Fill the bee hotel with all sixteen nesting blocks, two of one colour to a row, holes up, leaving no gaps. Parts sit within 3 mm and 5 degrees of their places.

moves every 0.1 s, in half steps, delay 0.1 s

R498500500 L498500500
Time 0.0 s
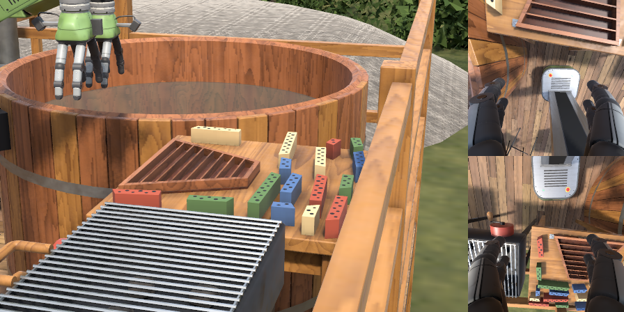C518 R422591640500600500513500599126t518426647i518574647m482574647r482426647e352556628 L423603713500600500487500401126t518574647i518426647m482426647r482574647e350561726

B502504498
B507514493
B514527487
B520539481
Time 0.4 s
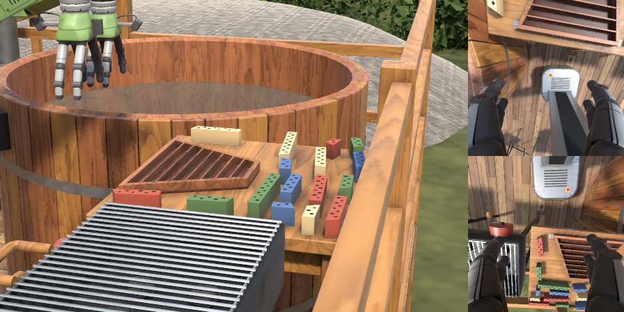C518 R423591641500600501514499599126t518426647i518574647m482574647r482426647e353556630 L425602714500600501486501401126t518574647i518426647m482426647r482574647e352561728

R509500514 B524548477
B527553474
B527553474
L500498496 B525550476
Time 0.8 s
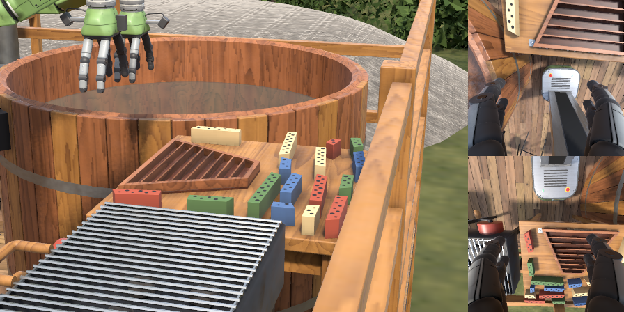C518 R435591656500600500521500598126t518426647i518574647m482574647r482426647e362556646 L442603729500600500479500402126t518574647i518426647m482426647r482574647e368561744

B521542479
B516531484
B510518491
hold
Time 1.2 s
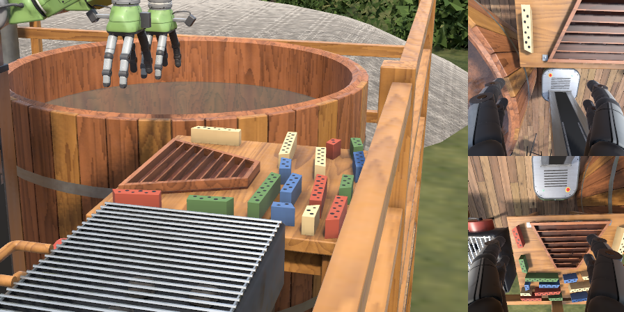C518 R445591665500600500527501596126t518426647i518574647m482574647r482426647e371556661 L456603738499600500474499404126t518574647i518426647m482426647r482574647e384560759

hold
hold
hold
hold
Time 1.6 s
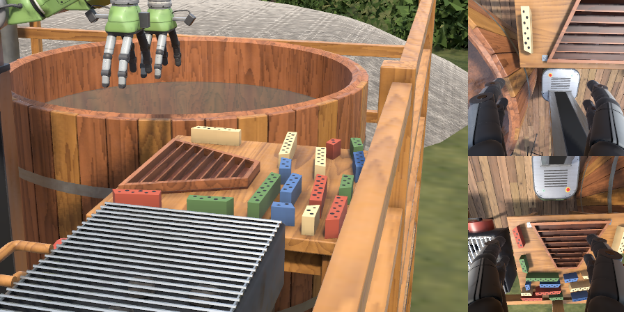C518 R443591664500600500527500596126t518426647i518574647m482574647r482426647e372556662 L455602736500600500473500404126t518574647i518426647m482426647r482574647e385560760

hold
R502502504 L502504504
R498510500e500512500 L498510500e500512500
R496524498e500526500 L496524498e500526500
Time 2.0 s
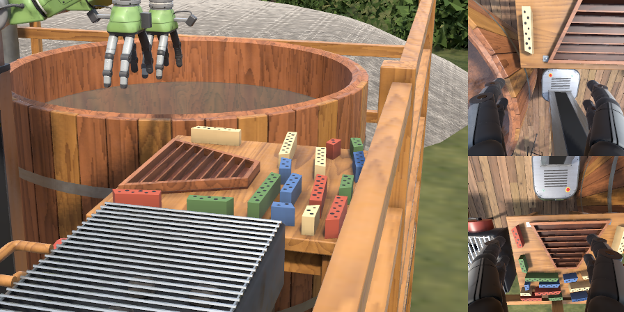C518 R444591665500600500527500596126t518426647i518574647m482574647r482426647e372556662 L456603737500600500474500404126t518574647i518426647m482426647r482574647e385561760

R496540498e500538500 L496538498e500538500
R498550498e500548500 L498548498e500546500
R498552500e500552500 L498552500e500550500
R500548500e500550500 L500548502e500548500
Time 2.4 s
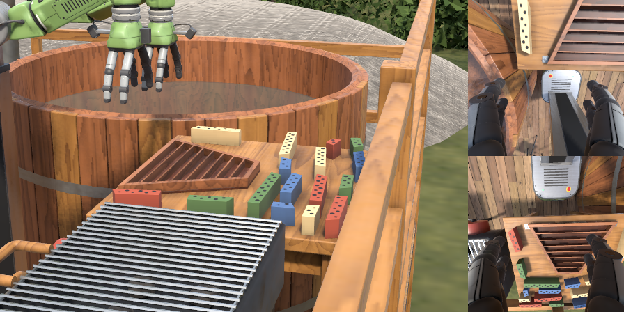C518 R444601665500600500527500596126t518426647i518574647m482574647r482426647e372564662 L455612737500600500473500404126t518574647i518426647m482426647r482574647e385568760

R500546502e500546500 L500546502e500546500
R498544502e500544500 L498544500e500546500
R498544500e500546500 L498544500e500546500
R498544498e500544500 L498542500e500544500
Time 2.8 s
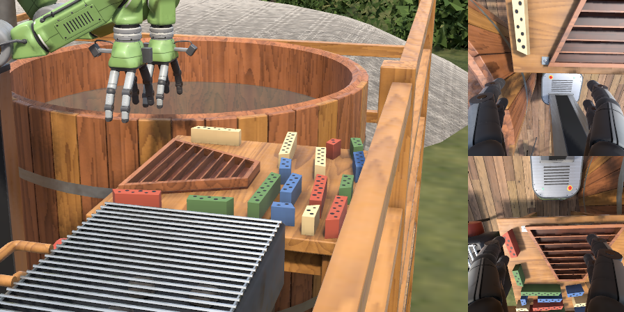C518 R444611665500600500527500596126t518426647i518574647m482574647r482426647e372574662 L456622737500600500473500404126t518574647i518426647m482426647r482574647e385579760

R498542498e500544500 L498542500e500542500
R498534500e500538500 L498536500e500538500
R498522500e502526502 L498524500e502530498
R498508502e500510500
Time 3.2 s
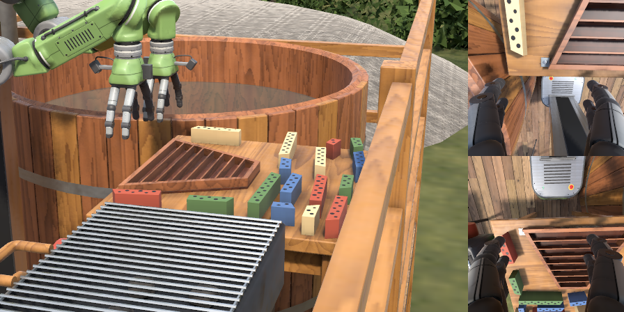C518 R444619665500600500527500596126t518426647i518574647m482574647r482426647e372584662 L455631737500600500474500404126t518574647i518426647m482426647r482574647e385588760

hold
R498500500
hold
hold
R502528498t500504500i500496500m500496500r500504500 L502500498500494500500t500496500i500504500m500504500r500496500
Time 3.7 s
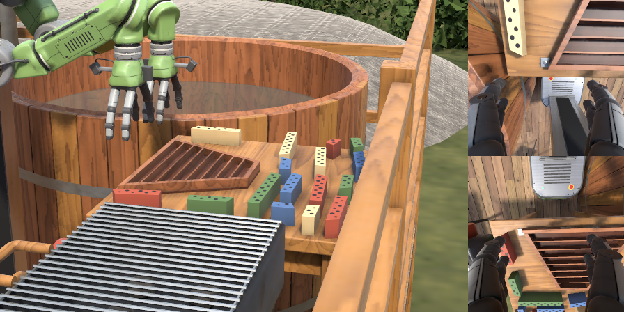C518 R444619665500600500527500596126t518426647i518574647m482574647r482426647e372585662 L455631737500600500473500404126t518574647i518426647m482426647r482574647e385589760

R504550496t500509500i500491500m500491500r500509500 L506500494500488500500t500490500i500510500m500510500r500490500
R506538496t500512500i500489500m500489500r500511500 L511500489500476500500t500488500i500512500m500512500r500488500
R506512496500498500500t500510500i500489500m500489500r500511500 L515502487500466500500t500490500i500511500m500511500r500489500
R509500489t500507500i500489500m500489500r500511500 L521500482500454498500t500493500i500511500m500511500r500489500
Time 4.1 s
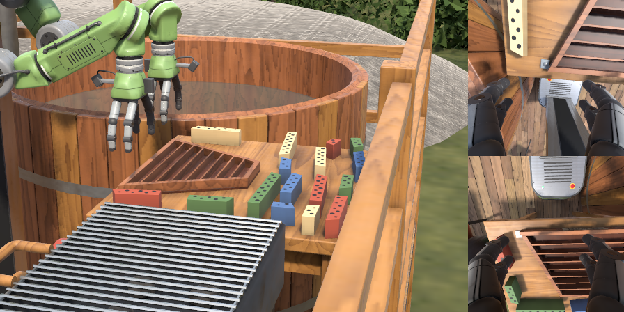C518 R445627664500600500527500596114t518435647i518565647m482565647r482435647e373590662 L457631736500600500483500401113t518564647i518436647m482436647r482564647e387590760

R513500485500498500500t500505500i500489500m500489500r500511500 L525500480500442498500t500495500i500511500m500511500r500489500
R519500481500496500500t500505500i500489500m500489500r500511500 L530500478500430500500t500495500i500511500m500511500r500489500
R522500478t500506500i500489500m500489500r500511500 L532500478500424500500t500494500i500511500m500511500r500489500
R524498476500496498500t500507500i500489500m500489500r500511500 L533500482500422500500t500493500i500511500m500511500r500489500
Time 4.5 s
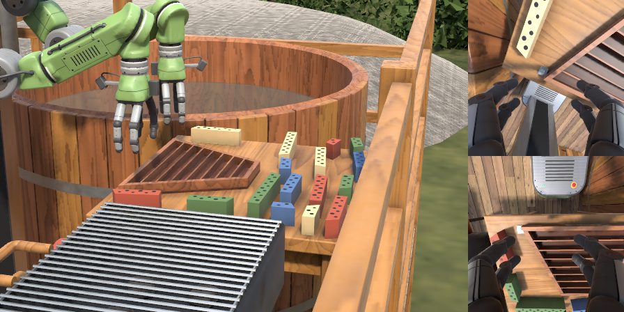C518 R448627661499600500524500597092t518444647i518551647m482551647r482449647e376590662 L462632732500600500525500403091t518556647i518449647m482449647r482551647e394593757

R522500472500496498500t500508500i500489500m500489500r500511500 L533500488498420500500t500492500i500511500m500511500r500489500
R519502465500494500500t500509500i500489500m500489500r500511500 L531498492498418498500t500491500i500512500m500512500r500488500
R517504461500494500500t500509500i500488500m500488500r500512500 L530498494500418498500t500491500i500512500m500512500r500488500
R519506459500494498500t500509500i500488500m500488500r500512500 L530500498500420500500t500491500i500512500m500512500r500488500
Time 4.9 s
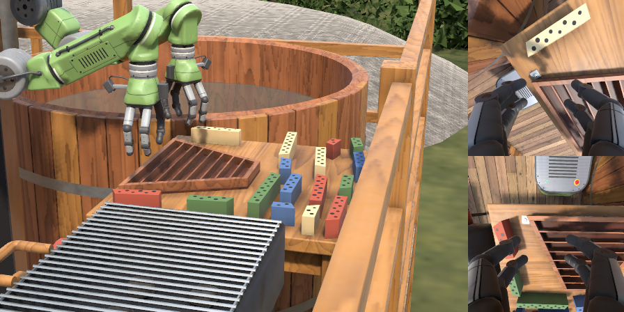C518 R453627655499600500521500598069t518454647i518538647m482538647r482462647e381590661 L470632729500600500575500434068t518546647i518462647m482462647r482538647e402596754

R519508459498494498500t500509500i500494500m500494500r500506500 L530500502500420500500t500490500i500506500m500506500r500494500
R511510457500494500500t500512499i500494499m500494499r500506499 L529500506500420500500t500488500i500506500m500506500r500494500
R503508454500494500500t500512499 L527498512500420500500t500488500
R499508452500494500500t500504499i500491498m500491498r500509498 L525498516500420500500t500492498i500515496m500515496r500485496
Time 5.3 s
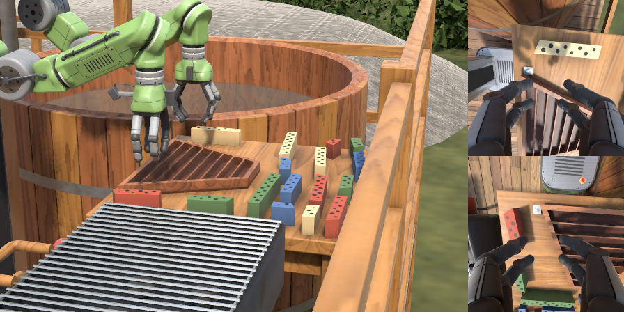C518 R457629646500600500517500599047t518466647i518528647m482528647r482472647e385590659 L477632729500600500599500487045t518534647i518472647m482472647r482528647e409597752

R497506454498494498500t500513496i500476492m500476492r500524492 L525498518500418498500t500498500i500501500m500501500r500499500
R495504460498494498500t500503501i500500501m500500501r500500501 L524500522500418498500t500498500
R496504466t500509498i500492498m500492498r500508498 L524500526500420500500
R494506472500496500500t500497502i500512504m500512504r500488504 L524500532500420500500
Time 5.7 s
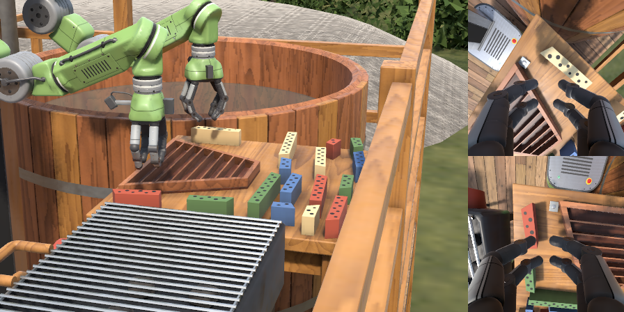C518 R457631636500600500512500599019t518478645i518513643m482513643r482487643e386591657 L483632732500600500589500546033t518526647i518478646m482478646r482522646e413598752

R492506476 L523498534500422500500i500499500m500499500r500501500
R493504480 L518498533500432500500
R493502482498498500500 L514498529502444500500
R493500488i500502500m500502500r500498500 L510498523502458500500
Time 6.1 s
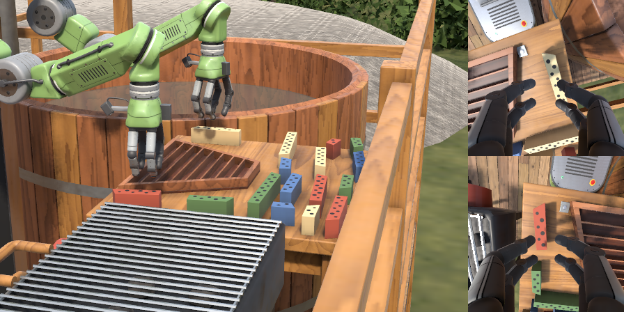C518 R456632631500600500511500599032t518476646i518523647m482523647r482477647e386591655 L488632739500600499551501586033t518525647i518475647m482475647r482525647e417598753

R495502492 L505500518500468500500
R496506494 L503506512500480498500
R498510496 L503510508500488498500
R498510498 L500510504500494500500
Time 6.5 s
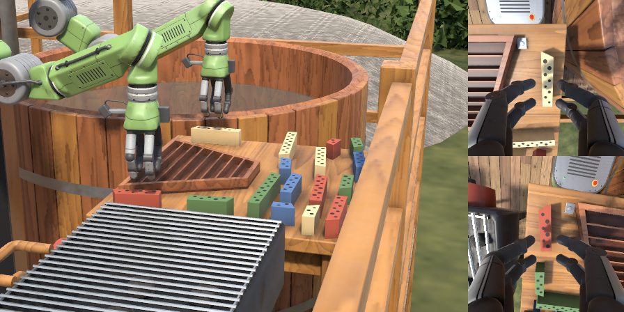C518 R455633629500600500510500600034t518475647i518525647m482525647r482475647e386591655 L489633743500600500528500596034t518525647i518475647m482475647r482525647e418598754

R498508498 L498508502
R498504500
hold
hold
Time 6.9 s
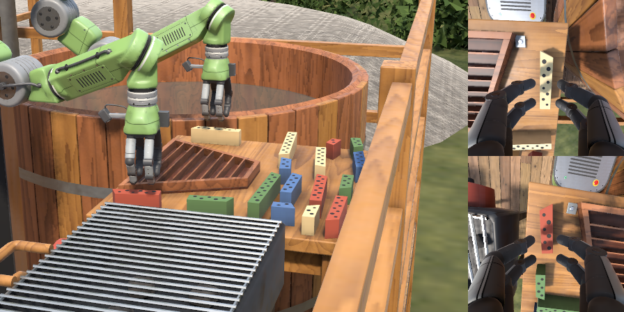C518 R455635628500600500510500600034t518475647i518525647m482525647r482475647e386592655 L490635744500600500525500597034t518525647i518475647m482475647r482525647e418600754

hold
R498500500
hold
R496500500 L496498498
hold
R496498500
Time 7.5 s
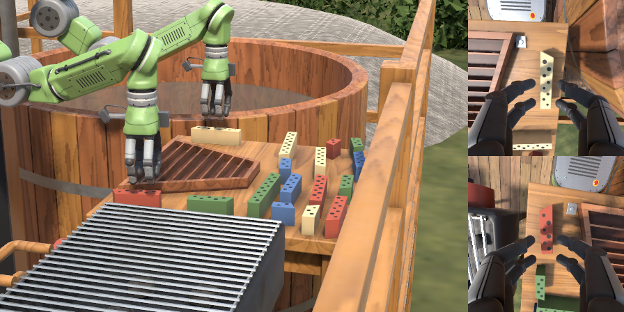C518 R455635628500600500510500600034t518475647i518525647m482525647r482475647e386593655 L489635744500600500525500597034t518525647i518475647m482475647r482525647e418600754

hold
hold
R500514500500498500500
R500530502
R500538502
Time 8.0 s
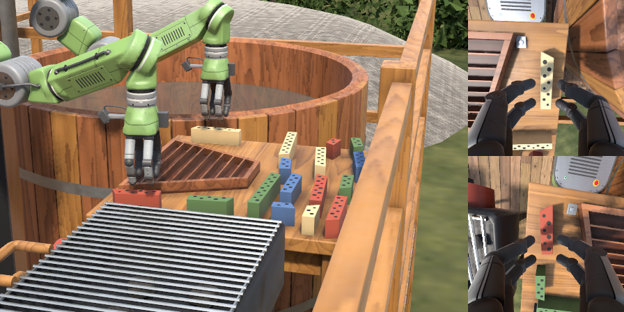C518 R455636628500600500509500600034t518475647i518525647m482525647r482475647e385593655 L489635744500600500525500597034t518525647i518475647m482475647r482525647e418600754

R500536500t500503500i500497500m500497500r500503500
R498526500t500505500i500495500m500495500r500505500
R498514500t500505500i500495500m500495500r500505500
R498506500t500505500i500495500m500495500r500505500
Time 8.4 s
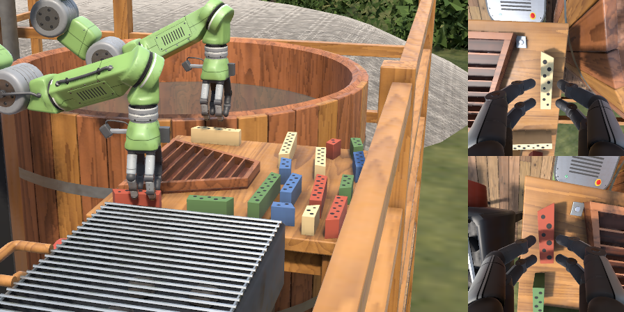C518 R455644628499600500509500600029t518478647i518523647m482523647r482477647e385597655 L489635744500600500525500597034t518525647i518475647m482475647r482525647e418600754

Rt500505500i500495500m500495500r500505500
Rt500501500i500499500m500495500r500505500
Rt500502499i500496499m500496499r500504499
Rt500506497i500490496m500491496r500509496
Rt500508497i500488496m500489496r500510496
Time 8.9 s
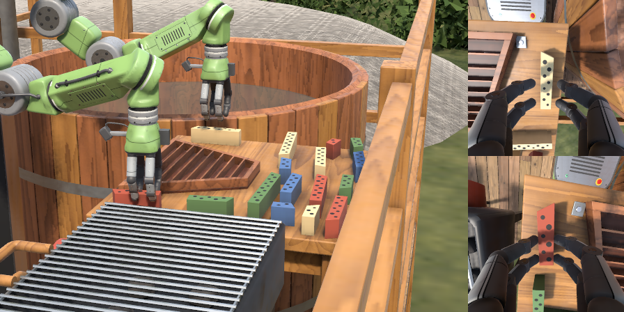C518 R455644628500600500509500600023t518481647i518520647m482519647r482481647e385597655 L489635744500600500525500597034t518525647i518475647m482475647r482525647e418600754

R498490500i500489496m500490496
R498476502
R498458502i500490497
R500446500
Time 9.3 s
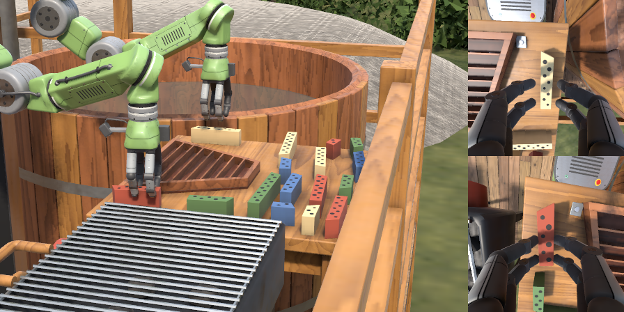C518 R455641628500600500509500600021t518482646i518519646m482518646r482482647e385596655 L489635744500600500525500597034t518525647i518475647m482475647r482525647e418600754

R504448506502494500500
R513460517502486500500
R533474540500468500500
R552484560500450500500
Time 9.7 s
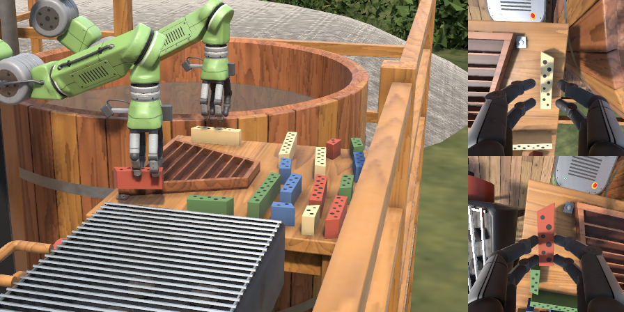C518 R458632631500600500501500600021t518482646i518519646m482518646r482482647e387591655 L489635744500600500525500597034t518525647i518475647m482475647r482525647e418600754

R572492581500434500500
R585496596500422498500
R590498602500418498500
R590498602502416498500
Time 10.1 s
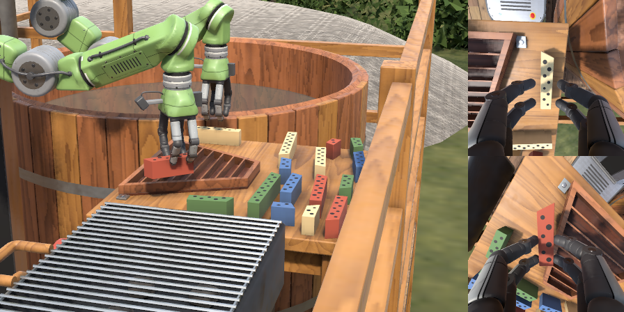C518 R474631649499600500452500588021t518482646i518519646m482518646r482482647e398587658 L489635744500600500525500597034t518525647i518475647m482475647r482525647e418600754

R590498602502416498500
R585498598502418498500
R570496581502432498500
R553496560502450496500
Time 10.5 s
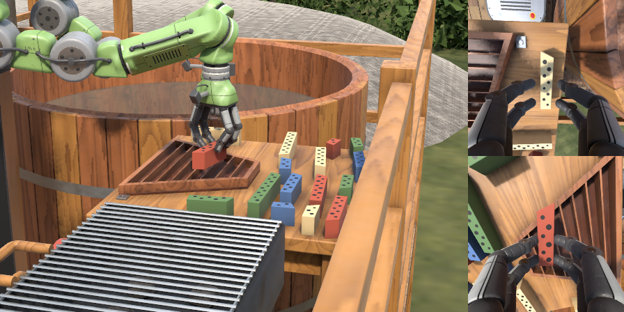C518 R493631670498600500411499545021t518482646i518519646m482518646r482482647e415581664 L489635744500600500525500597034t518525647i518475647m482475647r482525647e418600754

R531500536502470496500
R515504517502484498500
R504516506
R500528500500498498500
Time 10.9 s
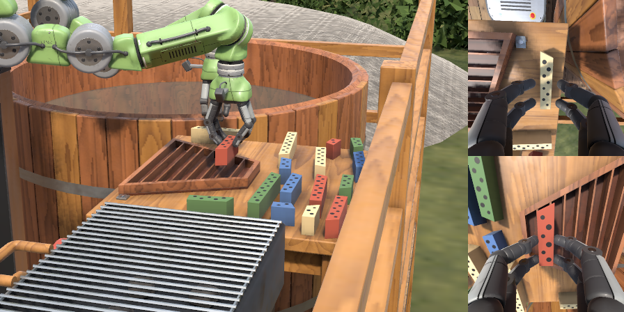C518 R499631677499600500403499526021t518482646i518519646m482518646r482482647e423577668 L489635744500600500525500597034t518525647i518475647m482475647r482525647e418600754

R498526498
R498516498
R498508498
hold
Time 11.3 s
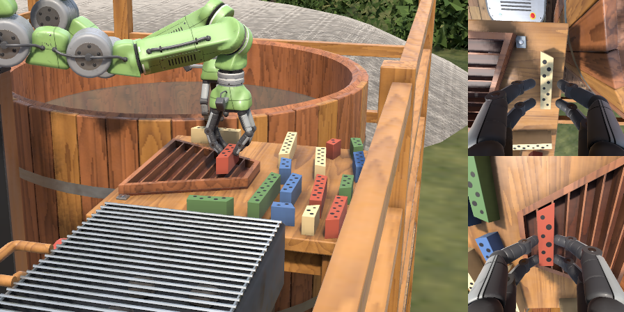C518 R499636677500600500403500526021t518482646i518519646m482518646r482482647e422580669 L489635744500600500525500597034t518525647i518475647m482475647r482525647e418600754

hold
hold
hold
R498496498
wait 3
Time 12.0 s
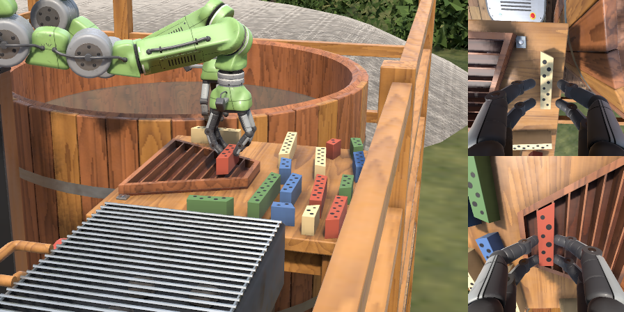C518 R499636677500600500403500526021t518482646i518519646m482518646r482482647e422580668 L489635744500600500525500597034t518525647i518475647m482475647r482525647e418600754

hold
R498500498
R500502498500498500500
R500506498
R498510498
R496510498
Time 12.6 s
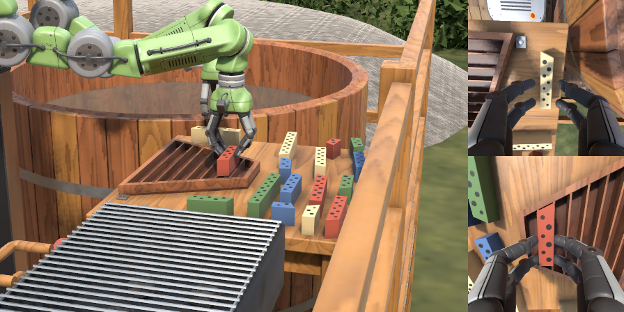C518 R499637677500600500403500525021t518482646i518519646m482518646r482482647e423580668 L489635744500600500525500597034t518525647i518475647m482475647r482525647e418600754

R496510496
R498508496
R498508496
R498508498
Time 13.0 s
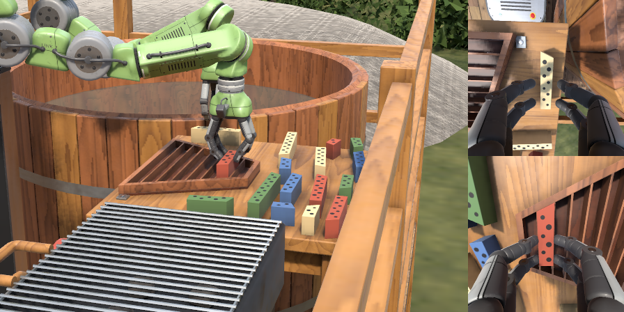C518 R499640676500600500403500525021t518482646i518519646m482518646r482482647e422581668 L489635744500600500525500597034t518525647i518475647m482475647r482525647e418600754

R496510498
R498510498
R498508498
hold
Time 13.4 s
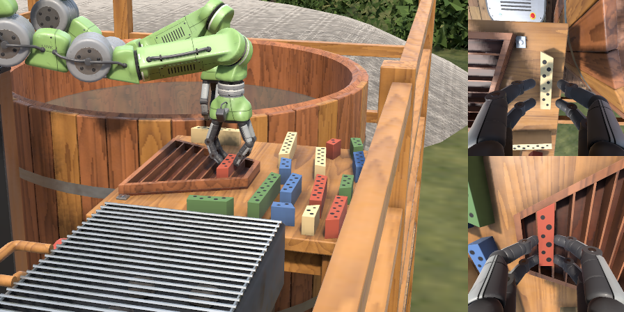C518 R499642676500600500403500525021t518482646i518519646m482518646r482482647e422582668 L489635744500600500525500597034t518525647i518475647m482475647r482525647e418600754

hold
Rt500506498m500491497 L498500498
Rt500503499i500495499m500496499r500505499 L500516498
Rt500499500i500501500m500501500r500499500 L502532498e498516500
L500540500e492512501
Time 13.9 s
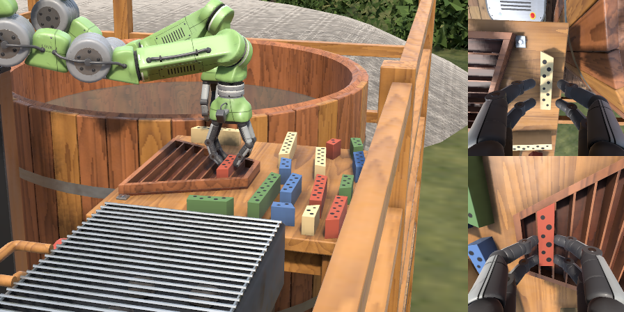C518 R499643676500600500403500525021t518482646i518519647m482519646r482482647e422582668 L490636744500600500525500597034t518525647i518475647m482475647r482525647e418601754

R498496500t500498500i500501500m500501500r500498500 L498538500t500497500i500503500m500503500r500497500
R498482500t500498500i500502500m500502500r500498500 L498526498t500495500i500505500m500505500r500495500
R498466498t500497500i500503500m500503500r500497500 L498514498t500495500i500505500m500505500r500495500
R495456490500506500500t500496500i500504500m500504500r500496500 Lt500495500i500505500m500505500r500495500
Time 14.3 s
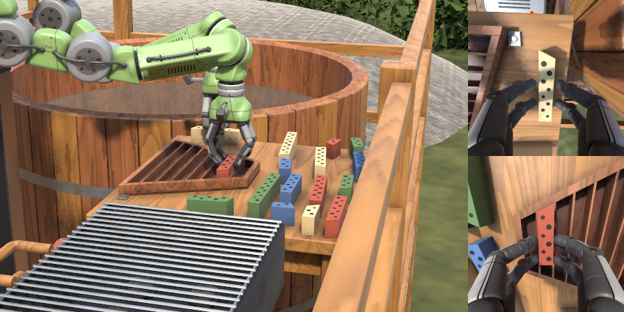C518 R499641676500600500403500525026t518480646i518521647m482520647r482479647e422582668 L490644744500600500525500597029t518522647i518477647m482477647r482523647e417603754

R495456480500516500500t500496500 L498500500t500495500i500505500m500505500r500495500
R493466454500534500500m500502500 Lt500499500i500501500m500502500r500494500
R489480427500552500500e494496468 Lt500497499i500506498m500505498r500495498
R487490405500570500500m500501500e491502461 Lt500494497i500511496m500511496r500491496
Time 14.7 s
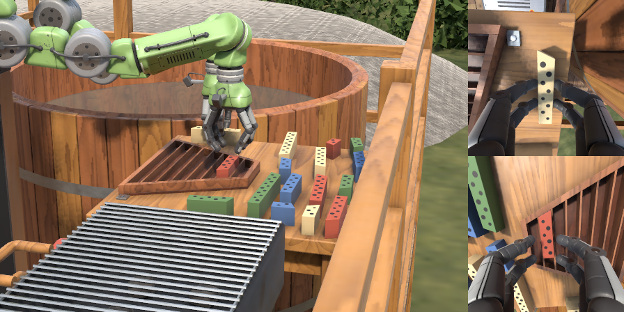C518 R499633671500600500407500537034t518475646i518525647m482524647r482476647e422579666 L490645744500600500525500597022t518519647i518480647m482481647r482519647e417604754

R484496389500582500500e493508454 L498496498t500493497i500512496m500512496r500490496
R483498383500588500500e497510452 L498488498i500511496m500511496
R483500383500588502500e501508452 L498474500
R483500383500588500500e503502452 L498458500e506492500
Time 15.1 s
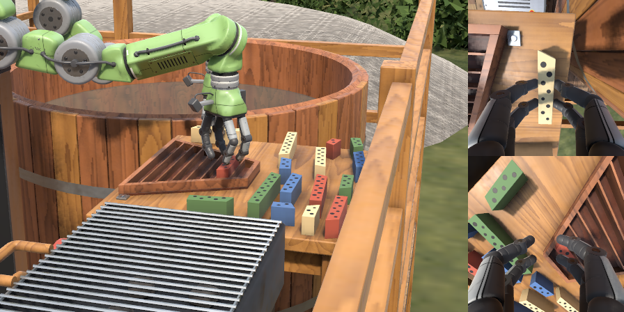C518 R496632649500600500443500582034t518475646i518525647m482525647r482475647e419581657 L490644743500600500525501597021t518518646i518482647m482482647r482518647e417603754

R484498387500584500500 L498448498502502500500i500510497m500510497
R485498407498568500500 L496450494502508500500
R489498431498552500500 L491458487500516500500
R493504458498532500500 L482474469500534500500
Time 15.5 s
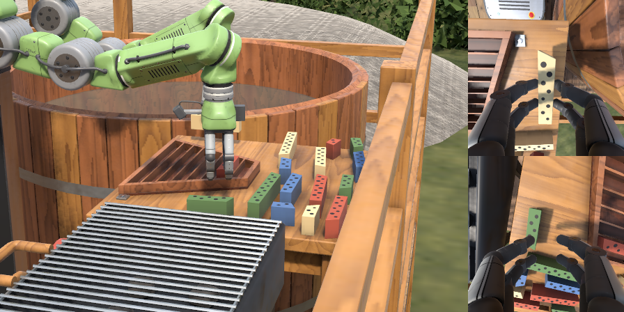C518 R493632625500600501499499600034t518475646i518525647m482525647r482475647e419581647 L490634743500600500528499596021t518518646i518482647m482482647r482518647e418599754

R495510480500516500500 L474484450500556500500
R497510492500506500500 L463494436500576502500
R498508498 L453498429500588502500
L445500428500594500500
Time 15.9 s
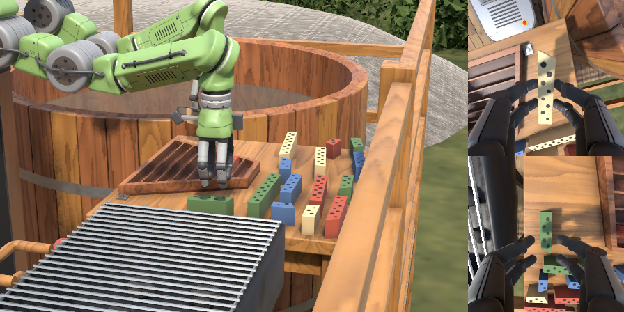C518 R492634619500600501515499599034t518475646i518525647m482525647r482475647e420582644 L485631733500600500562499579021t518518646i518482647m482482647r482518647e415595752

L439498430498594500500
L433498437498594500500
L432498445500592500500
L443500458500574502500
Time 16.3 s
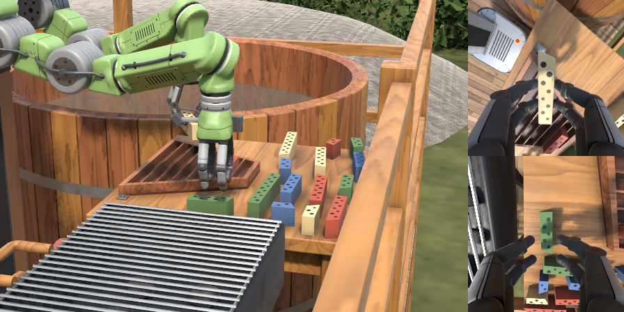C518 R492634619500600500515500599034t518475646i518525647m482525647r482475647e420582644 L472631718501600500598499520021t518518646i518482647m482482647r482518647e407593751

L456500469500554502500
L471502482498534502500
L483504491498518500500
L492518499
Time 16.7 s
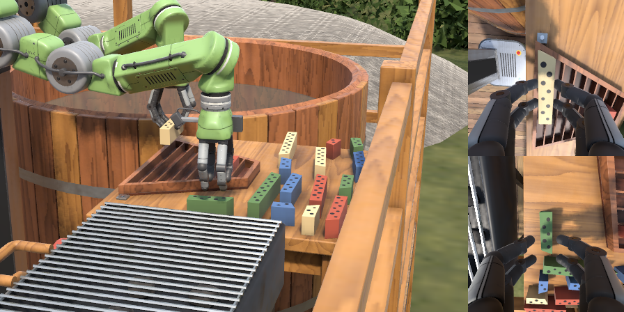C518 R492634619500600500515500599034t518475646i518525647m482525647r482475647e420582644 L463631711500600501597500477021t518518646i518482647m482482647r482518647e402592752

L496528500500502500500
L500524502
L498516500
L498508500
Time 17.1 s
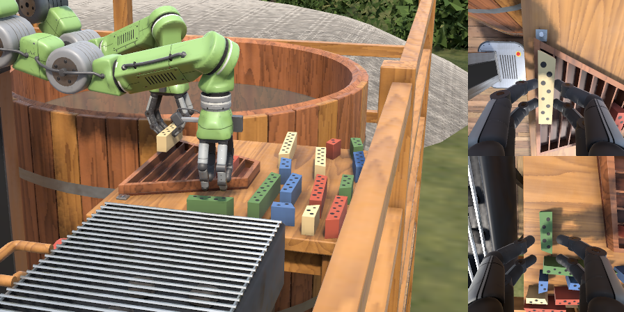C518 R492634619500600500515500599034t518475646i518525647m482525647r482475647e420582644 L462636710500600501596500474021t518518646i518482647m482482647r482518647e401595752

hold
L498498502
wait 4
R498498502
hold
hold
hold
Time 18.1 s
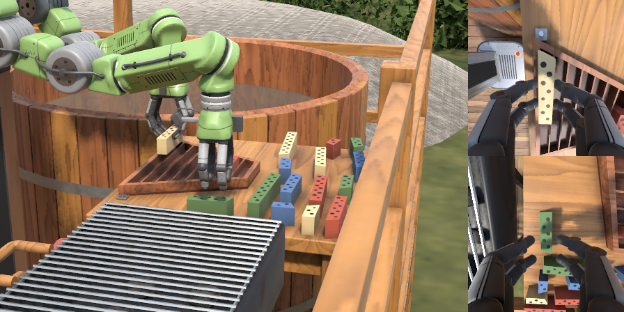C518 R492634619500600500515500599034t518475646i518525647m482525647r482475647e420583644 L462637710500600500596500474021t518518646i518482647m482482647r482518647e400596752

hold
L500500502
L500504502
L498508502
L498508502
L498510502498500500500
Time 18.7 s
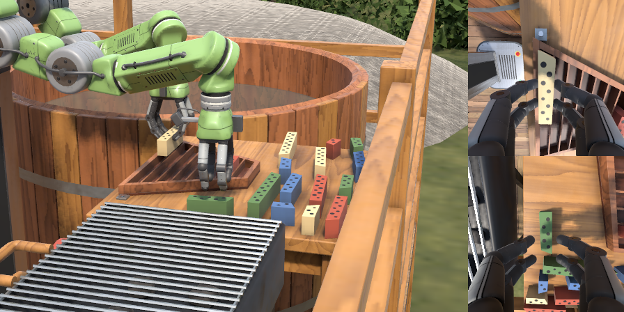C518 R492634619500600500515500599034t518475646i518525647m482525647r482475647e420583644 L462638711500600500596500474021t518518646i518482647m482482647r482518647e400596753

L498510502
L498510504
L500508504
L500508504
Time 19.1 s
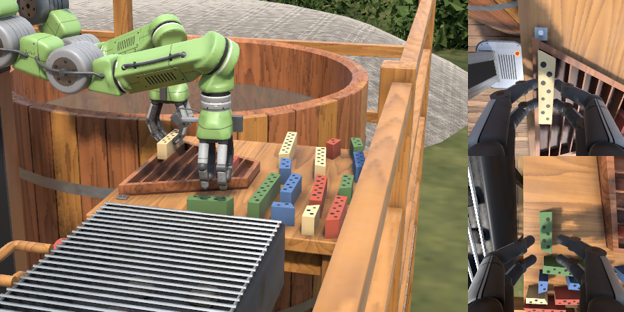C518 R492634619500600500515500599034t518475646i518525647m482525647r482475647e420583644 L462641711500600500596500474021t518518646i518482647m482482647r482518647e400597753

L498510502
L498510500
L498510500
hold
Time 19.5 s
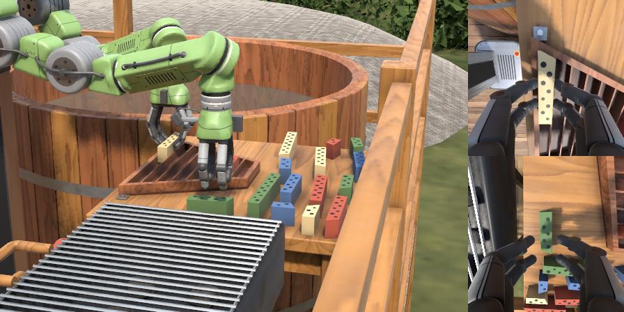C518 R492634619500600500515500599034t518475646i518525647m482525647r482475647e420583644 L462643711500600500596500474021t518518646i518482647m482482647r482518647e400599753

hold
R498500502 Lt500494498
R490508503 Lt500497499i500505498m500505498r500495498
R482514505498500500500 Lt500501500i500499500m500499500r500501500
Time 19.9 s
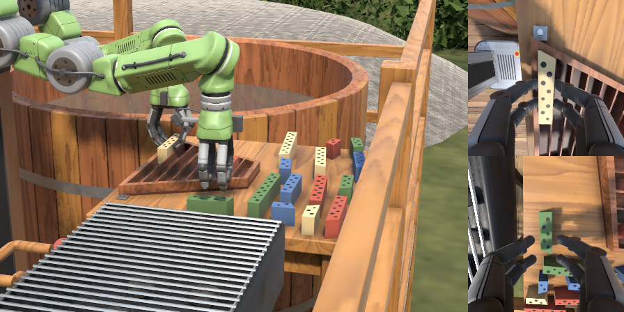C518 R492635619500600500515500599034t518475646i518525647m482525647r482475647e420583644 L462643711500600500597500474021t518518646i518482647m482482647r482518647e400599753

R480518503
R482520503 L498496502t500502500i500498500m500498500r500501500
R490528503 L498484502t500502500i500498500m500498500r500502500
R496536502t500502500i500496500m500497500r500504500 L498468502t500503500i500497500m500497500r500503500
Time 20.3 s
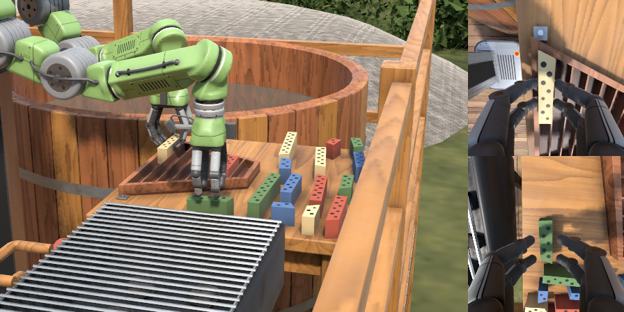C518 R489639620500600500515500599034t518475646i518525647m482525647r482475647e416586645 L462643711500600500596500474025t518520646i518479647m482479647r482520647e400599753

R498528500t500505500i500494500m500495500r500506500 L493460509500490500500t500504500i500496500m500496500r500505500
R498514500m500495500 L486460523500476500500
R498504500t500505500i500494500m500495500r500506500e500504500 L466476553500444500500e460480527
Rt500505500i500494500m500495500r500506500 L449492578500418502500e433486541
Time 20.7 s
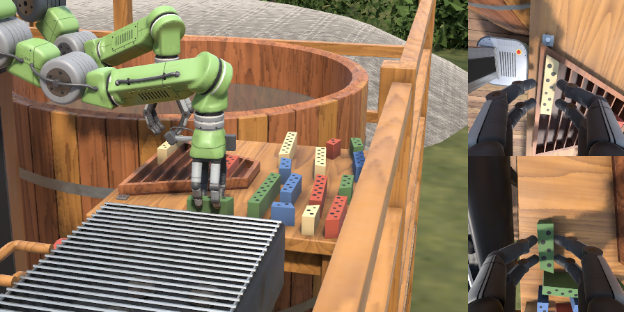C518 R489645620500600500515500599025t518480646i518520647m482521647r482481647e416588645 L460635715501600499599499487033t518524647i518476647m482476647r482525647e398596754

Rt500501500i500498499m500498499r500502499 L446498584502412502500e429498539
Rt500503498i500493497m500493497r500507497 L451500574502422502500e438502529
Rt500507497i500488495m500489495r500511495 L467502548502446500500
R500498500i500489496m500490496r500511496 L484500527502470500500
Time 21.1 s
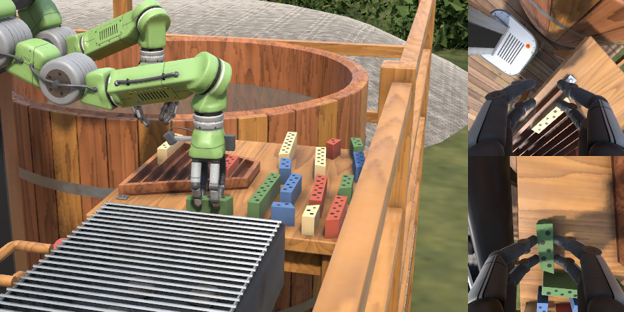C518 R488644620500600500515500599022t518481646i518518647m482519646r482482647e416589645 L449634731500600499590500544033t518525647i518475647m482475647r482525647e384594762

R500490500m500490497 L493502513
R498476500t500506498i500490497 L496500504500496502500
R498458500
R498446504
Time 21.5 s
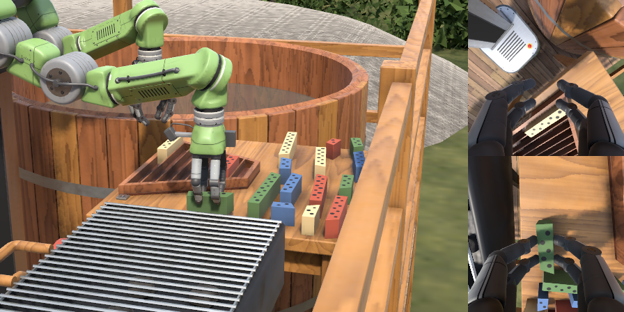C518 R489641620500600500515500599021t518481646i518518646m482519646r482482646e416588645 L448635733500600500585500552033t518525647i518475647m482475647r482525647e381595763

R499448510500496500500
R499456520500488500500 L498500500
R503470544500472500500
R505484570500458500500
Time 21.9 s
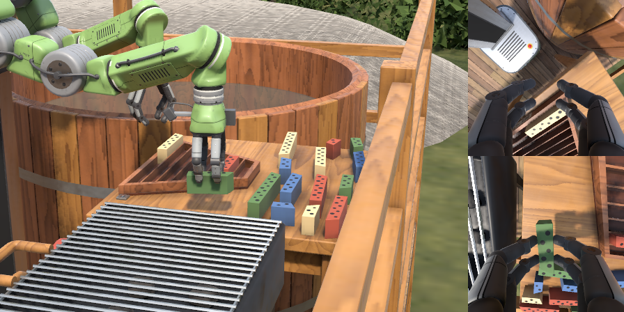C518 R489631623501600499509500600021t518481646i518518647m482519646r482482646e416584646 L448635733500600500585500552033t518525647i518475647m482475647r482525647e381594763

R507494596500444502500e497488538 Le502502500
R510496612500434502500
R511498618500430500500
R509500618502428500500
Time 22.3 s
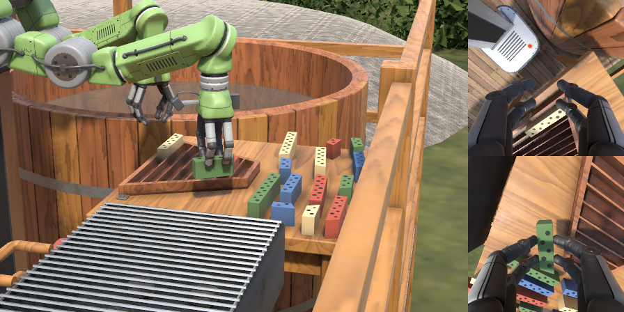C518 R491630644500600499466501594021t518481646i518518647m482519646r482482646e416582654 L448635733500600500585500552033t518525647i518475647m482475647r482525647e381595763

R508498616502428500500
R510498614502430500500
R508498616502430500500
R508498612502432500500
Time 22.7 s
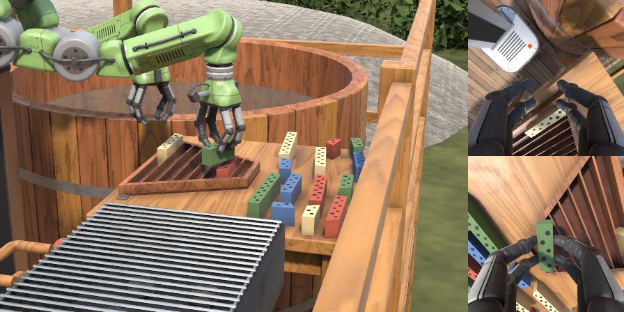C518 R493630669500600500423500564021t518481646i518518647m482519646r482482646e417581664 L448635733500600500585500552033t518525647i518475647m482475647r482525647e381595763

R507498592500444498500
R503500568500460498500
R501502540502476500500
R499502520502486500500
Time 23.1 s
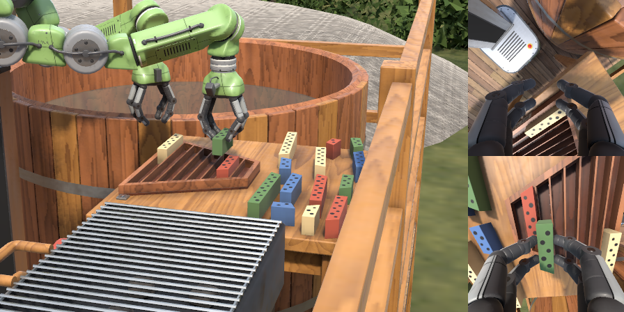C518 R495631687500600499405500531021t518481646i518518647m482519646r482482646e420579672 L448635733500600500585500552033t518525647i518475647m482475647r482525647e381595763

R498504506
R498504500
hold
hold
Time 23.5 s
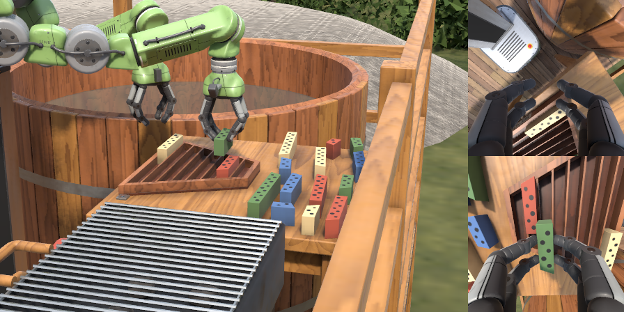C518 R495632689500600500404500527021t518481646i518518647m482519646r482482646e420579674 L448635733500600500585500552033t518525647i518475647m482475647r482525647e381595763

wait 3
R498498498
hold
R498498498
hold
hold
R498500498
R496504498500504500500
R496506500
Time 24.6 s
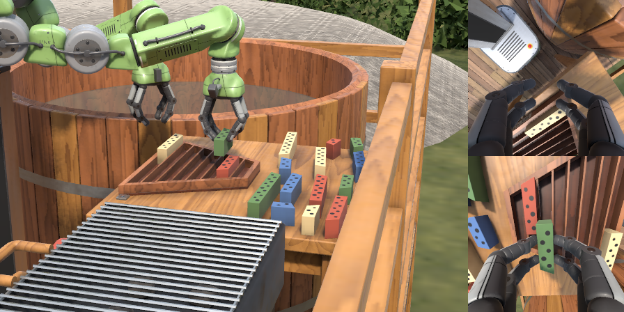C518 R495632689500600500404500527021t518481646i518518647m482519646r482482646e420579673 L448635733500600500585500552033t518525647i518475647m482475647r482525647e381595763

R496508500
R498510500
R498510498
R498510498
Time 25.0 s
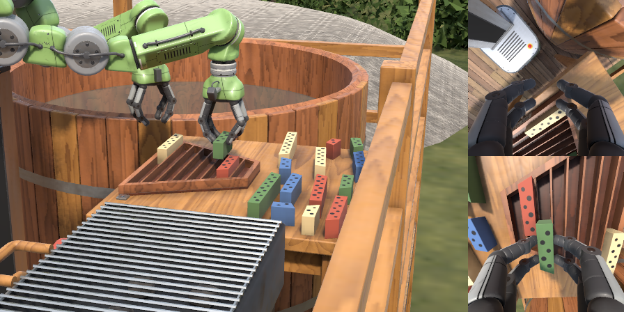C518 R495634689500600500404500529021t518481646i518518647m482519646r482482646e420580673 L448635733500600500585500552033t518525647i518475647m482475647r482525647e381595763

R498510500
R498510500
R498508500
R498510498
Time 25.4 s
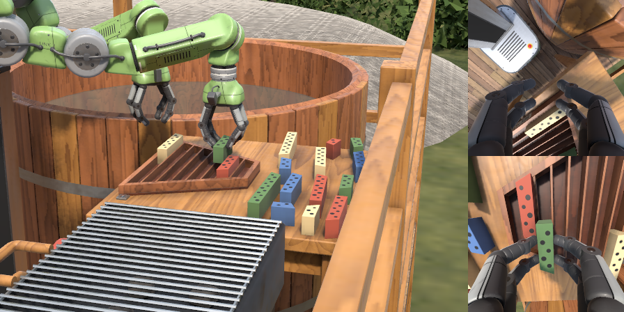C518 R495636689500600500404500529021t518481646i518518647m482519646r482482646e420581673 L448635733500600500585500552033t518525647i518475647m482475647r482525647e381595763

R498510498
R498510500
R498508502
R498508504
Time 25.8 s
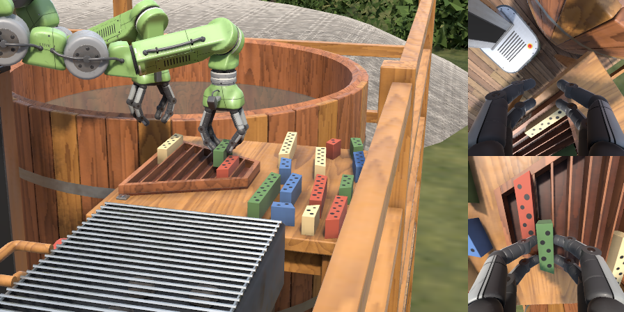C518 R495639689500600500404500529021t518481646i518518647m482519646r482482646e420582673 L448635733500600500585500552033t518525647i518475647m482475647r482525647e381595763

hold
hold
hold
Rt500503499i500495498m500495499r500505498
Rt500501500i500499500m500499500r500501500
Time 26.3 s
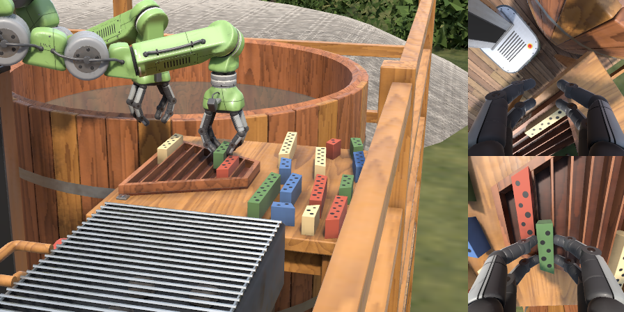C518 R495640689500600500404500529021t518481646i518518647m482519646r482482646e420582674 L448635733500600500585500552033t518525647i518475647m482475647r482525647e381595763

Rt500499500i500501500m500501500r500499500
Rt500498500i500501500m500502500r500498500
Rt500497500i500502500m500502500r500498500
Rt500497500i500503500m500502500r500497500
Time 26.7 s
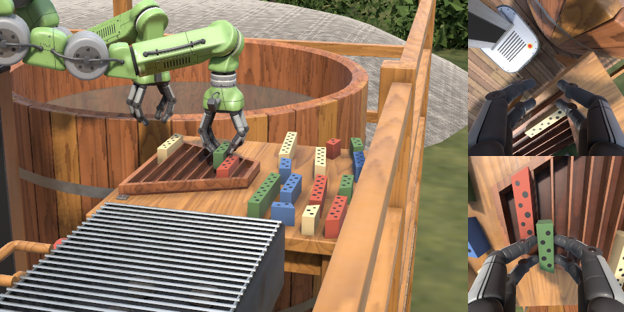C518 R495640689500600500404500529025t518480646i518520647m482521647r482480647e420582674 L448635733500600500585500552033t518525647i518475647m482475647r482525647e381595763

Rt500495500i500503500m500503500r500497500
hold
Rt500496500
Rt500499500r500499500
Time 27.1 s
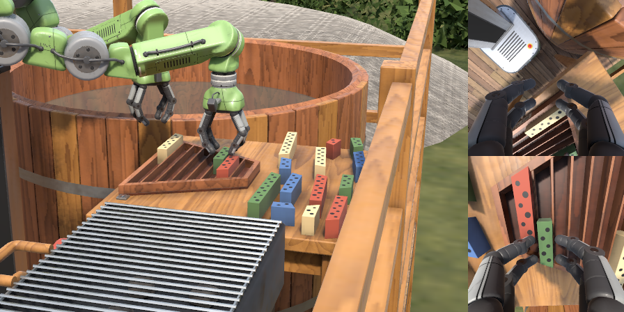C518 R495640689500600500404500529033t518474646i518523647m482524647r482477647e420582673 L448635733500600500585500552033t518525647i518475647m482475647r482525647e381595763

Rt500501500
hold
R498490500 L502496496500498500500
R498474500 L510492493500492500500
R502466496i500502500r500498500 L531492484500474498500
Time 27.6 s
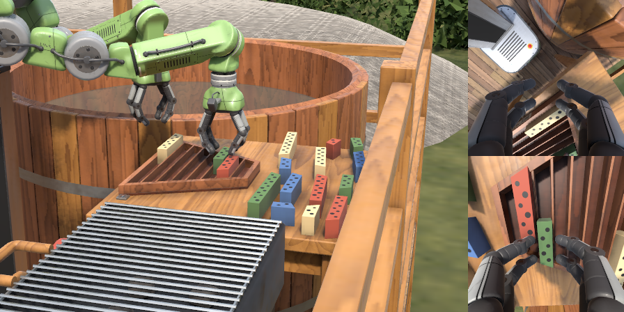C518 R495639689500600500404500529032t518475646i518523647m482524647r482477647e420582674 L449634733500600500585500553033t518525647i518475647m482475647r482525647e381595763

R505472488 L558496474500452498500
R516482467500496500500m500501500 L588500466500430500500
R528492442500490500500 L612500466500408500500
R540498417500486500500 L626498473500396498500
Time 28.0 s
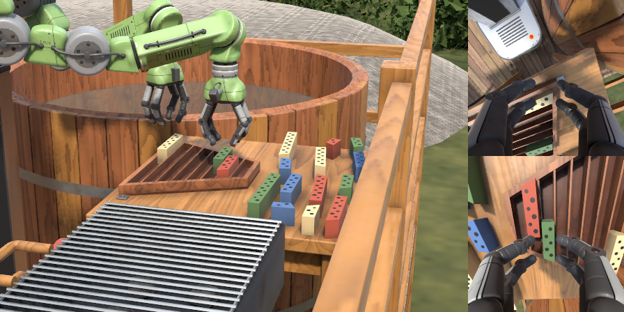C518 R497634686500600500404500528034t518475646i518525647m482524647r482475647e421579672 L461634728500600500563500577033t518525647i518475647m482475647r482525647e394597757

R551498398500482500500 L631496486500392498500
R547498400500482500500 L631496505500390498500
R536496419500486498500 L626496523500388498500
R524496446500490498500 L623494541500388496500
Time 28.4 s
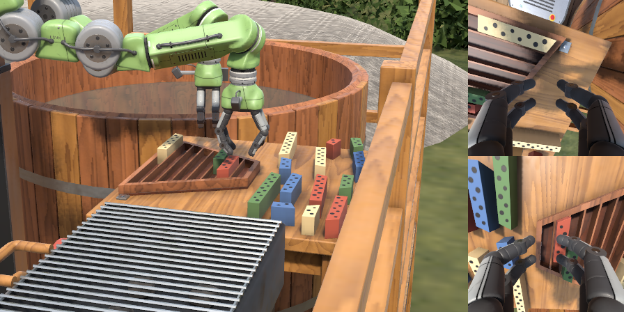C518 R507634667499600500401499516034t518475646i518525647m482525647r482475647e430574664 L488634725499600501490499600033t518525647i518475647m482475647r482525647e420598748

R512496471 L618494558500392496500
R503498488 L601496561500406496500
R500498496 L576496555500428496500
L549496539500452496500
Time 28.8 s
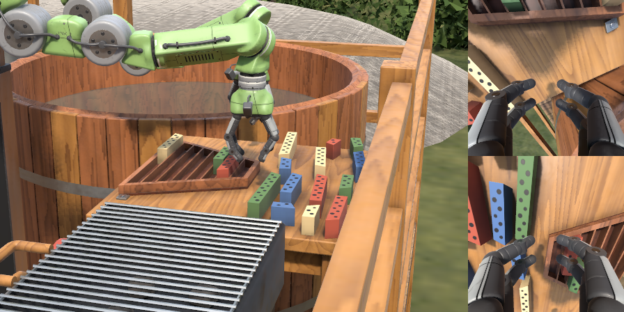C518 R511634659500600500401500511034t518475646i518525647m482525647r482475647e433571661 L514634735499600500423499564033t518525647i518475647m482475647r482525647e442596748

L526496522500474498500
L509498511500488498500
hold
hold
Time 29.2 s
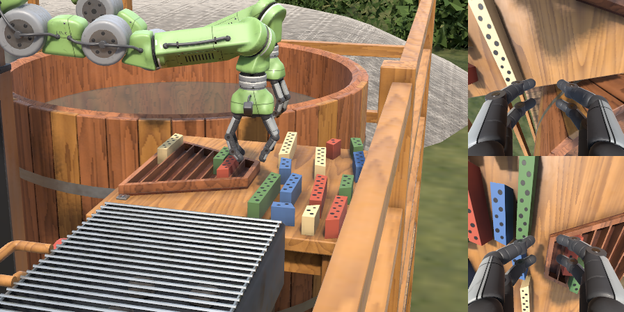C518 R511633658500600500401500511034t518475646i518525647m482525647r482475647e433571661 L521634741500600500410500544033t518525647i518475647m482475647r482525647e448594750

L496498500
hold
hold
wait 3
B502499499
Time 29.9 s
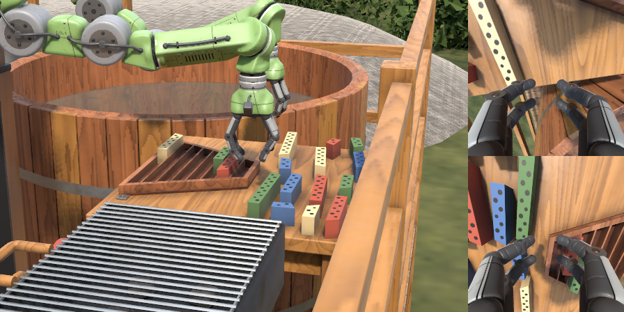C518 R511633658500600500401500511034t518475646i518525647m482525647r482475647e433571661 L521634741500600500410500544033t518525647i518475647m482475647r482525647e448594750

B509500497
B520501494
L502500498 B530502491
B538502489
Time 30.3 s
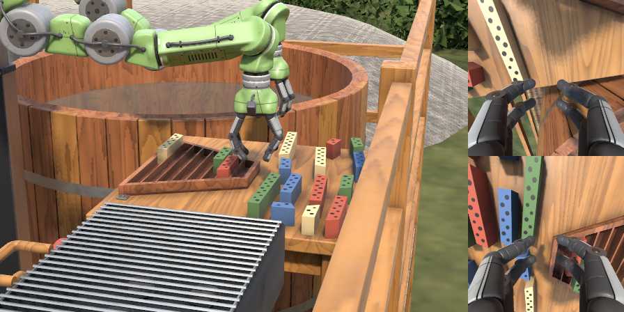C518 R514633656501600500401501513034t518475646i518525647m482525647r482475647e437571659 L526633738501600500411501545033t518525647i518475647m482475647r482525647e452594749

B543503487
B546503486
B546503485
B544502486
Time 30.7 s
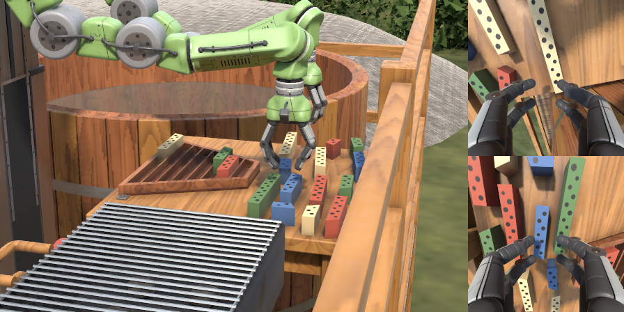C518 R532634645500600500401500517034t518475646i518525647m482525647r482475647e452571652 L547634727500600500412500548033t518525647i518475647m482475647r482525647e471594741

B539502488
B531502491
B522502493
B512501496
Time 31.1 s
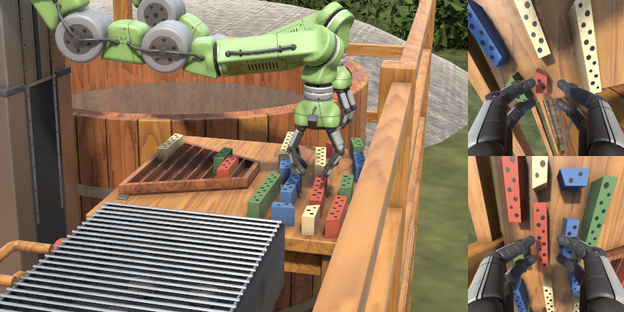C518 R545634636500600500402500520034t518475646i518525647m482525647r482475647e465571646 L562634717500600500414500551033t518525647i518475647m482475647r482525647e488594734

hold
hold
hold
hold
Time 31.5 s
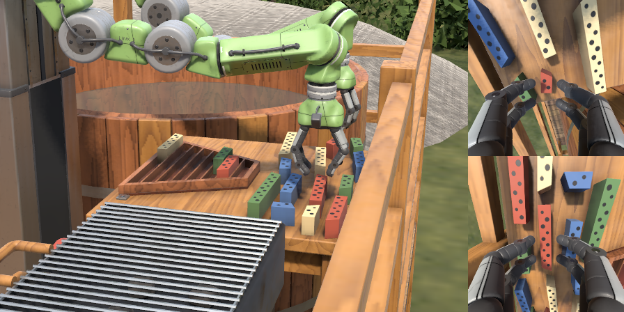C518 R545633635500600500402500520034t518475646i518525647m482525647r482475647e468572644 L563633717501600500414501552033t518525647i518475647m482475647r482525647e491594733

hold
hold
hold
hold
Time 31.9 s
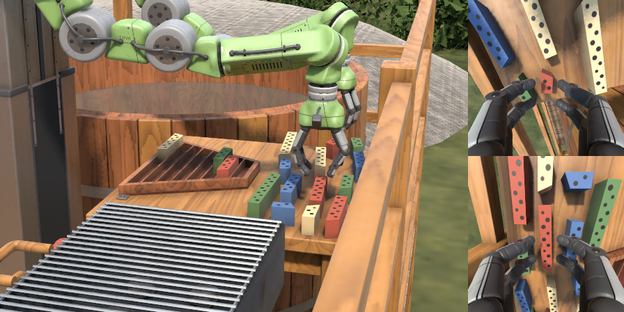C518 R546634635500600500402500520034t518475646i518525647m482525647r482475647e468571644 L564634716500600500414500552033t518525647i518475647m482475647r482525647e491594732

hold
hold
R499520504 L498492502
R499540508 L501490504
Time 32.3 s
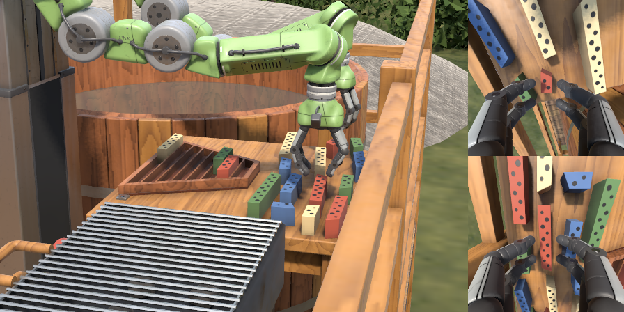C518 R545634635500600500402500520034t518475646i518525647m482525647r482475647e468571644 L563633717500600500414500552033t518525647i518475647m482475647r482525647e491594732

R499546506 L501496504500498500500
R498538502t500501501i500496500m500497500r500503500 L499506504
R496526501t500504501i500494500m500495500r500506500 L496508503
R496514501i500494500m500495500 L496506501
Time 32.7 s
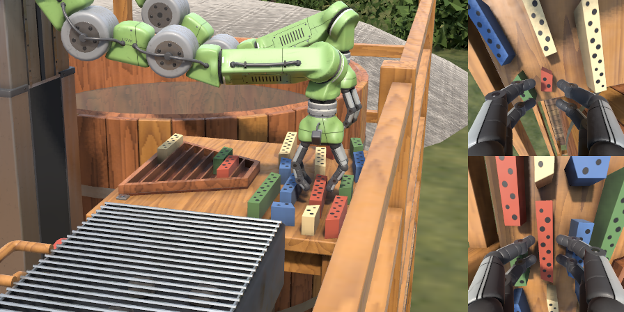C518 R546643636500600500402500520031t518476647i518523647m482524647r482476647e469574645 L564634717500600500414500551033t518525647i518475647m482475647r482525647e491594733

R496506499t500505500i500494500m500495500r500506500 L496502501
Rt500506500i500494500m500495500r500506500
Rt500501500i500499500m500494500r500501500
Rt500504498i500494497m500495498r500505498
Rt500507497i500488495m500490496r500510496 L498498498
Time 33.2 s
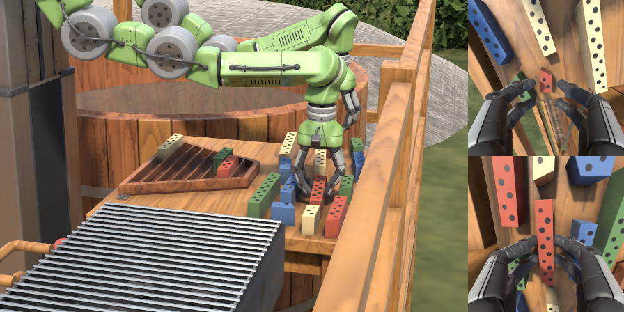C518 R546644636500600500402500520022t518480648i518519648m482519647r482481648e469575645 L564635718500600500414500551033t518525647i518475647m482475647r482525647e491594733

R498498498t500508497m500490496r500512496
R498486500r500511496
R498474500
R496458501
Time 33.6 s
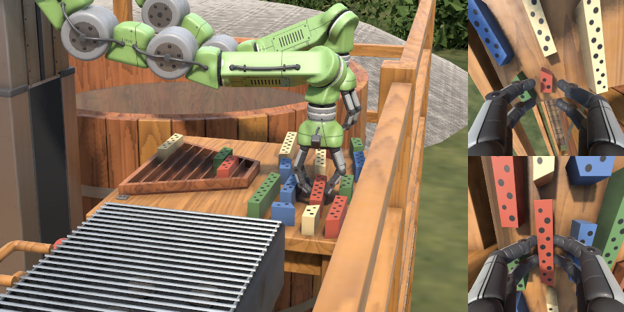C518 R546644636500600500402500520021t518481647i518517647m482518647r482482647e469575645 L564635717500600500414500551033t518525647i518475647m482475647r482525647e491594733

R496446501
R491448506
R480458513
R460472531
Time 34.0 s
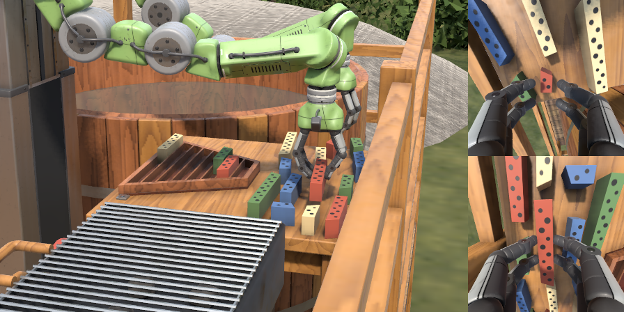C518 R545634637500600500402500520021t518481647i518517647m482518647r482482647e468572645 L564635717500600500414500551033t518525647i518475647m482475647r482525647e491594733

R439484548
R418494566500502500500
R403496577
R398500581500502502500
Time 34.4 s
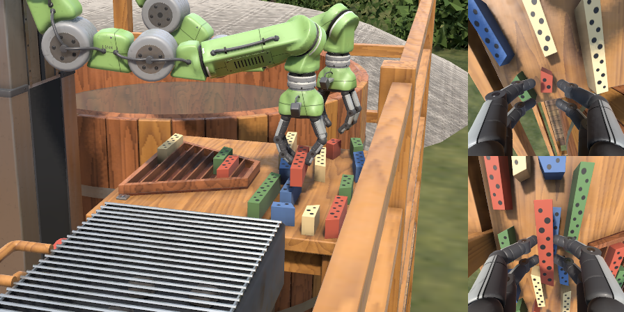C518 R534630647501600500402501521021t518481647i518517647m482518647r482482647e456578650 L564635717500600500414500551033t518525647i518475647m482475647r482525647e491594733

R398500583
R400502583501502504500
R400502581501504504500
R398502582
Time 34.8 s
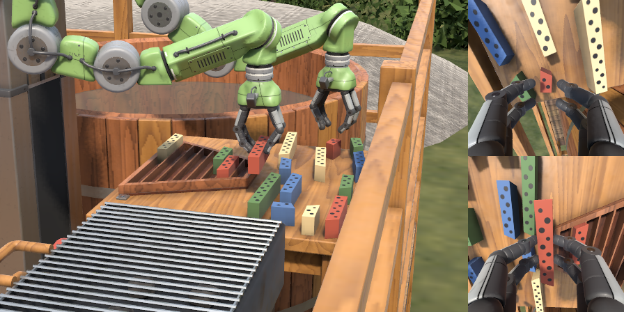C518 R513630664501600500403501522021t518481647i518517647m482518647r482482647e437585656 L563634717500600500414500551033t518525647i518475647m482475647r482525647e491594733

R398500583500502502500
R398500583500502502500
R398502583
R398502583502502502500e445506497
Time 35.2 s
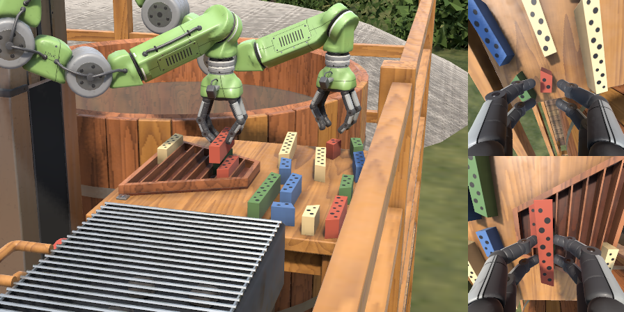C518 R492630682501600499403501524021t518481647i518517647m482518647r482482647e420588658 L564635717500600500414500551033t518525647i518475647m482475647r482525647e491594733

R401502579502504502500e452504494
R420502566
R439502548
R460502531
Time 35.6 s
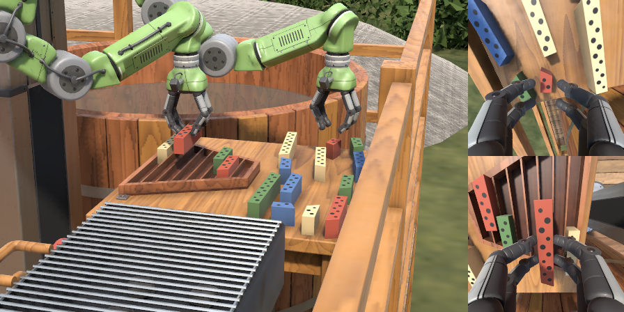C518 R472630698501600500403501526021t518481647i518517647m482518647r482482647e410590657 L563635717500600500414500551033t518525647i518475647m482475647r482525647e491594733

R478504516
R491506506
R496506501
hold
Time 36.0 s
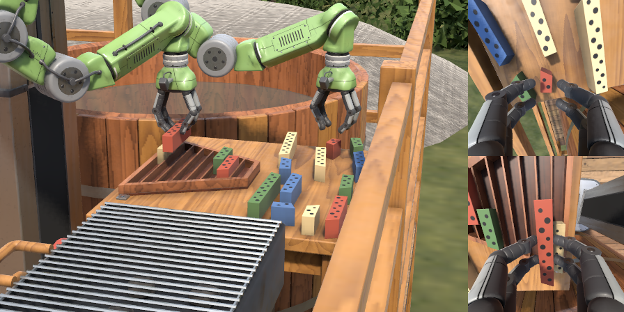C518 R467631702500600500403500526021t518481647i518517647m482518647r482482647e409591657 L564635717500600500414500551033t518525647i518475647m482475647r482525647e491594733

hold
hold
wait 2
R498500502 L498498500
hold
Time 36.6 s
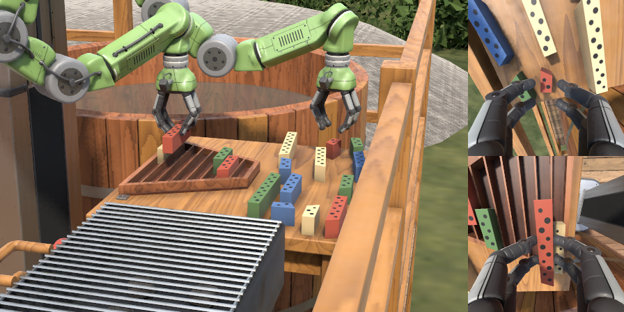C518 R467632702500600500403500526021t518481647i518517647m482518647r482482647e409591657 L564635717500600500414500551033t518525647i518475647m482475647r482525647e491594733

hold
L498498500
hold
R498500498500502500500
R500502498
R499504496500504500500
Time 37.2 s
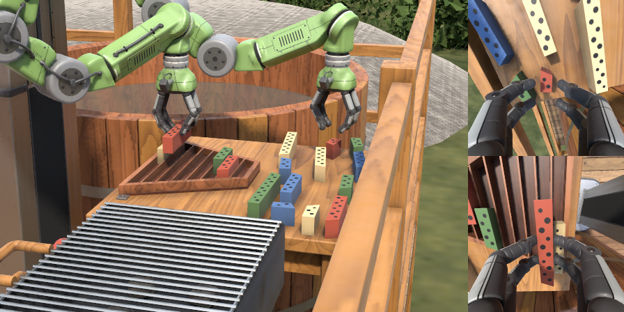C518 R467632703500600500404500527021t518481647i518517647m482518647r482482647e409591657 L564635718500600500414500551033t518525647i518475647m482475647r482525647e491594733

R499506496
R498508498
R498510500
R498510500
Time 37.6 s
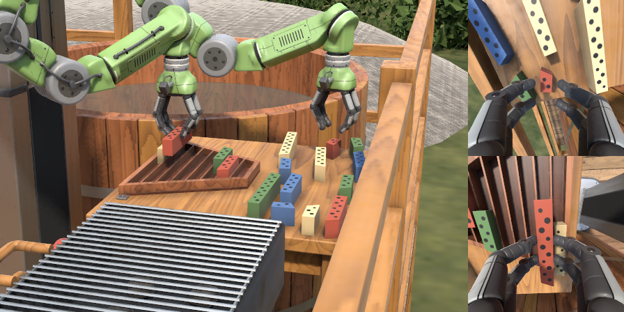C518 R467634702500600500404500528021t518481647i518517647m482518647r482482647e409592657 L564635718500600500414500551033t518525647i518475647m482475647r482525647e491594733

R498510500
R498510500
R498510498
R498510498
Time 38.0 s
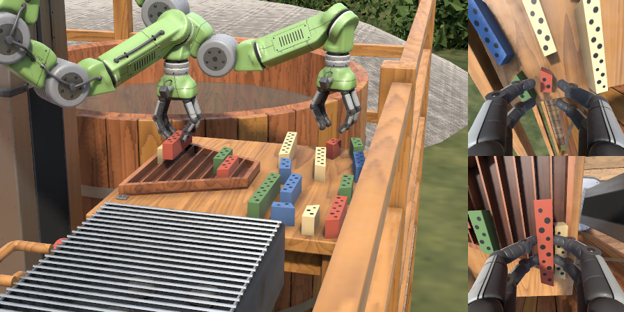C518 R467636702500600500404500528021t518481647i518517647m482518647r482482647e408594656 L564635718500600500414500551033t518525647i518475647m482475647r482525647e491594733

R498510498
R498510500
R498510502
R499508504
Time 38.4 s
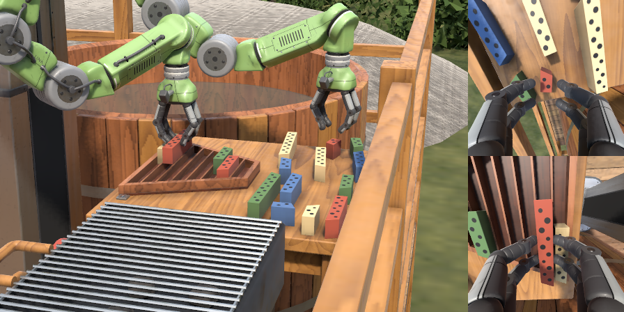C518 R467639702500600500404500528021t518481647i518517647m482518647r482482647e408595656 L564635718500600500414500551033t518525647i518475647m482475647r482525647e491594733

R499504504
hold
R498500498
hold
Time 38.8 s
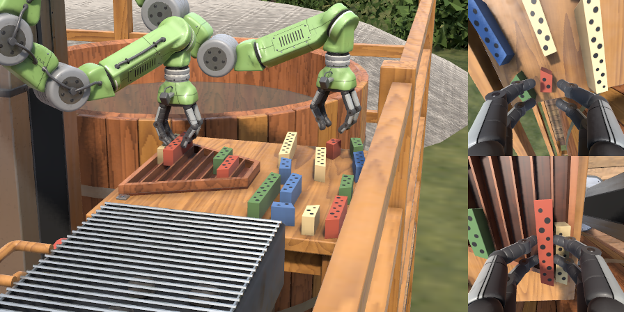C518 R468640703500600500404500528021t518481647i518517647m482518647r482482647e409596657 L564635718500600500414500551033t518525647i518475647m482475647r482525647e491594733

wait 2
Rt500504499i500495499m500495499r500505499
Rt500501500i500499500m500499500r500501500
Rt500499500i500501500m500501500r500499500
Rt500498500i500502500m500502500r500499500
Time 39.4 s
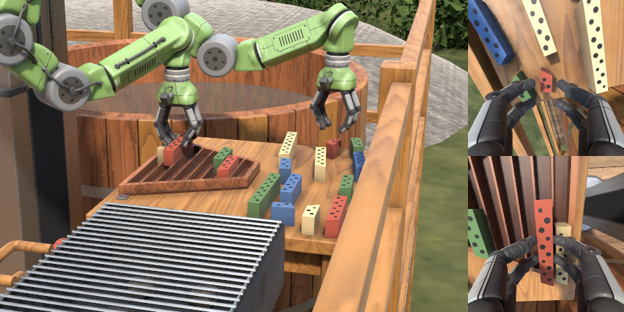C518 R468640703500600500404500528022t518480647i518518647m482519647r482480647e408596657 L564635718500600500414500551033t518525647i518475647m482475647r482525647e491594733

Ri500503500m500503500r500498500
Rt500498499i500504500m500504500r500498499
Rt500496499i500508500m500507500r500495499
Rt500497500i500509501m500508501r500496500
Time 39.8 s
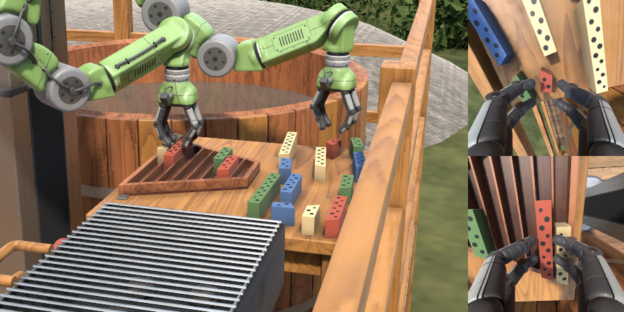C518 R468640703500600500404500528026t518477647i518519646m482520646r482478647e408596657 L564635718500600500414500551033t518525647i518475647m482475647r482525647e491594733

Ri500508500m500507500
Ri500506500
hold
hold
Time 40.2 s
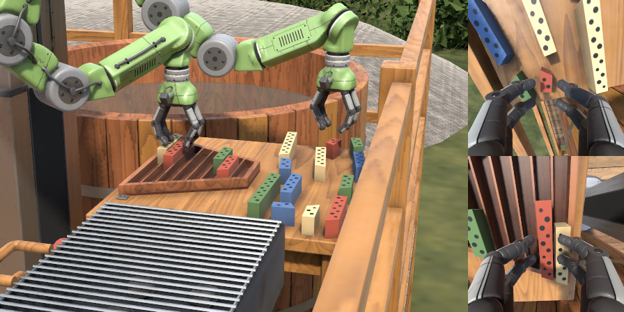C518 R467640703500600500404500528037t518475647i518528646m482527646r482475647e408596656 L564635718500600500414500551033t518525647i518475647m482475647r482525647e491594733

R498492500i500501501m500501501
R498476500i500500501
R501464496i500497501m500498501
R509462490i500496500m500497500
R522470476
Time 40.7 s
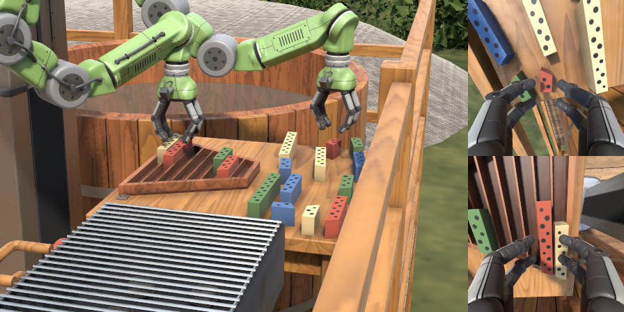C518 R468636703500600500404500528038t518475647i518528647m482528647r482475647e409594657 L564635718500600500414500551033t518525647i518475647m482475647r482525647e491594733

R544486456
R565496439
R581500424
R587498415
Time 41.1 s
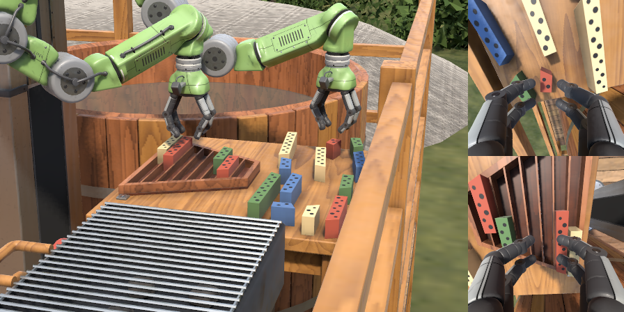C518 R477632694500600500404500528035t518475647i518525647m482526647r482475647e412591657 L564634718500600500414500551033t518525647i518475647m482475647r482525647e491594733

R591498412
R591498412
R593498412
R591498414
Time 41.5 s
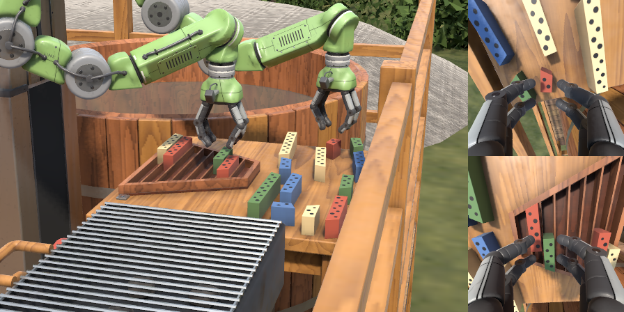C518 R496632676499600501404499528035t518475647i518525647m482526647r482475647e424588657 L564635718500600500414500551033t518525647i518475647m482475647r482525647e491594733

R591498412
R591498412
R593498412
R582498422
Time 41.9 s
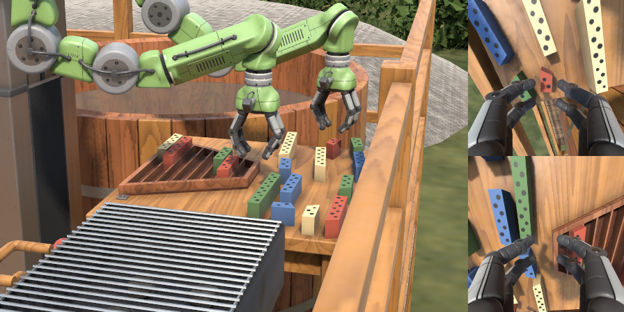C518 R516632657499600501404499528035t518475647i518525647m482526647r482475647e441585654 L564635718500600500414500551033t518525647i518475647m482475647r482525647e491594733

R563496439
R542500459
R523506478
R509510490
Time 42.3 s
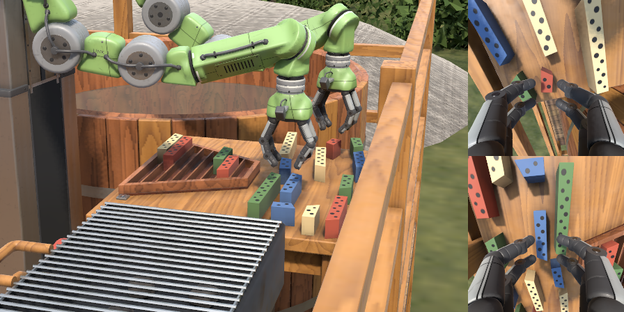C518 R531632644499600500404499528035t518475647i518525647m482526647r482475647e454580649 L564635718500600500414500551033t518525647i518475647m482475647r482525647e491594733

R502508498
R498506500500502498500
R498502500
hold
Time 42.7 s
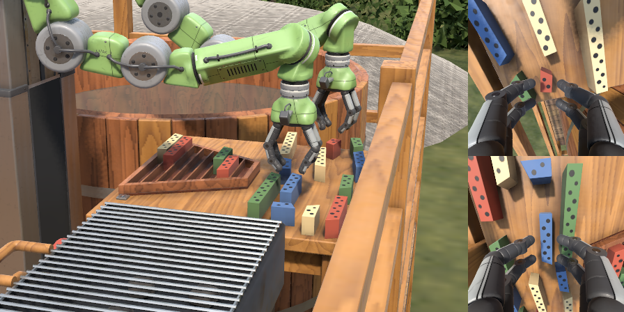C518 R532634642500600500404500529035t518475647i518525647m482526647r482475647e455581648 L564635718500600500414500551033t518525647i518475647m482475647r482525647e491594733

hold
hold
R498518500
R500534502500498500500
R500534502
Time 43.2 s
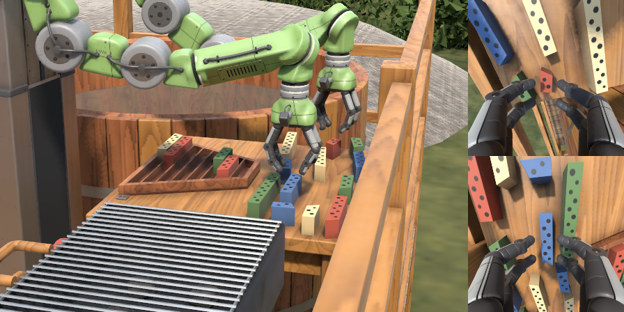C518 R532636642500600500404500529035t518475647i518525647m482526647r482475647e455581648 L564635718500600500414500551033t518525647i518475647m482475647r482525647e491594733

R500524500
R498520498
R498516498t500503500i500496500m500496500r500504500
R496514501t500505500i500494500m500494500r500506500
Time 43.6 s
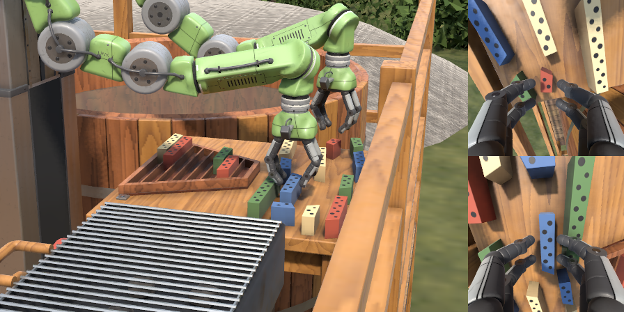C518 R533642643500600500404500528035t518475647i518525647m482526647r482475647e455584648 L564635718500600500414500551033t518525647i518475647m482475647r482525647e491594733

R498510500t500505500i500494500m500494500r500506500
Rt500505500i500494500m500494500r500506500
R498500498t500505500i500494500m500494500r500506500
Rt500501499i500498499m500498499r500502499
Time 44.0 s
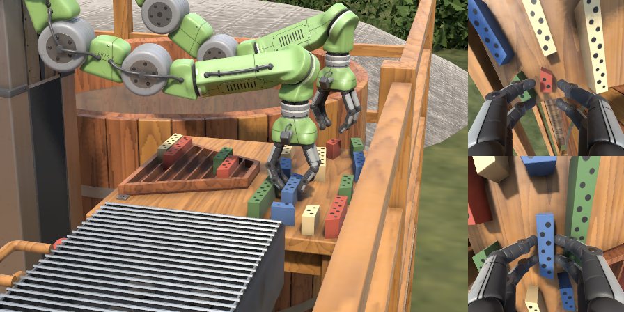C518 R533645643500600500404500528024t518480647i518520647m482520647r482481647e455584648 L564635718500600500414500551033t518525647i518475647m482475647r482525647e491594733

Rt500504498i500493497m500493497r500507497
Rt500507497i500488495m500488495r500511495
Ri500489496m500489496r500511496
R498488500
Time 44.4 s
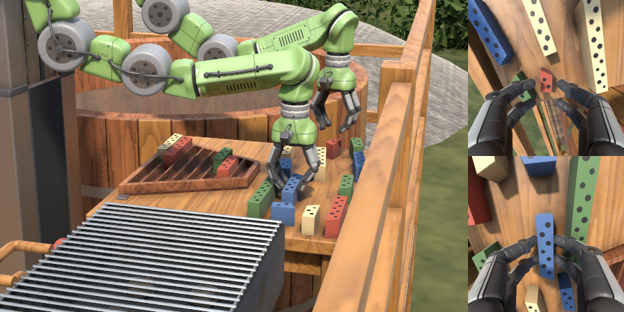C518 R533645643500600500404500528021t518481646i518518647m482519647r482482647e455585648 L564635718500600500414500551033t518525647i518475647m482475647r482525647e491594733

R498474500
R498458500
R496446501
R491448506
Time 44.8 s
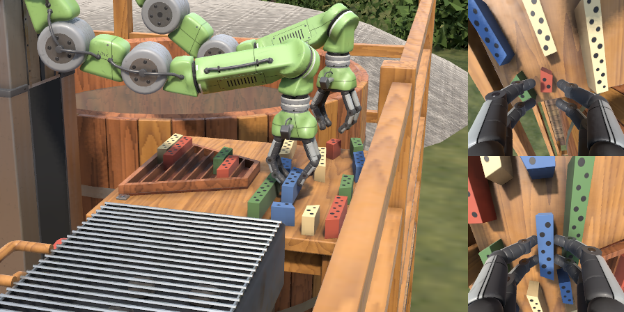C518 R533640643500600500404500528021t518481646i518518646m482519646r482482646e455583648 L564635718500600500414500551033t518525647i518475647m482475647r482525647e491594733

R482458515
R465472534e476492514 Le502500500
R446484553
R427494573
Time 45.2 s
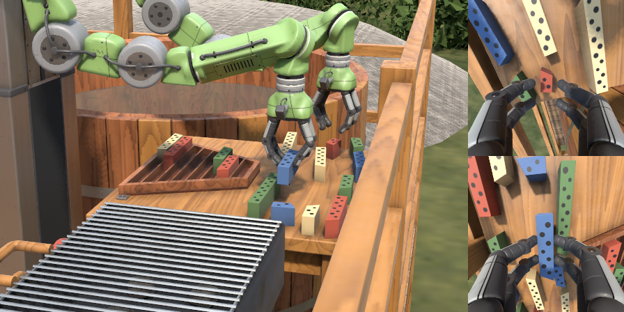C518 R529631646501600500404501528021t518481646i518518646m482519646r482482646e452580650 L564635718500600500414500551033t518525647i518475647m482475647r482525647e491594733

R415498587
R410500592500498502500
R410500592
R411500589
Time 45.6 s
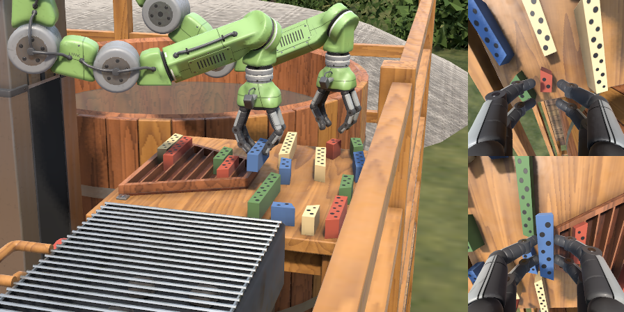C518 R513630664501600500404501528021t518481646i518518646m482519646r482482646e437585656 L564635718500600500414500551033t518525647i518475647m482475647r482525647e491594733

R411500589
R410502592500498502500
R413502589
R427500573
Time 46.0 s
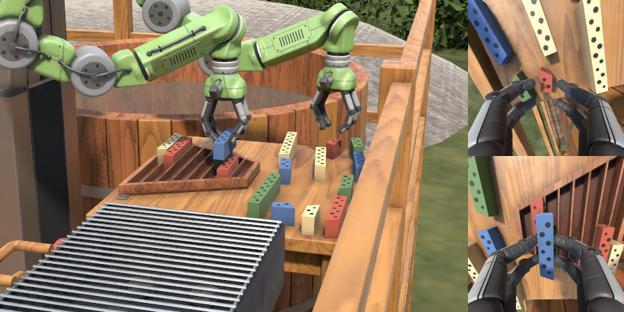C518 R494630683501600499404501527021t518481646i518518646m482519646r482482646e423588659 L564635718500600500414500551033t518525647i518475647m482475647r482525647e491594733

R446500553
R467502532
R481508517
R491518508
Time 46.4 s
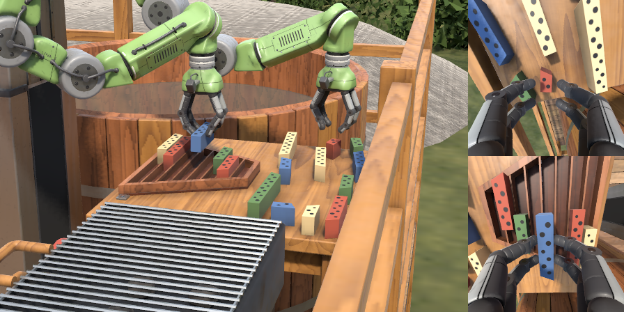C518 R482631695501600499404501527021t518481646i518518646m482519646r482482646e417590660 L564634718500600500414500551033t518525647i518475647m482475647r482525647e491594733

R496528501
R498526498
R498516500
R498506500
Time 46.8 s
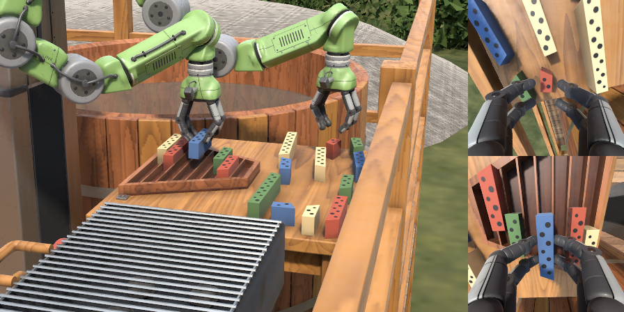C518 R481636696500600500404500527021t518481646i518518646m482519646r482482646e416592660 L564635718500600500414500551033t518525647i518475647m482475647r482525647e491594733

hold
hold
R498500498
hold
R498500498
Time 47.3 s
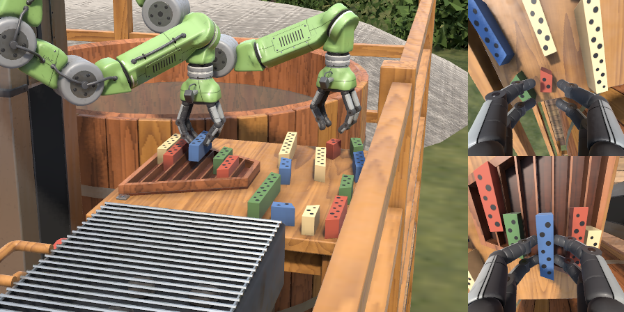C518 R481637696500600500404500527021t518481646i518518646m482519646r482482646e416593660 L564635718500600500414500551033t518525647i518475647m482475647r482525647e491594733

R498504500
R498508500
R498510500
R496510499
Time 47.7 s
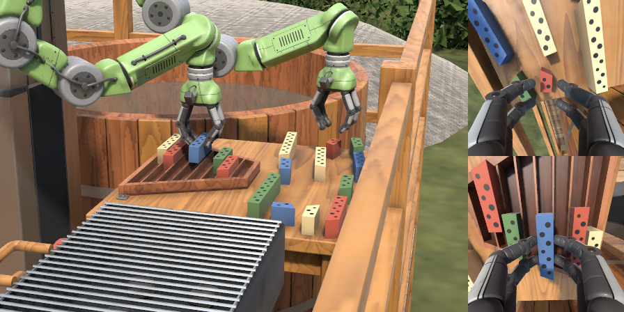C518 R481638696500600500404500527021t518481646i518518646m482519646r482482646e416594659 L564635718500600500414500551033t518525647i518475647m482475647r482525647e491594733

R498510500
R498510502
R498510502
R498510502
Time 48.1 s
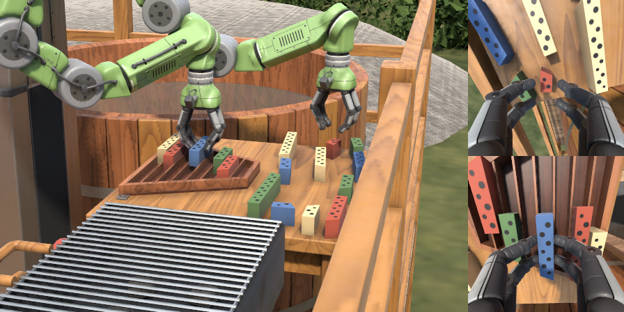C518 R482640696500600500404500527021t518482646i518518646m482518646r482482646e416595659 L564635718500600500414500551033t518525647i518475647m482475647r482525647e491594733

R498510500
R498510498
R498510498
R496506501
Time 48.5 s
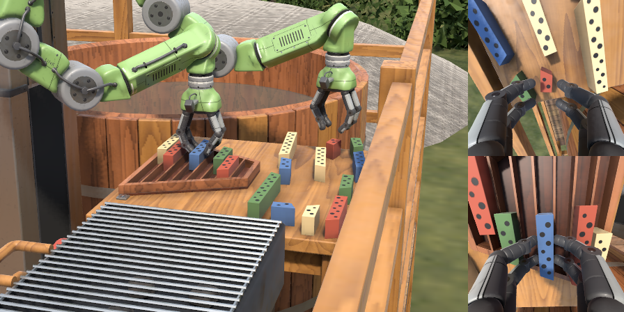C518 R482643697500600500404500527021t518482646i518518646m482518646r482482646e416596659 L564635718500600500414500551033t518525647i518475647m482475647r482525647e491594733

hold
hold
hold
Rt500504499i500494498m500494498r500506498 L498516498
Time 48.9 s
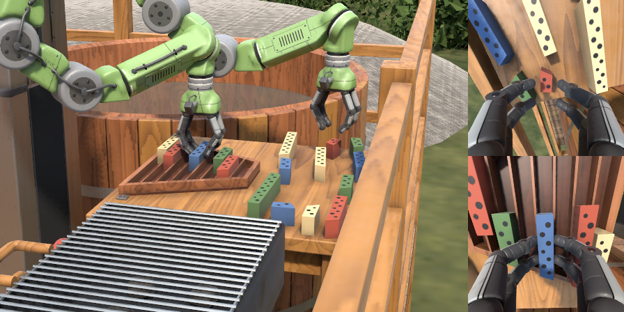C518 R481644697500600500404500527021t518482646i518518646m482518646r482482646e416596659 L564635718500600500414500551033t518525647i518475647m482475647r482525647e491594733

Rt500501500i500499500m500499500r500501500 L498534498
Rt500499500i500501500m500501500r500499500 L498542498
R498498498t500498500i500501500m500502500r500499500 L498536500500500500500t500497500i500503500m500503500r500497500
R498484498t500498500i500502500m500502500r500498500 L498526500t500495500i500505500m500506500r500494500
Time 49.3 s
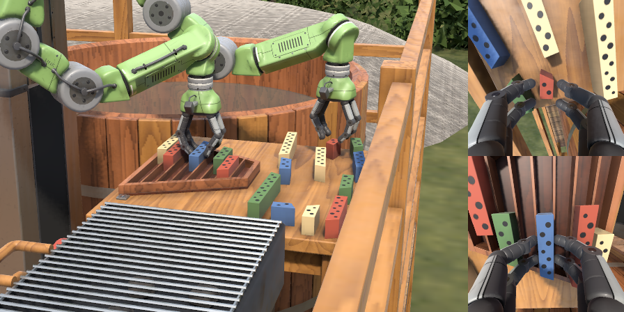C518 R481644697500600500404500527024t518480647i518520647m482520647r482481647e416596659 L564642718500600500414500551033t518525647i518475647m482475647r482525647e490596733

R500468498t500501500i500499500m500499500r500501500 L498514500i500505500
R505456495t500496500i500505500m500504500r500495500 Lt500495500i500505500m500506500r500494500
R516456485t500495500i500506500m500506500r500494500 Lt500495500i500505500m500506500r500494500
R540464469500500498500t500495500 L498498498t500499500i500501500m500502500r500499500
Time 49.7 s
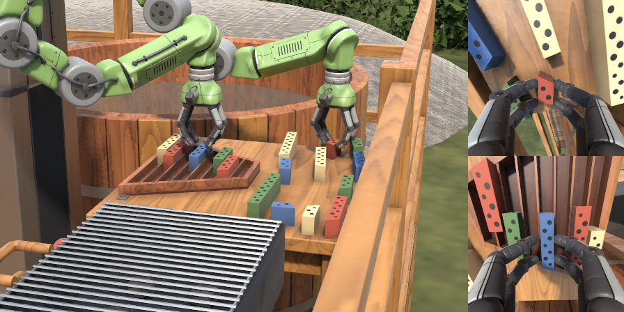C518 R482637696500600500404500527029t518478647i518522647m482522647r482478647e416594660 L564645718500600500414500551023t518519647i518480647m482481647r482519647e490597733

R565476453499500494500t500497500 Lt500497498i500507497m500507497r500494497
R589488439496498490500 Lt500494497i500512495m500512495r500489495
R604494430496498487500r500499500 L498496500i500511496m500511496
R612498427495498485500 L498488500t500493498i500509497
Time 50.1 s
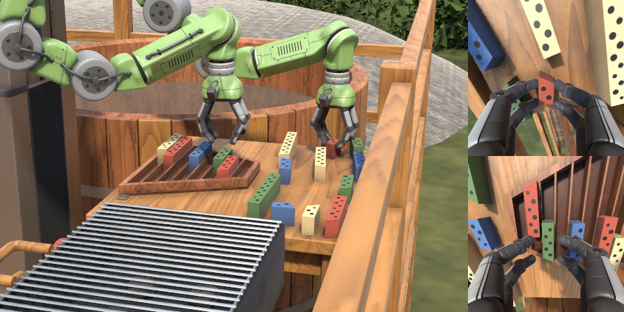C518 R498633685504600499403504526037t518474647i518526647m482527647r482474647e424591660 L564645717500600500414500551021t518519646i518482646m482482646r482519646e489597733

R612498427495498481500e562496492 L498476498m500509497
R612498429494498479500e557492491 L496458499e504494497
R612498431494498479500 L496446499500502500500e513488496
R612500429494498479500 L493448497500508500500e513486496
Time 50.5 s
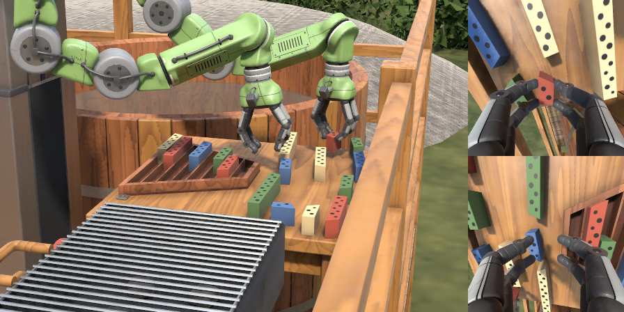C518 R523633670516599495404517524037t518473647i518526647m482527647r482473647e437589659 L564639717500600500414501551021t518518646i518482646m482482647r482519646e490596733

R614498429496498478500 L487458494500518502500e505488495
R614498429497498480500 L467472487502538502500
R608498430497498482500 L450484478502560500500
R586498441498498486500 L434492470500582500500
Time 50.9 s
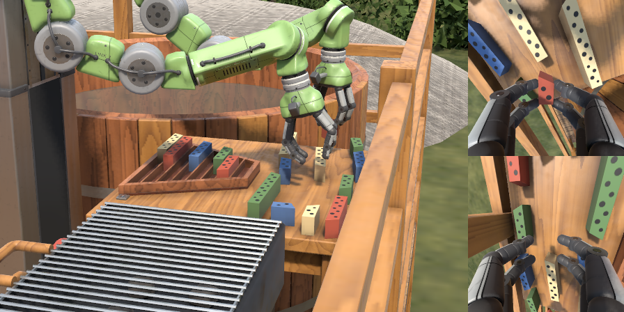C518 R548633655528596493407529522037t518473647i518526647m482527647r482473647e452585655 L559631716500600500426500568021t518518646i518482646m482482647r482519646e489595732

R562498456498498490500 L425496466500598502500
R538502472 L419498465500604502500
R520508485 L417498465500604502500
R505512495 L419498465500604502500
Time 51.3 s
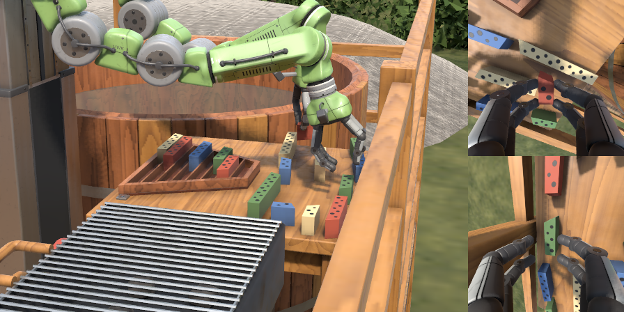C518 R561633646532594493408533520037t518473647i518526647m482527647r482473647e462580652 L544631709501600500488500599021t518518646i518482646m482482647r482519646e477596731

R500508500 L421500464500604502500
L423500464500604502500
R498502500 L421500464500604502500
R498500500 L421500464500604502500
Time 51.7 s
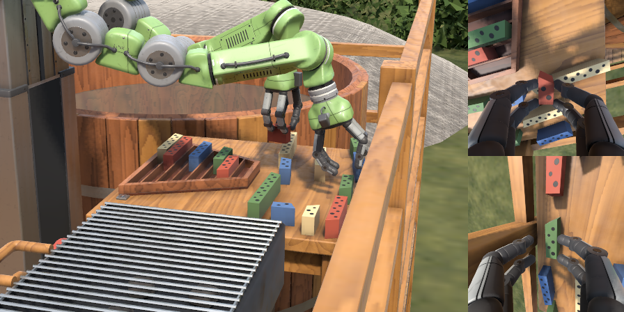C518 R561635645533594493408534520037t518473647i518526647m482527647r482473647e463580651 L528630701500600500561500580021t518518646i518482646m482482647r482519646e464595732

L421500464500604502500
L422500466500602500500
L424500468500600500500
L439498472500582502500
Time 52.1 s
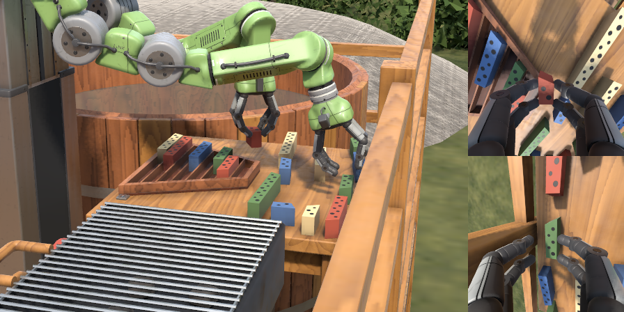C518 R561635645533594493408534520037t518473647i518526647m482527647r482473647e463580651 L511631693501600501599499515021t518518646i518482646m482482647r482519646e452593734

L454498479500560502500
L471502486498538502500
L485504494498520500500
L493504497
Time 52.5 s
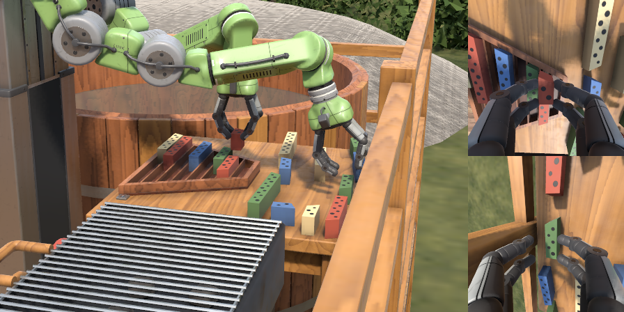C518 R561635645533594493408534520037t518473647i518526647m482527647r482473647e463580651 L503631689500600500597500475021t518518646i518482646m482482647r482519646e446592736

L496504499500502500500
L498502500
hold
hold
hold
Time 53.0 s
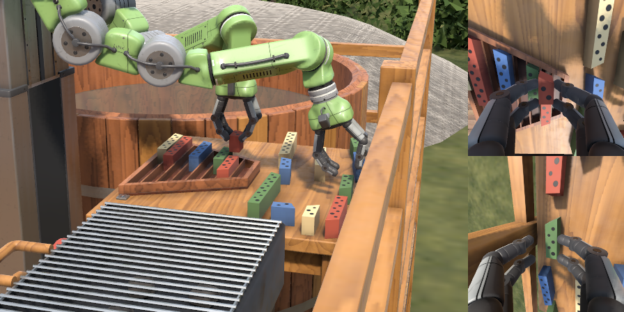C518 R561635645533594493408534520037t518473647i518526647m482527647r482473647e463580651 L502632689500600500596500473021t518518646i518482646m482482647r482519646e446592737

L498500500
L498502500
L500504500500502500500
L500508500e502498500
L498510500e500498502
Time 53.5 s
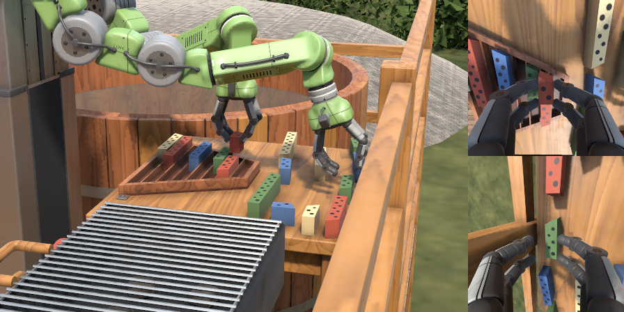C518 R561635645533594493408534520037t518473647i518526647m482527647r482473647e463580651 L503633689500600500596500472021t518518646i518482646m482482647r482519646e446593737

L496510501e500502502
L496510499e500506500
L498510498e502504500
L498510498
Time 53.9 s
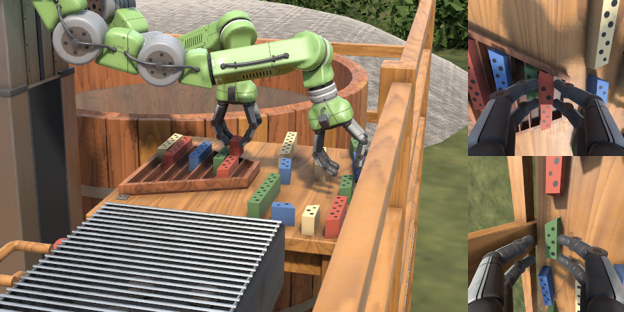C518 R561635645533594493408534521037t518473647i518526647m482527647r482473647e463580651 L502635689500600500596500472021t518518646i518482646m482482647r482519646e446593737

L497510496
L497510496
L498510500
L498510500
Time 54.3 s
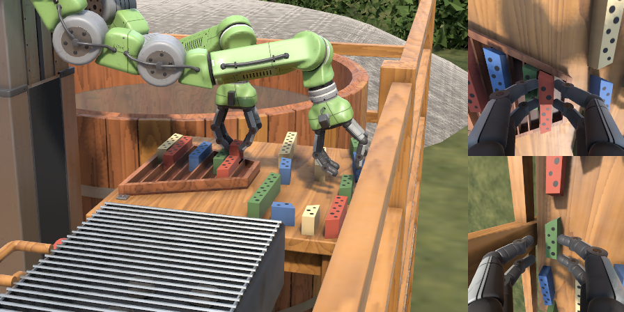C518 R561635645533594493408534520037t518473647i518526647m482527647r482473647e463580651 L502638688500600500596500472021t518518646i518482646m482482647r482519646e446594737

L498510500
L498510500
L498506500
hold
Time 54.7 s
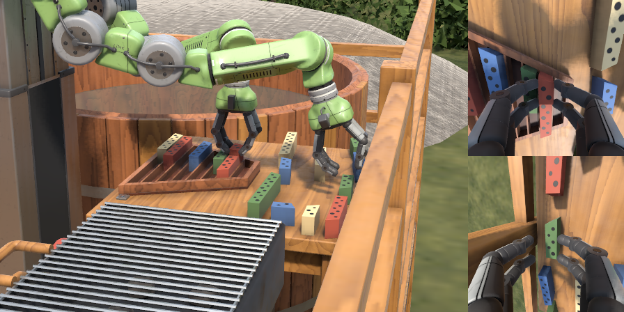C518 R561635645533594493408534520037t518473647i518526647m482527647r482473647e463580651 L502640689500600500596500472021t518518646i518482646m482482646r482519646e445595737

hold
R498508500 Lt500496498i500506498m500507498r500493498
R498522500 Lt500499500i500501500m500502500r500498500
R498542500 Lt500501500i500499500m500499500r500501500
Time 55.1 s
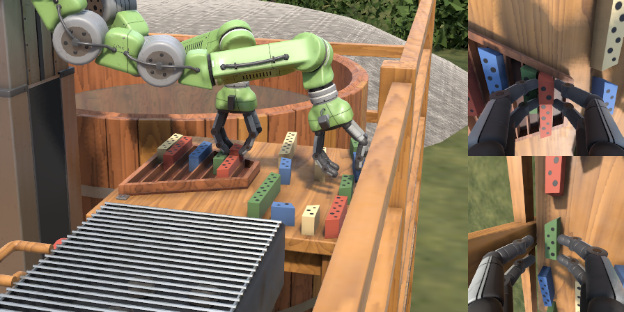C518 R561637645533594492408534520037t518473647i518526647m482527647r482473647e463581651 L502640689500600500596500472021t518519646i518482646m482482646r482519646e445595737

R498554502t500503500i500497500m500497500r500503500 L498498500t500501500i500499500m500498500r500501500
R498542500t500505500i500494500m500495500r500505500 L498484500t500502500i500498500m500497500r500501500
R498522500t500505500m500495500r500505500 L500468500t500502500i500497500m500497500r500502500
Rt500505500i500494500m500495500r500505500 L506462501t500504500i500496500m500495500r500504500
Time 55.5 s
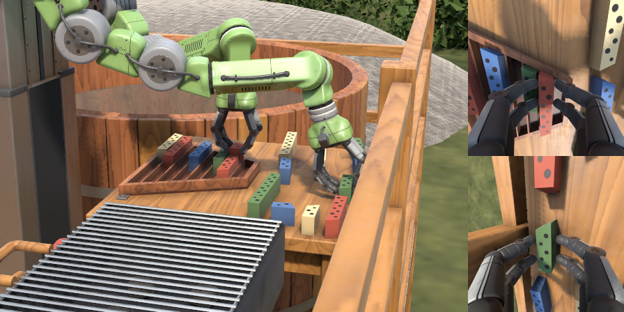C518 R561646646533594492408534520030t518477647i518523647m482524647r482477647e463583651 L502638689500600500596500472025t518521647i518480647m482480647r482521647e445595737

R496500501t500505500i500494500m500495500r500505500 L519466503i500496500
Rt500501500i500499500m500495500r500505500 L545478505500490502500
Rt500501499i500497499m500498499r500502499 L568492507500474502500t500501500
R500500500500498500500t500505498i500491497m500493497r500507497 L574498506500438502500
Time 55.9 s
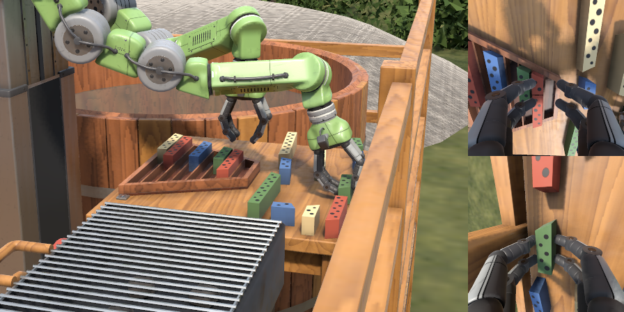C518 R561646646533594492408534520025t518480647i518520648m482520647r482480647e463583651 L509632689499600500597501478033t518524647i518476647m482475647r482524647e449591735

Rt500508497i500487495m500489496r500511496 L567500503500406500500
Ri500488496 L563498502500390500500e551502479
Rm500490497e502496500 L561496502500386500500e552500481
R492492501r500509497 L562498498498384502500
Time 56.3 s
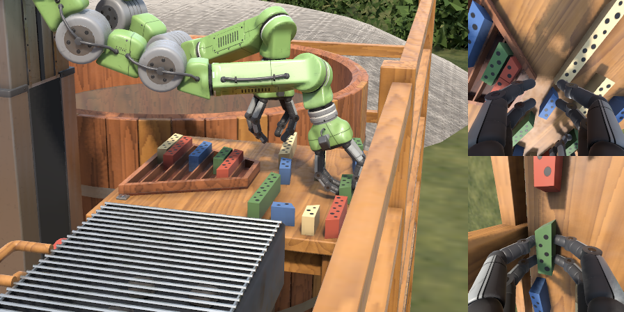C518 R561646646533594493408534520022t518481646i518519647m482519646r482481646e463583651 L525632690497600499589503545034t518525647i518475647m482475647r482525647e461591730

R486488502t500507498 L566498495496386501500
R479488506 L572498494498386500500
R469494507 L574498492498386498500
R461498508 L576498492498386498500
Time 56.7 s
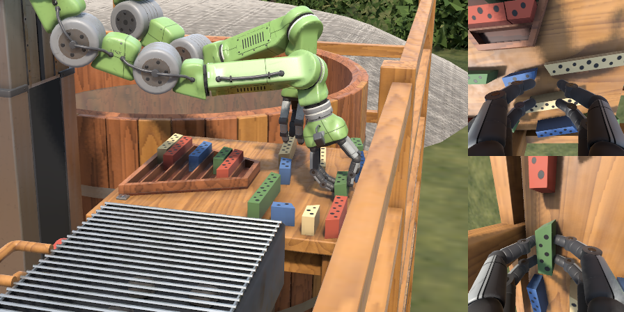C518 R558645647533594493408534520022t518481646i518519647m482519646r482481646e460584652 L540633689498600496525504597034t518525647i518475647m482475647r482525647e473593725

R461500510 L578496493495386497500
R473504508 L580496495497384496500
R487508504t500505499i500492497m500493498r500507498 L580498495497384496500
R494506501t500502499i500497499m500497499r500502499 L581498497497386496500
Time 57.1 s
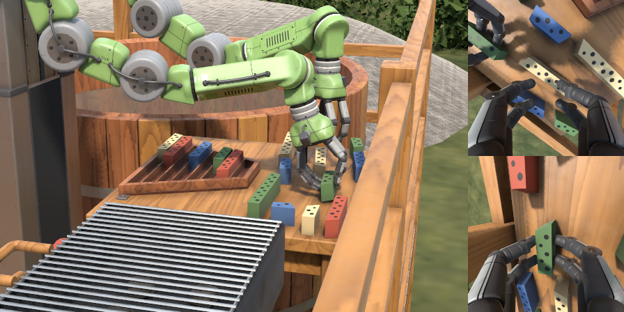C518 R552646648534594493408534520022t518481646i518519647m482519646r482481646e453589652 L557632688503600495444505583034t518525647i518475647m482475647r482525647e486591722

R498502500t500499500i500501500m500501500r500499500 L577498498499390496500
Ri500501500m500501500r500499500 L560498496499408496500
Rt500498500i500502500m500502500r500498500 L540498498499432496500
Rt500498500i500502500m500502500r500498500 L522504498499458496500
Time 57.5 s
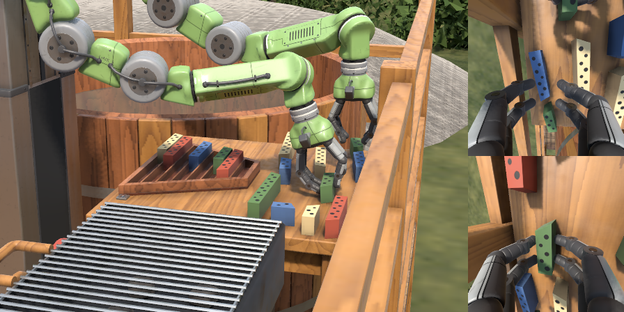C518 R552646648533594493408534520026t518479646i518521647m482521647r482480646e453589652 L573633687506600499403506524034t518525647i518475647m482475647r482525647e497583718

R496496501t500495500i500506500m500505500r500495500 L510508498500478498500
R496480501 L502510500500490498500
R498460498500500502500t500498500i500502500m500502500r500498500 L498508500
R502446498502500512500
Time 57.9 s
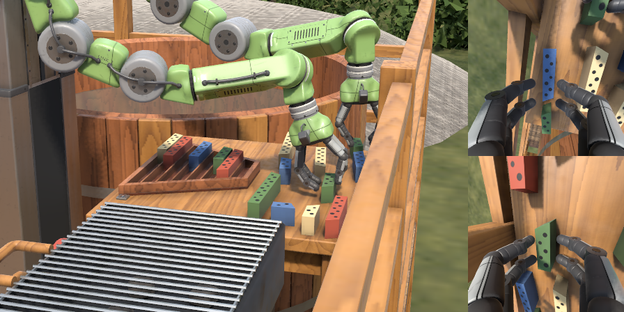C518 R552644648533594493408534520036t518475646i518526647m482525647r482475646e453589652 L575635687507600500401507508034t518525647i518475647m482475647r482525647e500581717

R504442497506500523500
R506458499507500529500
R506482499507500531500 L498500500
R504494497507500531500
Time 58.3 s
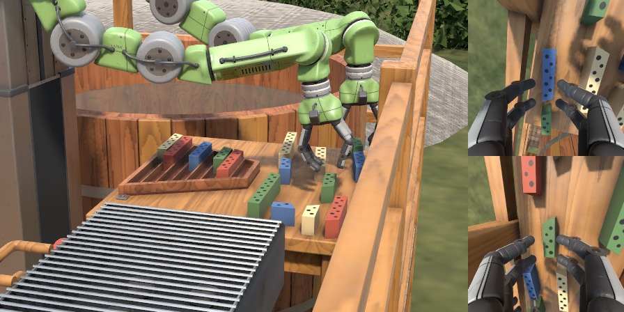C518 R552635648517598497404517521035t518475646i518525647m482525647r482475646e462579652 L575635687508600500401508508034t518525647i518475647m482475647r482525647e499581717

R502494498507502529500
R498496498503500518500
R496500499501500506500
R496504501
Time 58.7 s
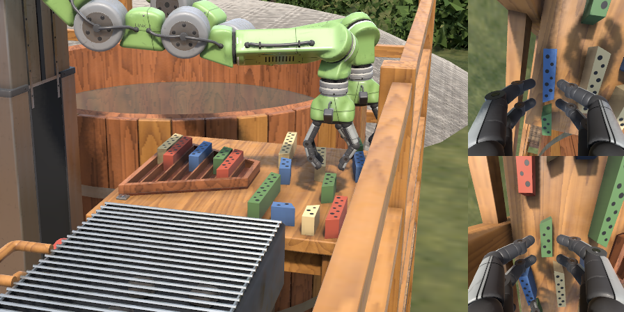C518 R553635648500600500402500521035t518475646i518525647m482525647r482475646e475565650 L575635687508600500401508508034t518525647i518475647m482475647r482525647e499582718

hold
R496498501
hold
hold
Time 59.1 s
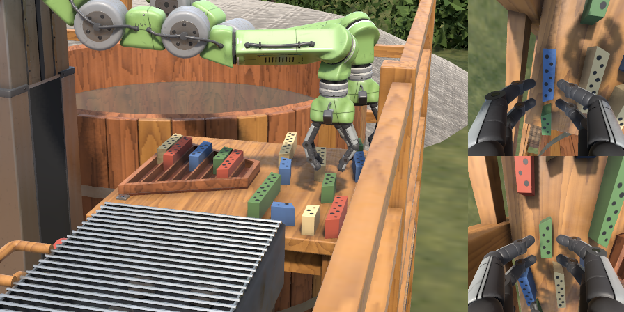C518 R553635648500600500402500521035t518475646i518525647m482525647r482475646e475565650 L575635687508600500401508508034t518525647i518475647m482475647r482525647e499582718

R496516501
R496532501500498500500
R496538501
R498534498t500502500i500496500m500497500r500502500
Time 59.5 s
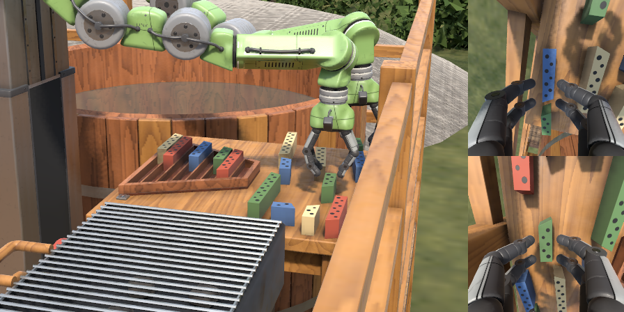C518 R553639648500600500402500521035t518475646i518525647m482525647r482475646e476566650 L575635687508600500401508508034t518525647i518475647m482475647r482525647e499582718

R496524499t500504500i500494500m500495500r500505500
R496512499t500504500i500494500m500495500
R496504501t500504500i500494500m500495500r500504500
Rt500504500i500494500m500495500r500504500
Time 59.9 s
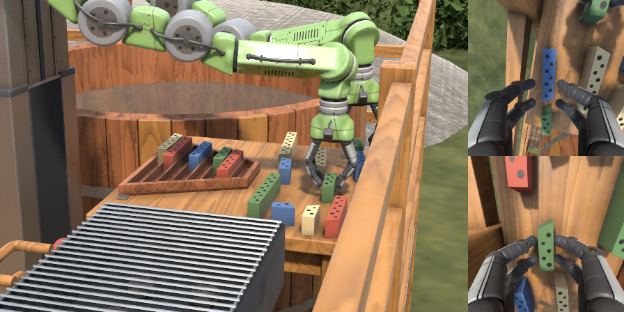C518 R553645648500600500402500520025t518479646i518520647m482521647r482479646e477567650 L575635687508600500401508508034t518525647i518475647m482475647r482525647e499582718

Rt500504500i500494500m500495500r500504500
Rt500501499i500496498m500497499r500502499
Rt500505498i500491496m500492497r500507497
Rt500507497i500489495m500490496r500510496
R496486499
R494474499
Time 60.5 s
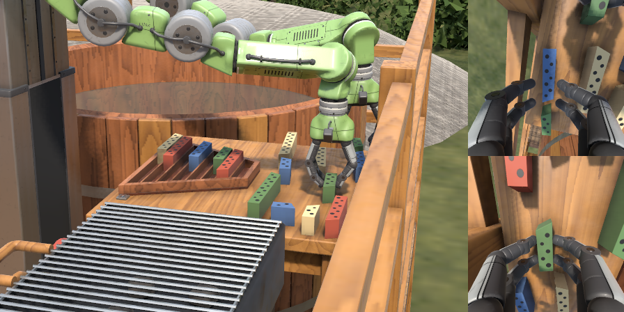C518 R553645648500600500402500521021t518480646i518517646m482518646r482481646e477567650 L575635687508600500401508508034t518525647i518475647m482475647r482525647e499582718

R496458501
R494448501i500491497
R486448502
R473462506
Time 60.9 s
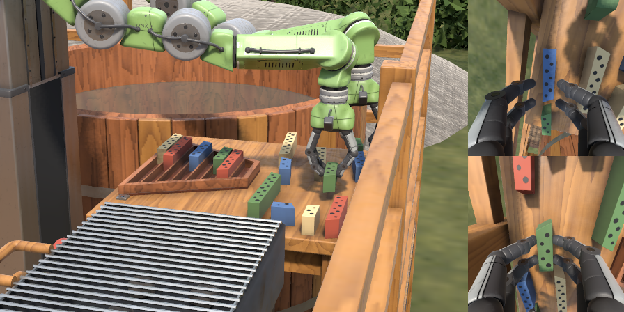C518 R553637648500600500402500521021t518480646i518517646m482517646r482481646e475566650 L575635687508600500401508508034t518525647i518475647m482475647r482525647e499582718

R446474515
R417484524500502500500
R387494530500504502500
R370498535498504502500
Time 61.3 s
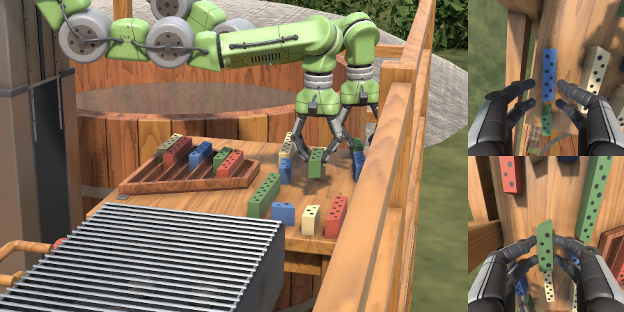C518 R543631651501600500402501521021t518480646i518517646m482517646r482481646e464572652 L575635687507600500401508508034t518525647i518475647m482475647r482525647e499582718

R365500540498504502500
R365502540500504502500
R364502538
R368502538501504504500
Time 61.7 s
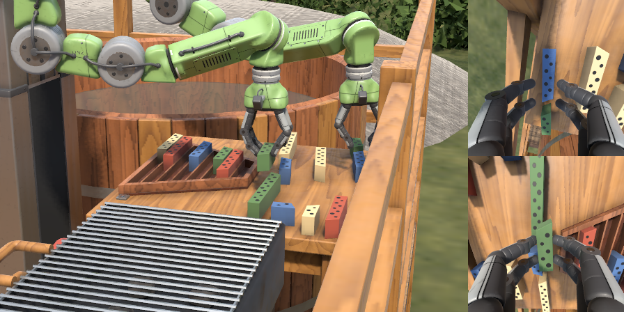C518 R515630659502600500403502524021t518480646i518517646m482517646r482481646e438583654 L575635687508600500401508508034t518525647i518475647m482475647r482525647e499581717

R392502532
R417502524
R450504514
R473508508
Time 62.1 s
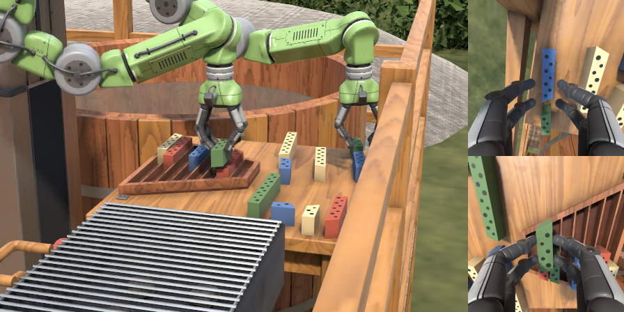C518 R492630666501600500403501526021t518480646i518517646m482517646r482481646e417586654 L575635687508600500401508508034t518525647i518475647m482475647r482525647e500581717

R488508504500502502500
R494506501
R498504500500500502500
hold
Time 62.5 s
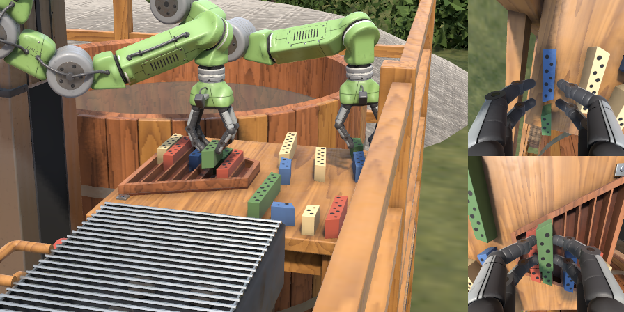C518 R489632667500600500404500527021t518480646i518517646m482517646r482481646e414587654 L575635687508600500401508508034t518525647i518475647m482475647r482525647e500581717

hold
hold
R496500501
R496502499500502498500
R496506499500504498500
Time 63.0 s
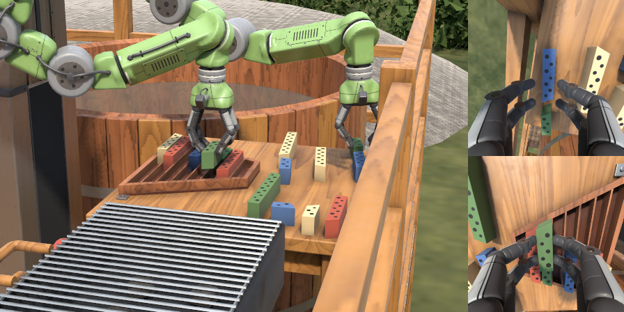C518 R489632667500600500404500526021t518480646i518517646m482517646r482481646e415587654 L575635687508600500401508508034t518525647i518475647m482475647r482525647e500581717

R496508501
R498508502
R499510504
R499510504
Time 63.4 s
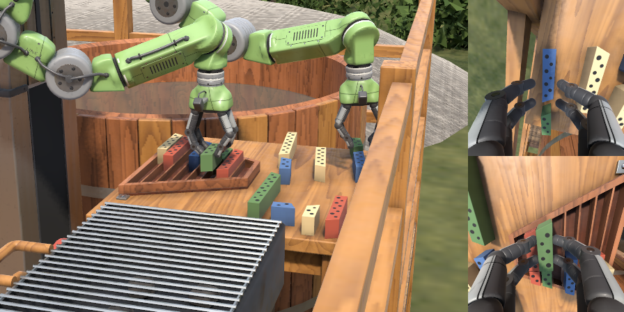C518 R488634667500600500404500528021t518480646i518517646m482517646r482481646e414588654 L575635687508600500401508508034t518525647i518475647m482475647r482525647e500581717

R499508504
R499510506
R499510506
R501508504
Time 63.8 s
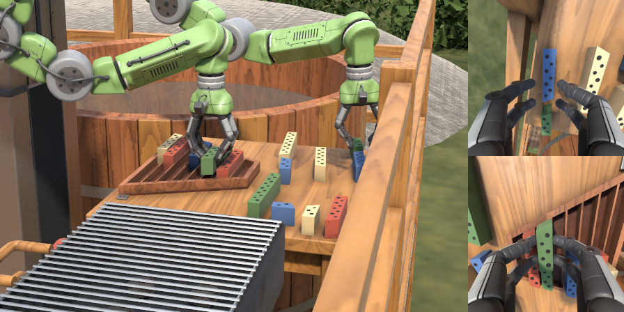C518 R489636668500600500404500528021t518480646i518517646m482517646r482481646e414589654 L575635687508600500401508508034t518525647i518475647m482475647r482525647e500581717

R500508502
R498510500
R496512501
R498510500
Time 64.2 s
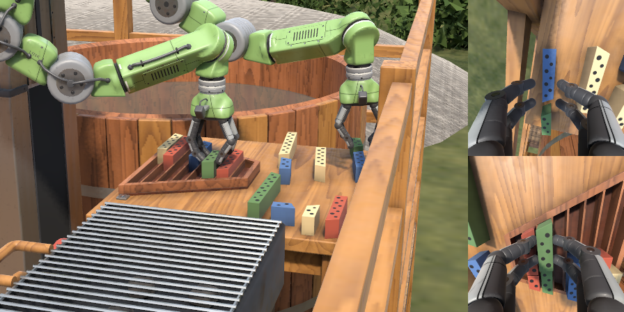C518 R489639669500600500404500528021t518480646i518517646m482517646r482481646e414591654 L575635687508600500401508508034t518525647i518475647m482475647r482525647e500581717

hold
hold
hold
Rt500503499i500495499m500496499r500505499 L496512501
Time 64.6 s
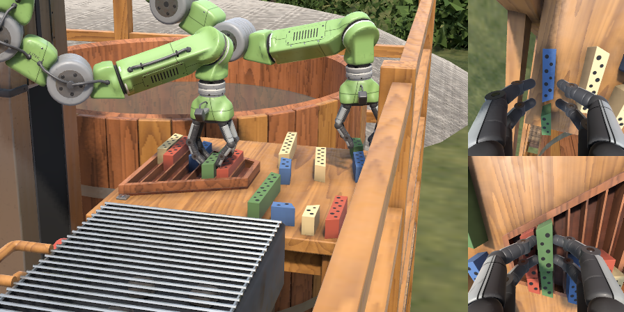C518 R489640669500600500404500528021t518480646i518517647m482518646r482481646e414591654 L575635687508600500401508508034t518525647i518475647m482475647r482525647e500581717

Rt500501500i500499500m500499500r500501500 L494528503
Rt500499500i500501500m500501500r500499500 L494540503500502500500
R498498500t500498500i500501500m500501500r500498500 L498540500t500497500i500503500m500503500r500496500
R498484500t500497500i500502500m500502500r500497500 L498530500t500495500i500505500m500505500r500494500
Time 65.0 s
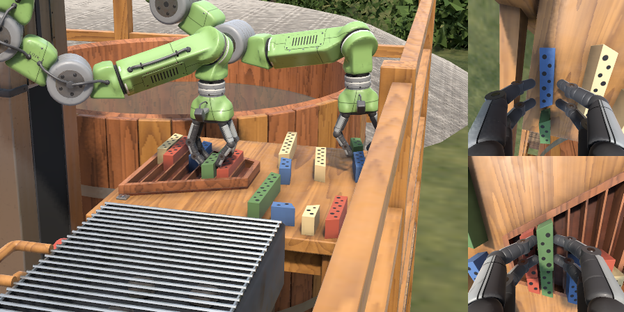C518 R489640669500600500404500528024t518480646i518519647m482519647r482480646e414591654 L575642687507600500401507509033t518525647i518475647m482475647r482525647e499583718

R500468498500498500500t500497500i500502499m500502499r500497500 L498516500t500495500i500505500m500505500
R501464494500494500500t500497500i500505499m500505499r500497500 Lt500495500i500505500m500505500r500494500
R508466485500488500500t500499500i500505500m500504500 Lt500495500i500505500m500505500r500494500
R521478464500470500500t500499500i500504500r500498500 Lt500499500i500501500m500502500r500498500
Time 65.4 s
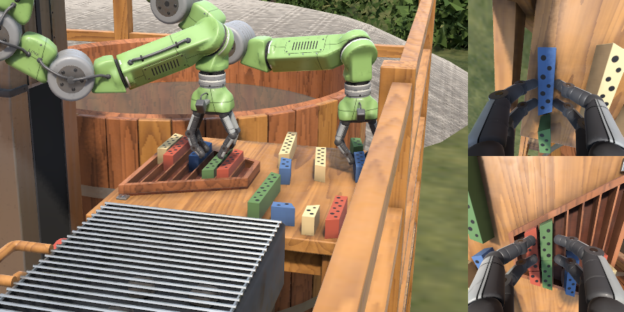C518 R489634668500600500403500525031t518476646i518522646m482523646r482477646e415589654 L575645687508600499401508509023t518519647i518480647m482480647r482519647e499583718

R535492442500452500500 Lt500497498i500507497m500507497r500493497
R548498421500436500500m500501500 Lt500494497i500511495m500512495r500489495
R556498408500426500500 Li500510496m500511496
R559498403498420498500 L498488500t500493498m500509497
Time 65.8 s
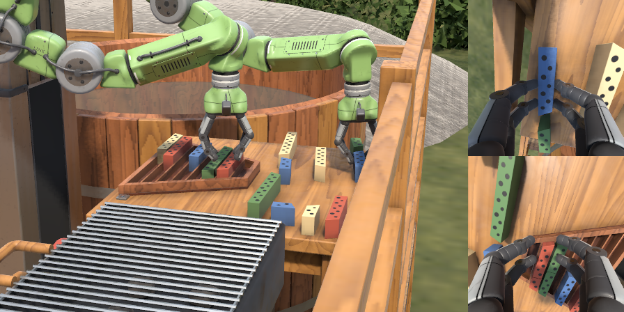C518 R498632654500600501401500487034t518475646i518525646m482524647r482475646e421585653 L575645687508600499401508509021t518519646i518482646m482482646r482518647e499583718

R559498403498420498500 L498474500i500508498
R559498403500420498500 L496458501
R559498403500418498500 L496446501
R559498403500418498500 L489448498500506500500
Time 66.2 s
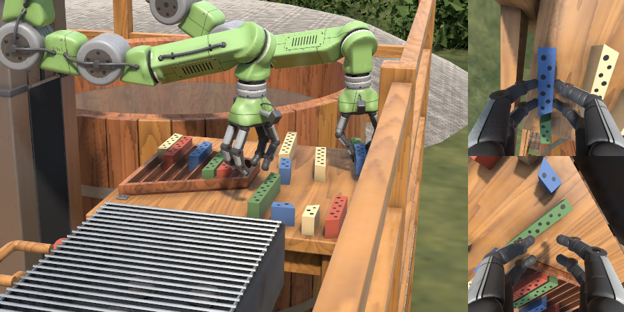C518 R511632633499600501425500434034t518475646i518525646m482525646r482475646e434579647 L575639687508600499401508509021t518518646i518481646m482481646r482518646e499583718

R558498406499422496500 L479456493500518500500
R546498424497436496500 L453470485500540502500
R533498444498452498500 L427482475500562502500
R519502467498470498500 L402492469502584502500
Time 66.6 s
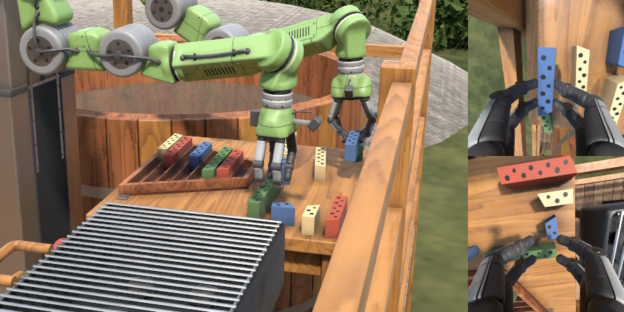C518 R522633615499600500468500405034t518475646i518525646m482525646r482475646e447572639 L568631685508600497405508530021t518518646i518481646m482481646r482518646e496585718

R509508482500484498500 L383498468502600502500
R503510493 L375500470503606504500
R500508500 L374500472503606504500
L376500476505606503500
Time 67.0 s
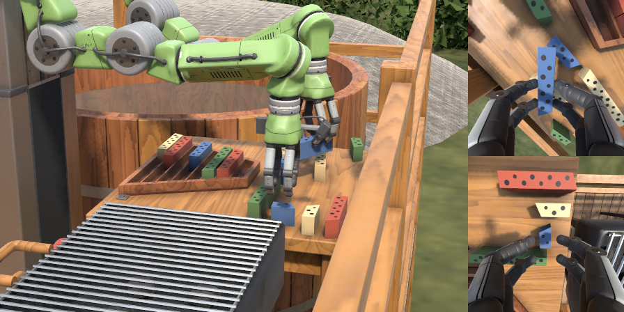C518 R525634611499600501478500402034t518475646i518525646m482525646r482475646e451571636 L544630678505600494448507585021t518518646i518481646m482481646r482518646e481594719

L377502480505608503500
L379502481505608503500
L382500483506606501500
L384500484506606501500
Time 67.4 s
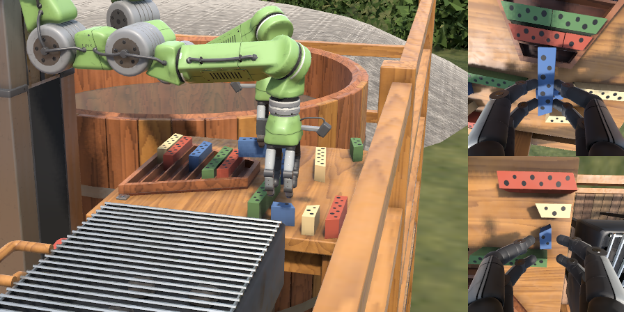C518 R525635611500600500478500402034t518475646i518525646m482525646r482475646e451571636 L519630673500600496523504597021t518518646i518481646m482481646r482518646e465596722

L388500486504606501500
L390502483502608500500
L392502483502608500500
L394500481502606500500
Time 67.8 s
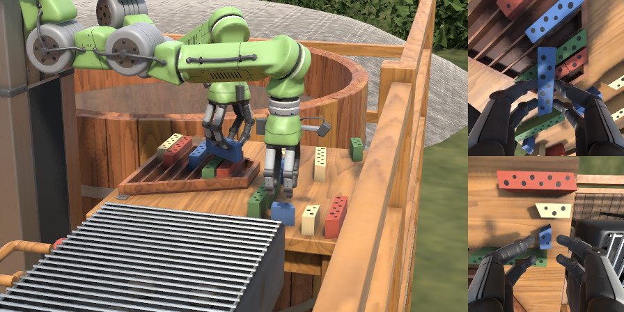C518 R525635611500600500478500402034t518475646i518525646m482525646r482475646e451571636 L495631670500600499585501553021t518518646i518481646m482481646r482518646e452594727

L397500480502602500500
L414500482500584500500
L435500486500562502500
L464504492501538508500
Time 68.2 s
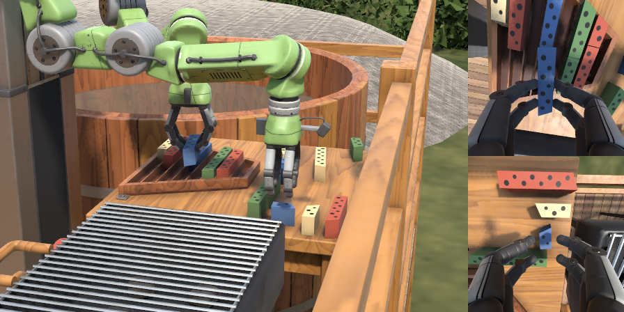C518 R525635611500600500478500402034t518475646i518525646m482525646r482475646e452571636 L475630666501600500599499487021t518518646i518481646m482481646r482518646e444592732

L485506494502520514500
L496506499502508510500
L498504500501502504500i500510497r500490497
hold
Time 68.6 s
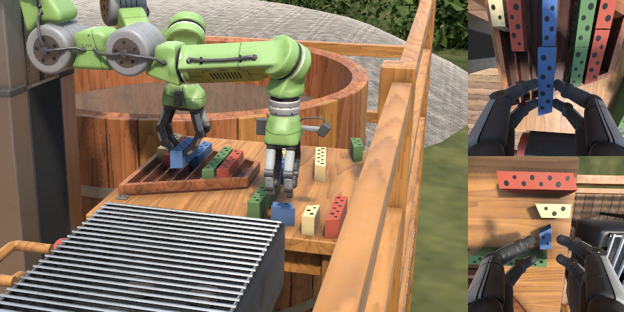C518 R525635611500600500478500402034t518475646i518525646m482525646r482475646e452571636 L472632665494600502596506473021t518518646i518481646m482481646r482518646e444590730

hold
hold
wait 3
L500500502
R498498502
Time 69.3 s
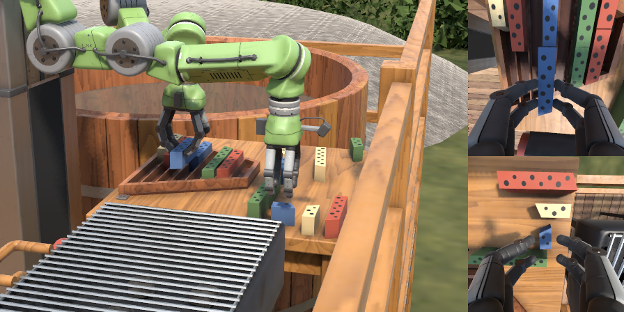C518 R525635611500600500478500402034t518475646i518525646m482525646r482475646e452571636 L472632665494600502596506474021t518518646i518481646m482481646r482518647e444591730

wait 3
L500500502
L500504502
L500506502500498500500
L500508500e500500502
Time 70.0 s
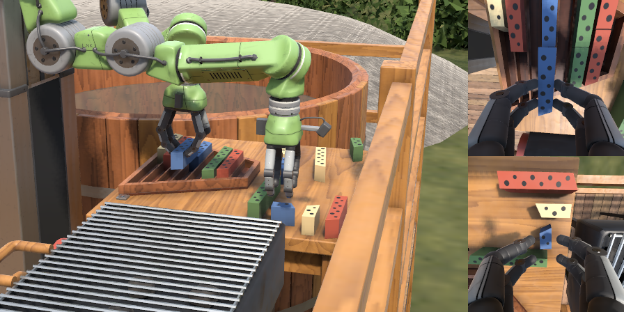C518 R525635611500600500478500402034t518475646i518525646m482525646r482475646e452571636 L472633665494600502596506474021t518518646i518481646m482481646r482518647e444591730

L500510500e498498502
L498510502e499502504
L499510504e499506504
L499510506
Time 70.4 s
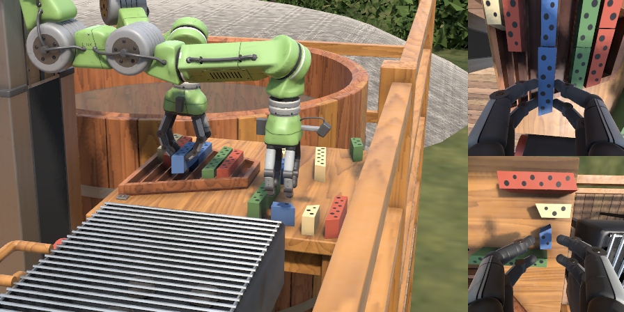C518 R525635611500600500478500402034t518475646i518525646m482525646r482475646e452571636 L473635665494600502596507474021t518518646i518481646m482481646r482518647e444591731

L499510506
L499510504
L498510502
L498510502
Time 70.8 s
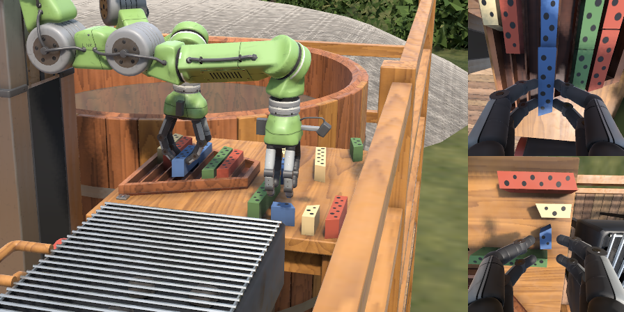C518 R525635611500600500478500402034t518475646i518525646m482525646r482475646e452571636 L473637665494600502596506475021t518518646i518481646m482481646r482518647e443592732

L500510502
L500510502
L498512500
L498510500
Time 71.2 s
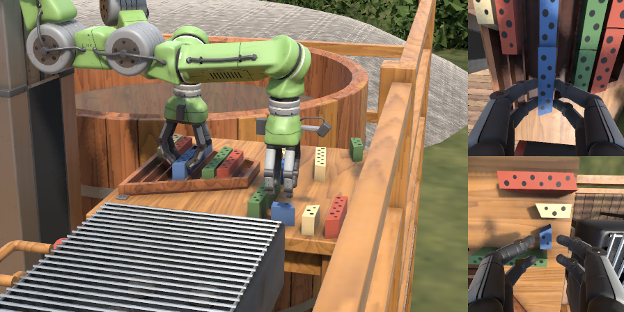C518 R525635611500600500478500402034t518475646i518525646m482525646r482475646e452571636 L473640666494600502597507475021t518518646i518481646m482481646r482518647e443594732

L498510502
L498510502
L498510502
L498508500
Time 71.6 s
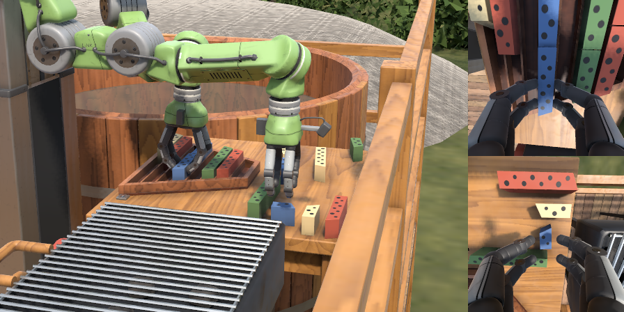C518 R525635611500600500478500402034t518475646i518525646m482525646r482475646e452571636 L473642666494600502597506475021t518518646i518481646m482481646r482518647e443595732

L498504500
hold
hold
R496516503 Lt500496498i500506498m500505498r500494498
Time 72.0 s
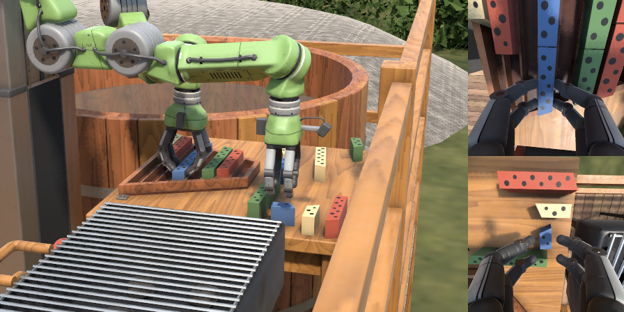C518 R525635611500600500478500402034t518475646i518525646m482525646r482475646e452571636 L473644665494600502596506475021t518518646i518481646m482481646r482518647e443596732

R496534503500500498500 Lt500499500i500501500m500501500r500499500
R496540503 Lt500501500i500499500m500499500r500501500
R496536503t500502500i500497500m500497500r500502500 L498498502t500502500i500499500m500499500r500502500
R498524502t500504500i500495500m500495500r500504500 L498484502t500502500i500498500m500498500r500502500
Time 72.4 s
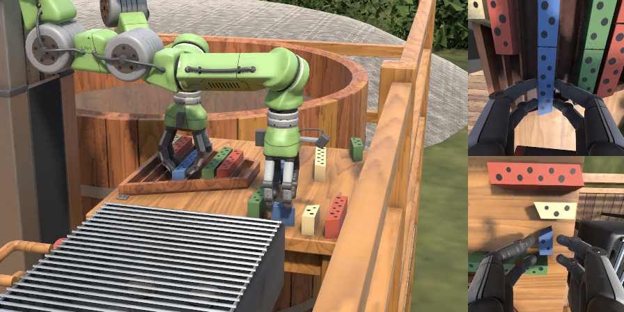C518 R525641612500600500478500402034t518475646i518525646m482525646r482475646e451574636 L473644666494600502596506475023t518519647i518480647m482480647r482519647e443596732

R498514502 L500468502t500503500i500497500m500498500r500502500
Rt500504500i500495500m500495500r500504500 L504456501500494500500t500504500i500496500m500496500r500505500
R498502500t500504500i500495500m500495500r500504500 L513454504500482500500
Rt500504500i500495500m500495500r500504500 L529462505500460500500t500502500e511482492
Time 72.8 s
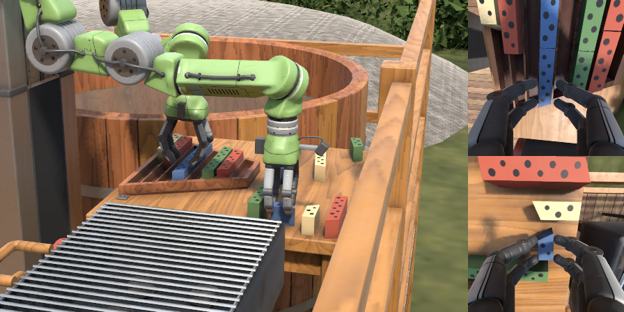C518 R524644612500600500478500402024t518480646i518519647m482519647r482479646e451576636 L474637666494600501597506478031t518523647i518477647m482477647r482523647e443593732

Rt500501500i500498500m500498500r500501500e502500500 L548476508500438500500i500499500e515484492
Rt500504499i500493498m500494498r500507498 L571488511500418498500
R498500502t500506497i500490496m500490496r500510496 L583494513502404498500e528504485
L590498518502398498500e532506485
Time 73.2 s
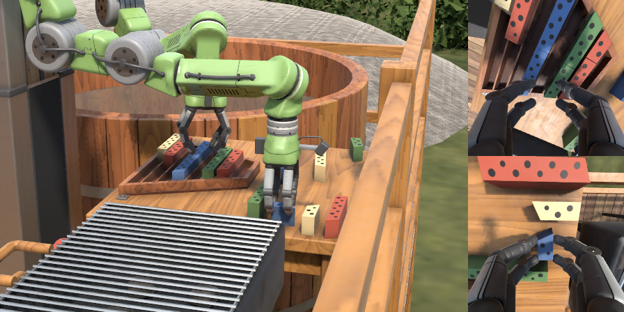C518 R525645612501600500478500402022t518481647i518518647m482518647r482480647e451576636 L486632667494600498596506528033t518525647i518475647m482475647r482525647e447590730

R498496502t500506498r500509497 L592498519502396498500e536508484
R498488500e502492500 L591500524502396498500e523504490
R498474500m500492497 L591498526502396498500
R498458502 L590496528504398497500
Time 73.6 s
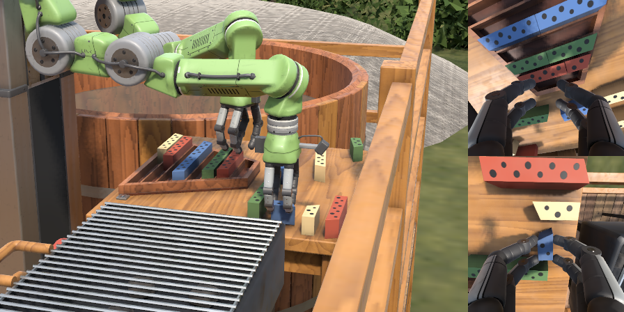C518 R525643612501600500478500402021t518481646i518517646m482517646r482481646e451576636 L506632672497600496549505587033t518525647i518475647m482475647r482525647e454591727

R497450505498502500500 L588498530504396497500
R495450509500508500500 L586498533504396497500
R491460520500516502500 L584498533504396499500
R483474545500536502500 L582498533502396500500
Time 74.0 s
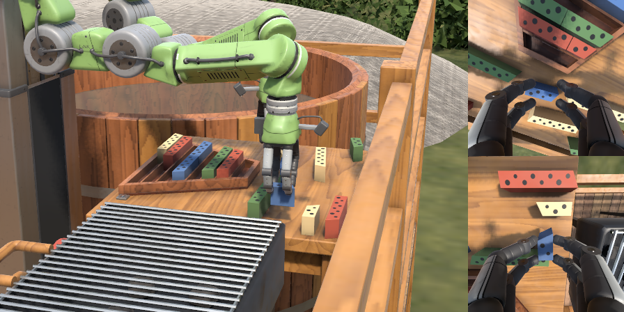C518 R524633613501600500474500403021t518481646i518517646m482517646r482481646e450572637 L525632678500600498475502597033t518525647i518475647m482475647r482525647e464592723

R473486573500556500500 L580498532502398498500
R465492597500578500500 L580498532502396498500
R459496610500590500500 L576496528502400500500
R456500617500596502500 L560498523500418500500
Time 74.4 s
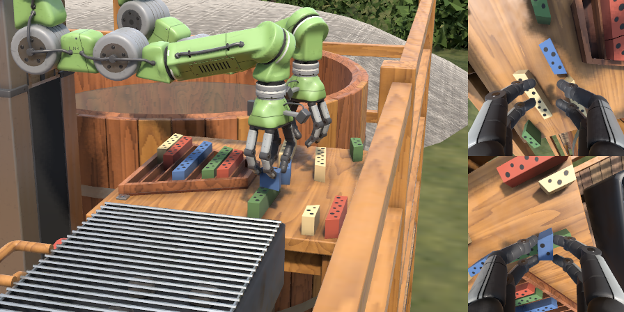C518 R518631629501600499434500425021t518481646i518517646m482517646r482481646e443575643 L543632685500600500415500552033t518525647i518475647m482475647r482525647e477592721

R456502619502598502500 L545498517500438498500
R456500619502598500500 L528504510500462498500
R458500614502594500500 L513508504500480498500
R464500593502578502500 L502510502500492498500
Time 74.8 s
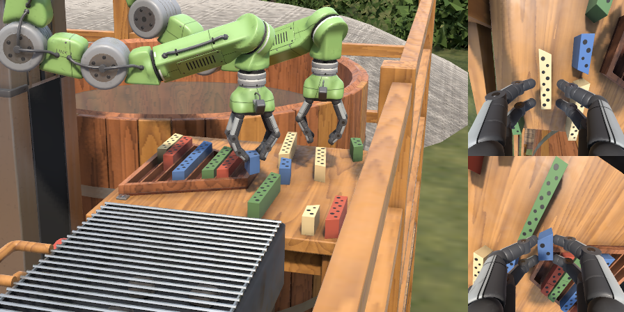C518 R510631654501600499401501487021t518481646i518517646m482517646r482481646e434582652 L552633688499600500401499515033t518525647i518475647m482475647r482525647e485590720

R473502569502558502500 L498508500
R483502543502536502500
R489506522500518502500
R495506509500508500500
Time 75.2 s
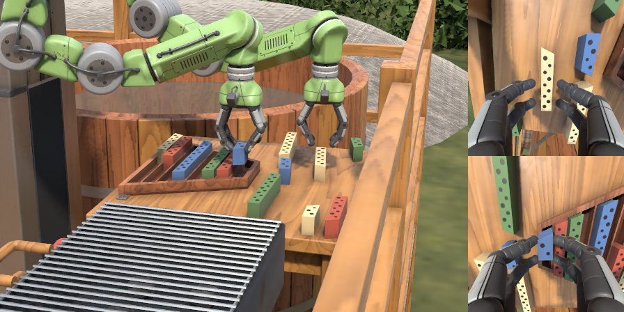C518 R505631667500600499403500525021t518481646i518517646m482517646r482481646e430586656 L553635688500600500401500512033t518525647i518475647m482475647r482525647e485591721

R498504502
R498502500 L498498500
hold
hold
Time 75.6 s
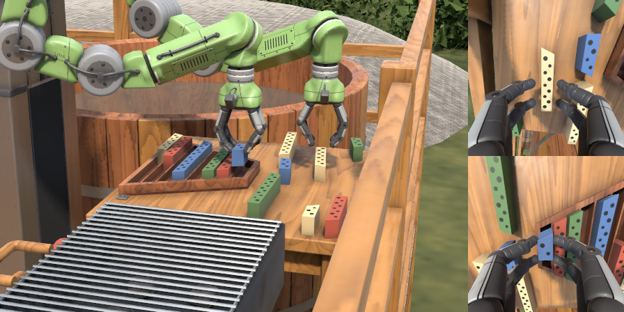C518 R505632668500600499404500527021t518481646i518517646m482517646r482481646e430587656 L553635688500600500401500513033t518525647i518475647m482475647r482525647e485591721

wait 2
R498502498
R498506498502498500500
R498508498
R498508500500500500500
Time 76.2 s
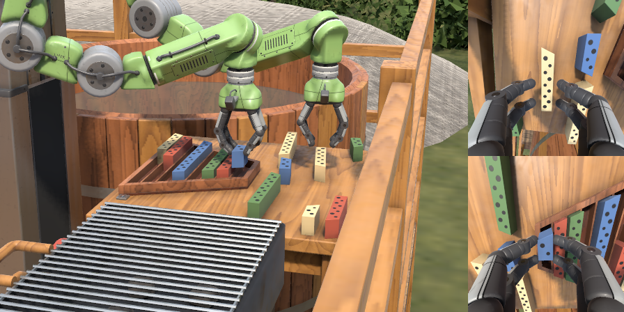C518 R505633668500600500403500526021t518481646i518517646m482517646r482481646e430587656 L553635688500600500401500513033t518525647i518475647m482475647r482525647e485591721

R498510500
R496512501
R498510500
R498510500
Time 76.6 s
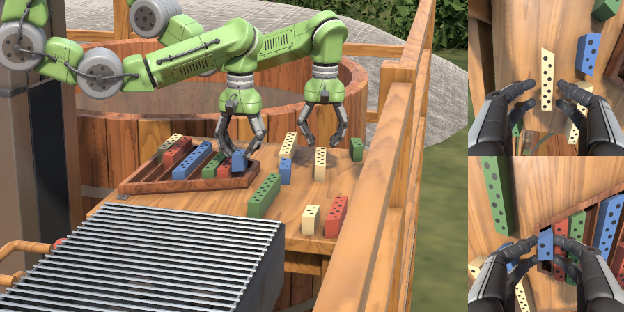C518 R504636668500600500403500526021t518481646i518517646m482517646r482481646e429588656 L553635688500600500401500513033t518525647i518475647m482475647r482525647e485591721

R498510500
R498510500
R498510500
R498510498
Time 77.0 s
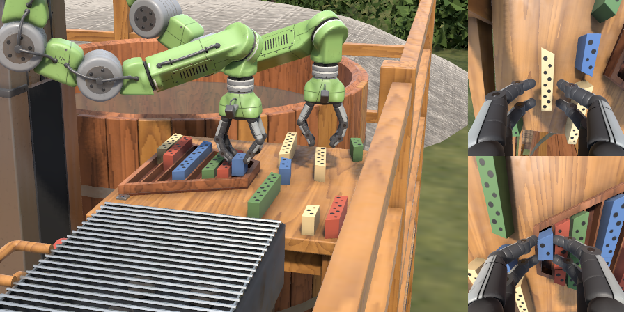C518 R505638668500600500403500526021t518481646i518517646m482517646r482481646e429590656 L553635688500600500401500513033t518525647i518475647m482475647r482525647e485591721

R495510497
R497506494
R497504496
hold
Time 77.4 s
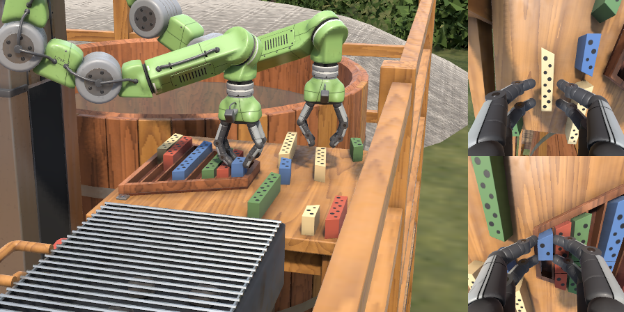C518 R504640667500600500403500526021t518481646i518517646m482517646r482481646e429591656 L553635688500600500401500513033t518525647i518475647m482475647r482525647e485591721

hold
Rt500504499i500495499m500495499r500505499 L496516501
Rt500501500i500499500m500499500r500501500 L494534501
Rt500499500i500501500m500501500r500499500 L494540501
R498498500t500499500i500502500m500502500r500499500 L498536500t500497500i500503500m500503500r500496500
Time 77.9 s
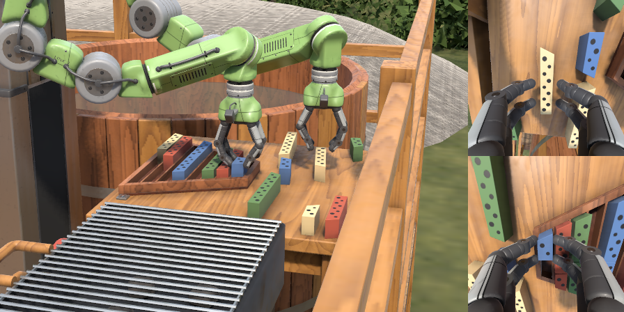C518 R504640667500600500403500526022t518480647i518517646m482517646r482480647e429591656 L552638688500600500401500513033t518525647i518475647m482475647r482525647e485593721

R498484500t500498500i500503500m500503500r500499500 L498526500t500495500i500505500m500505500r500494500
R498468498t500498499i500503500m500503500r500498499 L498516500t500495500i500505500r500494500
R503460493t500497500i500504500m500504500r500497500 Lt500495500i500505500m500505500r500494500
R512464484i500504500m500504500 Lt500495500i500505500m500505500r500494500
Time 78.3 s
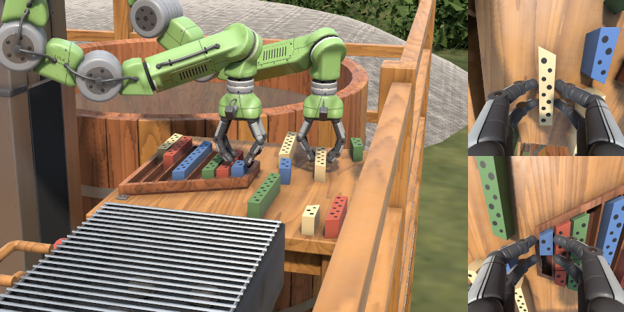C518 R504637667500600500403500526027t518478647i518520646m482520646r482478646e429589656 L552645688500600500401500513025t518520647i518479647m482479647r482520647e484595721

R528478461i500504500 Lt500499500i500501500m500501500r500498500
R545492440t500499500m500502500r500499500 Lt500497499i500506498m500506498r500493498
R564500419500500498500 L498500500t500493497i500512496m500511496r500488495
R576498407499500494500m500501500 L498498500i500511496r500489495
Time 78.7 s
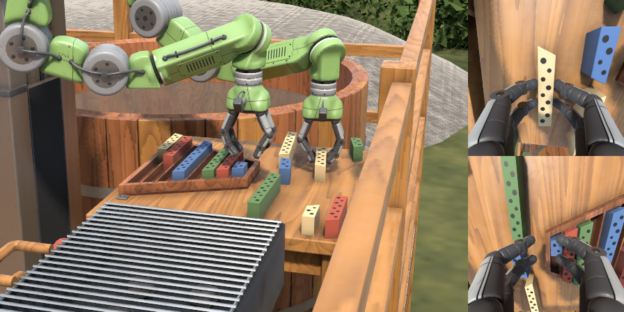C518 R510632659500600500403500526033t518476647i518524646m482524646r482476647e435586654 L552645688500600500401500513022t518519647i518480647m482480647r482518648e484595721

R579498402497500492500 L498488500
R579498402 L498476500
R579498402497502492500 L498458500
R581496402 L496446501r500490497
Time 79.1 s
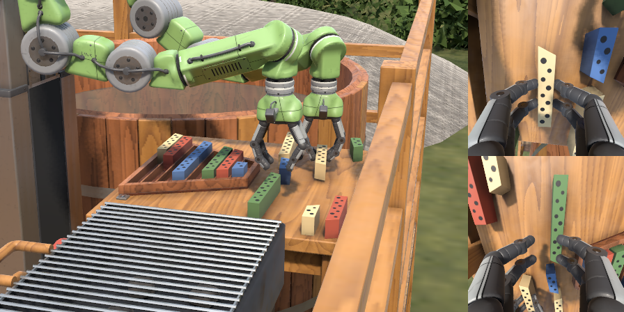C518 R527633639502600499403502526034t518475647i518525646m482525646r482475647e450582647 L552643688500600500401500513021t518518646i518481647m482481646r482518646e484594721

R581498402499500492500 L492448501500506500500
R578496404499500492500 L486458500500516500500
R562496419 L470472501502538500500
R545496440 L454482501502562500500
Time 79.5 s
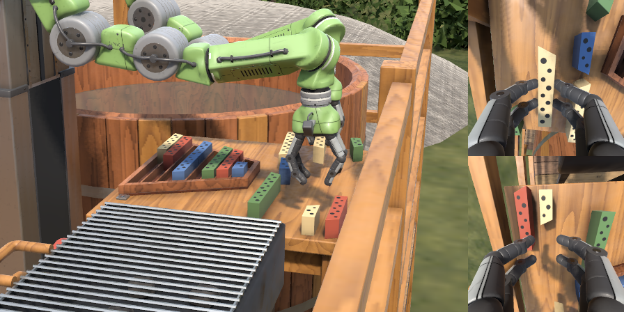C518 R545633618506600499404506526034t518475647i518525646m482525646r482475647e466572637 L551633688500600499402501518021t518518646i518481647m482481646r482518647e484592721

R525504466 L439492502500584502500
R512508484 L429496501500598502500
R503510493 L425500502502604500500
R500506498 L425500502502606500500
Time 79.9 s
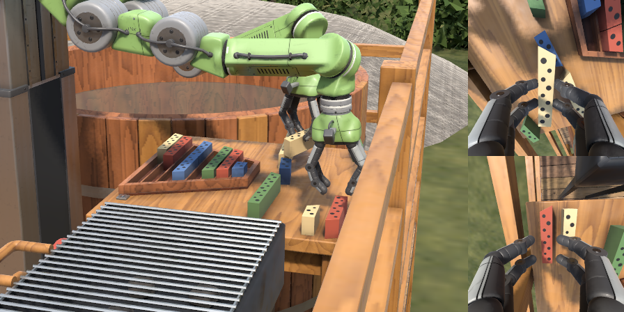C518 R552634608506600499404507527034t518475647i518525646m482525646r482475647e473565631 L540631688500600500427501568021t518518646i518481647m482481646r482518647e475592724

R498504500 L425500500500606502500
L425500500500606502500
L427500500502604502500
L427500500502604502500
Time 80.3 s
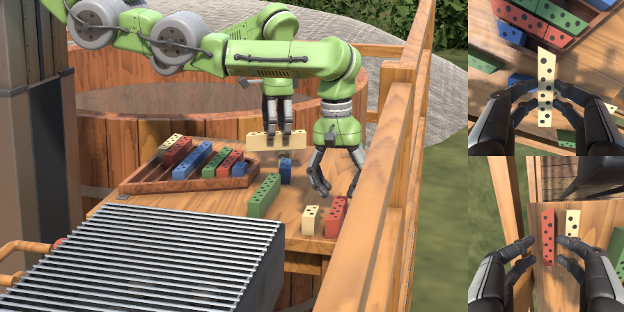C518 R552635608507600498404507527034t518475647i518525646m482525646r482475647e474565631 L524631688501600499496501600021t518518646i518481647m482481646r482518647e462592728

R496498503 L425500500500604502500
L425500502500604500500
L425500502500606500500
Re502500500 L427500502502604502500e454476530
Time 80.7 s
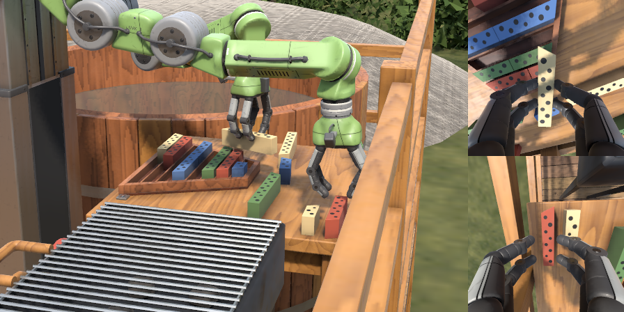C518 R552635608507600498404507527034t518475647i518525646m482525646r482475647e474565631 L508631688501600500567500574021t518518646i518481647m482481646r482518647e450590734

L427500500502604502500
L429500499500600502500
Re502494500 L441500501500582500500e475504522
L458498501500562500500
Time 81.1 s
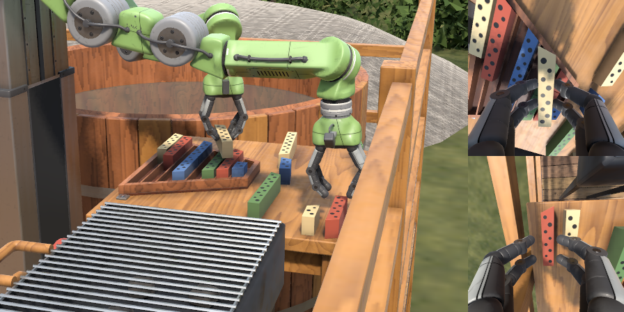C518 R552635608507600498404507527034t518475647i518525646m482525646r482475647e474565631 L493631688500600500600500507021t518518646i518481647m482481646r482518647e440586742

L474502500500538502500
L486504500500520502500
L492506501
L496504501
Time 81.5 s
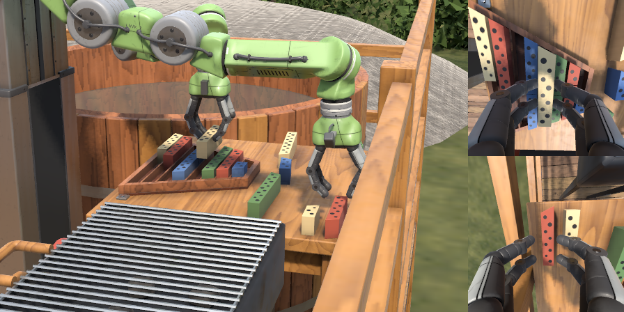C518 R552635608507600498404507527034t518475647i518525646m482525646r482475647e474565631 L487631688500600500597500474021t518518646i518481647m482481646r482518647e437587744

L498502500
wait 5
R496498501
hold
hold
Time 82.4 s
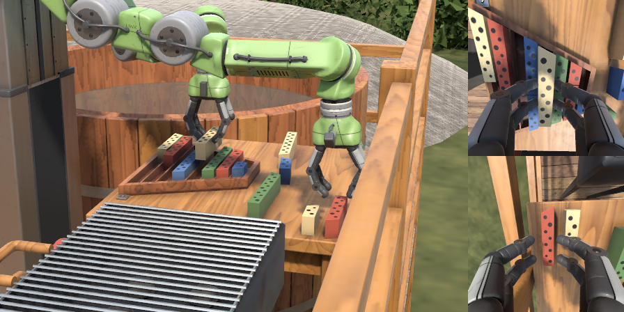C518 R552635608507600498404507527034t518475647i518525646m482525646r482475647e474565631 L487632688500600500597500474021t518518646i518481647m482481646r482518647e437587745

hold
L500502502
L500504502
L498508502
L498510500
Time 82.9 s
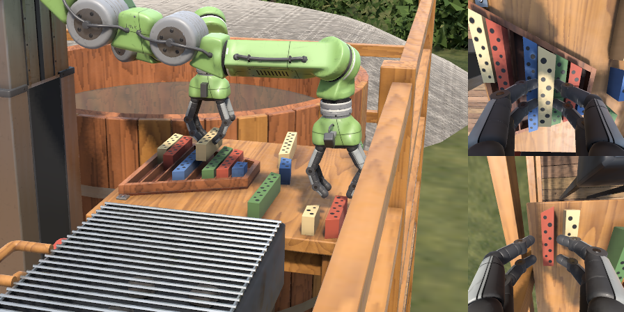C518 R552635608507600498404507527034t518475647i518525646m482525646r482475647e474565631 L487633688500600500597500474021t518518646i518481647m482481646r482518647e437588745

L498510500
L498510500
L498510500
L498510500
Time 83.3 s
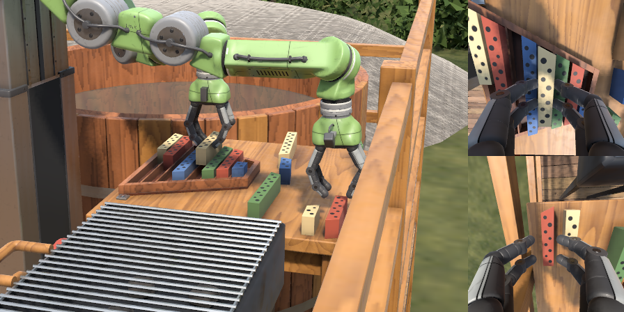C518 R552635608507600498404507527034t518475647i518525646m482525646r482475647e474565631 L487635688500600500597500474021t518518646i518481647m482481646r482518647e437589745

L498510502
L498510502
L498510500
L498510500
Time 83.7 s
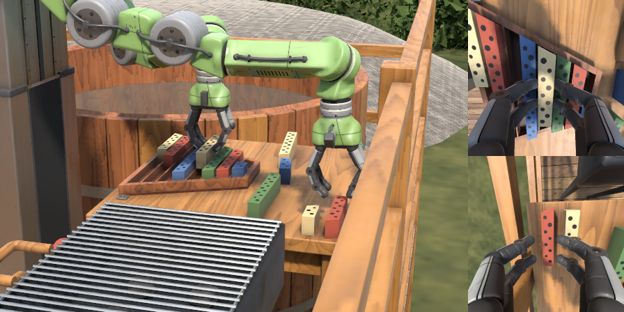C518 R552635608507600498404507527034t518475647i518525646m482525646r482475647e474565631 L487638688500600500597500474021t518518646i518481647m482481646r482518647e437590745

L498508502
L499508506
L499506506
hold
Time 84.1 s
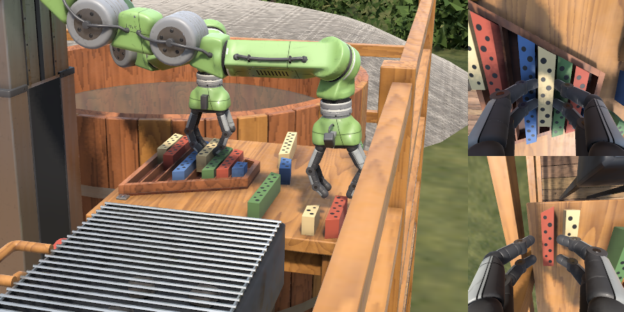C518 R552635608507600498404507527034t518475647i518525646m482525646r482475647e474565631 L487640689500600500597500474021t518518646i518481647m482481646r482518647e436591745

hold
R498514502 Lt500496499i500507498m500507498r500494498
R498528502 Lt500499500i500502500m500502500r500499500
R498532502500500498500 Lt500501500i500499500m500499500r500501500
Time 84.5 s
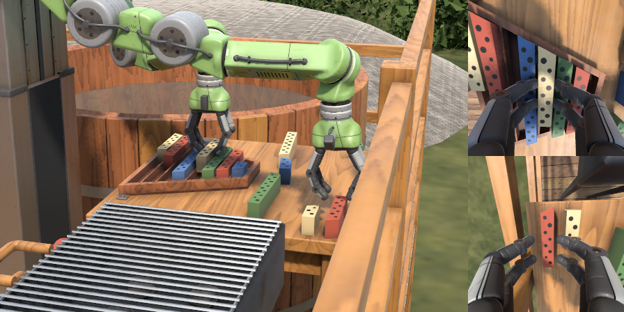C518 R552637608507600498404507526034t518475647i518525646m482525646r482475647e474565631 L487640689500600500597500474021t518518647i518481647m482481646r482518647e436591746

R498526502 L498498500t500501500i500498500m500498500r500501500
R496522501 L498484500t500502500i500498500m500498500r500502500
R498516500t500503500i500498500m500498500r500503500 L500470500t500503500i500497500m500498500r500503500
R498512500t500505500i500495500m500496500r500505500 L508462499500498500500t500505500i500496500m500496500r500506500
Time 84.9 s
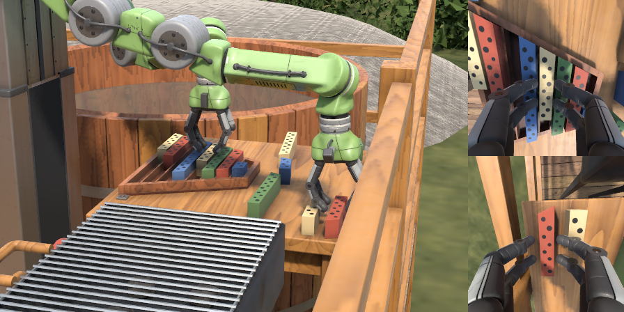C518 R552643608508600498404508526034t518475647i518525646m482525646r482475647e474567631 L487638689500600500597500474025t518520647i518479647m482479647r482520647e436591745

R496510501t500505500m500496500 L517466495
Rt500505500i500496500m500496500r500505500 L542478485500496500500
Rt500505500i500496500m500496500r500505500 L569492477500494500500
Rt500499500i500502500m500496500r500505500 L594498468500490498500
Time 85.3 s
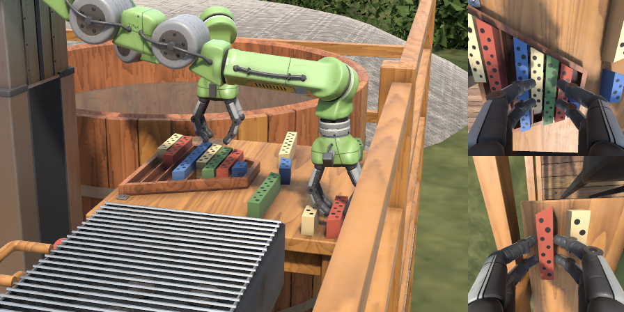C518 R552644608508600498404508527023t518481647i518519646m482520646r482481647e475567631 L494632687500600500597500476033t518525647i518476647m482475647r482525647e440588742

Rt500502499i500499499m500498499r500502499 L610498464500488498500
Rt500506498i500493498m500494498r500506498 L616498463500488498500
R496500503t500508497i500490497m500490496r500510496 L612498464500490498500
R496490503m500490497 L592498471498492498500
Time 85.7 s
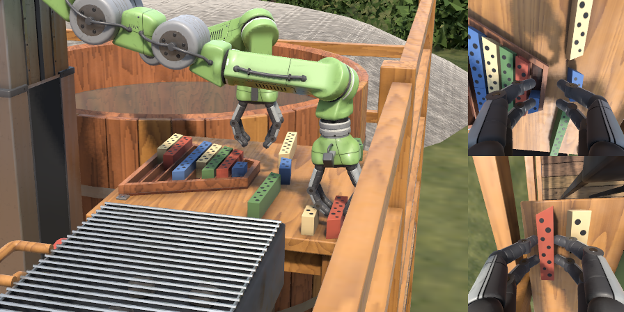C518 R552644608508600498404508527022t518482646i518519646m482520646r482482646e474567631 L517632679499600501599501484033t518525647i518475647m482475647r482525647e456586728

R496476503 L567498479498492498500
R496456501t500506498 L540502487
R494444503 L519508495
R487446506i500490497 L506510499
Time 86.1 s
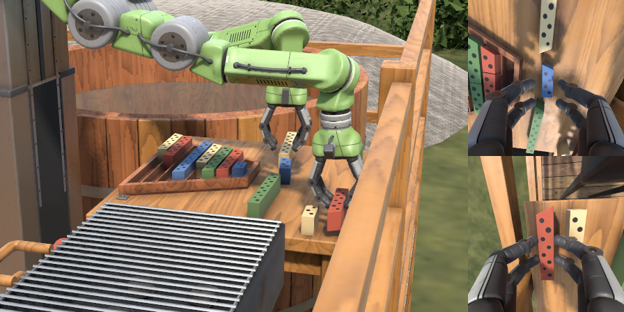C518 R553639608508600498404508527021t518482646i518519646m482519646r482483646e473567631 L530633675499600500599501489033t518525647i518475647m482475647r482525647e469583721

R476456514 L500508500
R452474530 L498504500500500498500
R428484546500500502500
R402494560
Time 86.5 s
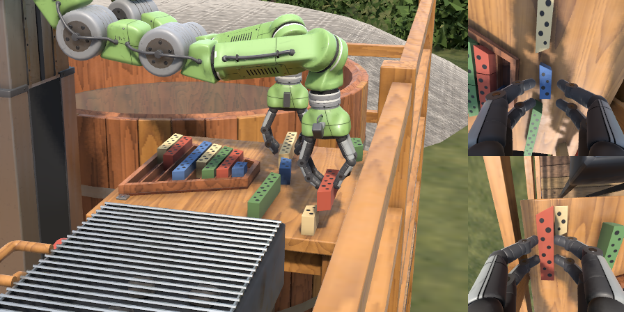C518 R546631613508600498404509527021t518482646i518519646m482519646r482483646e467571634 L531635675500600500599500489033t518525647i518475647m482475647r482525647e469584720

R388498571501500504500
R380500574501500506500
R381500576
R382502574501500508500
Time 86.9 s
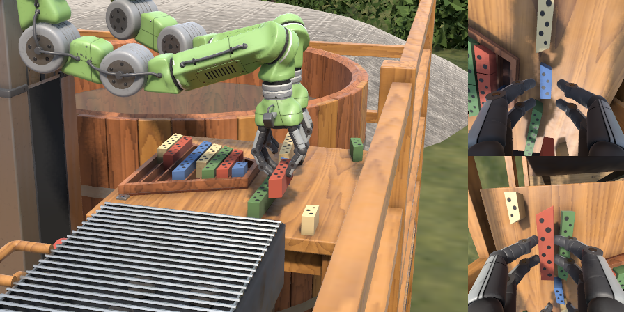C518 R522630627508600498404508527021t518482646i518519646m482519646r482483646e446583643 L531635675500600500599500489033t518525647i518475647m482475647r482525647e469584720

R380502574
R382502574503498508500
R380502574503498508500
R380502574
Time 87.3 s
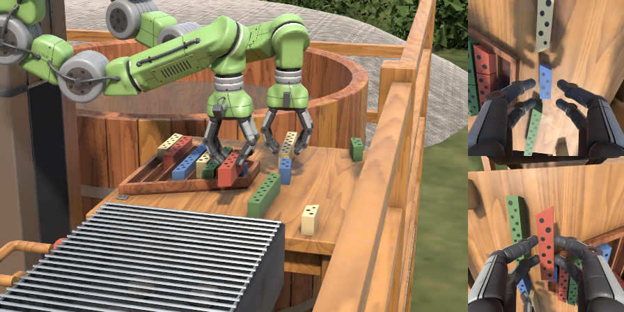C518 R497630643504600499404505526021t518482646i518519646m482519646r482483646e423589650 L531635675500600500599500489033t518525647i518475647m482475647r482525647e470584720

R380502574501500506500
R380504574501500506500
R384502572501500506500
R402502559
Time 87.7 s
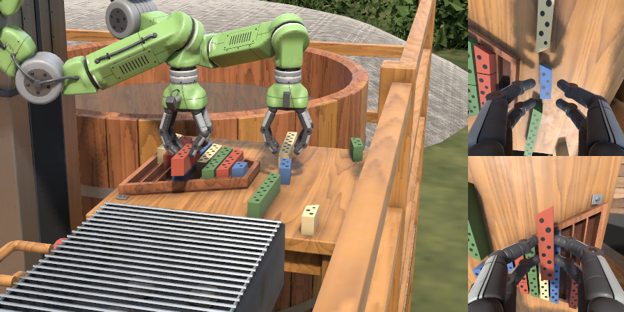C518 R472630658502600499404503526021t518482646i518519646m482519646r482483646e400590652 L531635675500600500599500489033t518525647i518475647m482475647r482525647e470584720

R428504544
R452508530499500496500e458502478
R470510517498500490500e464512479 Le500500500
R483508509499500492500e480516487 Le500496500
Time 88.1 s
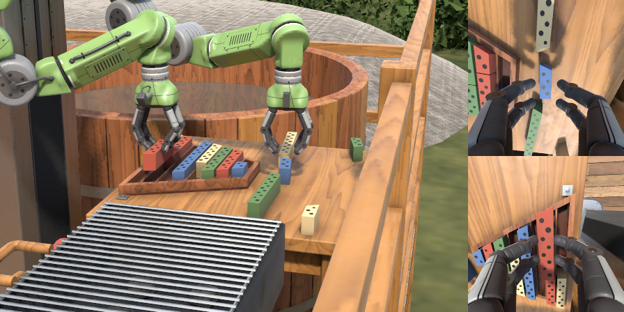C518 R459631667504600498404505526021t518482646i518519646m482519646r482483646e386590647 L531635675500600500599500489033t518525647i518475647m482475647r482525647e470585720

R492504503e495512497 Le500494500
R498502502
hold
hold
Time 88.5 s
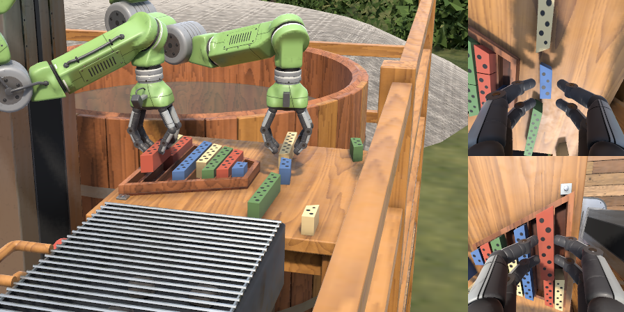C518 R458632667507600498404507527021t518482646i518519646m482519646r482483646e384593645 L531635675500600500599500489033t518525647i518475647m482475647r482525647e470584720

hold
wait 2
R498500500499500496500
R498504500496502487500
R500506500495502485500
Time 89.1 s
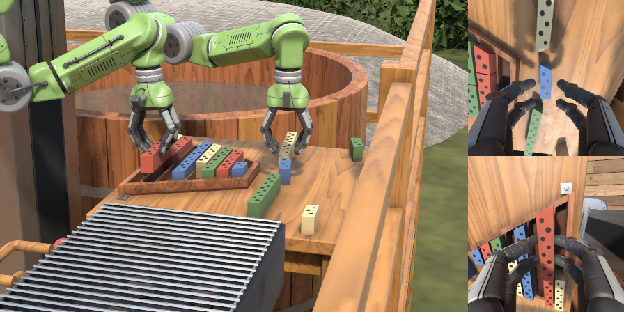C518 R458633667509600498404509527021t518482646i518519646m482519646r482483646e383593645 L531635675500600500599500489033t518525647i518475647m482475647r482525647e470584720

R500508500
R498508502
R499510504
R501510506
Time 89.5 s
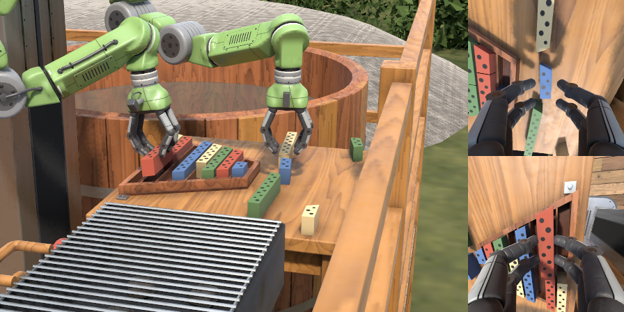C518 R458635667514599496405515527021t518482646i518519646m482519646r482483646e381595643 L531635675500600500599500489033t518525647i518475647m482475647r482525647e470584720

R501510506
R499508506
R499508506
R499510506
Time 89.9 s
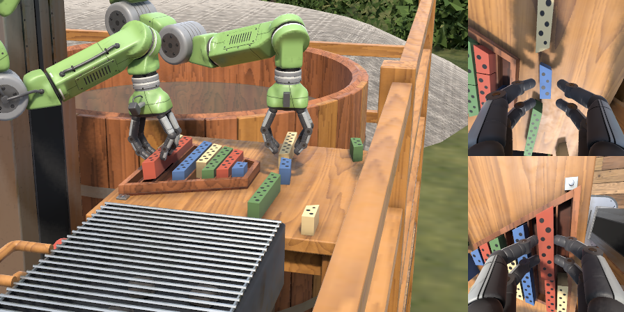C518 R458637668514599496405515527021t518482646i518519646m482519646r482483646e381596643 L531635675500600500599500489033t518525647i518475647m482475647r482525647e470584720

R499510504
R498510502
R498510500
R498498500i500490497r500508498
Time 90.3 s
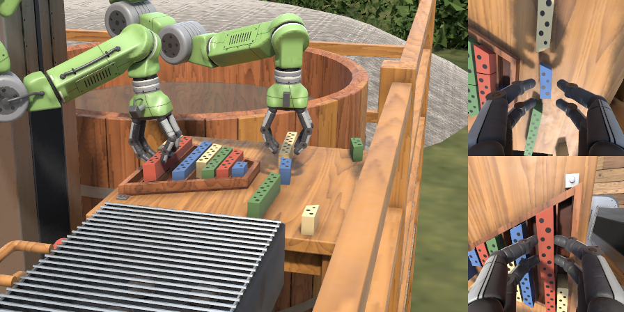C518 R459638669514599496405515527021t518482646i518518646m482519646r482483646e381597643 L531635675500600500599500489033t518525647i518475647m482475647r482525647e470584720

hold
hold
hold
hold
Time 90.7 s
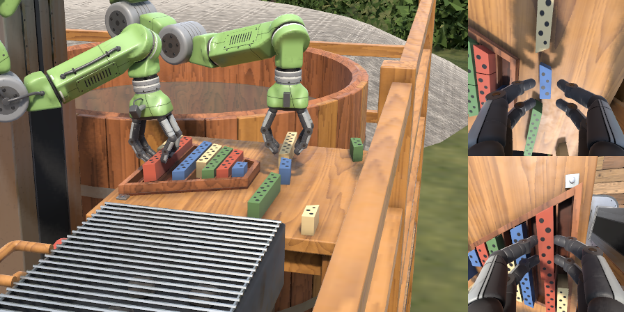C518 R459638669514599496405515527021t518482646i518518646m482519646r482482646e381597643 L531635675500600500599500489033t518525647i518475647m482475647r482525647e470584720

hold
R498496500
R498494500502500498500
Re498508500
R498496500
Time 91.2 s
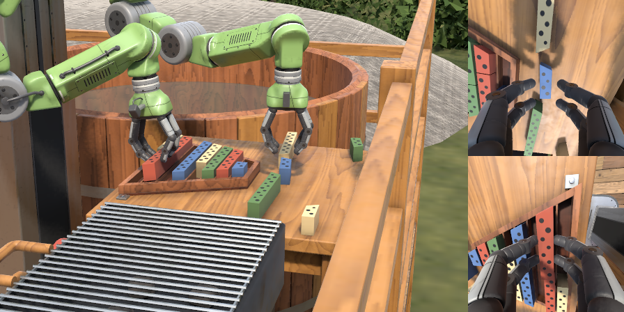C518 R458638669515599497405515527021t518482646i518518646m482519646r482482646e381597643 L531635675500600500599500489033t518525647i518475647m482475647r482525647e470584720

hold
hold
hold
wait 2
R500500502
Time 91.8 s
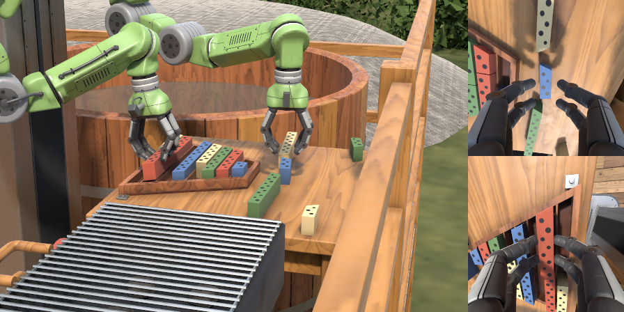C518 R458637668515599497405515527021t518482646i518518646m482519646r482482646e381598643 L531635675500600500599500489033t518525647i518475647m482475647r482525647e470584720

hold
hold
hold
R498500502501502504500
R501502504502502514500
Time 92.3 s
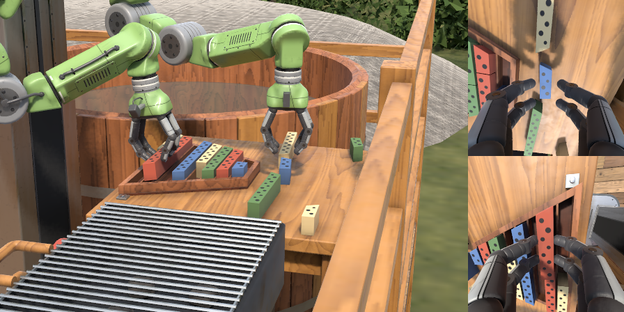C518 R459637669515599497405515527021t518482646i518518646m482519646r482482646e381598643 L531635675500600500599500489033t518525647i518475647m482475647r482525647e470584720

R503502506505500515500
R503506504
R500510502500500502500
R498512502
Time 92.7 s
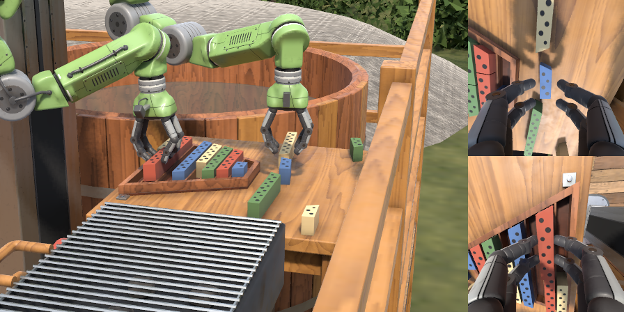C518 R459638669507600499404507528021t519482646i518518646m482519646r482482646e385597645 L531635675500600500599500489033t518525647i518475647m482475647r482525647e470584720

R498498502
hold
hold
hold
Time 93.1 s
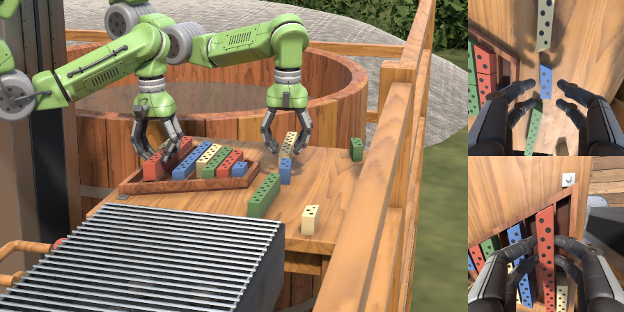C518 R459638669507600499404507528021t519482646i518518646m482519646r482482647e385597646 L531635675500600500599500489033t518525647i518475647m482475647r482525647e470584720

hold
hold
R496494503
R498492502
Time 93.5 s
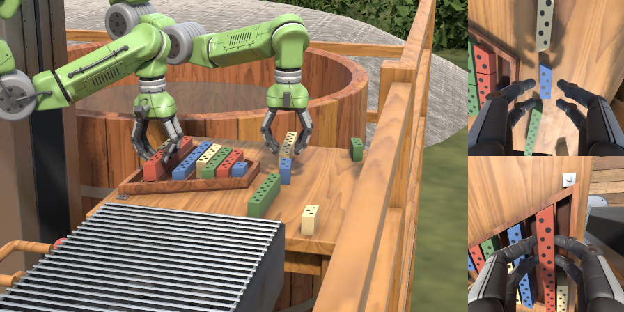C518 R459638669507600499404507528021t519482646i518518646m482519646r482482647e385597645 L531635675500600500599500489033t518525647i518475647m482475647r482525647e470584720

R498492502
R498494502
hold
hold
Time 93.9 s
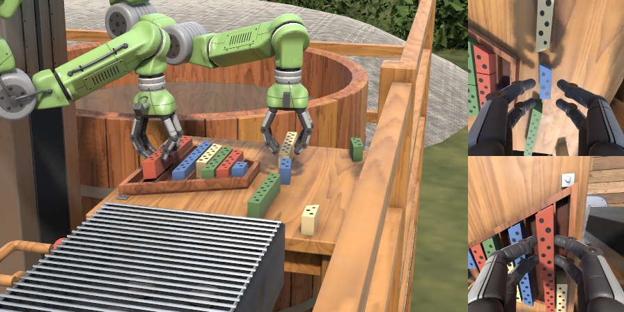C518 R459637669507600499404507528021t519482646i518518646m482519646r482482647e385597645 L531635675500600500599500489033t518525647i518475647m482475647r482525647e470584720

hold
R498498502497500494500
R496500503495498483500
R496504503494498479500
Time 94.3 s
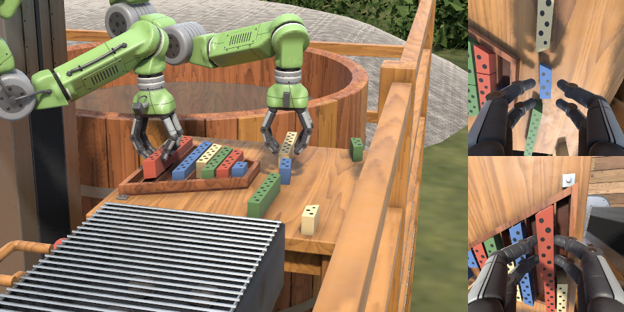C518 R459637669510599497404510528021t519482646i518518646m482519646r482482647e385597645 L531635675500600500599500489033t518525647i518475647m482475647r482525647e470584720

R496506503
R498508502
R501510504
R501512504
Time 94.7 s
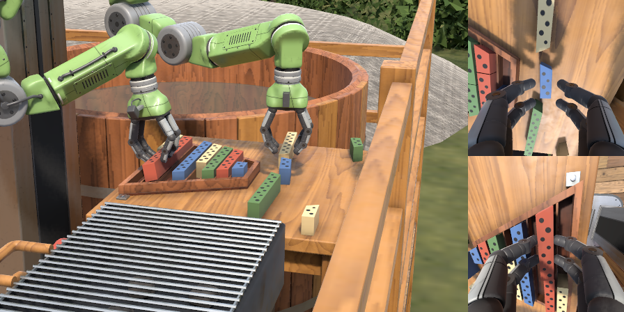C518 R459639669517598496405518527021t519482646i518518646m482519646r482482647e381599642 L531635675500600500599500489033t518525647i518475647m482475647r482525647e470584720

R498514502
R498498502
hold
hold
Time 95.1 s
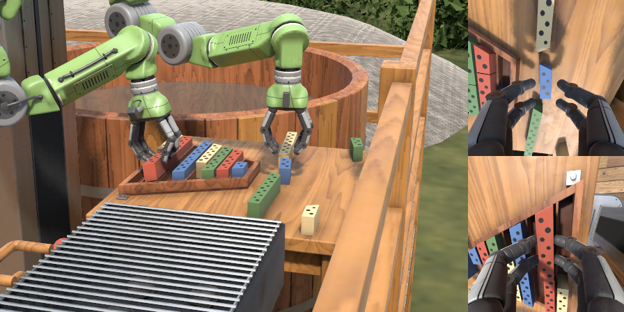C518 R459639669517598496405518527021t519482646i518518646m482519646r482482647e381599642 L531635675500600500599500489033t518525647i518475647m482475647r482525647e470584720

hold
hold
hold
R498496502500500498500
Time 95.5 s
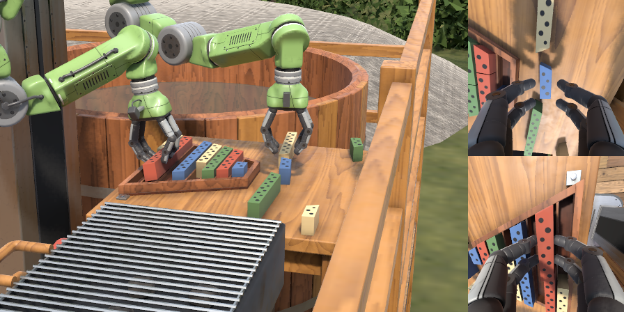C518 R459639669517598496405518527021t519482646i518518646m482519646r482482647e381599642 L531635675500600500599500489033t518525647i518475647m482475647r482525647e470584720

R500494502499502494500
R500496502499502494500
R500498500499502494500
hold
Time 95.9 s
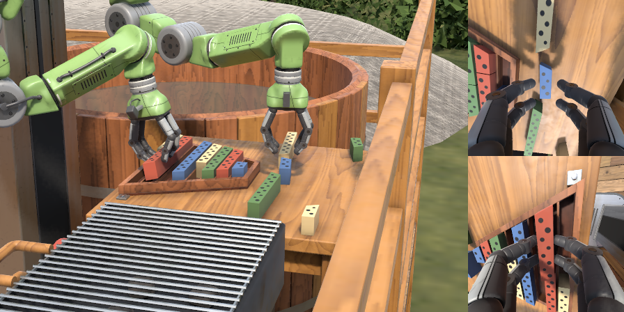C518 R459638669520598495406521528021t519482646i518518646m482519646r482482647e380599641 L531635675500600500599500489033t518525647i518475647m482475647r482525647e470584720

R498500502
hold
hold
hold
R498500502497500494500
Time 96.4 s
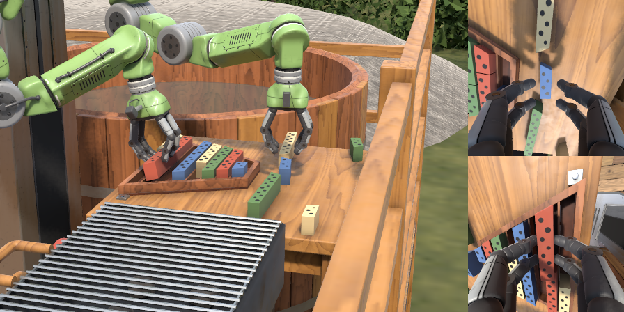C518 R459638669521598495407522528021t519482646i518518646m482519646r482482647e379600640 L531635675500600500599500489033t518525647i518475647m482475647r482525647e470584720

R498502500496500488500
R498506500496500490500e492508487
R498508500
R498510502
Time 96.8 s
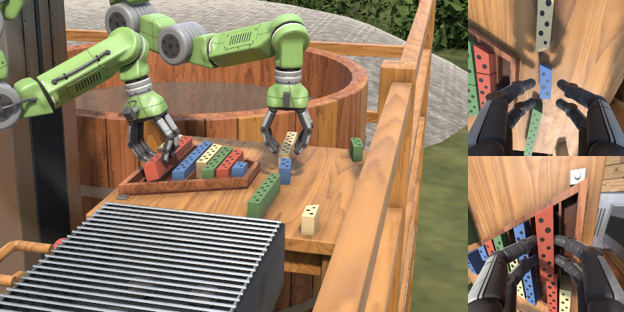C518 R459639669527596493408527527021t519482646i518518646m482519646r482482647e378600638 L531635675500600500599500489033t518525647i518475647m482475647r482525647e470584720

R498514502m500492498r500509497
R498498500
hold
hold
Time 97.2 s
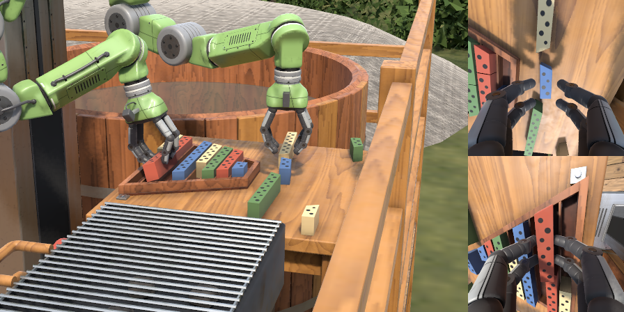C518 R459639669527596492408528527021t518481646i518518646m482519646r482482647e378601638 L531635675500600500599500489033t518525647i518475647m482475647r482525647e470585720

hold
hold
hold
R498496500503500508500
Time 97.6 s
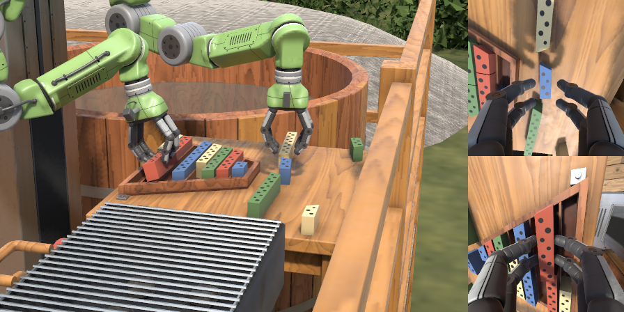C518 R459639669527596492408528527021t518481646i518518646m482519646r482482647e378601638 L531635675500600500599500489033t518525647i518475647m482475647r482525647e470585720

R500494500505500515500
R500494502507500521500
R500494502508500525500
R500494500510500525500
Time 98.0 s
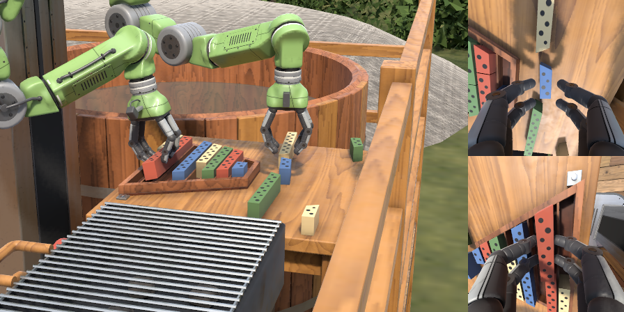C518 R459639669517598496406518528021t518481646i518518646m482519646r482482647e381600642 L531635675500600500599500489033t518525647i518475647m482475647r482525647e470585720

R498494500507500521500
R498498500504500513500
R498500500503500508500
hold
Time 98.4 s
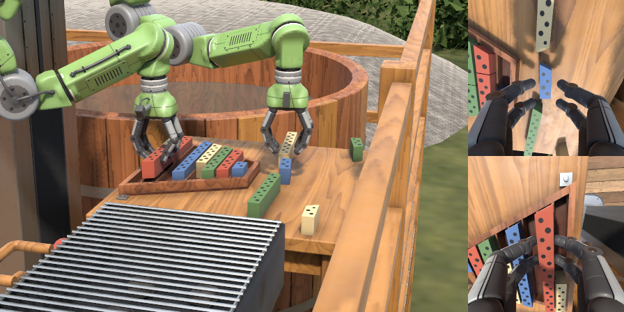C518 R458638669502600501404502529021t518481646i518518646m482519646r482482647e386597647 L531635675500600500599500489033t518525647i518475647m482475647r482525647e470585720

hold
hold
hold
R500500502498498500500
R500502502
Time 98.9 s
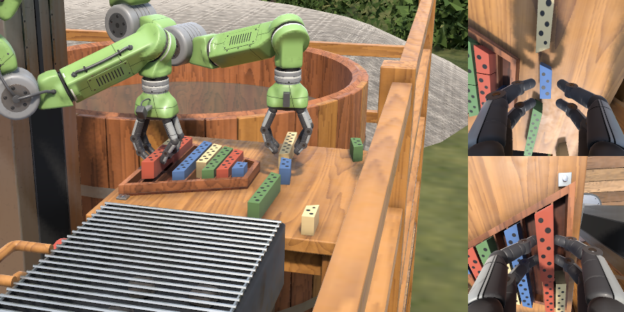C518 R458638669501600502404500529021t518481646i518518646m482519646r482482647e387597647 L531635675500600500599500489033t518525647i518475647m482475647r482525647e470585720

R498508502
R498510500
R498510500
R498510500
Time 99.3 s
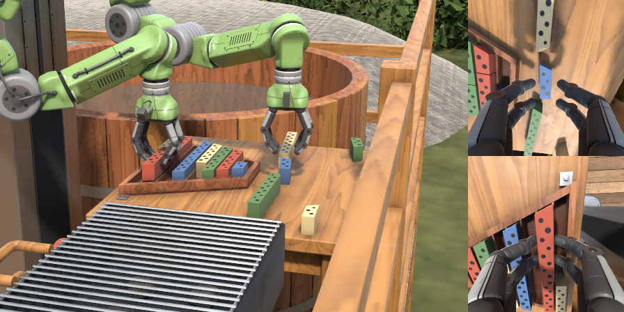C518 R459640669500600502404500528021t518481646i518518646m482519646r482482647e387598647 L531635675500600500599500489033t518525647i518475647m482475647r482525647e470585720

R498510502
R498510502
R498512500
R498510500
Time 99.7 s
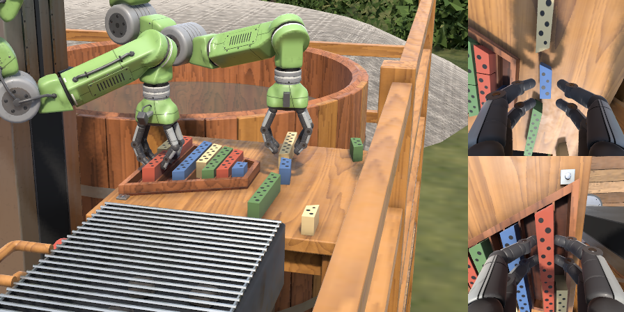C518 R458642669500600502404500528021t518481646i518518646m482519646r482482647e387599647 L531635675500600500599500489033t518525647i518475647m482475647r482525647e470585720

R498510502
R498510502
hold
R498500500
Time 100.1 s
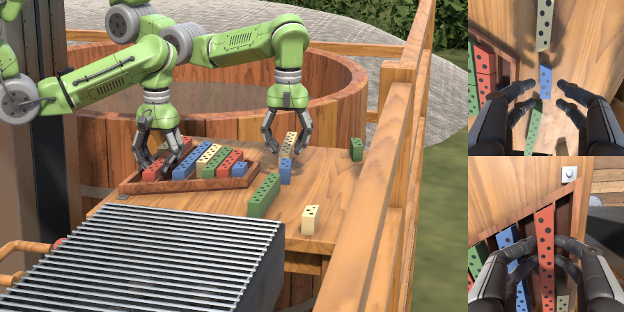C518 R458645669500600502404500528021t518482646i518518646m482519646r482482647e387600647 L531635675500600500599500489033t518525647i518475647m482475647r482525647e470585720

hold
hold
Rt500504499i500493498m500495498r500506498 L496516501
Rt500501500i500498500m500499500r500501500 L496534501
Rt500499500i500501500m500501500r500499500 L496542503
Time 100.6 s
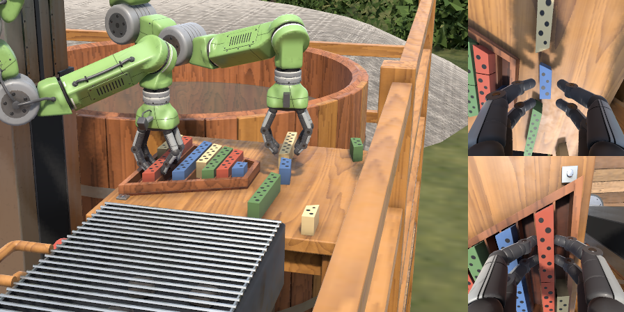C518 R458645669500600502404500528021t518481646i518518646m482519646r482482647e386600647 L531636675500600500599500489033t518525647i518475647m482475647r482525647e469585720

R498498500t500499500i500501500m500501500r500499500 L498538502t500496500i500504500m500503500r500496500
R498484500t500498500i500502500m500502500r500498500 L498528502t500494500i500506500m500505500r500494500
R498470500t500497500i500503500m500503500r500498500 L500514500t500494500i500506500m500505500r500494500
R500468502498500500500t500496500i500504500m500504500r500496500 L498504500t500494500i500506500m500505500r500494500
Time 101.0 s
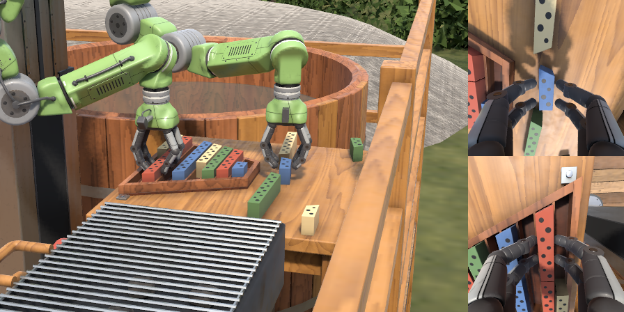C518 R458643669500600502404500528025t518480647i518520646m482521647r482480647e386600647 L530644675500600500599500489027t518521647i518478647m482477647r482523647e469589721

R500472502496500501500i500503500r500495500 Lt500497500i500501500m500505500r500494500
R506468497 Lt500500499i500501499m500502499r500499499
R515460490t500499500i500501500 Lt500495498i500508497m500506498r500494498
R537468478i500501500 Lt500491497i500513496m500510496r500489496
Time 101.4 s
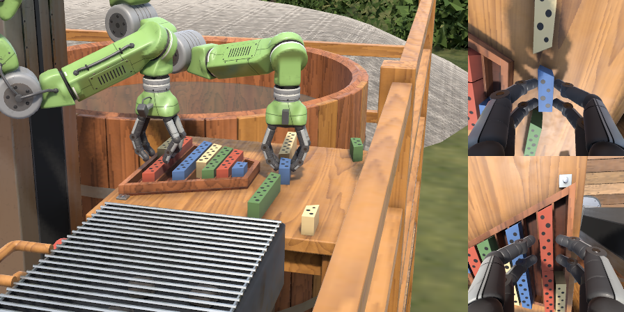C518 R459637669500600500404500528032t518476647i518524646m482525647r482476647e388596647 L530644675500600500599500489023t518519647i518480647m482480647r482519647e469589721

R559484464 Lm500510496
R579494451 Li500512496r500489496
R592496442 Lm500510497
R597498438500502498500 L500490500
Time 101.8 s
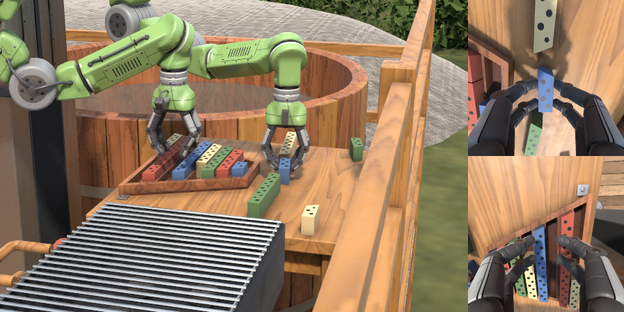C518 R471632662500600500404499528034t518475647i518525646m482525647r482475647e398593651 L530645675500600500599500489020t518518647i518481647m482481646r482518647e469589721

R597498438 L498476500
R597498438 L498458500
R597498438498502498500 L496448503
R599498437 L488448504500502500500
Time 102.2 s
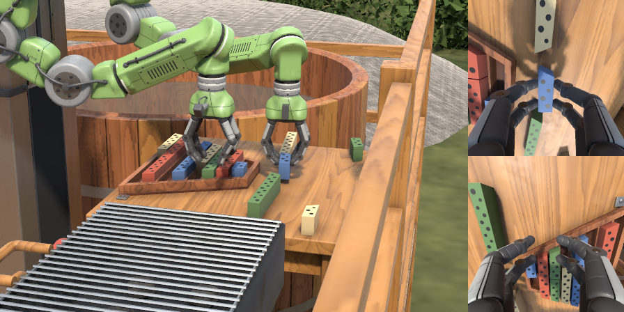C518 R492632648499600501404499529034t518475647i518525646m482525647r482475647e418591651 L530640675500600500599500489020t518518647i518481647m482481646r482518647e469588721

R596498440 L475458508500504500500
R579498449 L446472519500510500500
R557498464 L419484527500516502500
R533502480 L412492531500516502500
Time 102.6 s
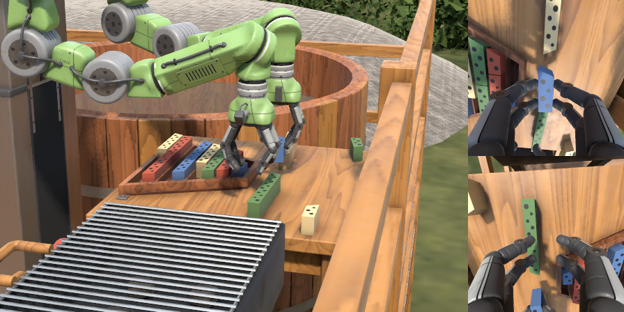C518 R511632635498600500404498529034t518475647i518525646m482525647r482475647e438588647 L525631677501600499599499485020t518518647i518481647m482481646r482518647e464585723

R517508491 L421498527502514502500
R506512497 L446502519502510502500
R502510500 L471506509500506502500
R502506500 L490508504
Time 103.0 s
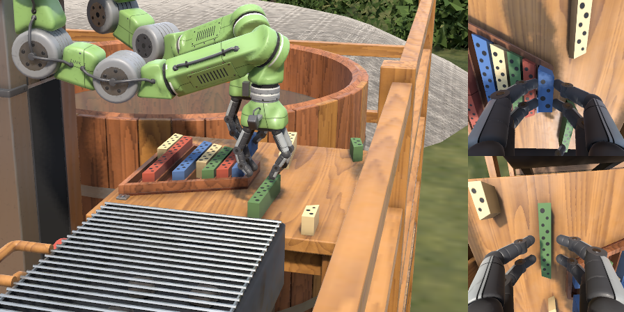C518 R516634632499600500404499529034t518475647i518525646m482525647r482475647e442588645 L509630682501600500597499475020t518518647i518481647m482481646r482518647e452586731

L498506500
L498502500
hold
hold
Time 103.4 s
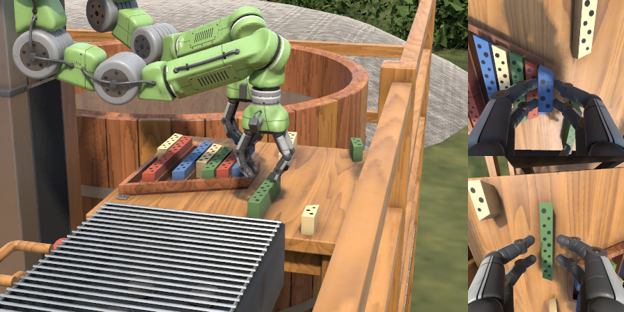C518 R517635632500600500404500530034t518475647i518525646m482525647r482475647e442588645 L508632682500600500597500474020t518518647i518481647m482481646r482518647e452587732

hold
R498498500
L500502500
L498506500
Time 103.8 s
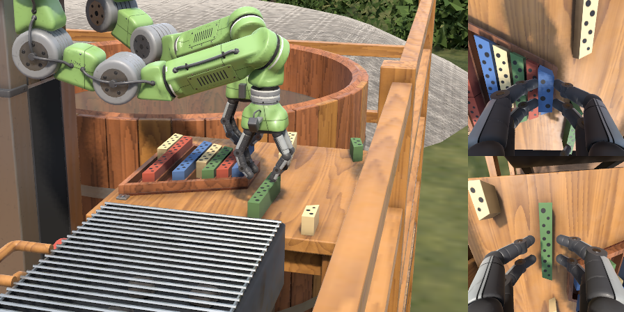C518 R517635632500600500404500529034t518475647i518525646m482525647r482475647e442588645 L508632682500600500597500474020t518518647i518481647m482481646r482518647e452587732

L498508500500502498500
L498510500
L498510498
L497508496
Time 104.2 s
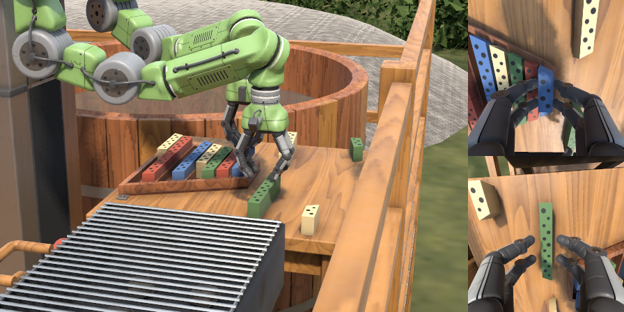C518 R517635632500600500404500529034t518475647i518525646m482525647r482475647e442588645 L508634682500600500596500473020t518518647i518481647m482481646r482518647e451588732

L495508497
L495508497
L497508494
L497510494
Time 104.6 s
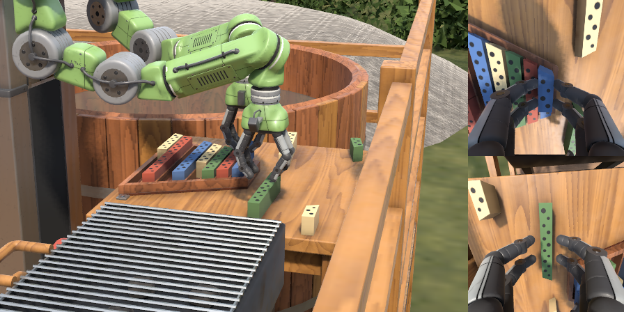C518 R517635632500600500404500529034t518475647i518525646m482525647r482475647e442588645 L508636681500600500596500473020t518518647i518481647m482481646r482518647e451589732

L498510498
L498510500
L498510502
L498510502
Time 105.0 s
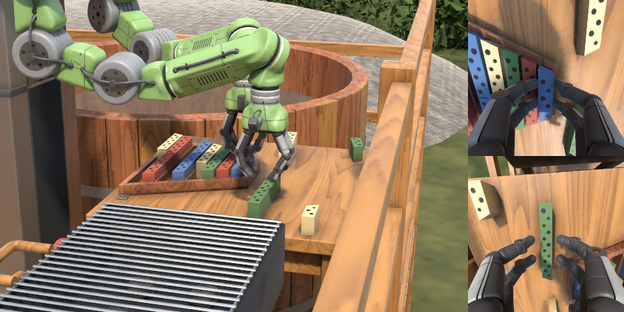C518 R517635632500600500404500529034t518475647i518525646m482525647r482475647e442588645 L508638681500600500596500473020t518518647i518481647m482481646r482518647e451590732

L498508500
L498504500
hold
hold
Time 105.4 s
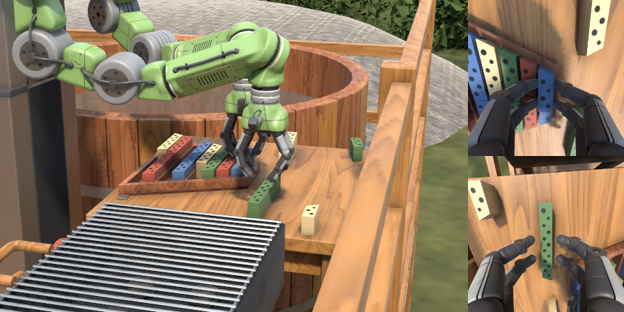C518 R517635632500600500404500529034t518475647i518525646m482525647r482475647e442588645 L508640681501600500596499473020t518518647i518481647m482481646r482518647e451591732

R499516504 L498502500t500494498i500508498m500507498r500493498
R499534506 Lt500498499i500502499m500502499r500498499
R499540504 Lt500501500i500499500m500499500r500501500
R498536502500502498500t500503500i500498500m500497500r500503500 L498498500t500501500i500499500m500499500r500501500
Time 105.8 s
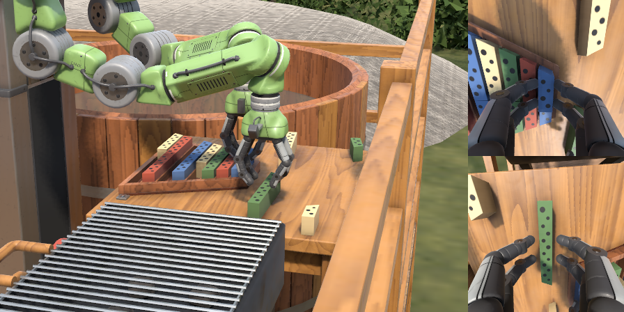C518 R517639633500600500404500529034t518475647i518525646m482525647r482475647e442590645 L508640681501600500596499473022t518519647i518481647m482481646r482519647e451591732

R498526500t500505500i500496500m500495500r500506500 L498484500t500502500i500498500m500498500r500501500
R498514500t500505500i500496500m500495500 L498468502t500502500i500497500m500497500r500502500
R498504500t500505500i500496500m500495500r500506500 L503462508500498500500t500505500i500495500m500494500r500505500
Rt500505500i500496500m500495500r500506500 L509466519m500496500
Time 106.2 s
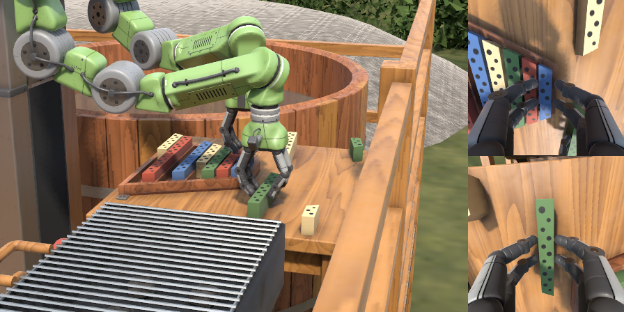C518 R517645633500600500405500530025t518480647i518521646m482521647r482480647e441593646 L508636681500600500596499473027t518521647i518478647m482478646r482521647e451590732

Rt500501500i500496501m500499500r500506500 L526478538500498500500m500498500
R498500500t500502499i500498500m500497499r500504499 L544492562502496500500i500499500
Rt500506498i500493497m500491497r500508496 L560498581502494500500
R498498500t500508497i500490496m500488496r500511495 L568500596500494500500
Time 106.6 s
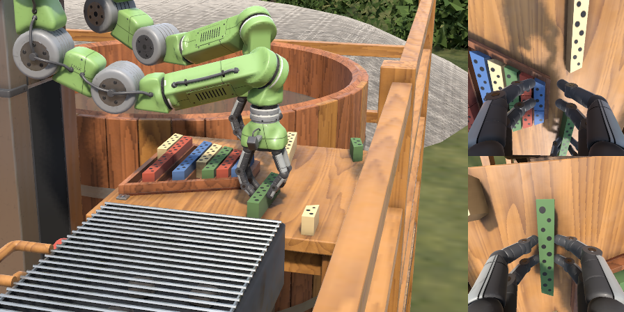C518 R517644633500600500405501530023t518482647i518520647m482520647r482482647e441593646 L515632691500600500597500476034t518525647i518475647m482475647r482525647e453587733

R498488500i500490496e502502500 L571498600500494500500e527486516
R498476500 L569498598502494500500e533484513
R498458500 L558498582502494498500
R496448503 L542500560502496498500
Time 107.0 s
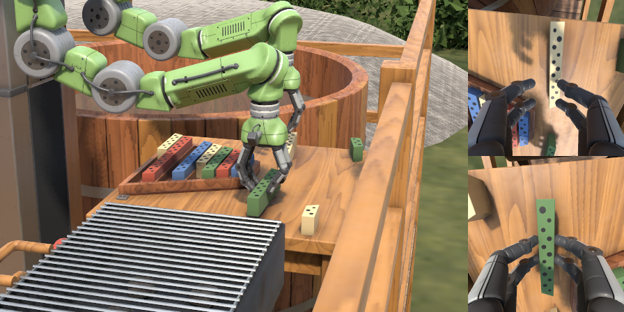C518 R517641633500600500405501530021t519483646i518519646m482519647r482483647e441593646 L530632711499600500598501480034t518525647i518475647m482475647r482525647e458585736

R493450507 L524504537
R486458516 L513508518
R469472535 L505510507
R453484558500498502500 L498508502
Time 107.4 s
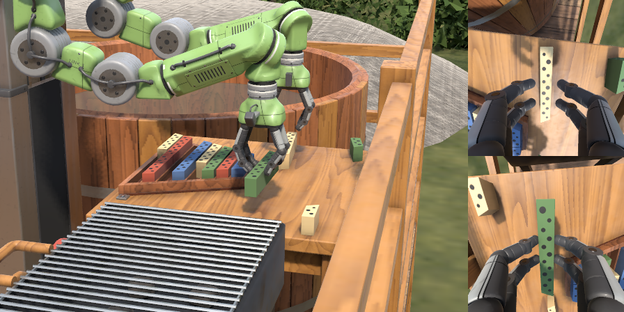C518 R515632635501600499405501530021t519483646i518519646m482519647r482483647e441589646 L536634718500600500598500481034t518525647i518475647m482475647r482525647e462585738

R436494579 L496504501500498500500
R426498593
R421500598502498500500
R423500598
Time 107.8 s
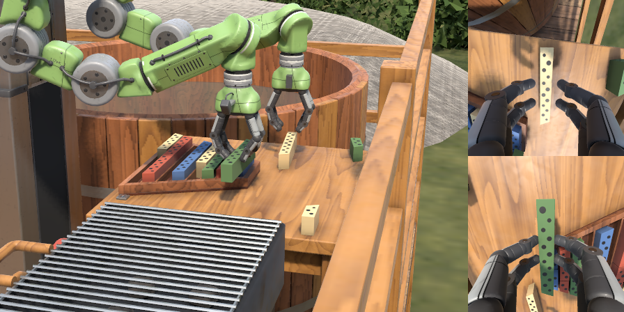C518 R501631653501600499404501529021t518483646i518519646m482519647r482483647e429591652 L536635718500600500598500482034t518525647i518475647m482475647r482525647e462585738

R422500596500498502500
R421500598
R421500598502498502500
R424502595
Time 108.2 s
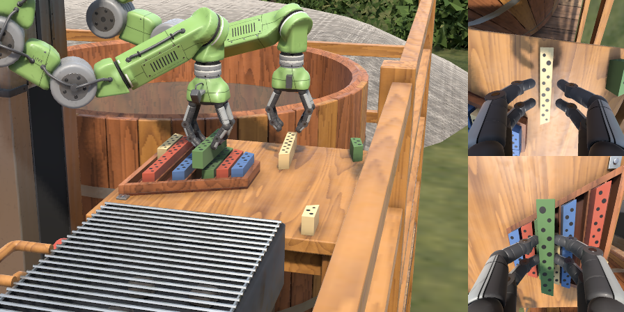C518 R485630674501600499404501528021t519483646i518519646m482519647r482483647e415593655 L536635718500600500598500482034t518525647i518475647m482475647r482525647e462585738

R436500579502498502500
R453500558500498502500
R469504535
R483506519
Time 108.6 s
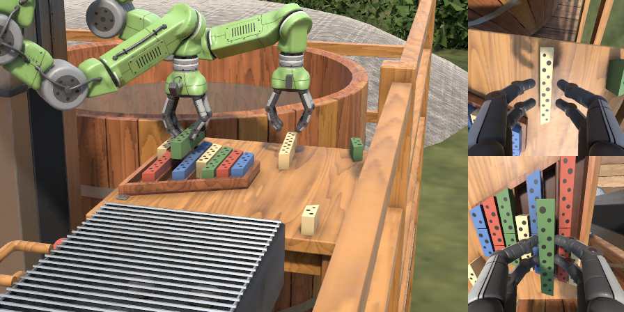C518 R473631689501600499404501527021t518483646i518519646m482519647r482483647e409594655 L536635718500600500598500482034t518525647i518475647m482475647r482525647e462585738

R493504507
R496504503
hold
hold
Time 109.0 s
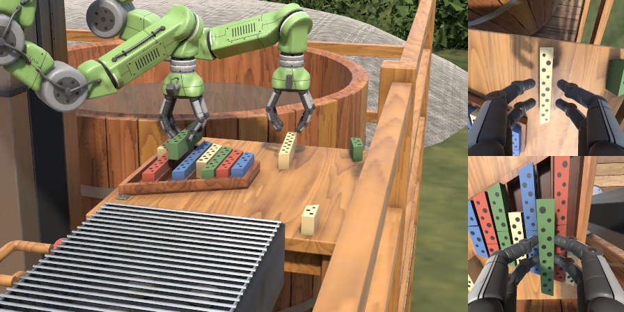C518 R472632690500600500404500527021t519483646i518519646m482519647r482483647e408595655 L536635718500600500598500482034t518525647i518475647m482475647r482525647e462585738

hold
hold
hold
R498498498 L498498498
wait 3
R500500498
R500504498502498500500
R500506498
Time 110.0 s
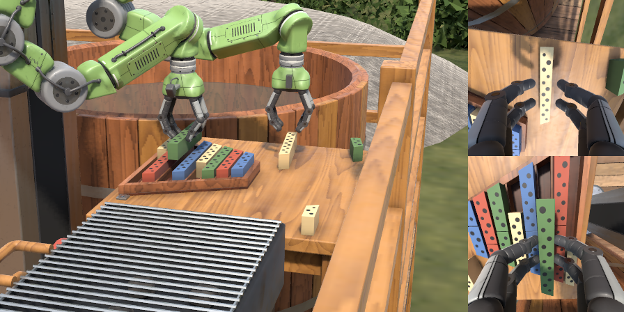C518 R472632690500600500404500527021t519483646i518519646m482519647r482483647e408595655 L536635718500600500598500482034t518525647i518475647m482475647r482525647e462585738

R500508500
R498510500
R498510500e496500499
R498510498e496500499
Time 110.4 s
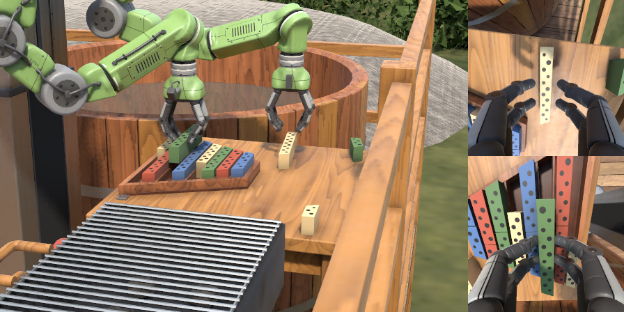C518 R472634690500600501403500526021t519483646i518519646m482519647r482483647e408597655 L536635718500600500598500482034t518525647i518475647m482475647r482525647e462585738

R498510500e498504498
R498512500e498504498
R498510500
R498510498
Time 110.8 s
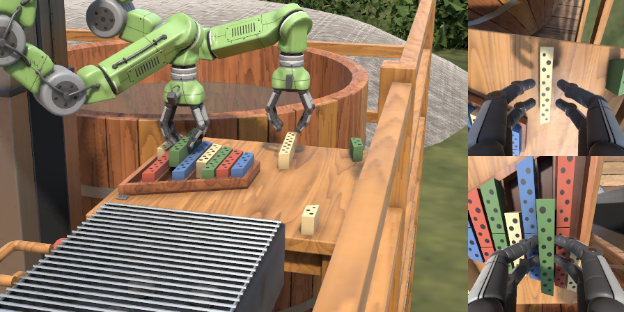C518 R472637690500600501403500526021t518483646i518519646m482519647r482483647e408597655 L536635718500600500598500482034t518525647i518475647m482475647r482525647e462585738

R498510500
R498510502
R499508504
R499506504e500496500 Le500502500
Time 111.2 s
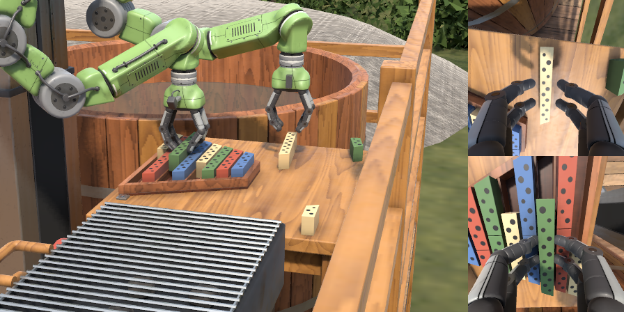C518 R472639690500600501403500526021t518483646i518519646m482519647r482483647e407599654 L536635718500600500598500482034t518525647i518475647m482475647r482525647e462585738

R498502502
hold
Rt500506498i500489496r500509497
hold
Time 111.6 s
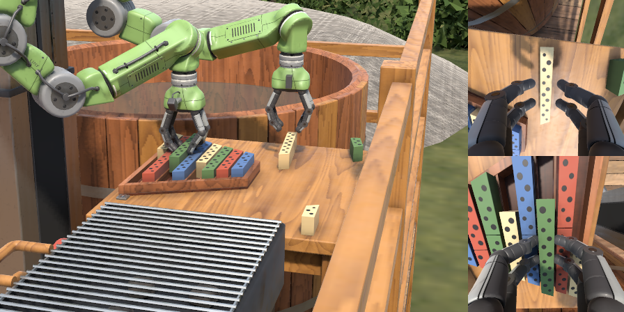C518 R472640691500600500403500526021t518483646i518519646m482519647r482483646e407598654 L536635718500600500598500482034t518525647i518475647m482475647r482525647e462585738

Rt500503499i500495498m500494498r500505499 L498508498
Rt500501500i500500501m500500501r500501500 L495524495
Rt500499500i500501500m500501500r500499500 L495536495
Rt500498500i500501500m500502500r500498500 L495540497500500498500
R498492498t500498500i500502500m500503500r500498500 L498532500t500494500i500505500m500505500r500494500
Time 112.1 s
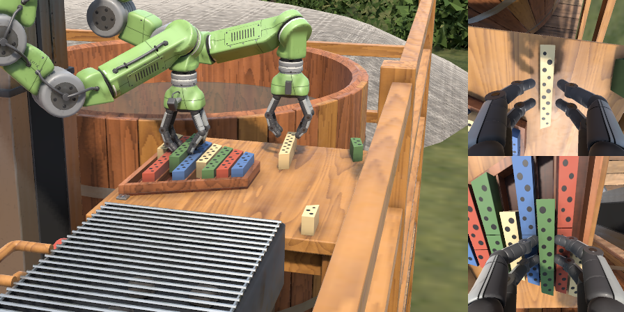C518 R472640691500600501403500526023t518482647i518520647m482520647r482482647e407598654 L535639717500600500598500482034t518525647i518475647m482475647r482525647e462588738

R498476498t500497500i500503500m500503500r500497500 L498522500
R501464496500504500500t500495500i500505500m500504500r500494500 L498510500t500494500i500505500m500505500r500494500
R506464489498512500500i500503500r500495500 Lt500494500i500506500m500505500r500494500
R520474470498530500500 Lt500494500i500506500m500505500r500494500
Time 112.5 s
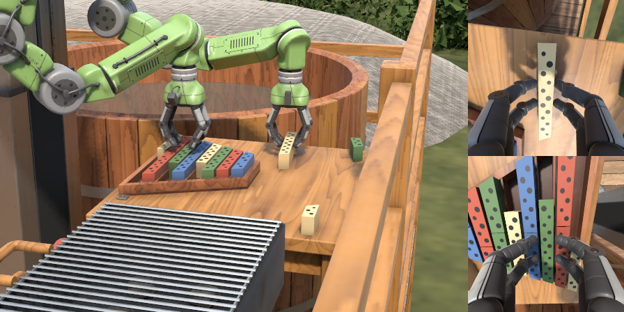C518 R473636690500600501404500527030t518478647i518523647m482523647r482478647e408596655 L535645717500600500598500482024t518519647i518479647m482479647r482520647e461590738

R540486447500554500500t500499500 Lt500497499i500504499m500503499r500496499
R558496424500578500500 Lt500494497i500509496m500508497r500491496
R571498403500600500500 Lt500492496i500512495m500511496r500489495
R578498394500610500500 L498494500i500511496
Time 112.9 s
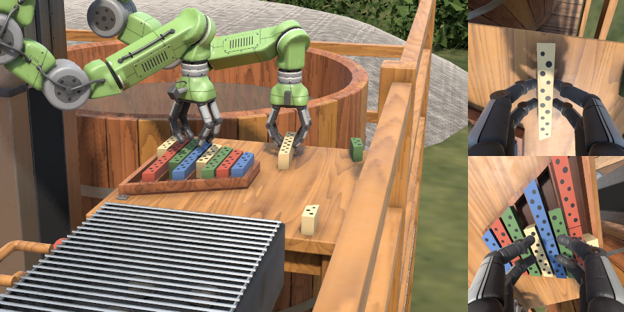C518 R481632680500600500420500560034t518475647i518525647m482525647r482475647e412595655 L535645717501600500598499482021t518518647i518480647m482481647r482518647e461590738

R582500391498612498500 L498482500t500493497
R581498389498614498500 L498466500
R579498390498614498500 L498452500
R581498389498614500500 L493446497
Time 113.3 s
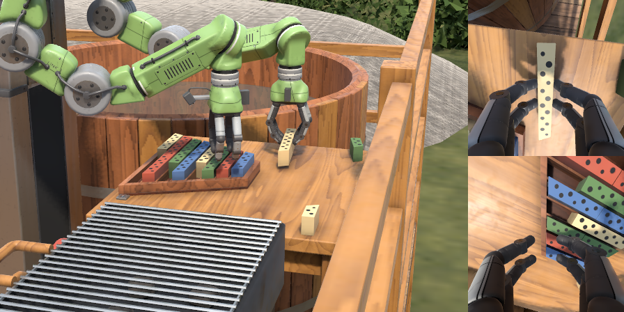C518 R498632657500600501490499600034t518475647i518525647m482525647r482475647e426597653 L535642718501600500598499482020t518517647i518481647m482481647r482517647e461589738

R582498391498614500500 L486452490
R582496391498614498500 L470464477500502502500
R581498389498614498500 L447478460
R580498392498612498500 L420490444500502500500
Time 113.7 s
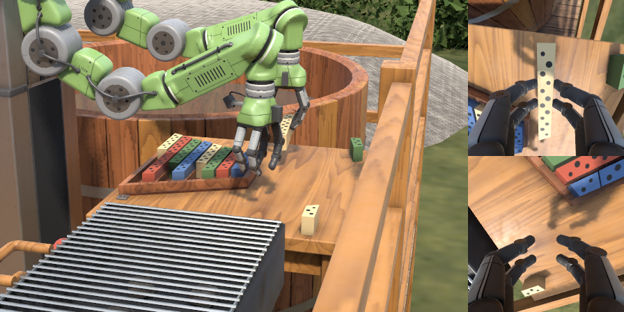C518 R516632633499600501568500573034t518475647i518525647m482525647r482475647e445597645 L532632715501600500598499482020t518517646i518481647m482481647r482517647e459585737

R580496392497612496500e546484470 L398496434500504500500e440518506
R571494403497602496500 L386498433
R557496426500580498500 L378500437500504502500
R541496451498554498500 L377498441
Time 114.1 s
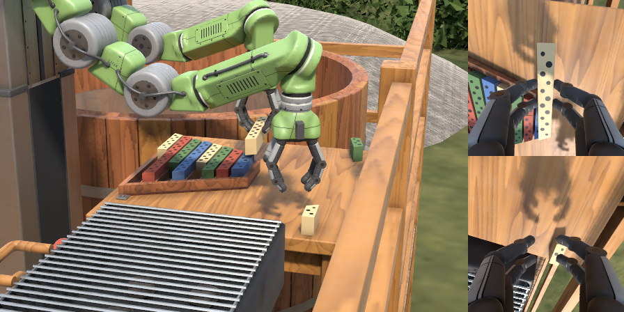C518 R532633610499600501600501501034t518475647i518525647m482525647r482475647e462590633 L513631702501600500598499480020t518517646i518481647m482481647r482517647e447588739

R522508474498530498500 L376502447498504502500
R511508490497514496500 L374502450498504502500
R502510500 L371500452498504502500
R500506502500500498500 L371500452499504504500
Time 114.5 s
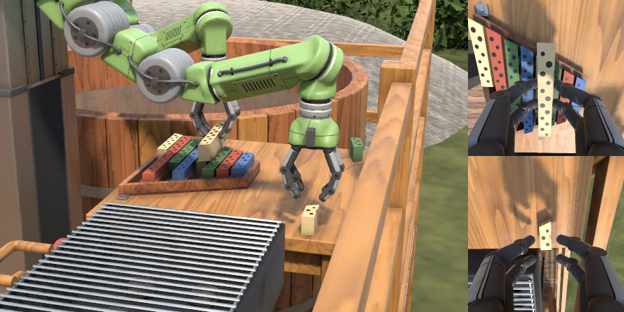C518 R539634602499600500596501473034t518475647i518525647m482525647r482475647e467583628 L487631690502600500597498477020t518517646i518481647m482481647r482517647e436590745

L373502452499504504500e499502516
L386502458
R498500502 L410500468500502502500
L438502478
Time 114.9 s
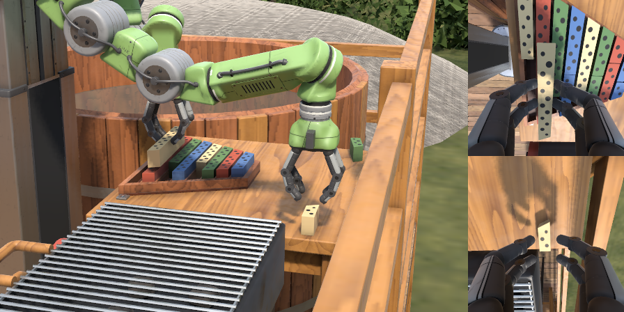C518 R539634602500600500596500473034t518475647i518525647m482525647r482475647e467583629 L461631680501600500597499474020t518517646i518481647m482481647r482517647e435591750

L463504486
L483504493
L494504499
L498504500
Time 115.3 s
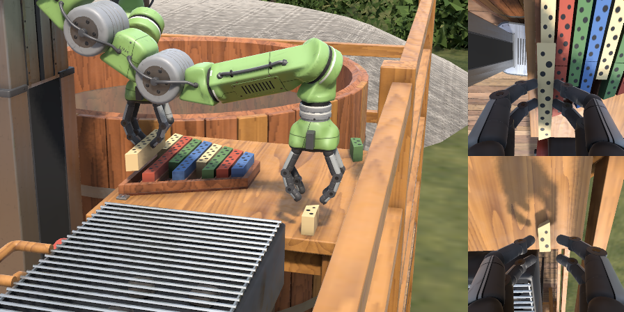C518 R539635603500600500596500473034t518475647i518525647m482525647r482475647e467583629 L452632677501600501597499474020t518517646i518481647m482481647r482517647e436592748

hold
hold
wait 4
R496498503
hold
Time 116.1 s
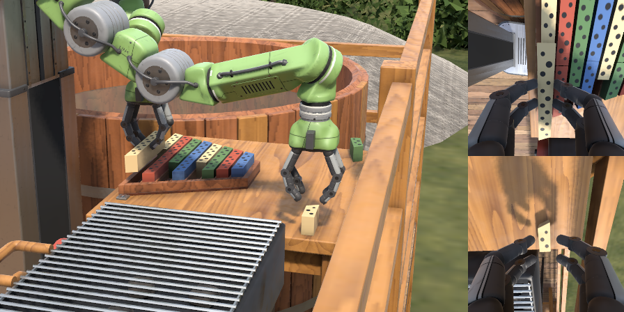C518 R539635603500600500596500473034t518475647i518525647m482525647r482475647e467583629 L452632677500600500597500474020t518517646i518481647m482481647r482517647e436592748

hold
R498496500
hold
L500502502498502500500
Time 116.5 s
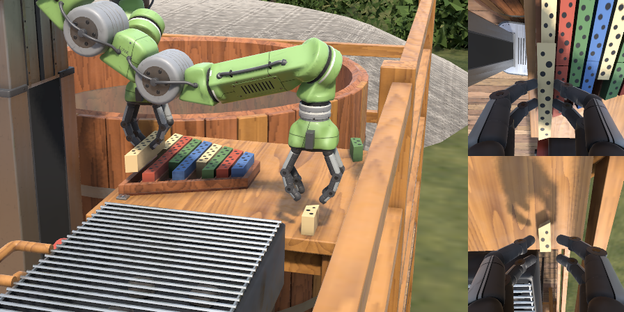C518 R539634603500600500596500473034t518475647i518525647m482525647r482475647e467584629 L452632677500600500597500474020t518517646i518481647m482481647r482517647e436592748

L502506500
L502508500
L500508500
L498510502
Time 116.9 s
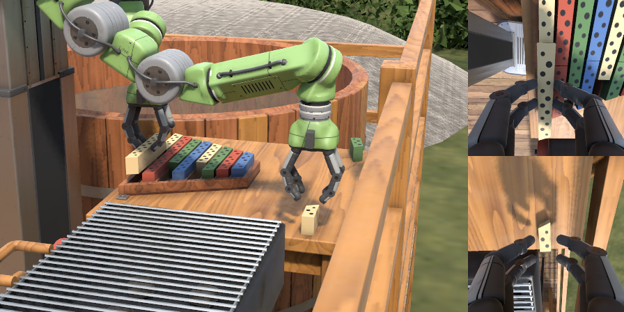C518 R539634603500600500596500473034t518475647i518525647m482525647r482475647e467584629 L453634677500600500596500473020t518517646i518481647m482481647r482517647e436593749

L499510504
L499510504
L498510502
L498510502
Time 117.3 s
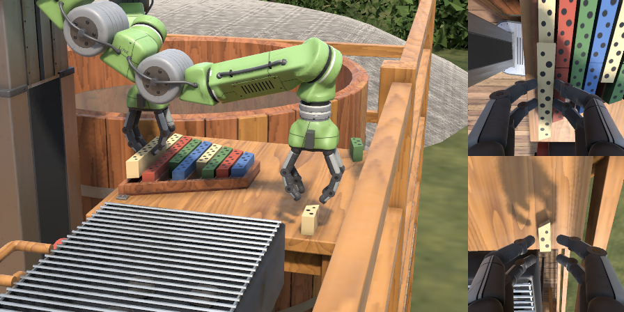C518 R539634603500600500596500473034t518475647i518525647m482525647r482475647e467584629 L453636677500600500596500473020t518517646i518481647m482481647r482517647e436595749

L500510502
L500510502
L498510502
L498510500
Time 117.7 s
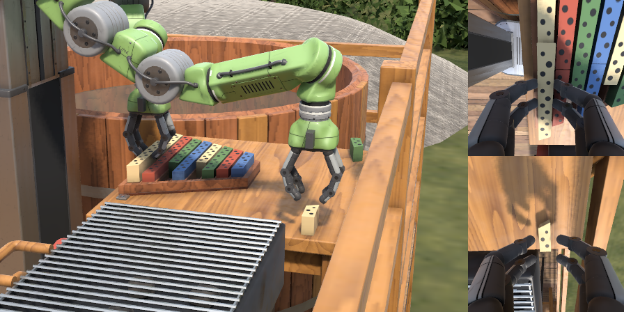C518 R539634603500600500596500473034t518475647i518525647m482525647r482475647e467584629 L453639677500600500596500473020t518517646i518481647m482481647r482517647e436596750

L498508500
hold
hold
R496516503 L498500500t500495498i500510496m500510496r500492497
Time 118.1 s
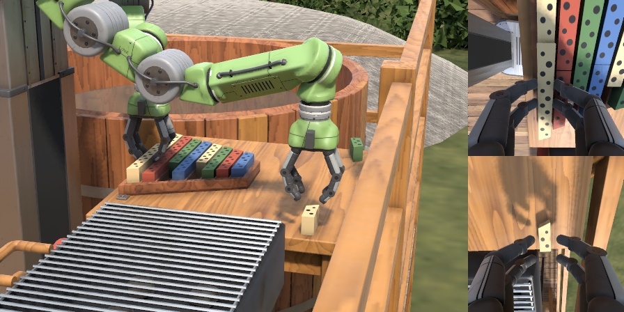C518 R539634603500600500596500473034t518475647i518525647m482525647r482475647e467584629 L453640677500600500596500473020t518517646i518481647m482481647r482517647e436597750

R494532503500498500500 Lt500498500i500505499m500505499r500496499
R494540503 Lt500501500i500499500m500499500r500500501
R496538501t500503500i500497500m500496500r500503500 L498498502r500501500
R498528500t500505500i500495500m500494500r500506500 L498484502t500502500i500498500m500498500r500502500
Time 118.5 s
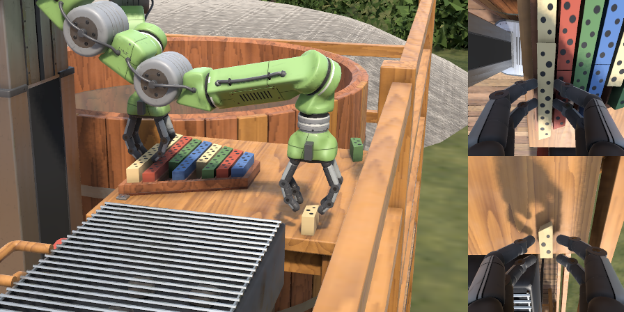C518 R538641603500600500597500474034t518475647i518525647m482525647r482475647e466585629 L453640677500600500596500473023t518518647i518479647m482480647r482518647e436597750

R498514500t500505500i500495500 L500468502t500502500i500498500m500498500r500503500
R498504502t500505500i500495500m500494500r500506500 L507462503t500504500i500496500m500496500r500505500
Rt500505500i500495500m500494500r500506500 L519468507t500505500r500505500
Rt500501499i500499499m500498499r500502499 L545480515500496500500
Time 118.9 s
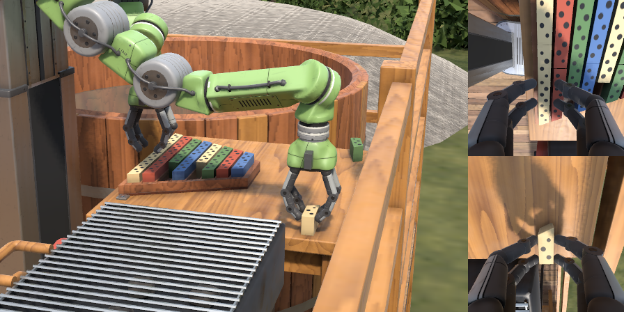C518 R538644603500600500597500474023t518481647i518520647m482519647r482481647e466586629 L454634677500600499596500473029t518522647i518476647m482477647r482522647e436594750

Rt500504498i500494497m500493497r500507497 L573492523
Rt500507497i500489496m500488495r500511496 L598498531502494500500t500501500
R498496500m500489496 L615500536502494498500
R498488500 L622500539500494498500
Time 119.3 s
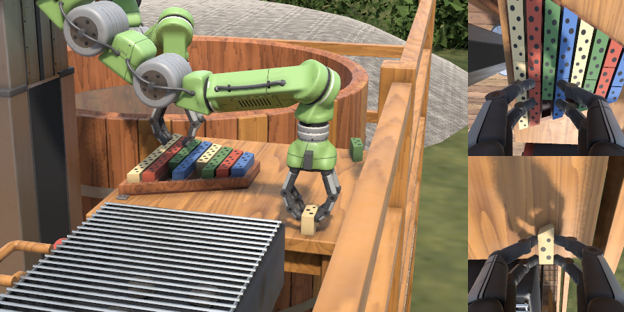C518 R538645603500600500597500474021t518482646i518519646m482518646r482482647e466586629 L471632683499600500597501477034t518525647i518475647m482475647r482525647e435592748

R498476500 L622498539500494498500
R498458500 L622498539502494498500
R496448503500498500500 L622498539502494498500
R493450505500492500500 L624498539500492498500
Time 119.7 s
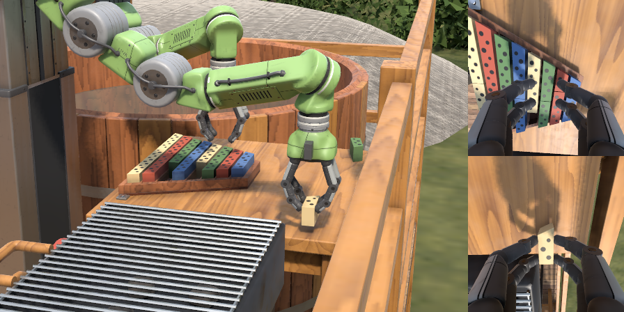C518 R538638603500600500597500474021t518482646i518518646m482518646r482482647e466585629 L497632691499600500598501481034t518525647i518475647m482475647r482525647e441590741

R486458514500482500500 L624498539499492496500
R470470529500458500500 L624498539501494496500
R455484546498432502500 L622498537501494496500
R439494563498410502500 L622498537499494496500
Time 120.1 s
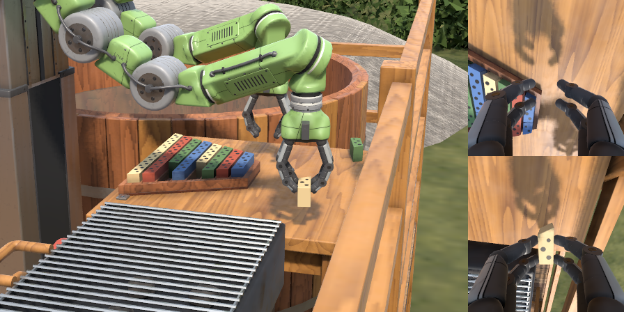C518 R534631607501600500600499497021t518482646i518518646m482518646r482482647e464587631 L524632699499600500599501486034t518525647i518475647m482475647r482525647e455588734

R431498574500394502500 L622496539500494498500
R426500579500386502500 L624496539500492498500
R425500577500386502500 L623496537499492496500
R423500577501386504500 L623496537501494496500
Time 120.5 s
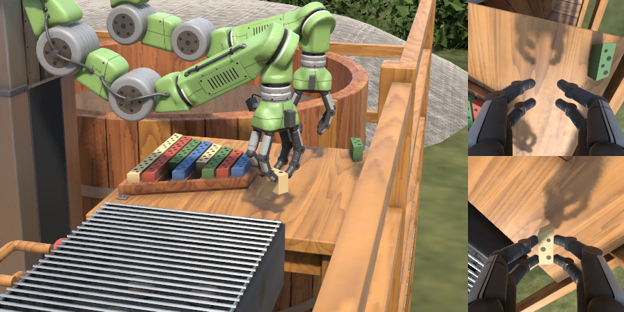C518 R520630622502600499574499567021t518482646i518518646m482518646r482482647e451595639 L550632707498600500600502491034t518525647i518475647m482475647r482525647e476584731

R425500577501386504500 L617496536501494496500
R425502577500386502500 L598496529499494496500
R425502577500386502500 L572498519499496496500
R423500577500386502500 L544502511
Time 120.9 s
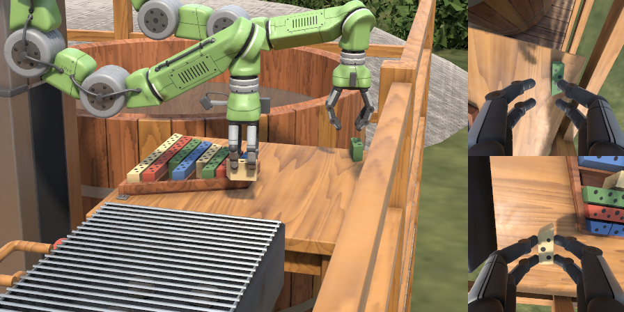C518 R505630639501600500500500600021t518482646i518518646m482518646r482482647e434596647 L573632714498600500600502495034t518525647i518475647m482475647r482525647e497575731

R423500575500386502500 L521506505
R423502575500386502500 L506510499
R427502575500390502500 L502508498
R441500560500408502500
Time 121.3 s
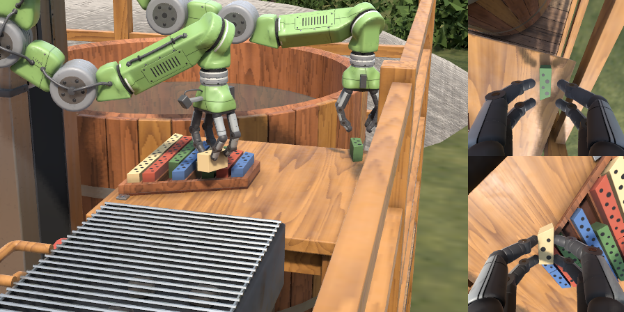C518 R489630655501600500426501567021t518482646i518518646m482518646r482482647e417594652 L578634716500600500600500495034t518525647i518475647m482475647r482525647e502573731

R454502544500432502500
R472504527500458502500
R484506515500478502500
R493506505
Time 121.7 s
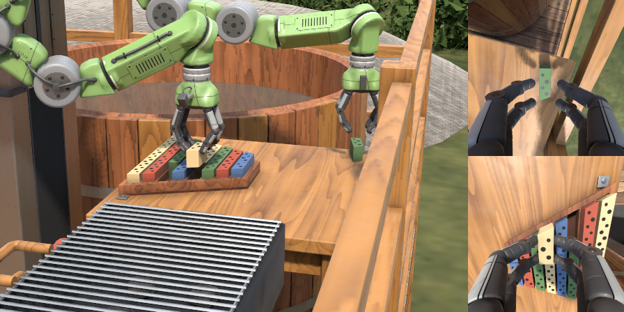C518 R481631663500600499404501529021t518482646i518518646m482518646r482482647e408592653 L578635715500600500600500495034t518525647i518475647m482475647r482525647e502573731

R496504501502498500500
hold
hold
R498500500
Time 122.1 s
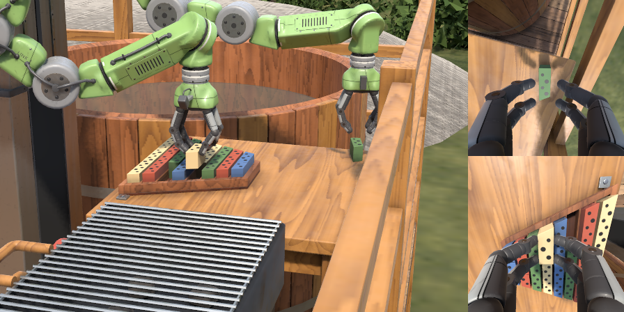C518 R480632664500600500404500527021t518482646i518518646m482518646r482482647e407592653 L578635715500600500600500495034t518525647i518475647m482475647r482525647e502573731

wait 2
R498502500
R498504500500498500500
R498508498e502498500
R498510498e498498500
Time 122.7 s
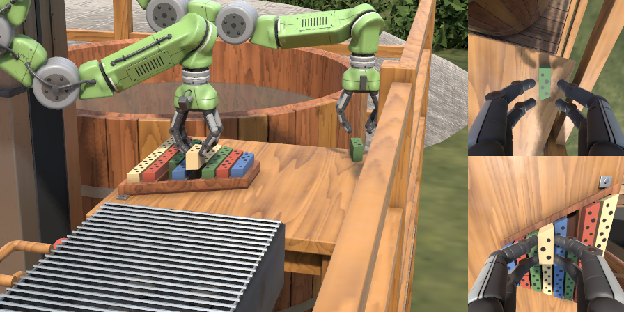C518 R480632664500600500404500526021t518482646i518518646m482518646r482482647e407593653 L578635715500600500600500495034t518525647i518475647m482475647r482525647e502573731

R498510502e500500500
R499510504
R499508504
R499508504
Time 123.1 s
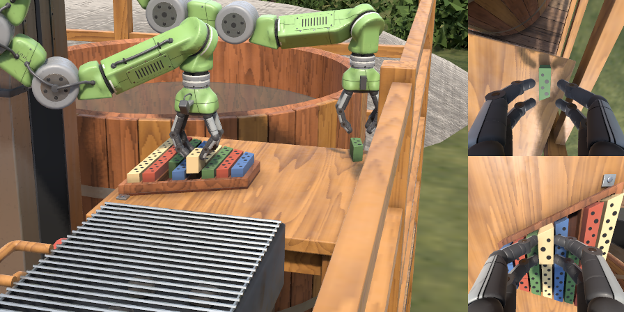C518 R481635664500600500403500526021t518482646i518518646m482518646r482482647e407593653 L578635715500600500600500495034t518525647i518475647m482475647r482525647e502573731

R499508506
R499510506
R499510504
R500510500
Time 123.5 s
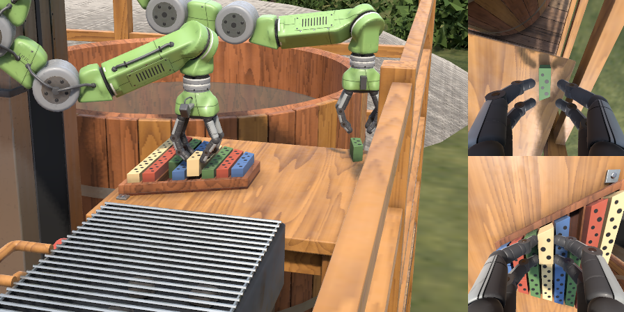C518 R481637665500600500403500526021t518482646i518518646m482518646r482482647e407594653 L578635715500600500600500495034t518525647i518475647m482475647r482525647e502573731

R498510498
R498510500
R498510500
hold
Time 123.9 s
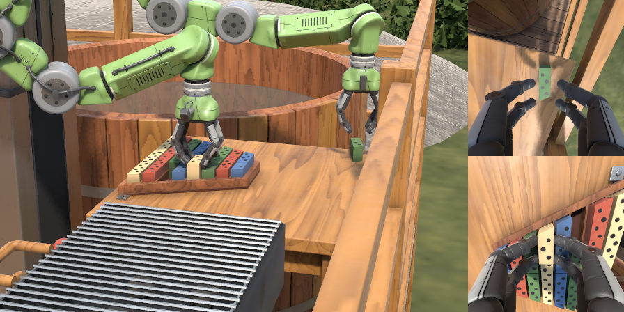C518 R481639666500600500403500526021t518482646i518518646m482518646r482482647e407596653 L578635715500600500600500495034t518525647i518475647m482475647r482525647e502573731

hold
Rt500505498i500494498m500492497r500508497 L494516499
Rt500502499i500498499m500497499r500503499 L492534499
Rt500499500i500501500m500501500r500499500 L492542499
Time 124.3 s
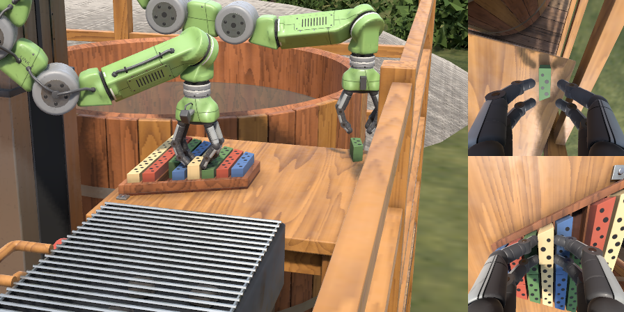C518 R481640666500600500403500526021t518482646i518519646m482518646r482482646e407596653 L578636715500600500600500496034t518525647i518475647m482475647r482525647e502574731

R498498500t500498500i500501500m500501500 L496536501t500497500i500504500m500503500r500496500
R498484500t500498500i500501500m500502500r500498500 L498524500t500495500i500506500m500506500r500494500
R498468498t500498500i500502500m500502500r500497500 L500514500t500495500r500494500
R503458491500504500500t500496500i500504500m500505500r500495500 Lt500495500i500506500m500506500r500494500
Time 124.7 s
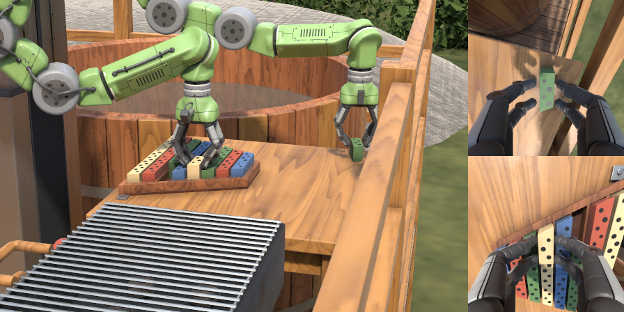C518 R481639666500600500403500526025t518480646i518520646m482520647r482480646e407595653 L577644715500600500600500495029t518522647i518478647m482478647r482522647e502577731

R507458479498512500500t500496500m500504500 Lt500495500i500506500m500506500r500494500
R519470454500526500500 Lt500499499i500503499m500503499r500497499
R531488426500542500500 Lt500496498i500507497m500507497r500492497
R534496399500558500500i500501500e535492490 Lt500493497i500511495m500511495r500488495e502500500
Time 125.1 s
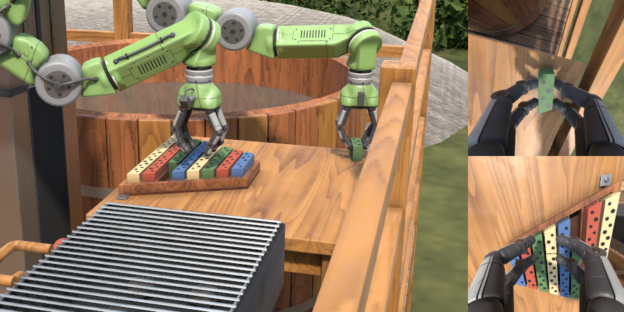C518 R483631661500600500406500535033t518476646i518524646m482524647r482476647e410591653 L577645715500600500600500496022t518519647i518481648m482481648r482519648e502577731

R531498379498570500500e538494484 Li500510496m500511496
R519498369498576500500e537500478 L496488501
R504500366498576498500e530502473 L496474501m500510497
R490498366498576498500e518492471 L496456501e502492500
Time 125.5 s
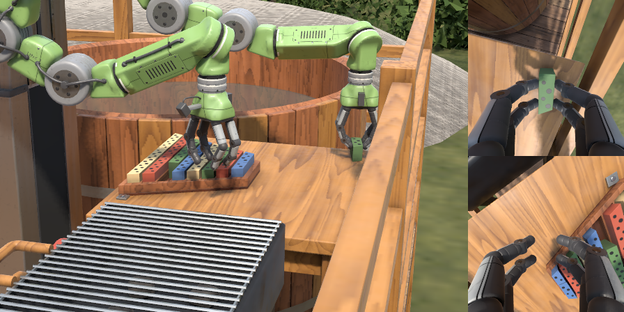C518 R490631636499600500434499575034t518475646i518525646m482525647r482475647e417590649 L578644715500600500600500495021t518519646i518482646m482482646r482518647e501578731

R479498372498572498500 L496446499
R475498395498558500500 L487448496
R476500425498544500500 L476458490500502500500
R482500454498526500500 L450474478
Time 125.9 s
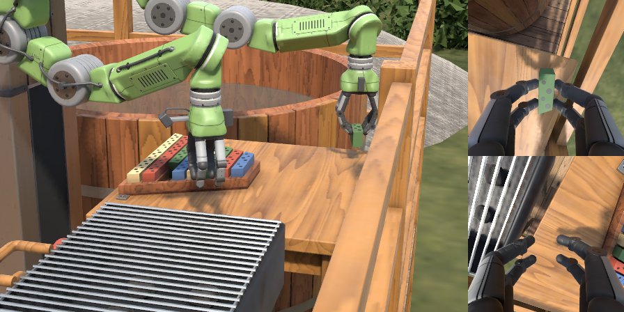C518 R487630610500600501479499598034t518475646i518525646m482525647r482475647e420589643 L577634715501600500600499496021t518519646i518482646m482482647r482518647e501576731

R488498476498514498500 L424484466500504502500
L397492452500506502500
L380496445500508502500
L373500442500508502500
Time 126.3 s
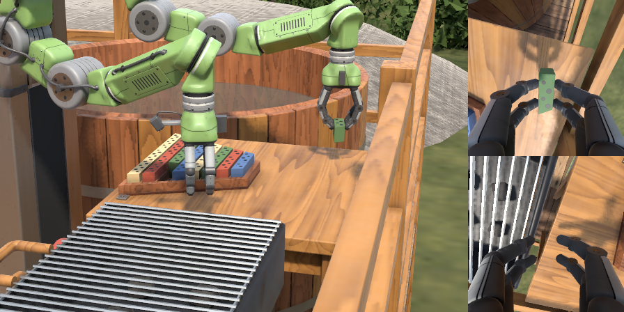C518 R484631603500600500492500600034t518475646i518525646m482525647r482475647e420590641 L562630708501600500600499493021t518519646i518482646m482482647r482518647e488581729

L373502440500506502500
L373502440500506502500
L375502441500506502500
L373502442500508502500
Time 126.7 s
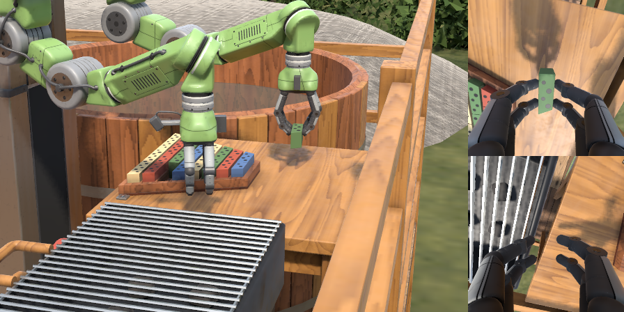C518 R484631603500600500492500600034t518475646i518525646m482525647r482475647e420590641 L535630695501600500599499488021t518519646i518482646m482482647r482518647e468588729

L373502442501508504500
L373500440501508504500
L373500440498506502500
L371502442498506502500
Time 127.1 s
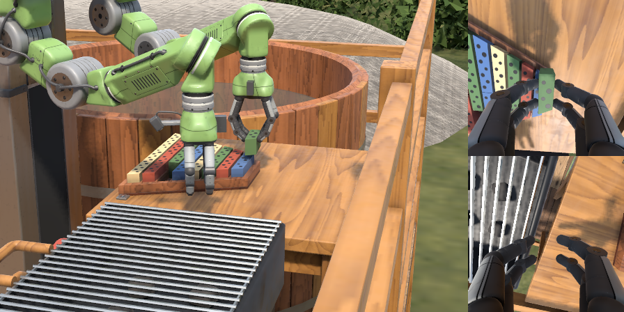C518 R484631603500600500492500600034t518475646i518525646m482525647r482475647e420590641 L509630682501600500598499482021t518519646i518482646m482482647r482518647e453591731

L373502442500508502500
L373500442500508502500
L375502443498506502500
L397502454498506502500
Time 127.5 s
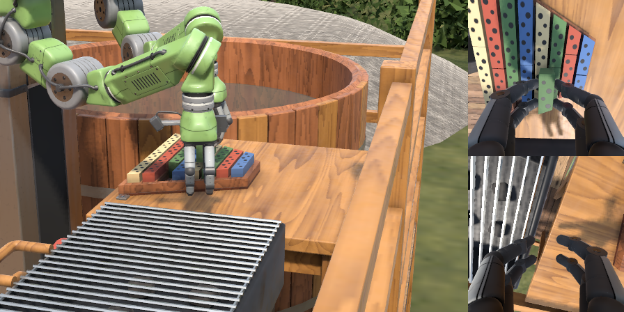C518 R484631603500600500492500600034t518475646i518525646m482525647r482475647e421590641 L482630670501600500597499477021t518519646i518482646m482482647r482518647e444593732

L424500466
L452502477
L474506490500502502500
L489506498
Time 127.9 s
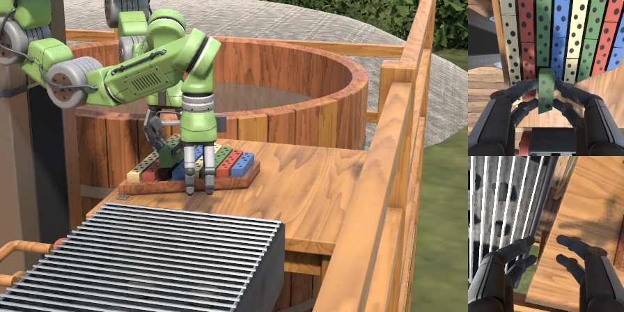C518 R484631603500600500492500600034t518475646i518525646m482525647r482475647e421590641 L465631662501600500597499475021t518519646i518482646m482482647r482518647e442594731

L496504501498500502500
hold
hold
Le499468506
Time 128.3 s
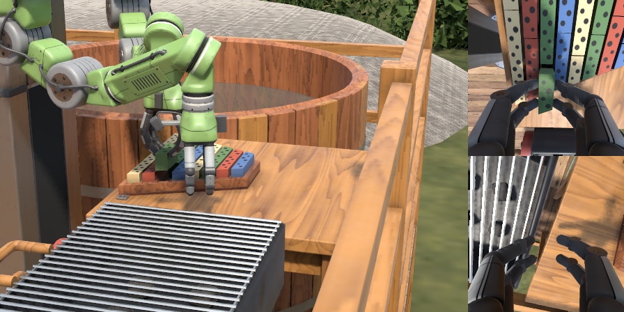C518 R484631603500600500492500600034t518475646i518525646m482525647r482475647e421590641 L464632661500600500597500474021t518519646i518482646m482482647r482518647e442595731

Le499468506
Le499468506
Le499468506
hold
hold
L498500502
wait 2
L500498502
L500500502
L501504504500498500500
L501506504500496498500
L501508504e498500502
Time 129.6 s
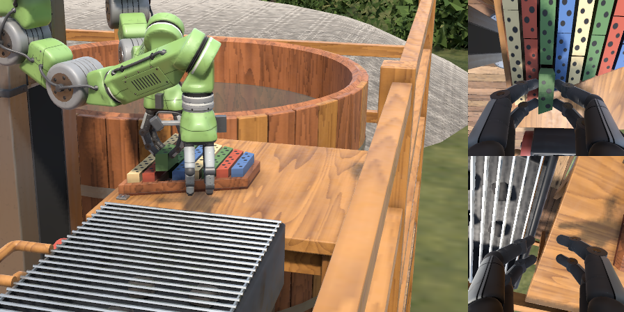C518 R484631603500600500492500600034t518475646i518525646m482525647r482475647e420590641 L464632661500600500597500475021t518519646i518482646m482482647r482518647e442595731

L499510504e499498504
L499510506e499500504
L499510506500500500500e499502504
L501510506e499502504
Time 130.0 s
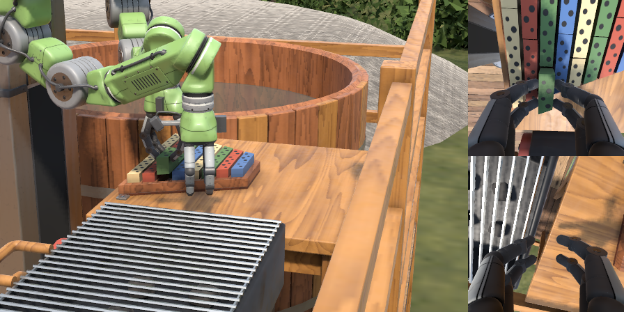C518 R484631603500600500492500600034t518475646i518525646m482525647r482475647e420590641 L464635662501600500597499476021t518519646i518482646m482482647r482518647e441596732

L501510508e499502506
L499510508e499502506
L499508506e499502506
L499510504e498504502
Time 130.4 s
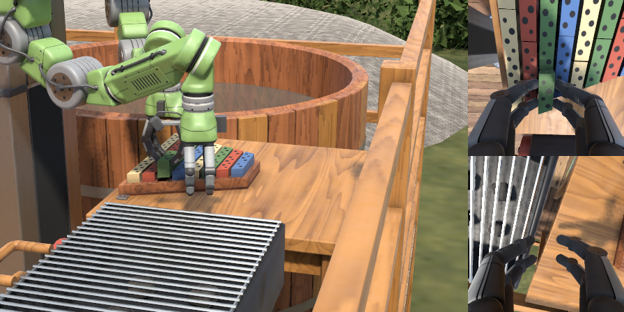C518 R484631603500600500492500600034t518475646i518525646m482525647r482475647e420590641 L465637663500600500597500476021t518519646i518482646m482482647r482518647e441596733

L500510502e500504502
L500510502i500508498
L498510502
L498508502
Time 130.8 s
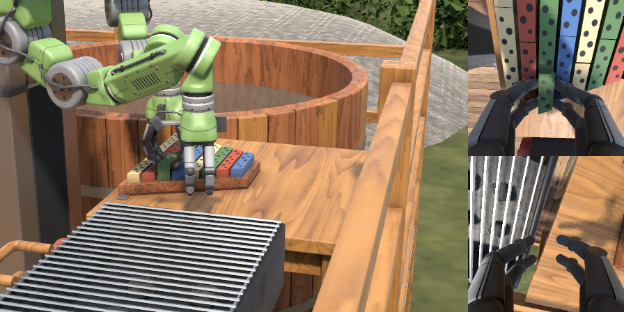C518 R484631603500600500492500600034t518475646i518525646m482525647r482475647e420590641 L465639663500600500597500476021t518519646i518482646m482481647r482518647e441597734

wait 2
Lt500496499i500506499m500507498r500493498
Lt500499500i500501500m500502500r500498500
Lt500501500i500499500m500499500r500501500
Lt500501500i500498500m500499500r500501500
Lt500502500i500498500m500498500r500502500
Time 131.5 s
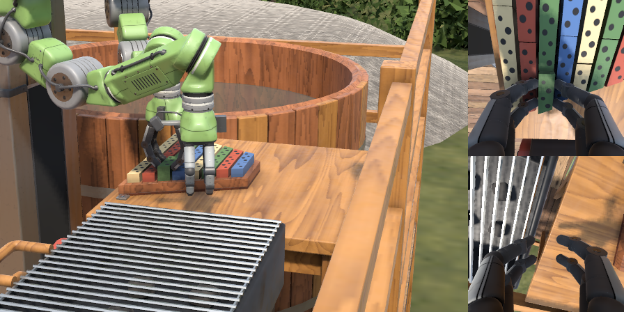C518 R484631603500600500492500600034t518475646i518525646m482525647r482475647e421590641 L465640664500600500597500476023t518520647i518481647m482480647r482519647e441597734

Lt500502500i500497500m500497500r500503500
Lt500505500i500494500m500494500r500507500
Lt500503500i500493500m500494500r500507500
Lt500502500i500494500m500494500r500507500
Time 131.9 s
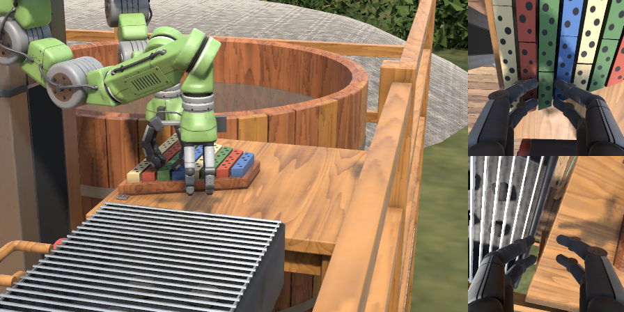C518 R484631603500600500492500600034t518475646i518525646m482525647r482475647e421590641 L465640664500600500597500476028t518523647i518479647m482478647r482521647e441597734

Li500495500
Li500497500
hold
L500496500m500499500r500501500
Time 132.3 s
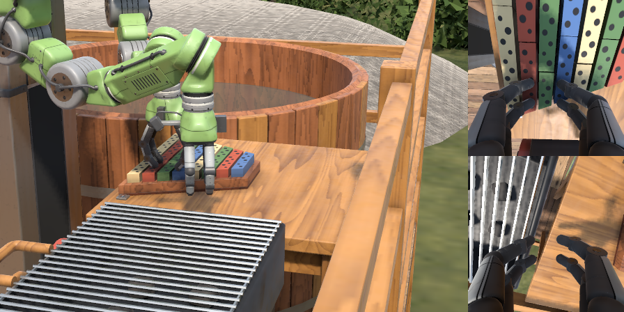C518 R484631603500600500492500600034t518475646i518525646m482525647r482475647e421590641 L465640664500600500597500476036t518525647i518473646m482473646r482527647e441597734

L500482500i500500501
L498466500i500502500m500501500r500499500
L498458502m500502500r500498500
L498460502i500502500
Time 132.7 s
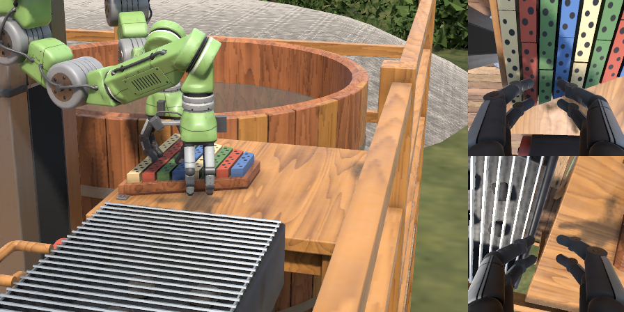C518 R484631603500600500492500600034t518475646i518525646m482525647r482475647e421590641 L465635663500600500597500476036t518525647i518473647m482473646r482527647e441596734

L498478502r500498500
Li500501500
hold
L500498500
hold
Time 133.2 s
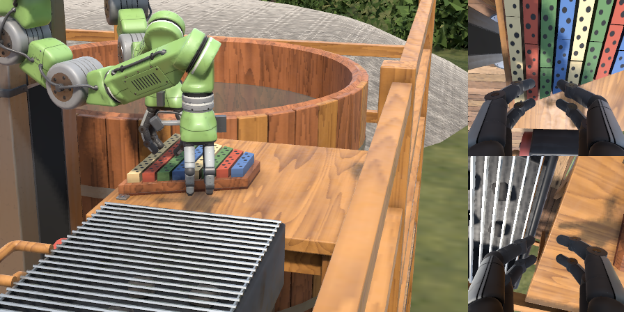C518 R484631603500600500492500600034t518475646i518525646m482525647r482475647e420590641 L465631663500600500597500476034t518525647i518474647m482475646r482525647e441593733

L498498502
L501498504
L508492509
L521490519
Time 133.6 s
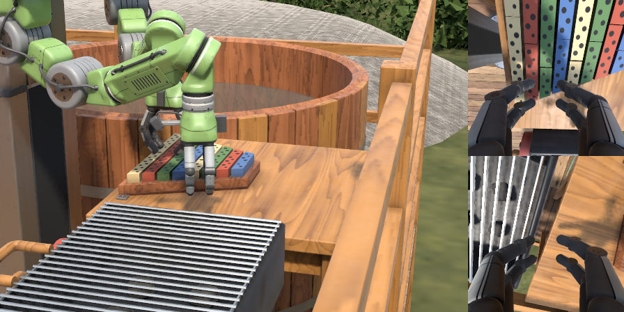C518 R484631603500600500492500600034t518475646i518525646m482525647r482475647e420590641 L465631663500600500597500476034t518525647i518475647m482475646r482525647e441592733

L548494535
L573496551
L594498566
L608498576
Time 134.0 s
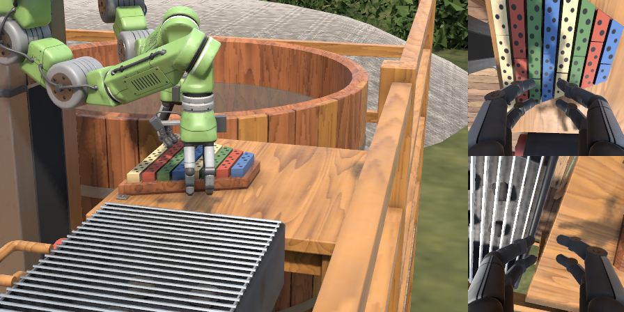C518 R484631603500600500492500600034t518475646i518525646m482525647r482475647e420590641 L475630670500600500597500476034t518525647i518475647m482475646r482525647e442591736

L614500579
L614500579
L614500579
L614498579502500498500
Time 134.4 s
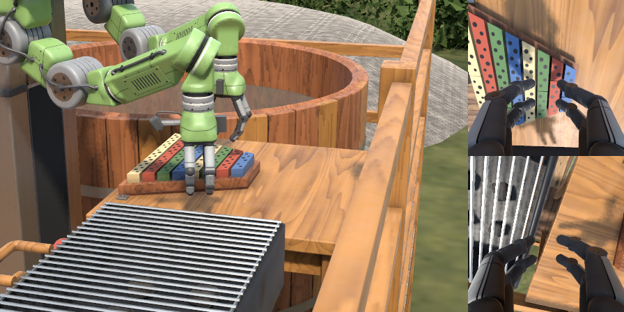C518 R484631603500600500492500600034t518475646i518525646m482525647r482475647e420590641 L498630686499600499597501476034t518525647i518475647m482475646r482525647e445589737

L614498581
L607498574
L587498559
L562498543
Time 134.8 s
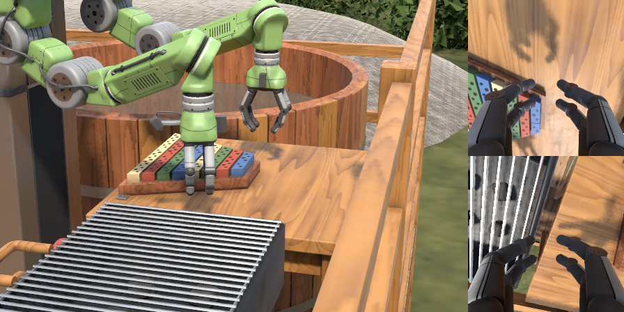C518 R484631603500600500492500600034t518475646i518525646m482525647r482475647e420590641 L522630703499600499597501476034t518525647i518475647m482475646r482525647e456587735

L537498526
L518496513
L505498505
hold
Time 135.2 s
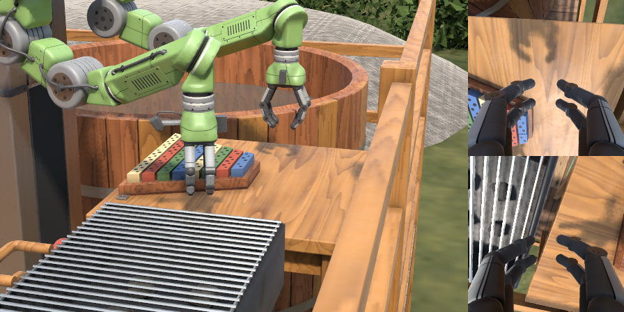C518 R484631603500600500492500600034t518475646i518525646m482525647r482475647e420590641 L532630709500600500597500476034t518525647i518475647m482475646r482525647e462585735

hold
hold
hold
hold
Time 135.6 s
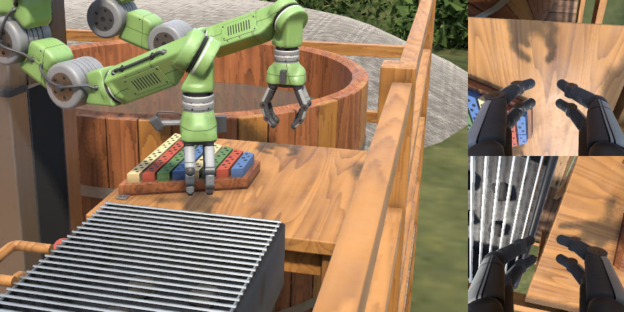C518 R484631603500600500492500600034t518475646i518525646m482525647r482475647e420590641 L532630709500600500597500476034t518525647i518475647m482475646r482525647e462586735

hold
hold
hold
hold
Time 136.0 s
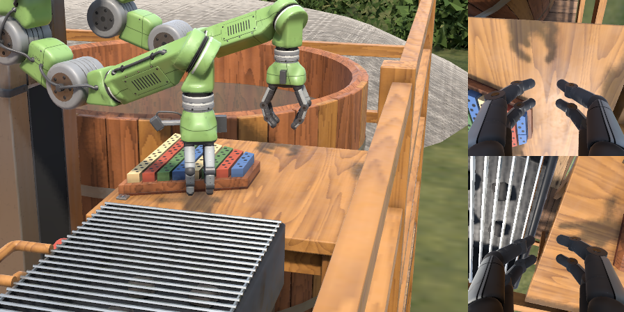C518 R484631603500600500492500600034t518475646i518525646m482525647r482475647e420590641 L532630709500600500597500476034t518525647i518475647m482475646r482525647e462586735

done
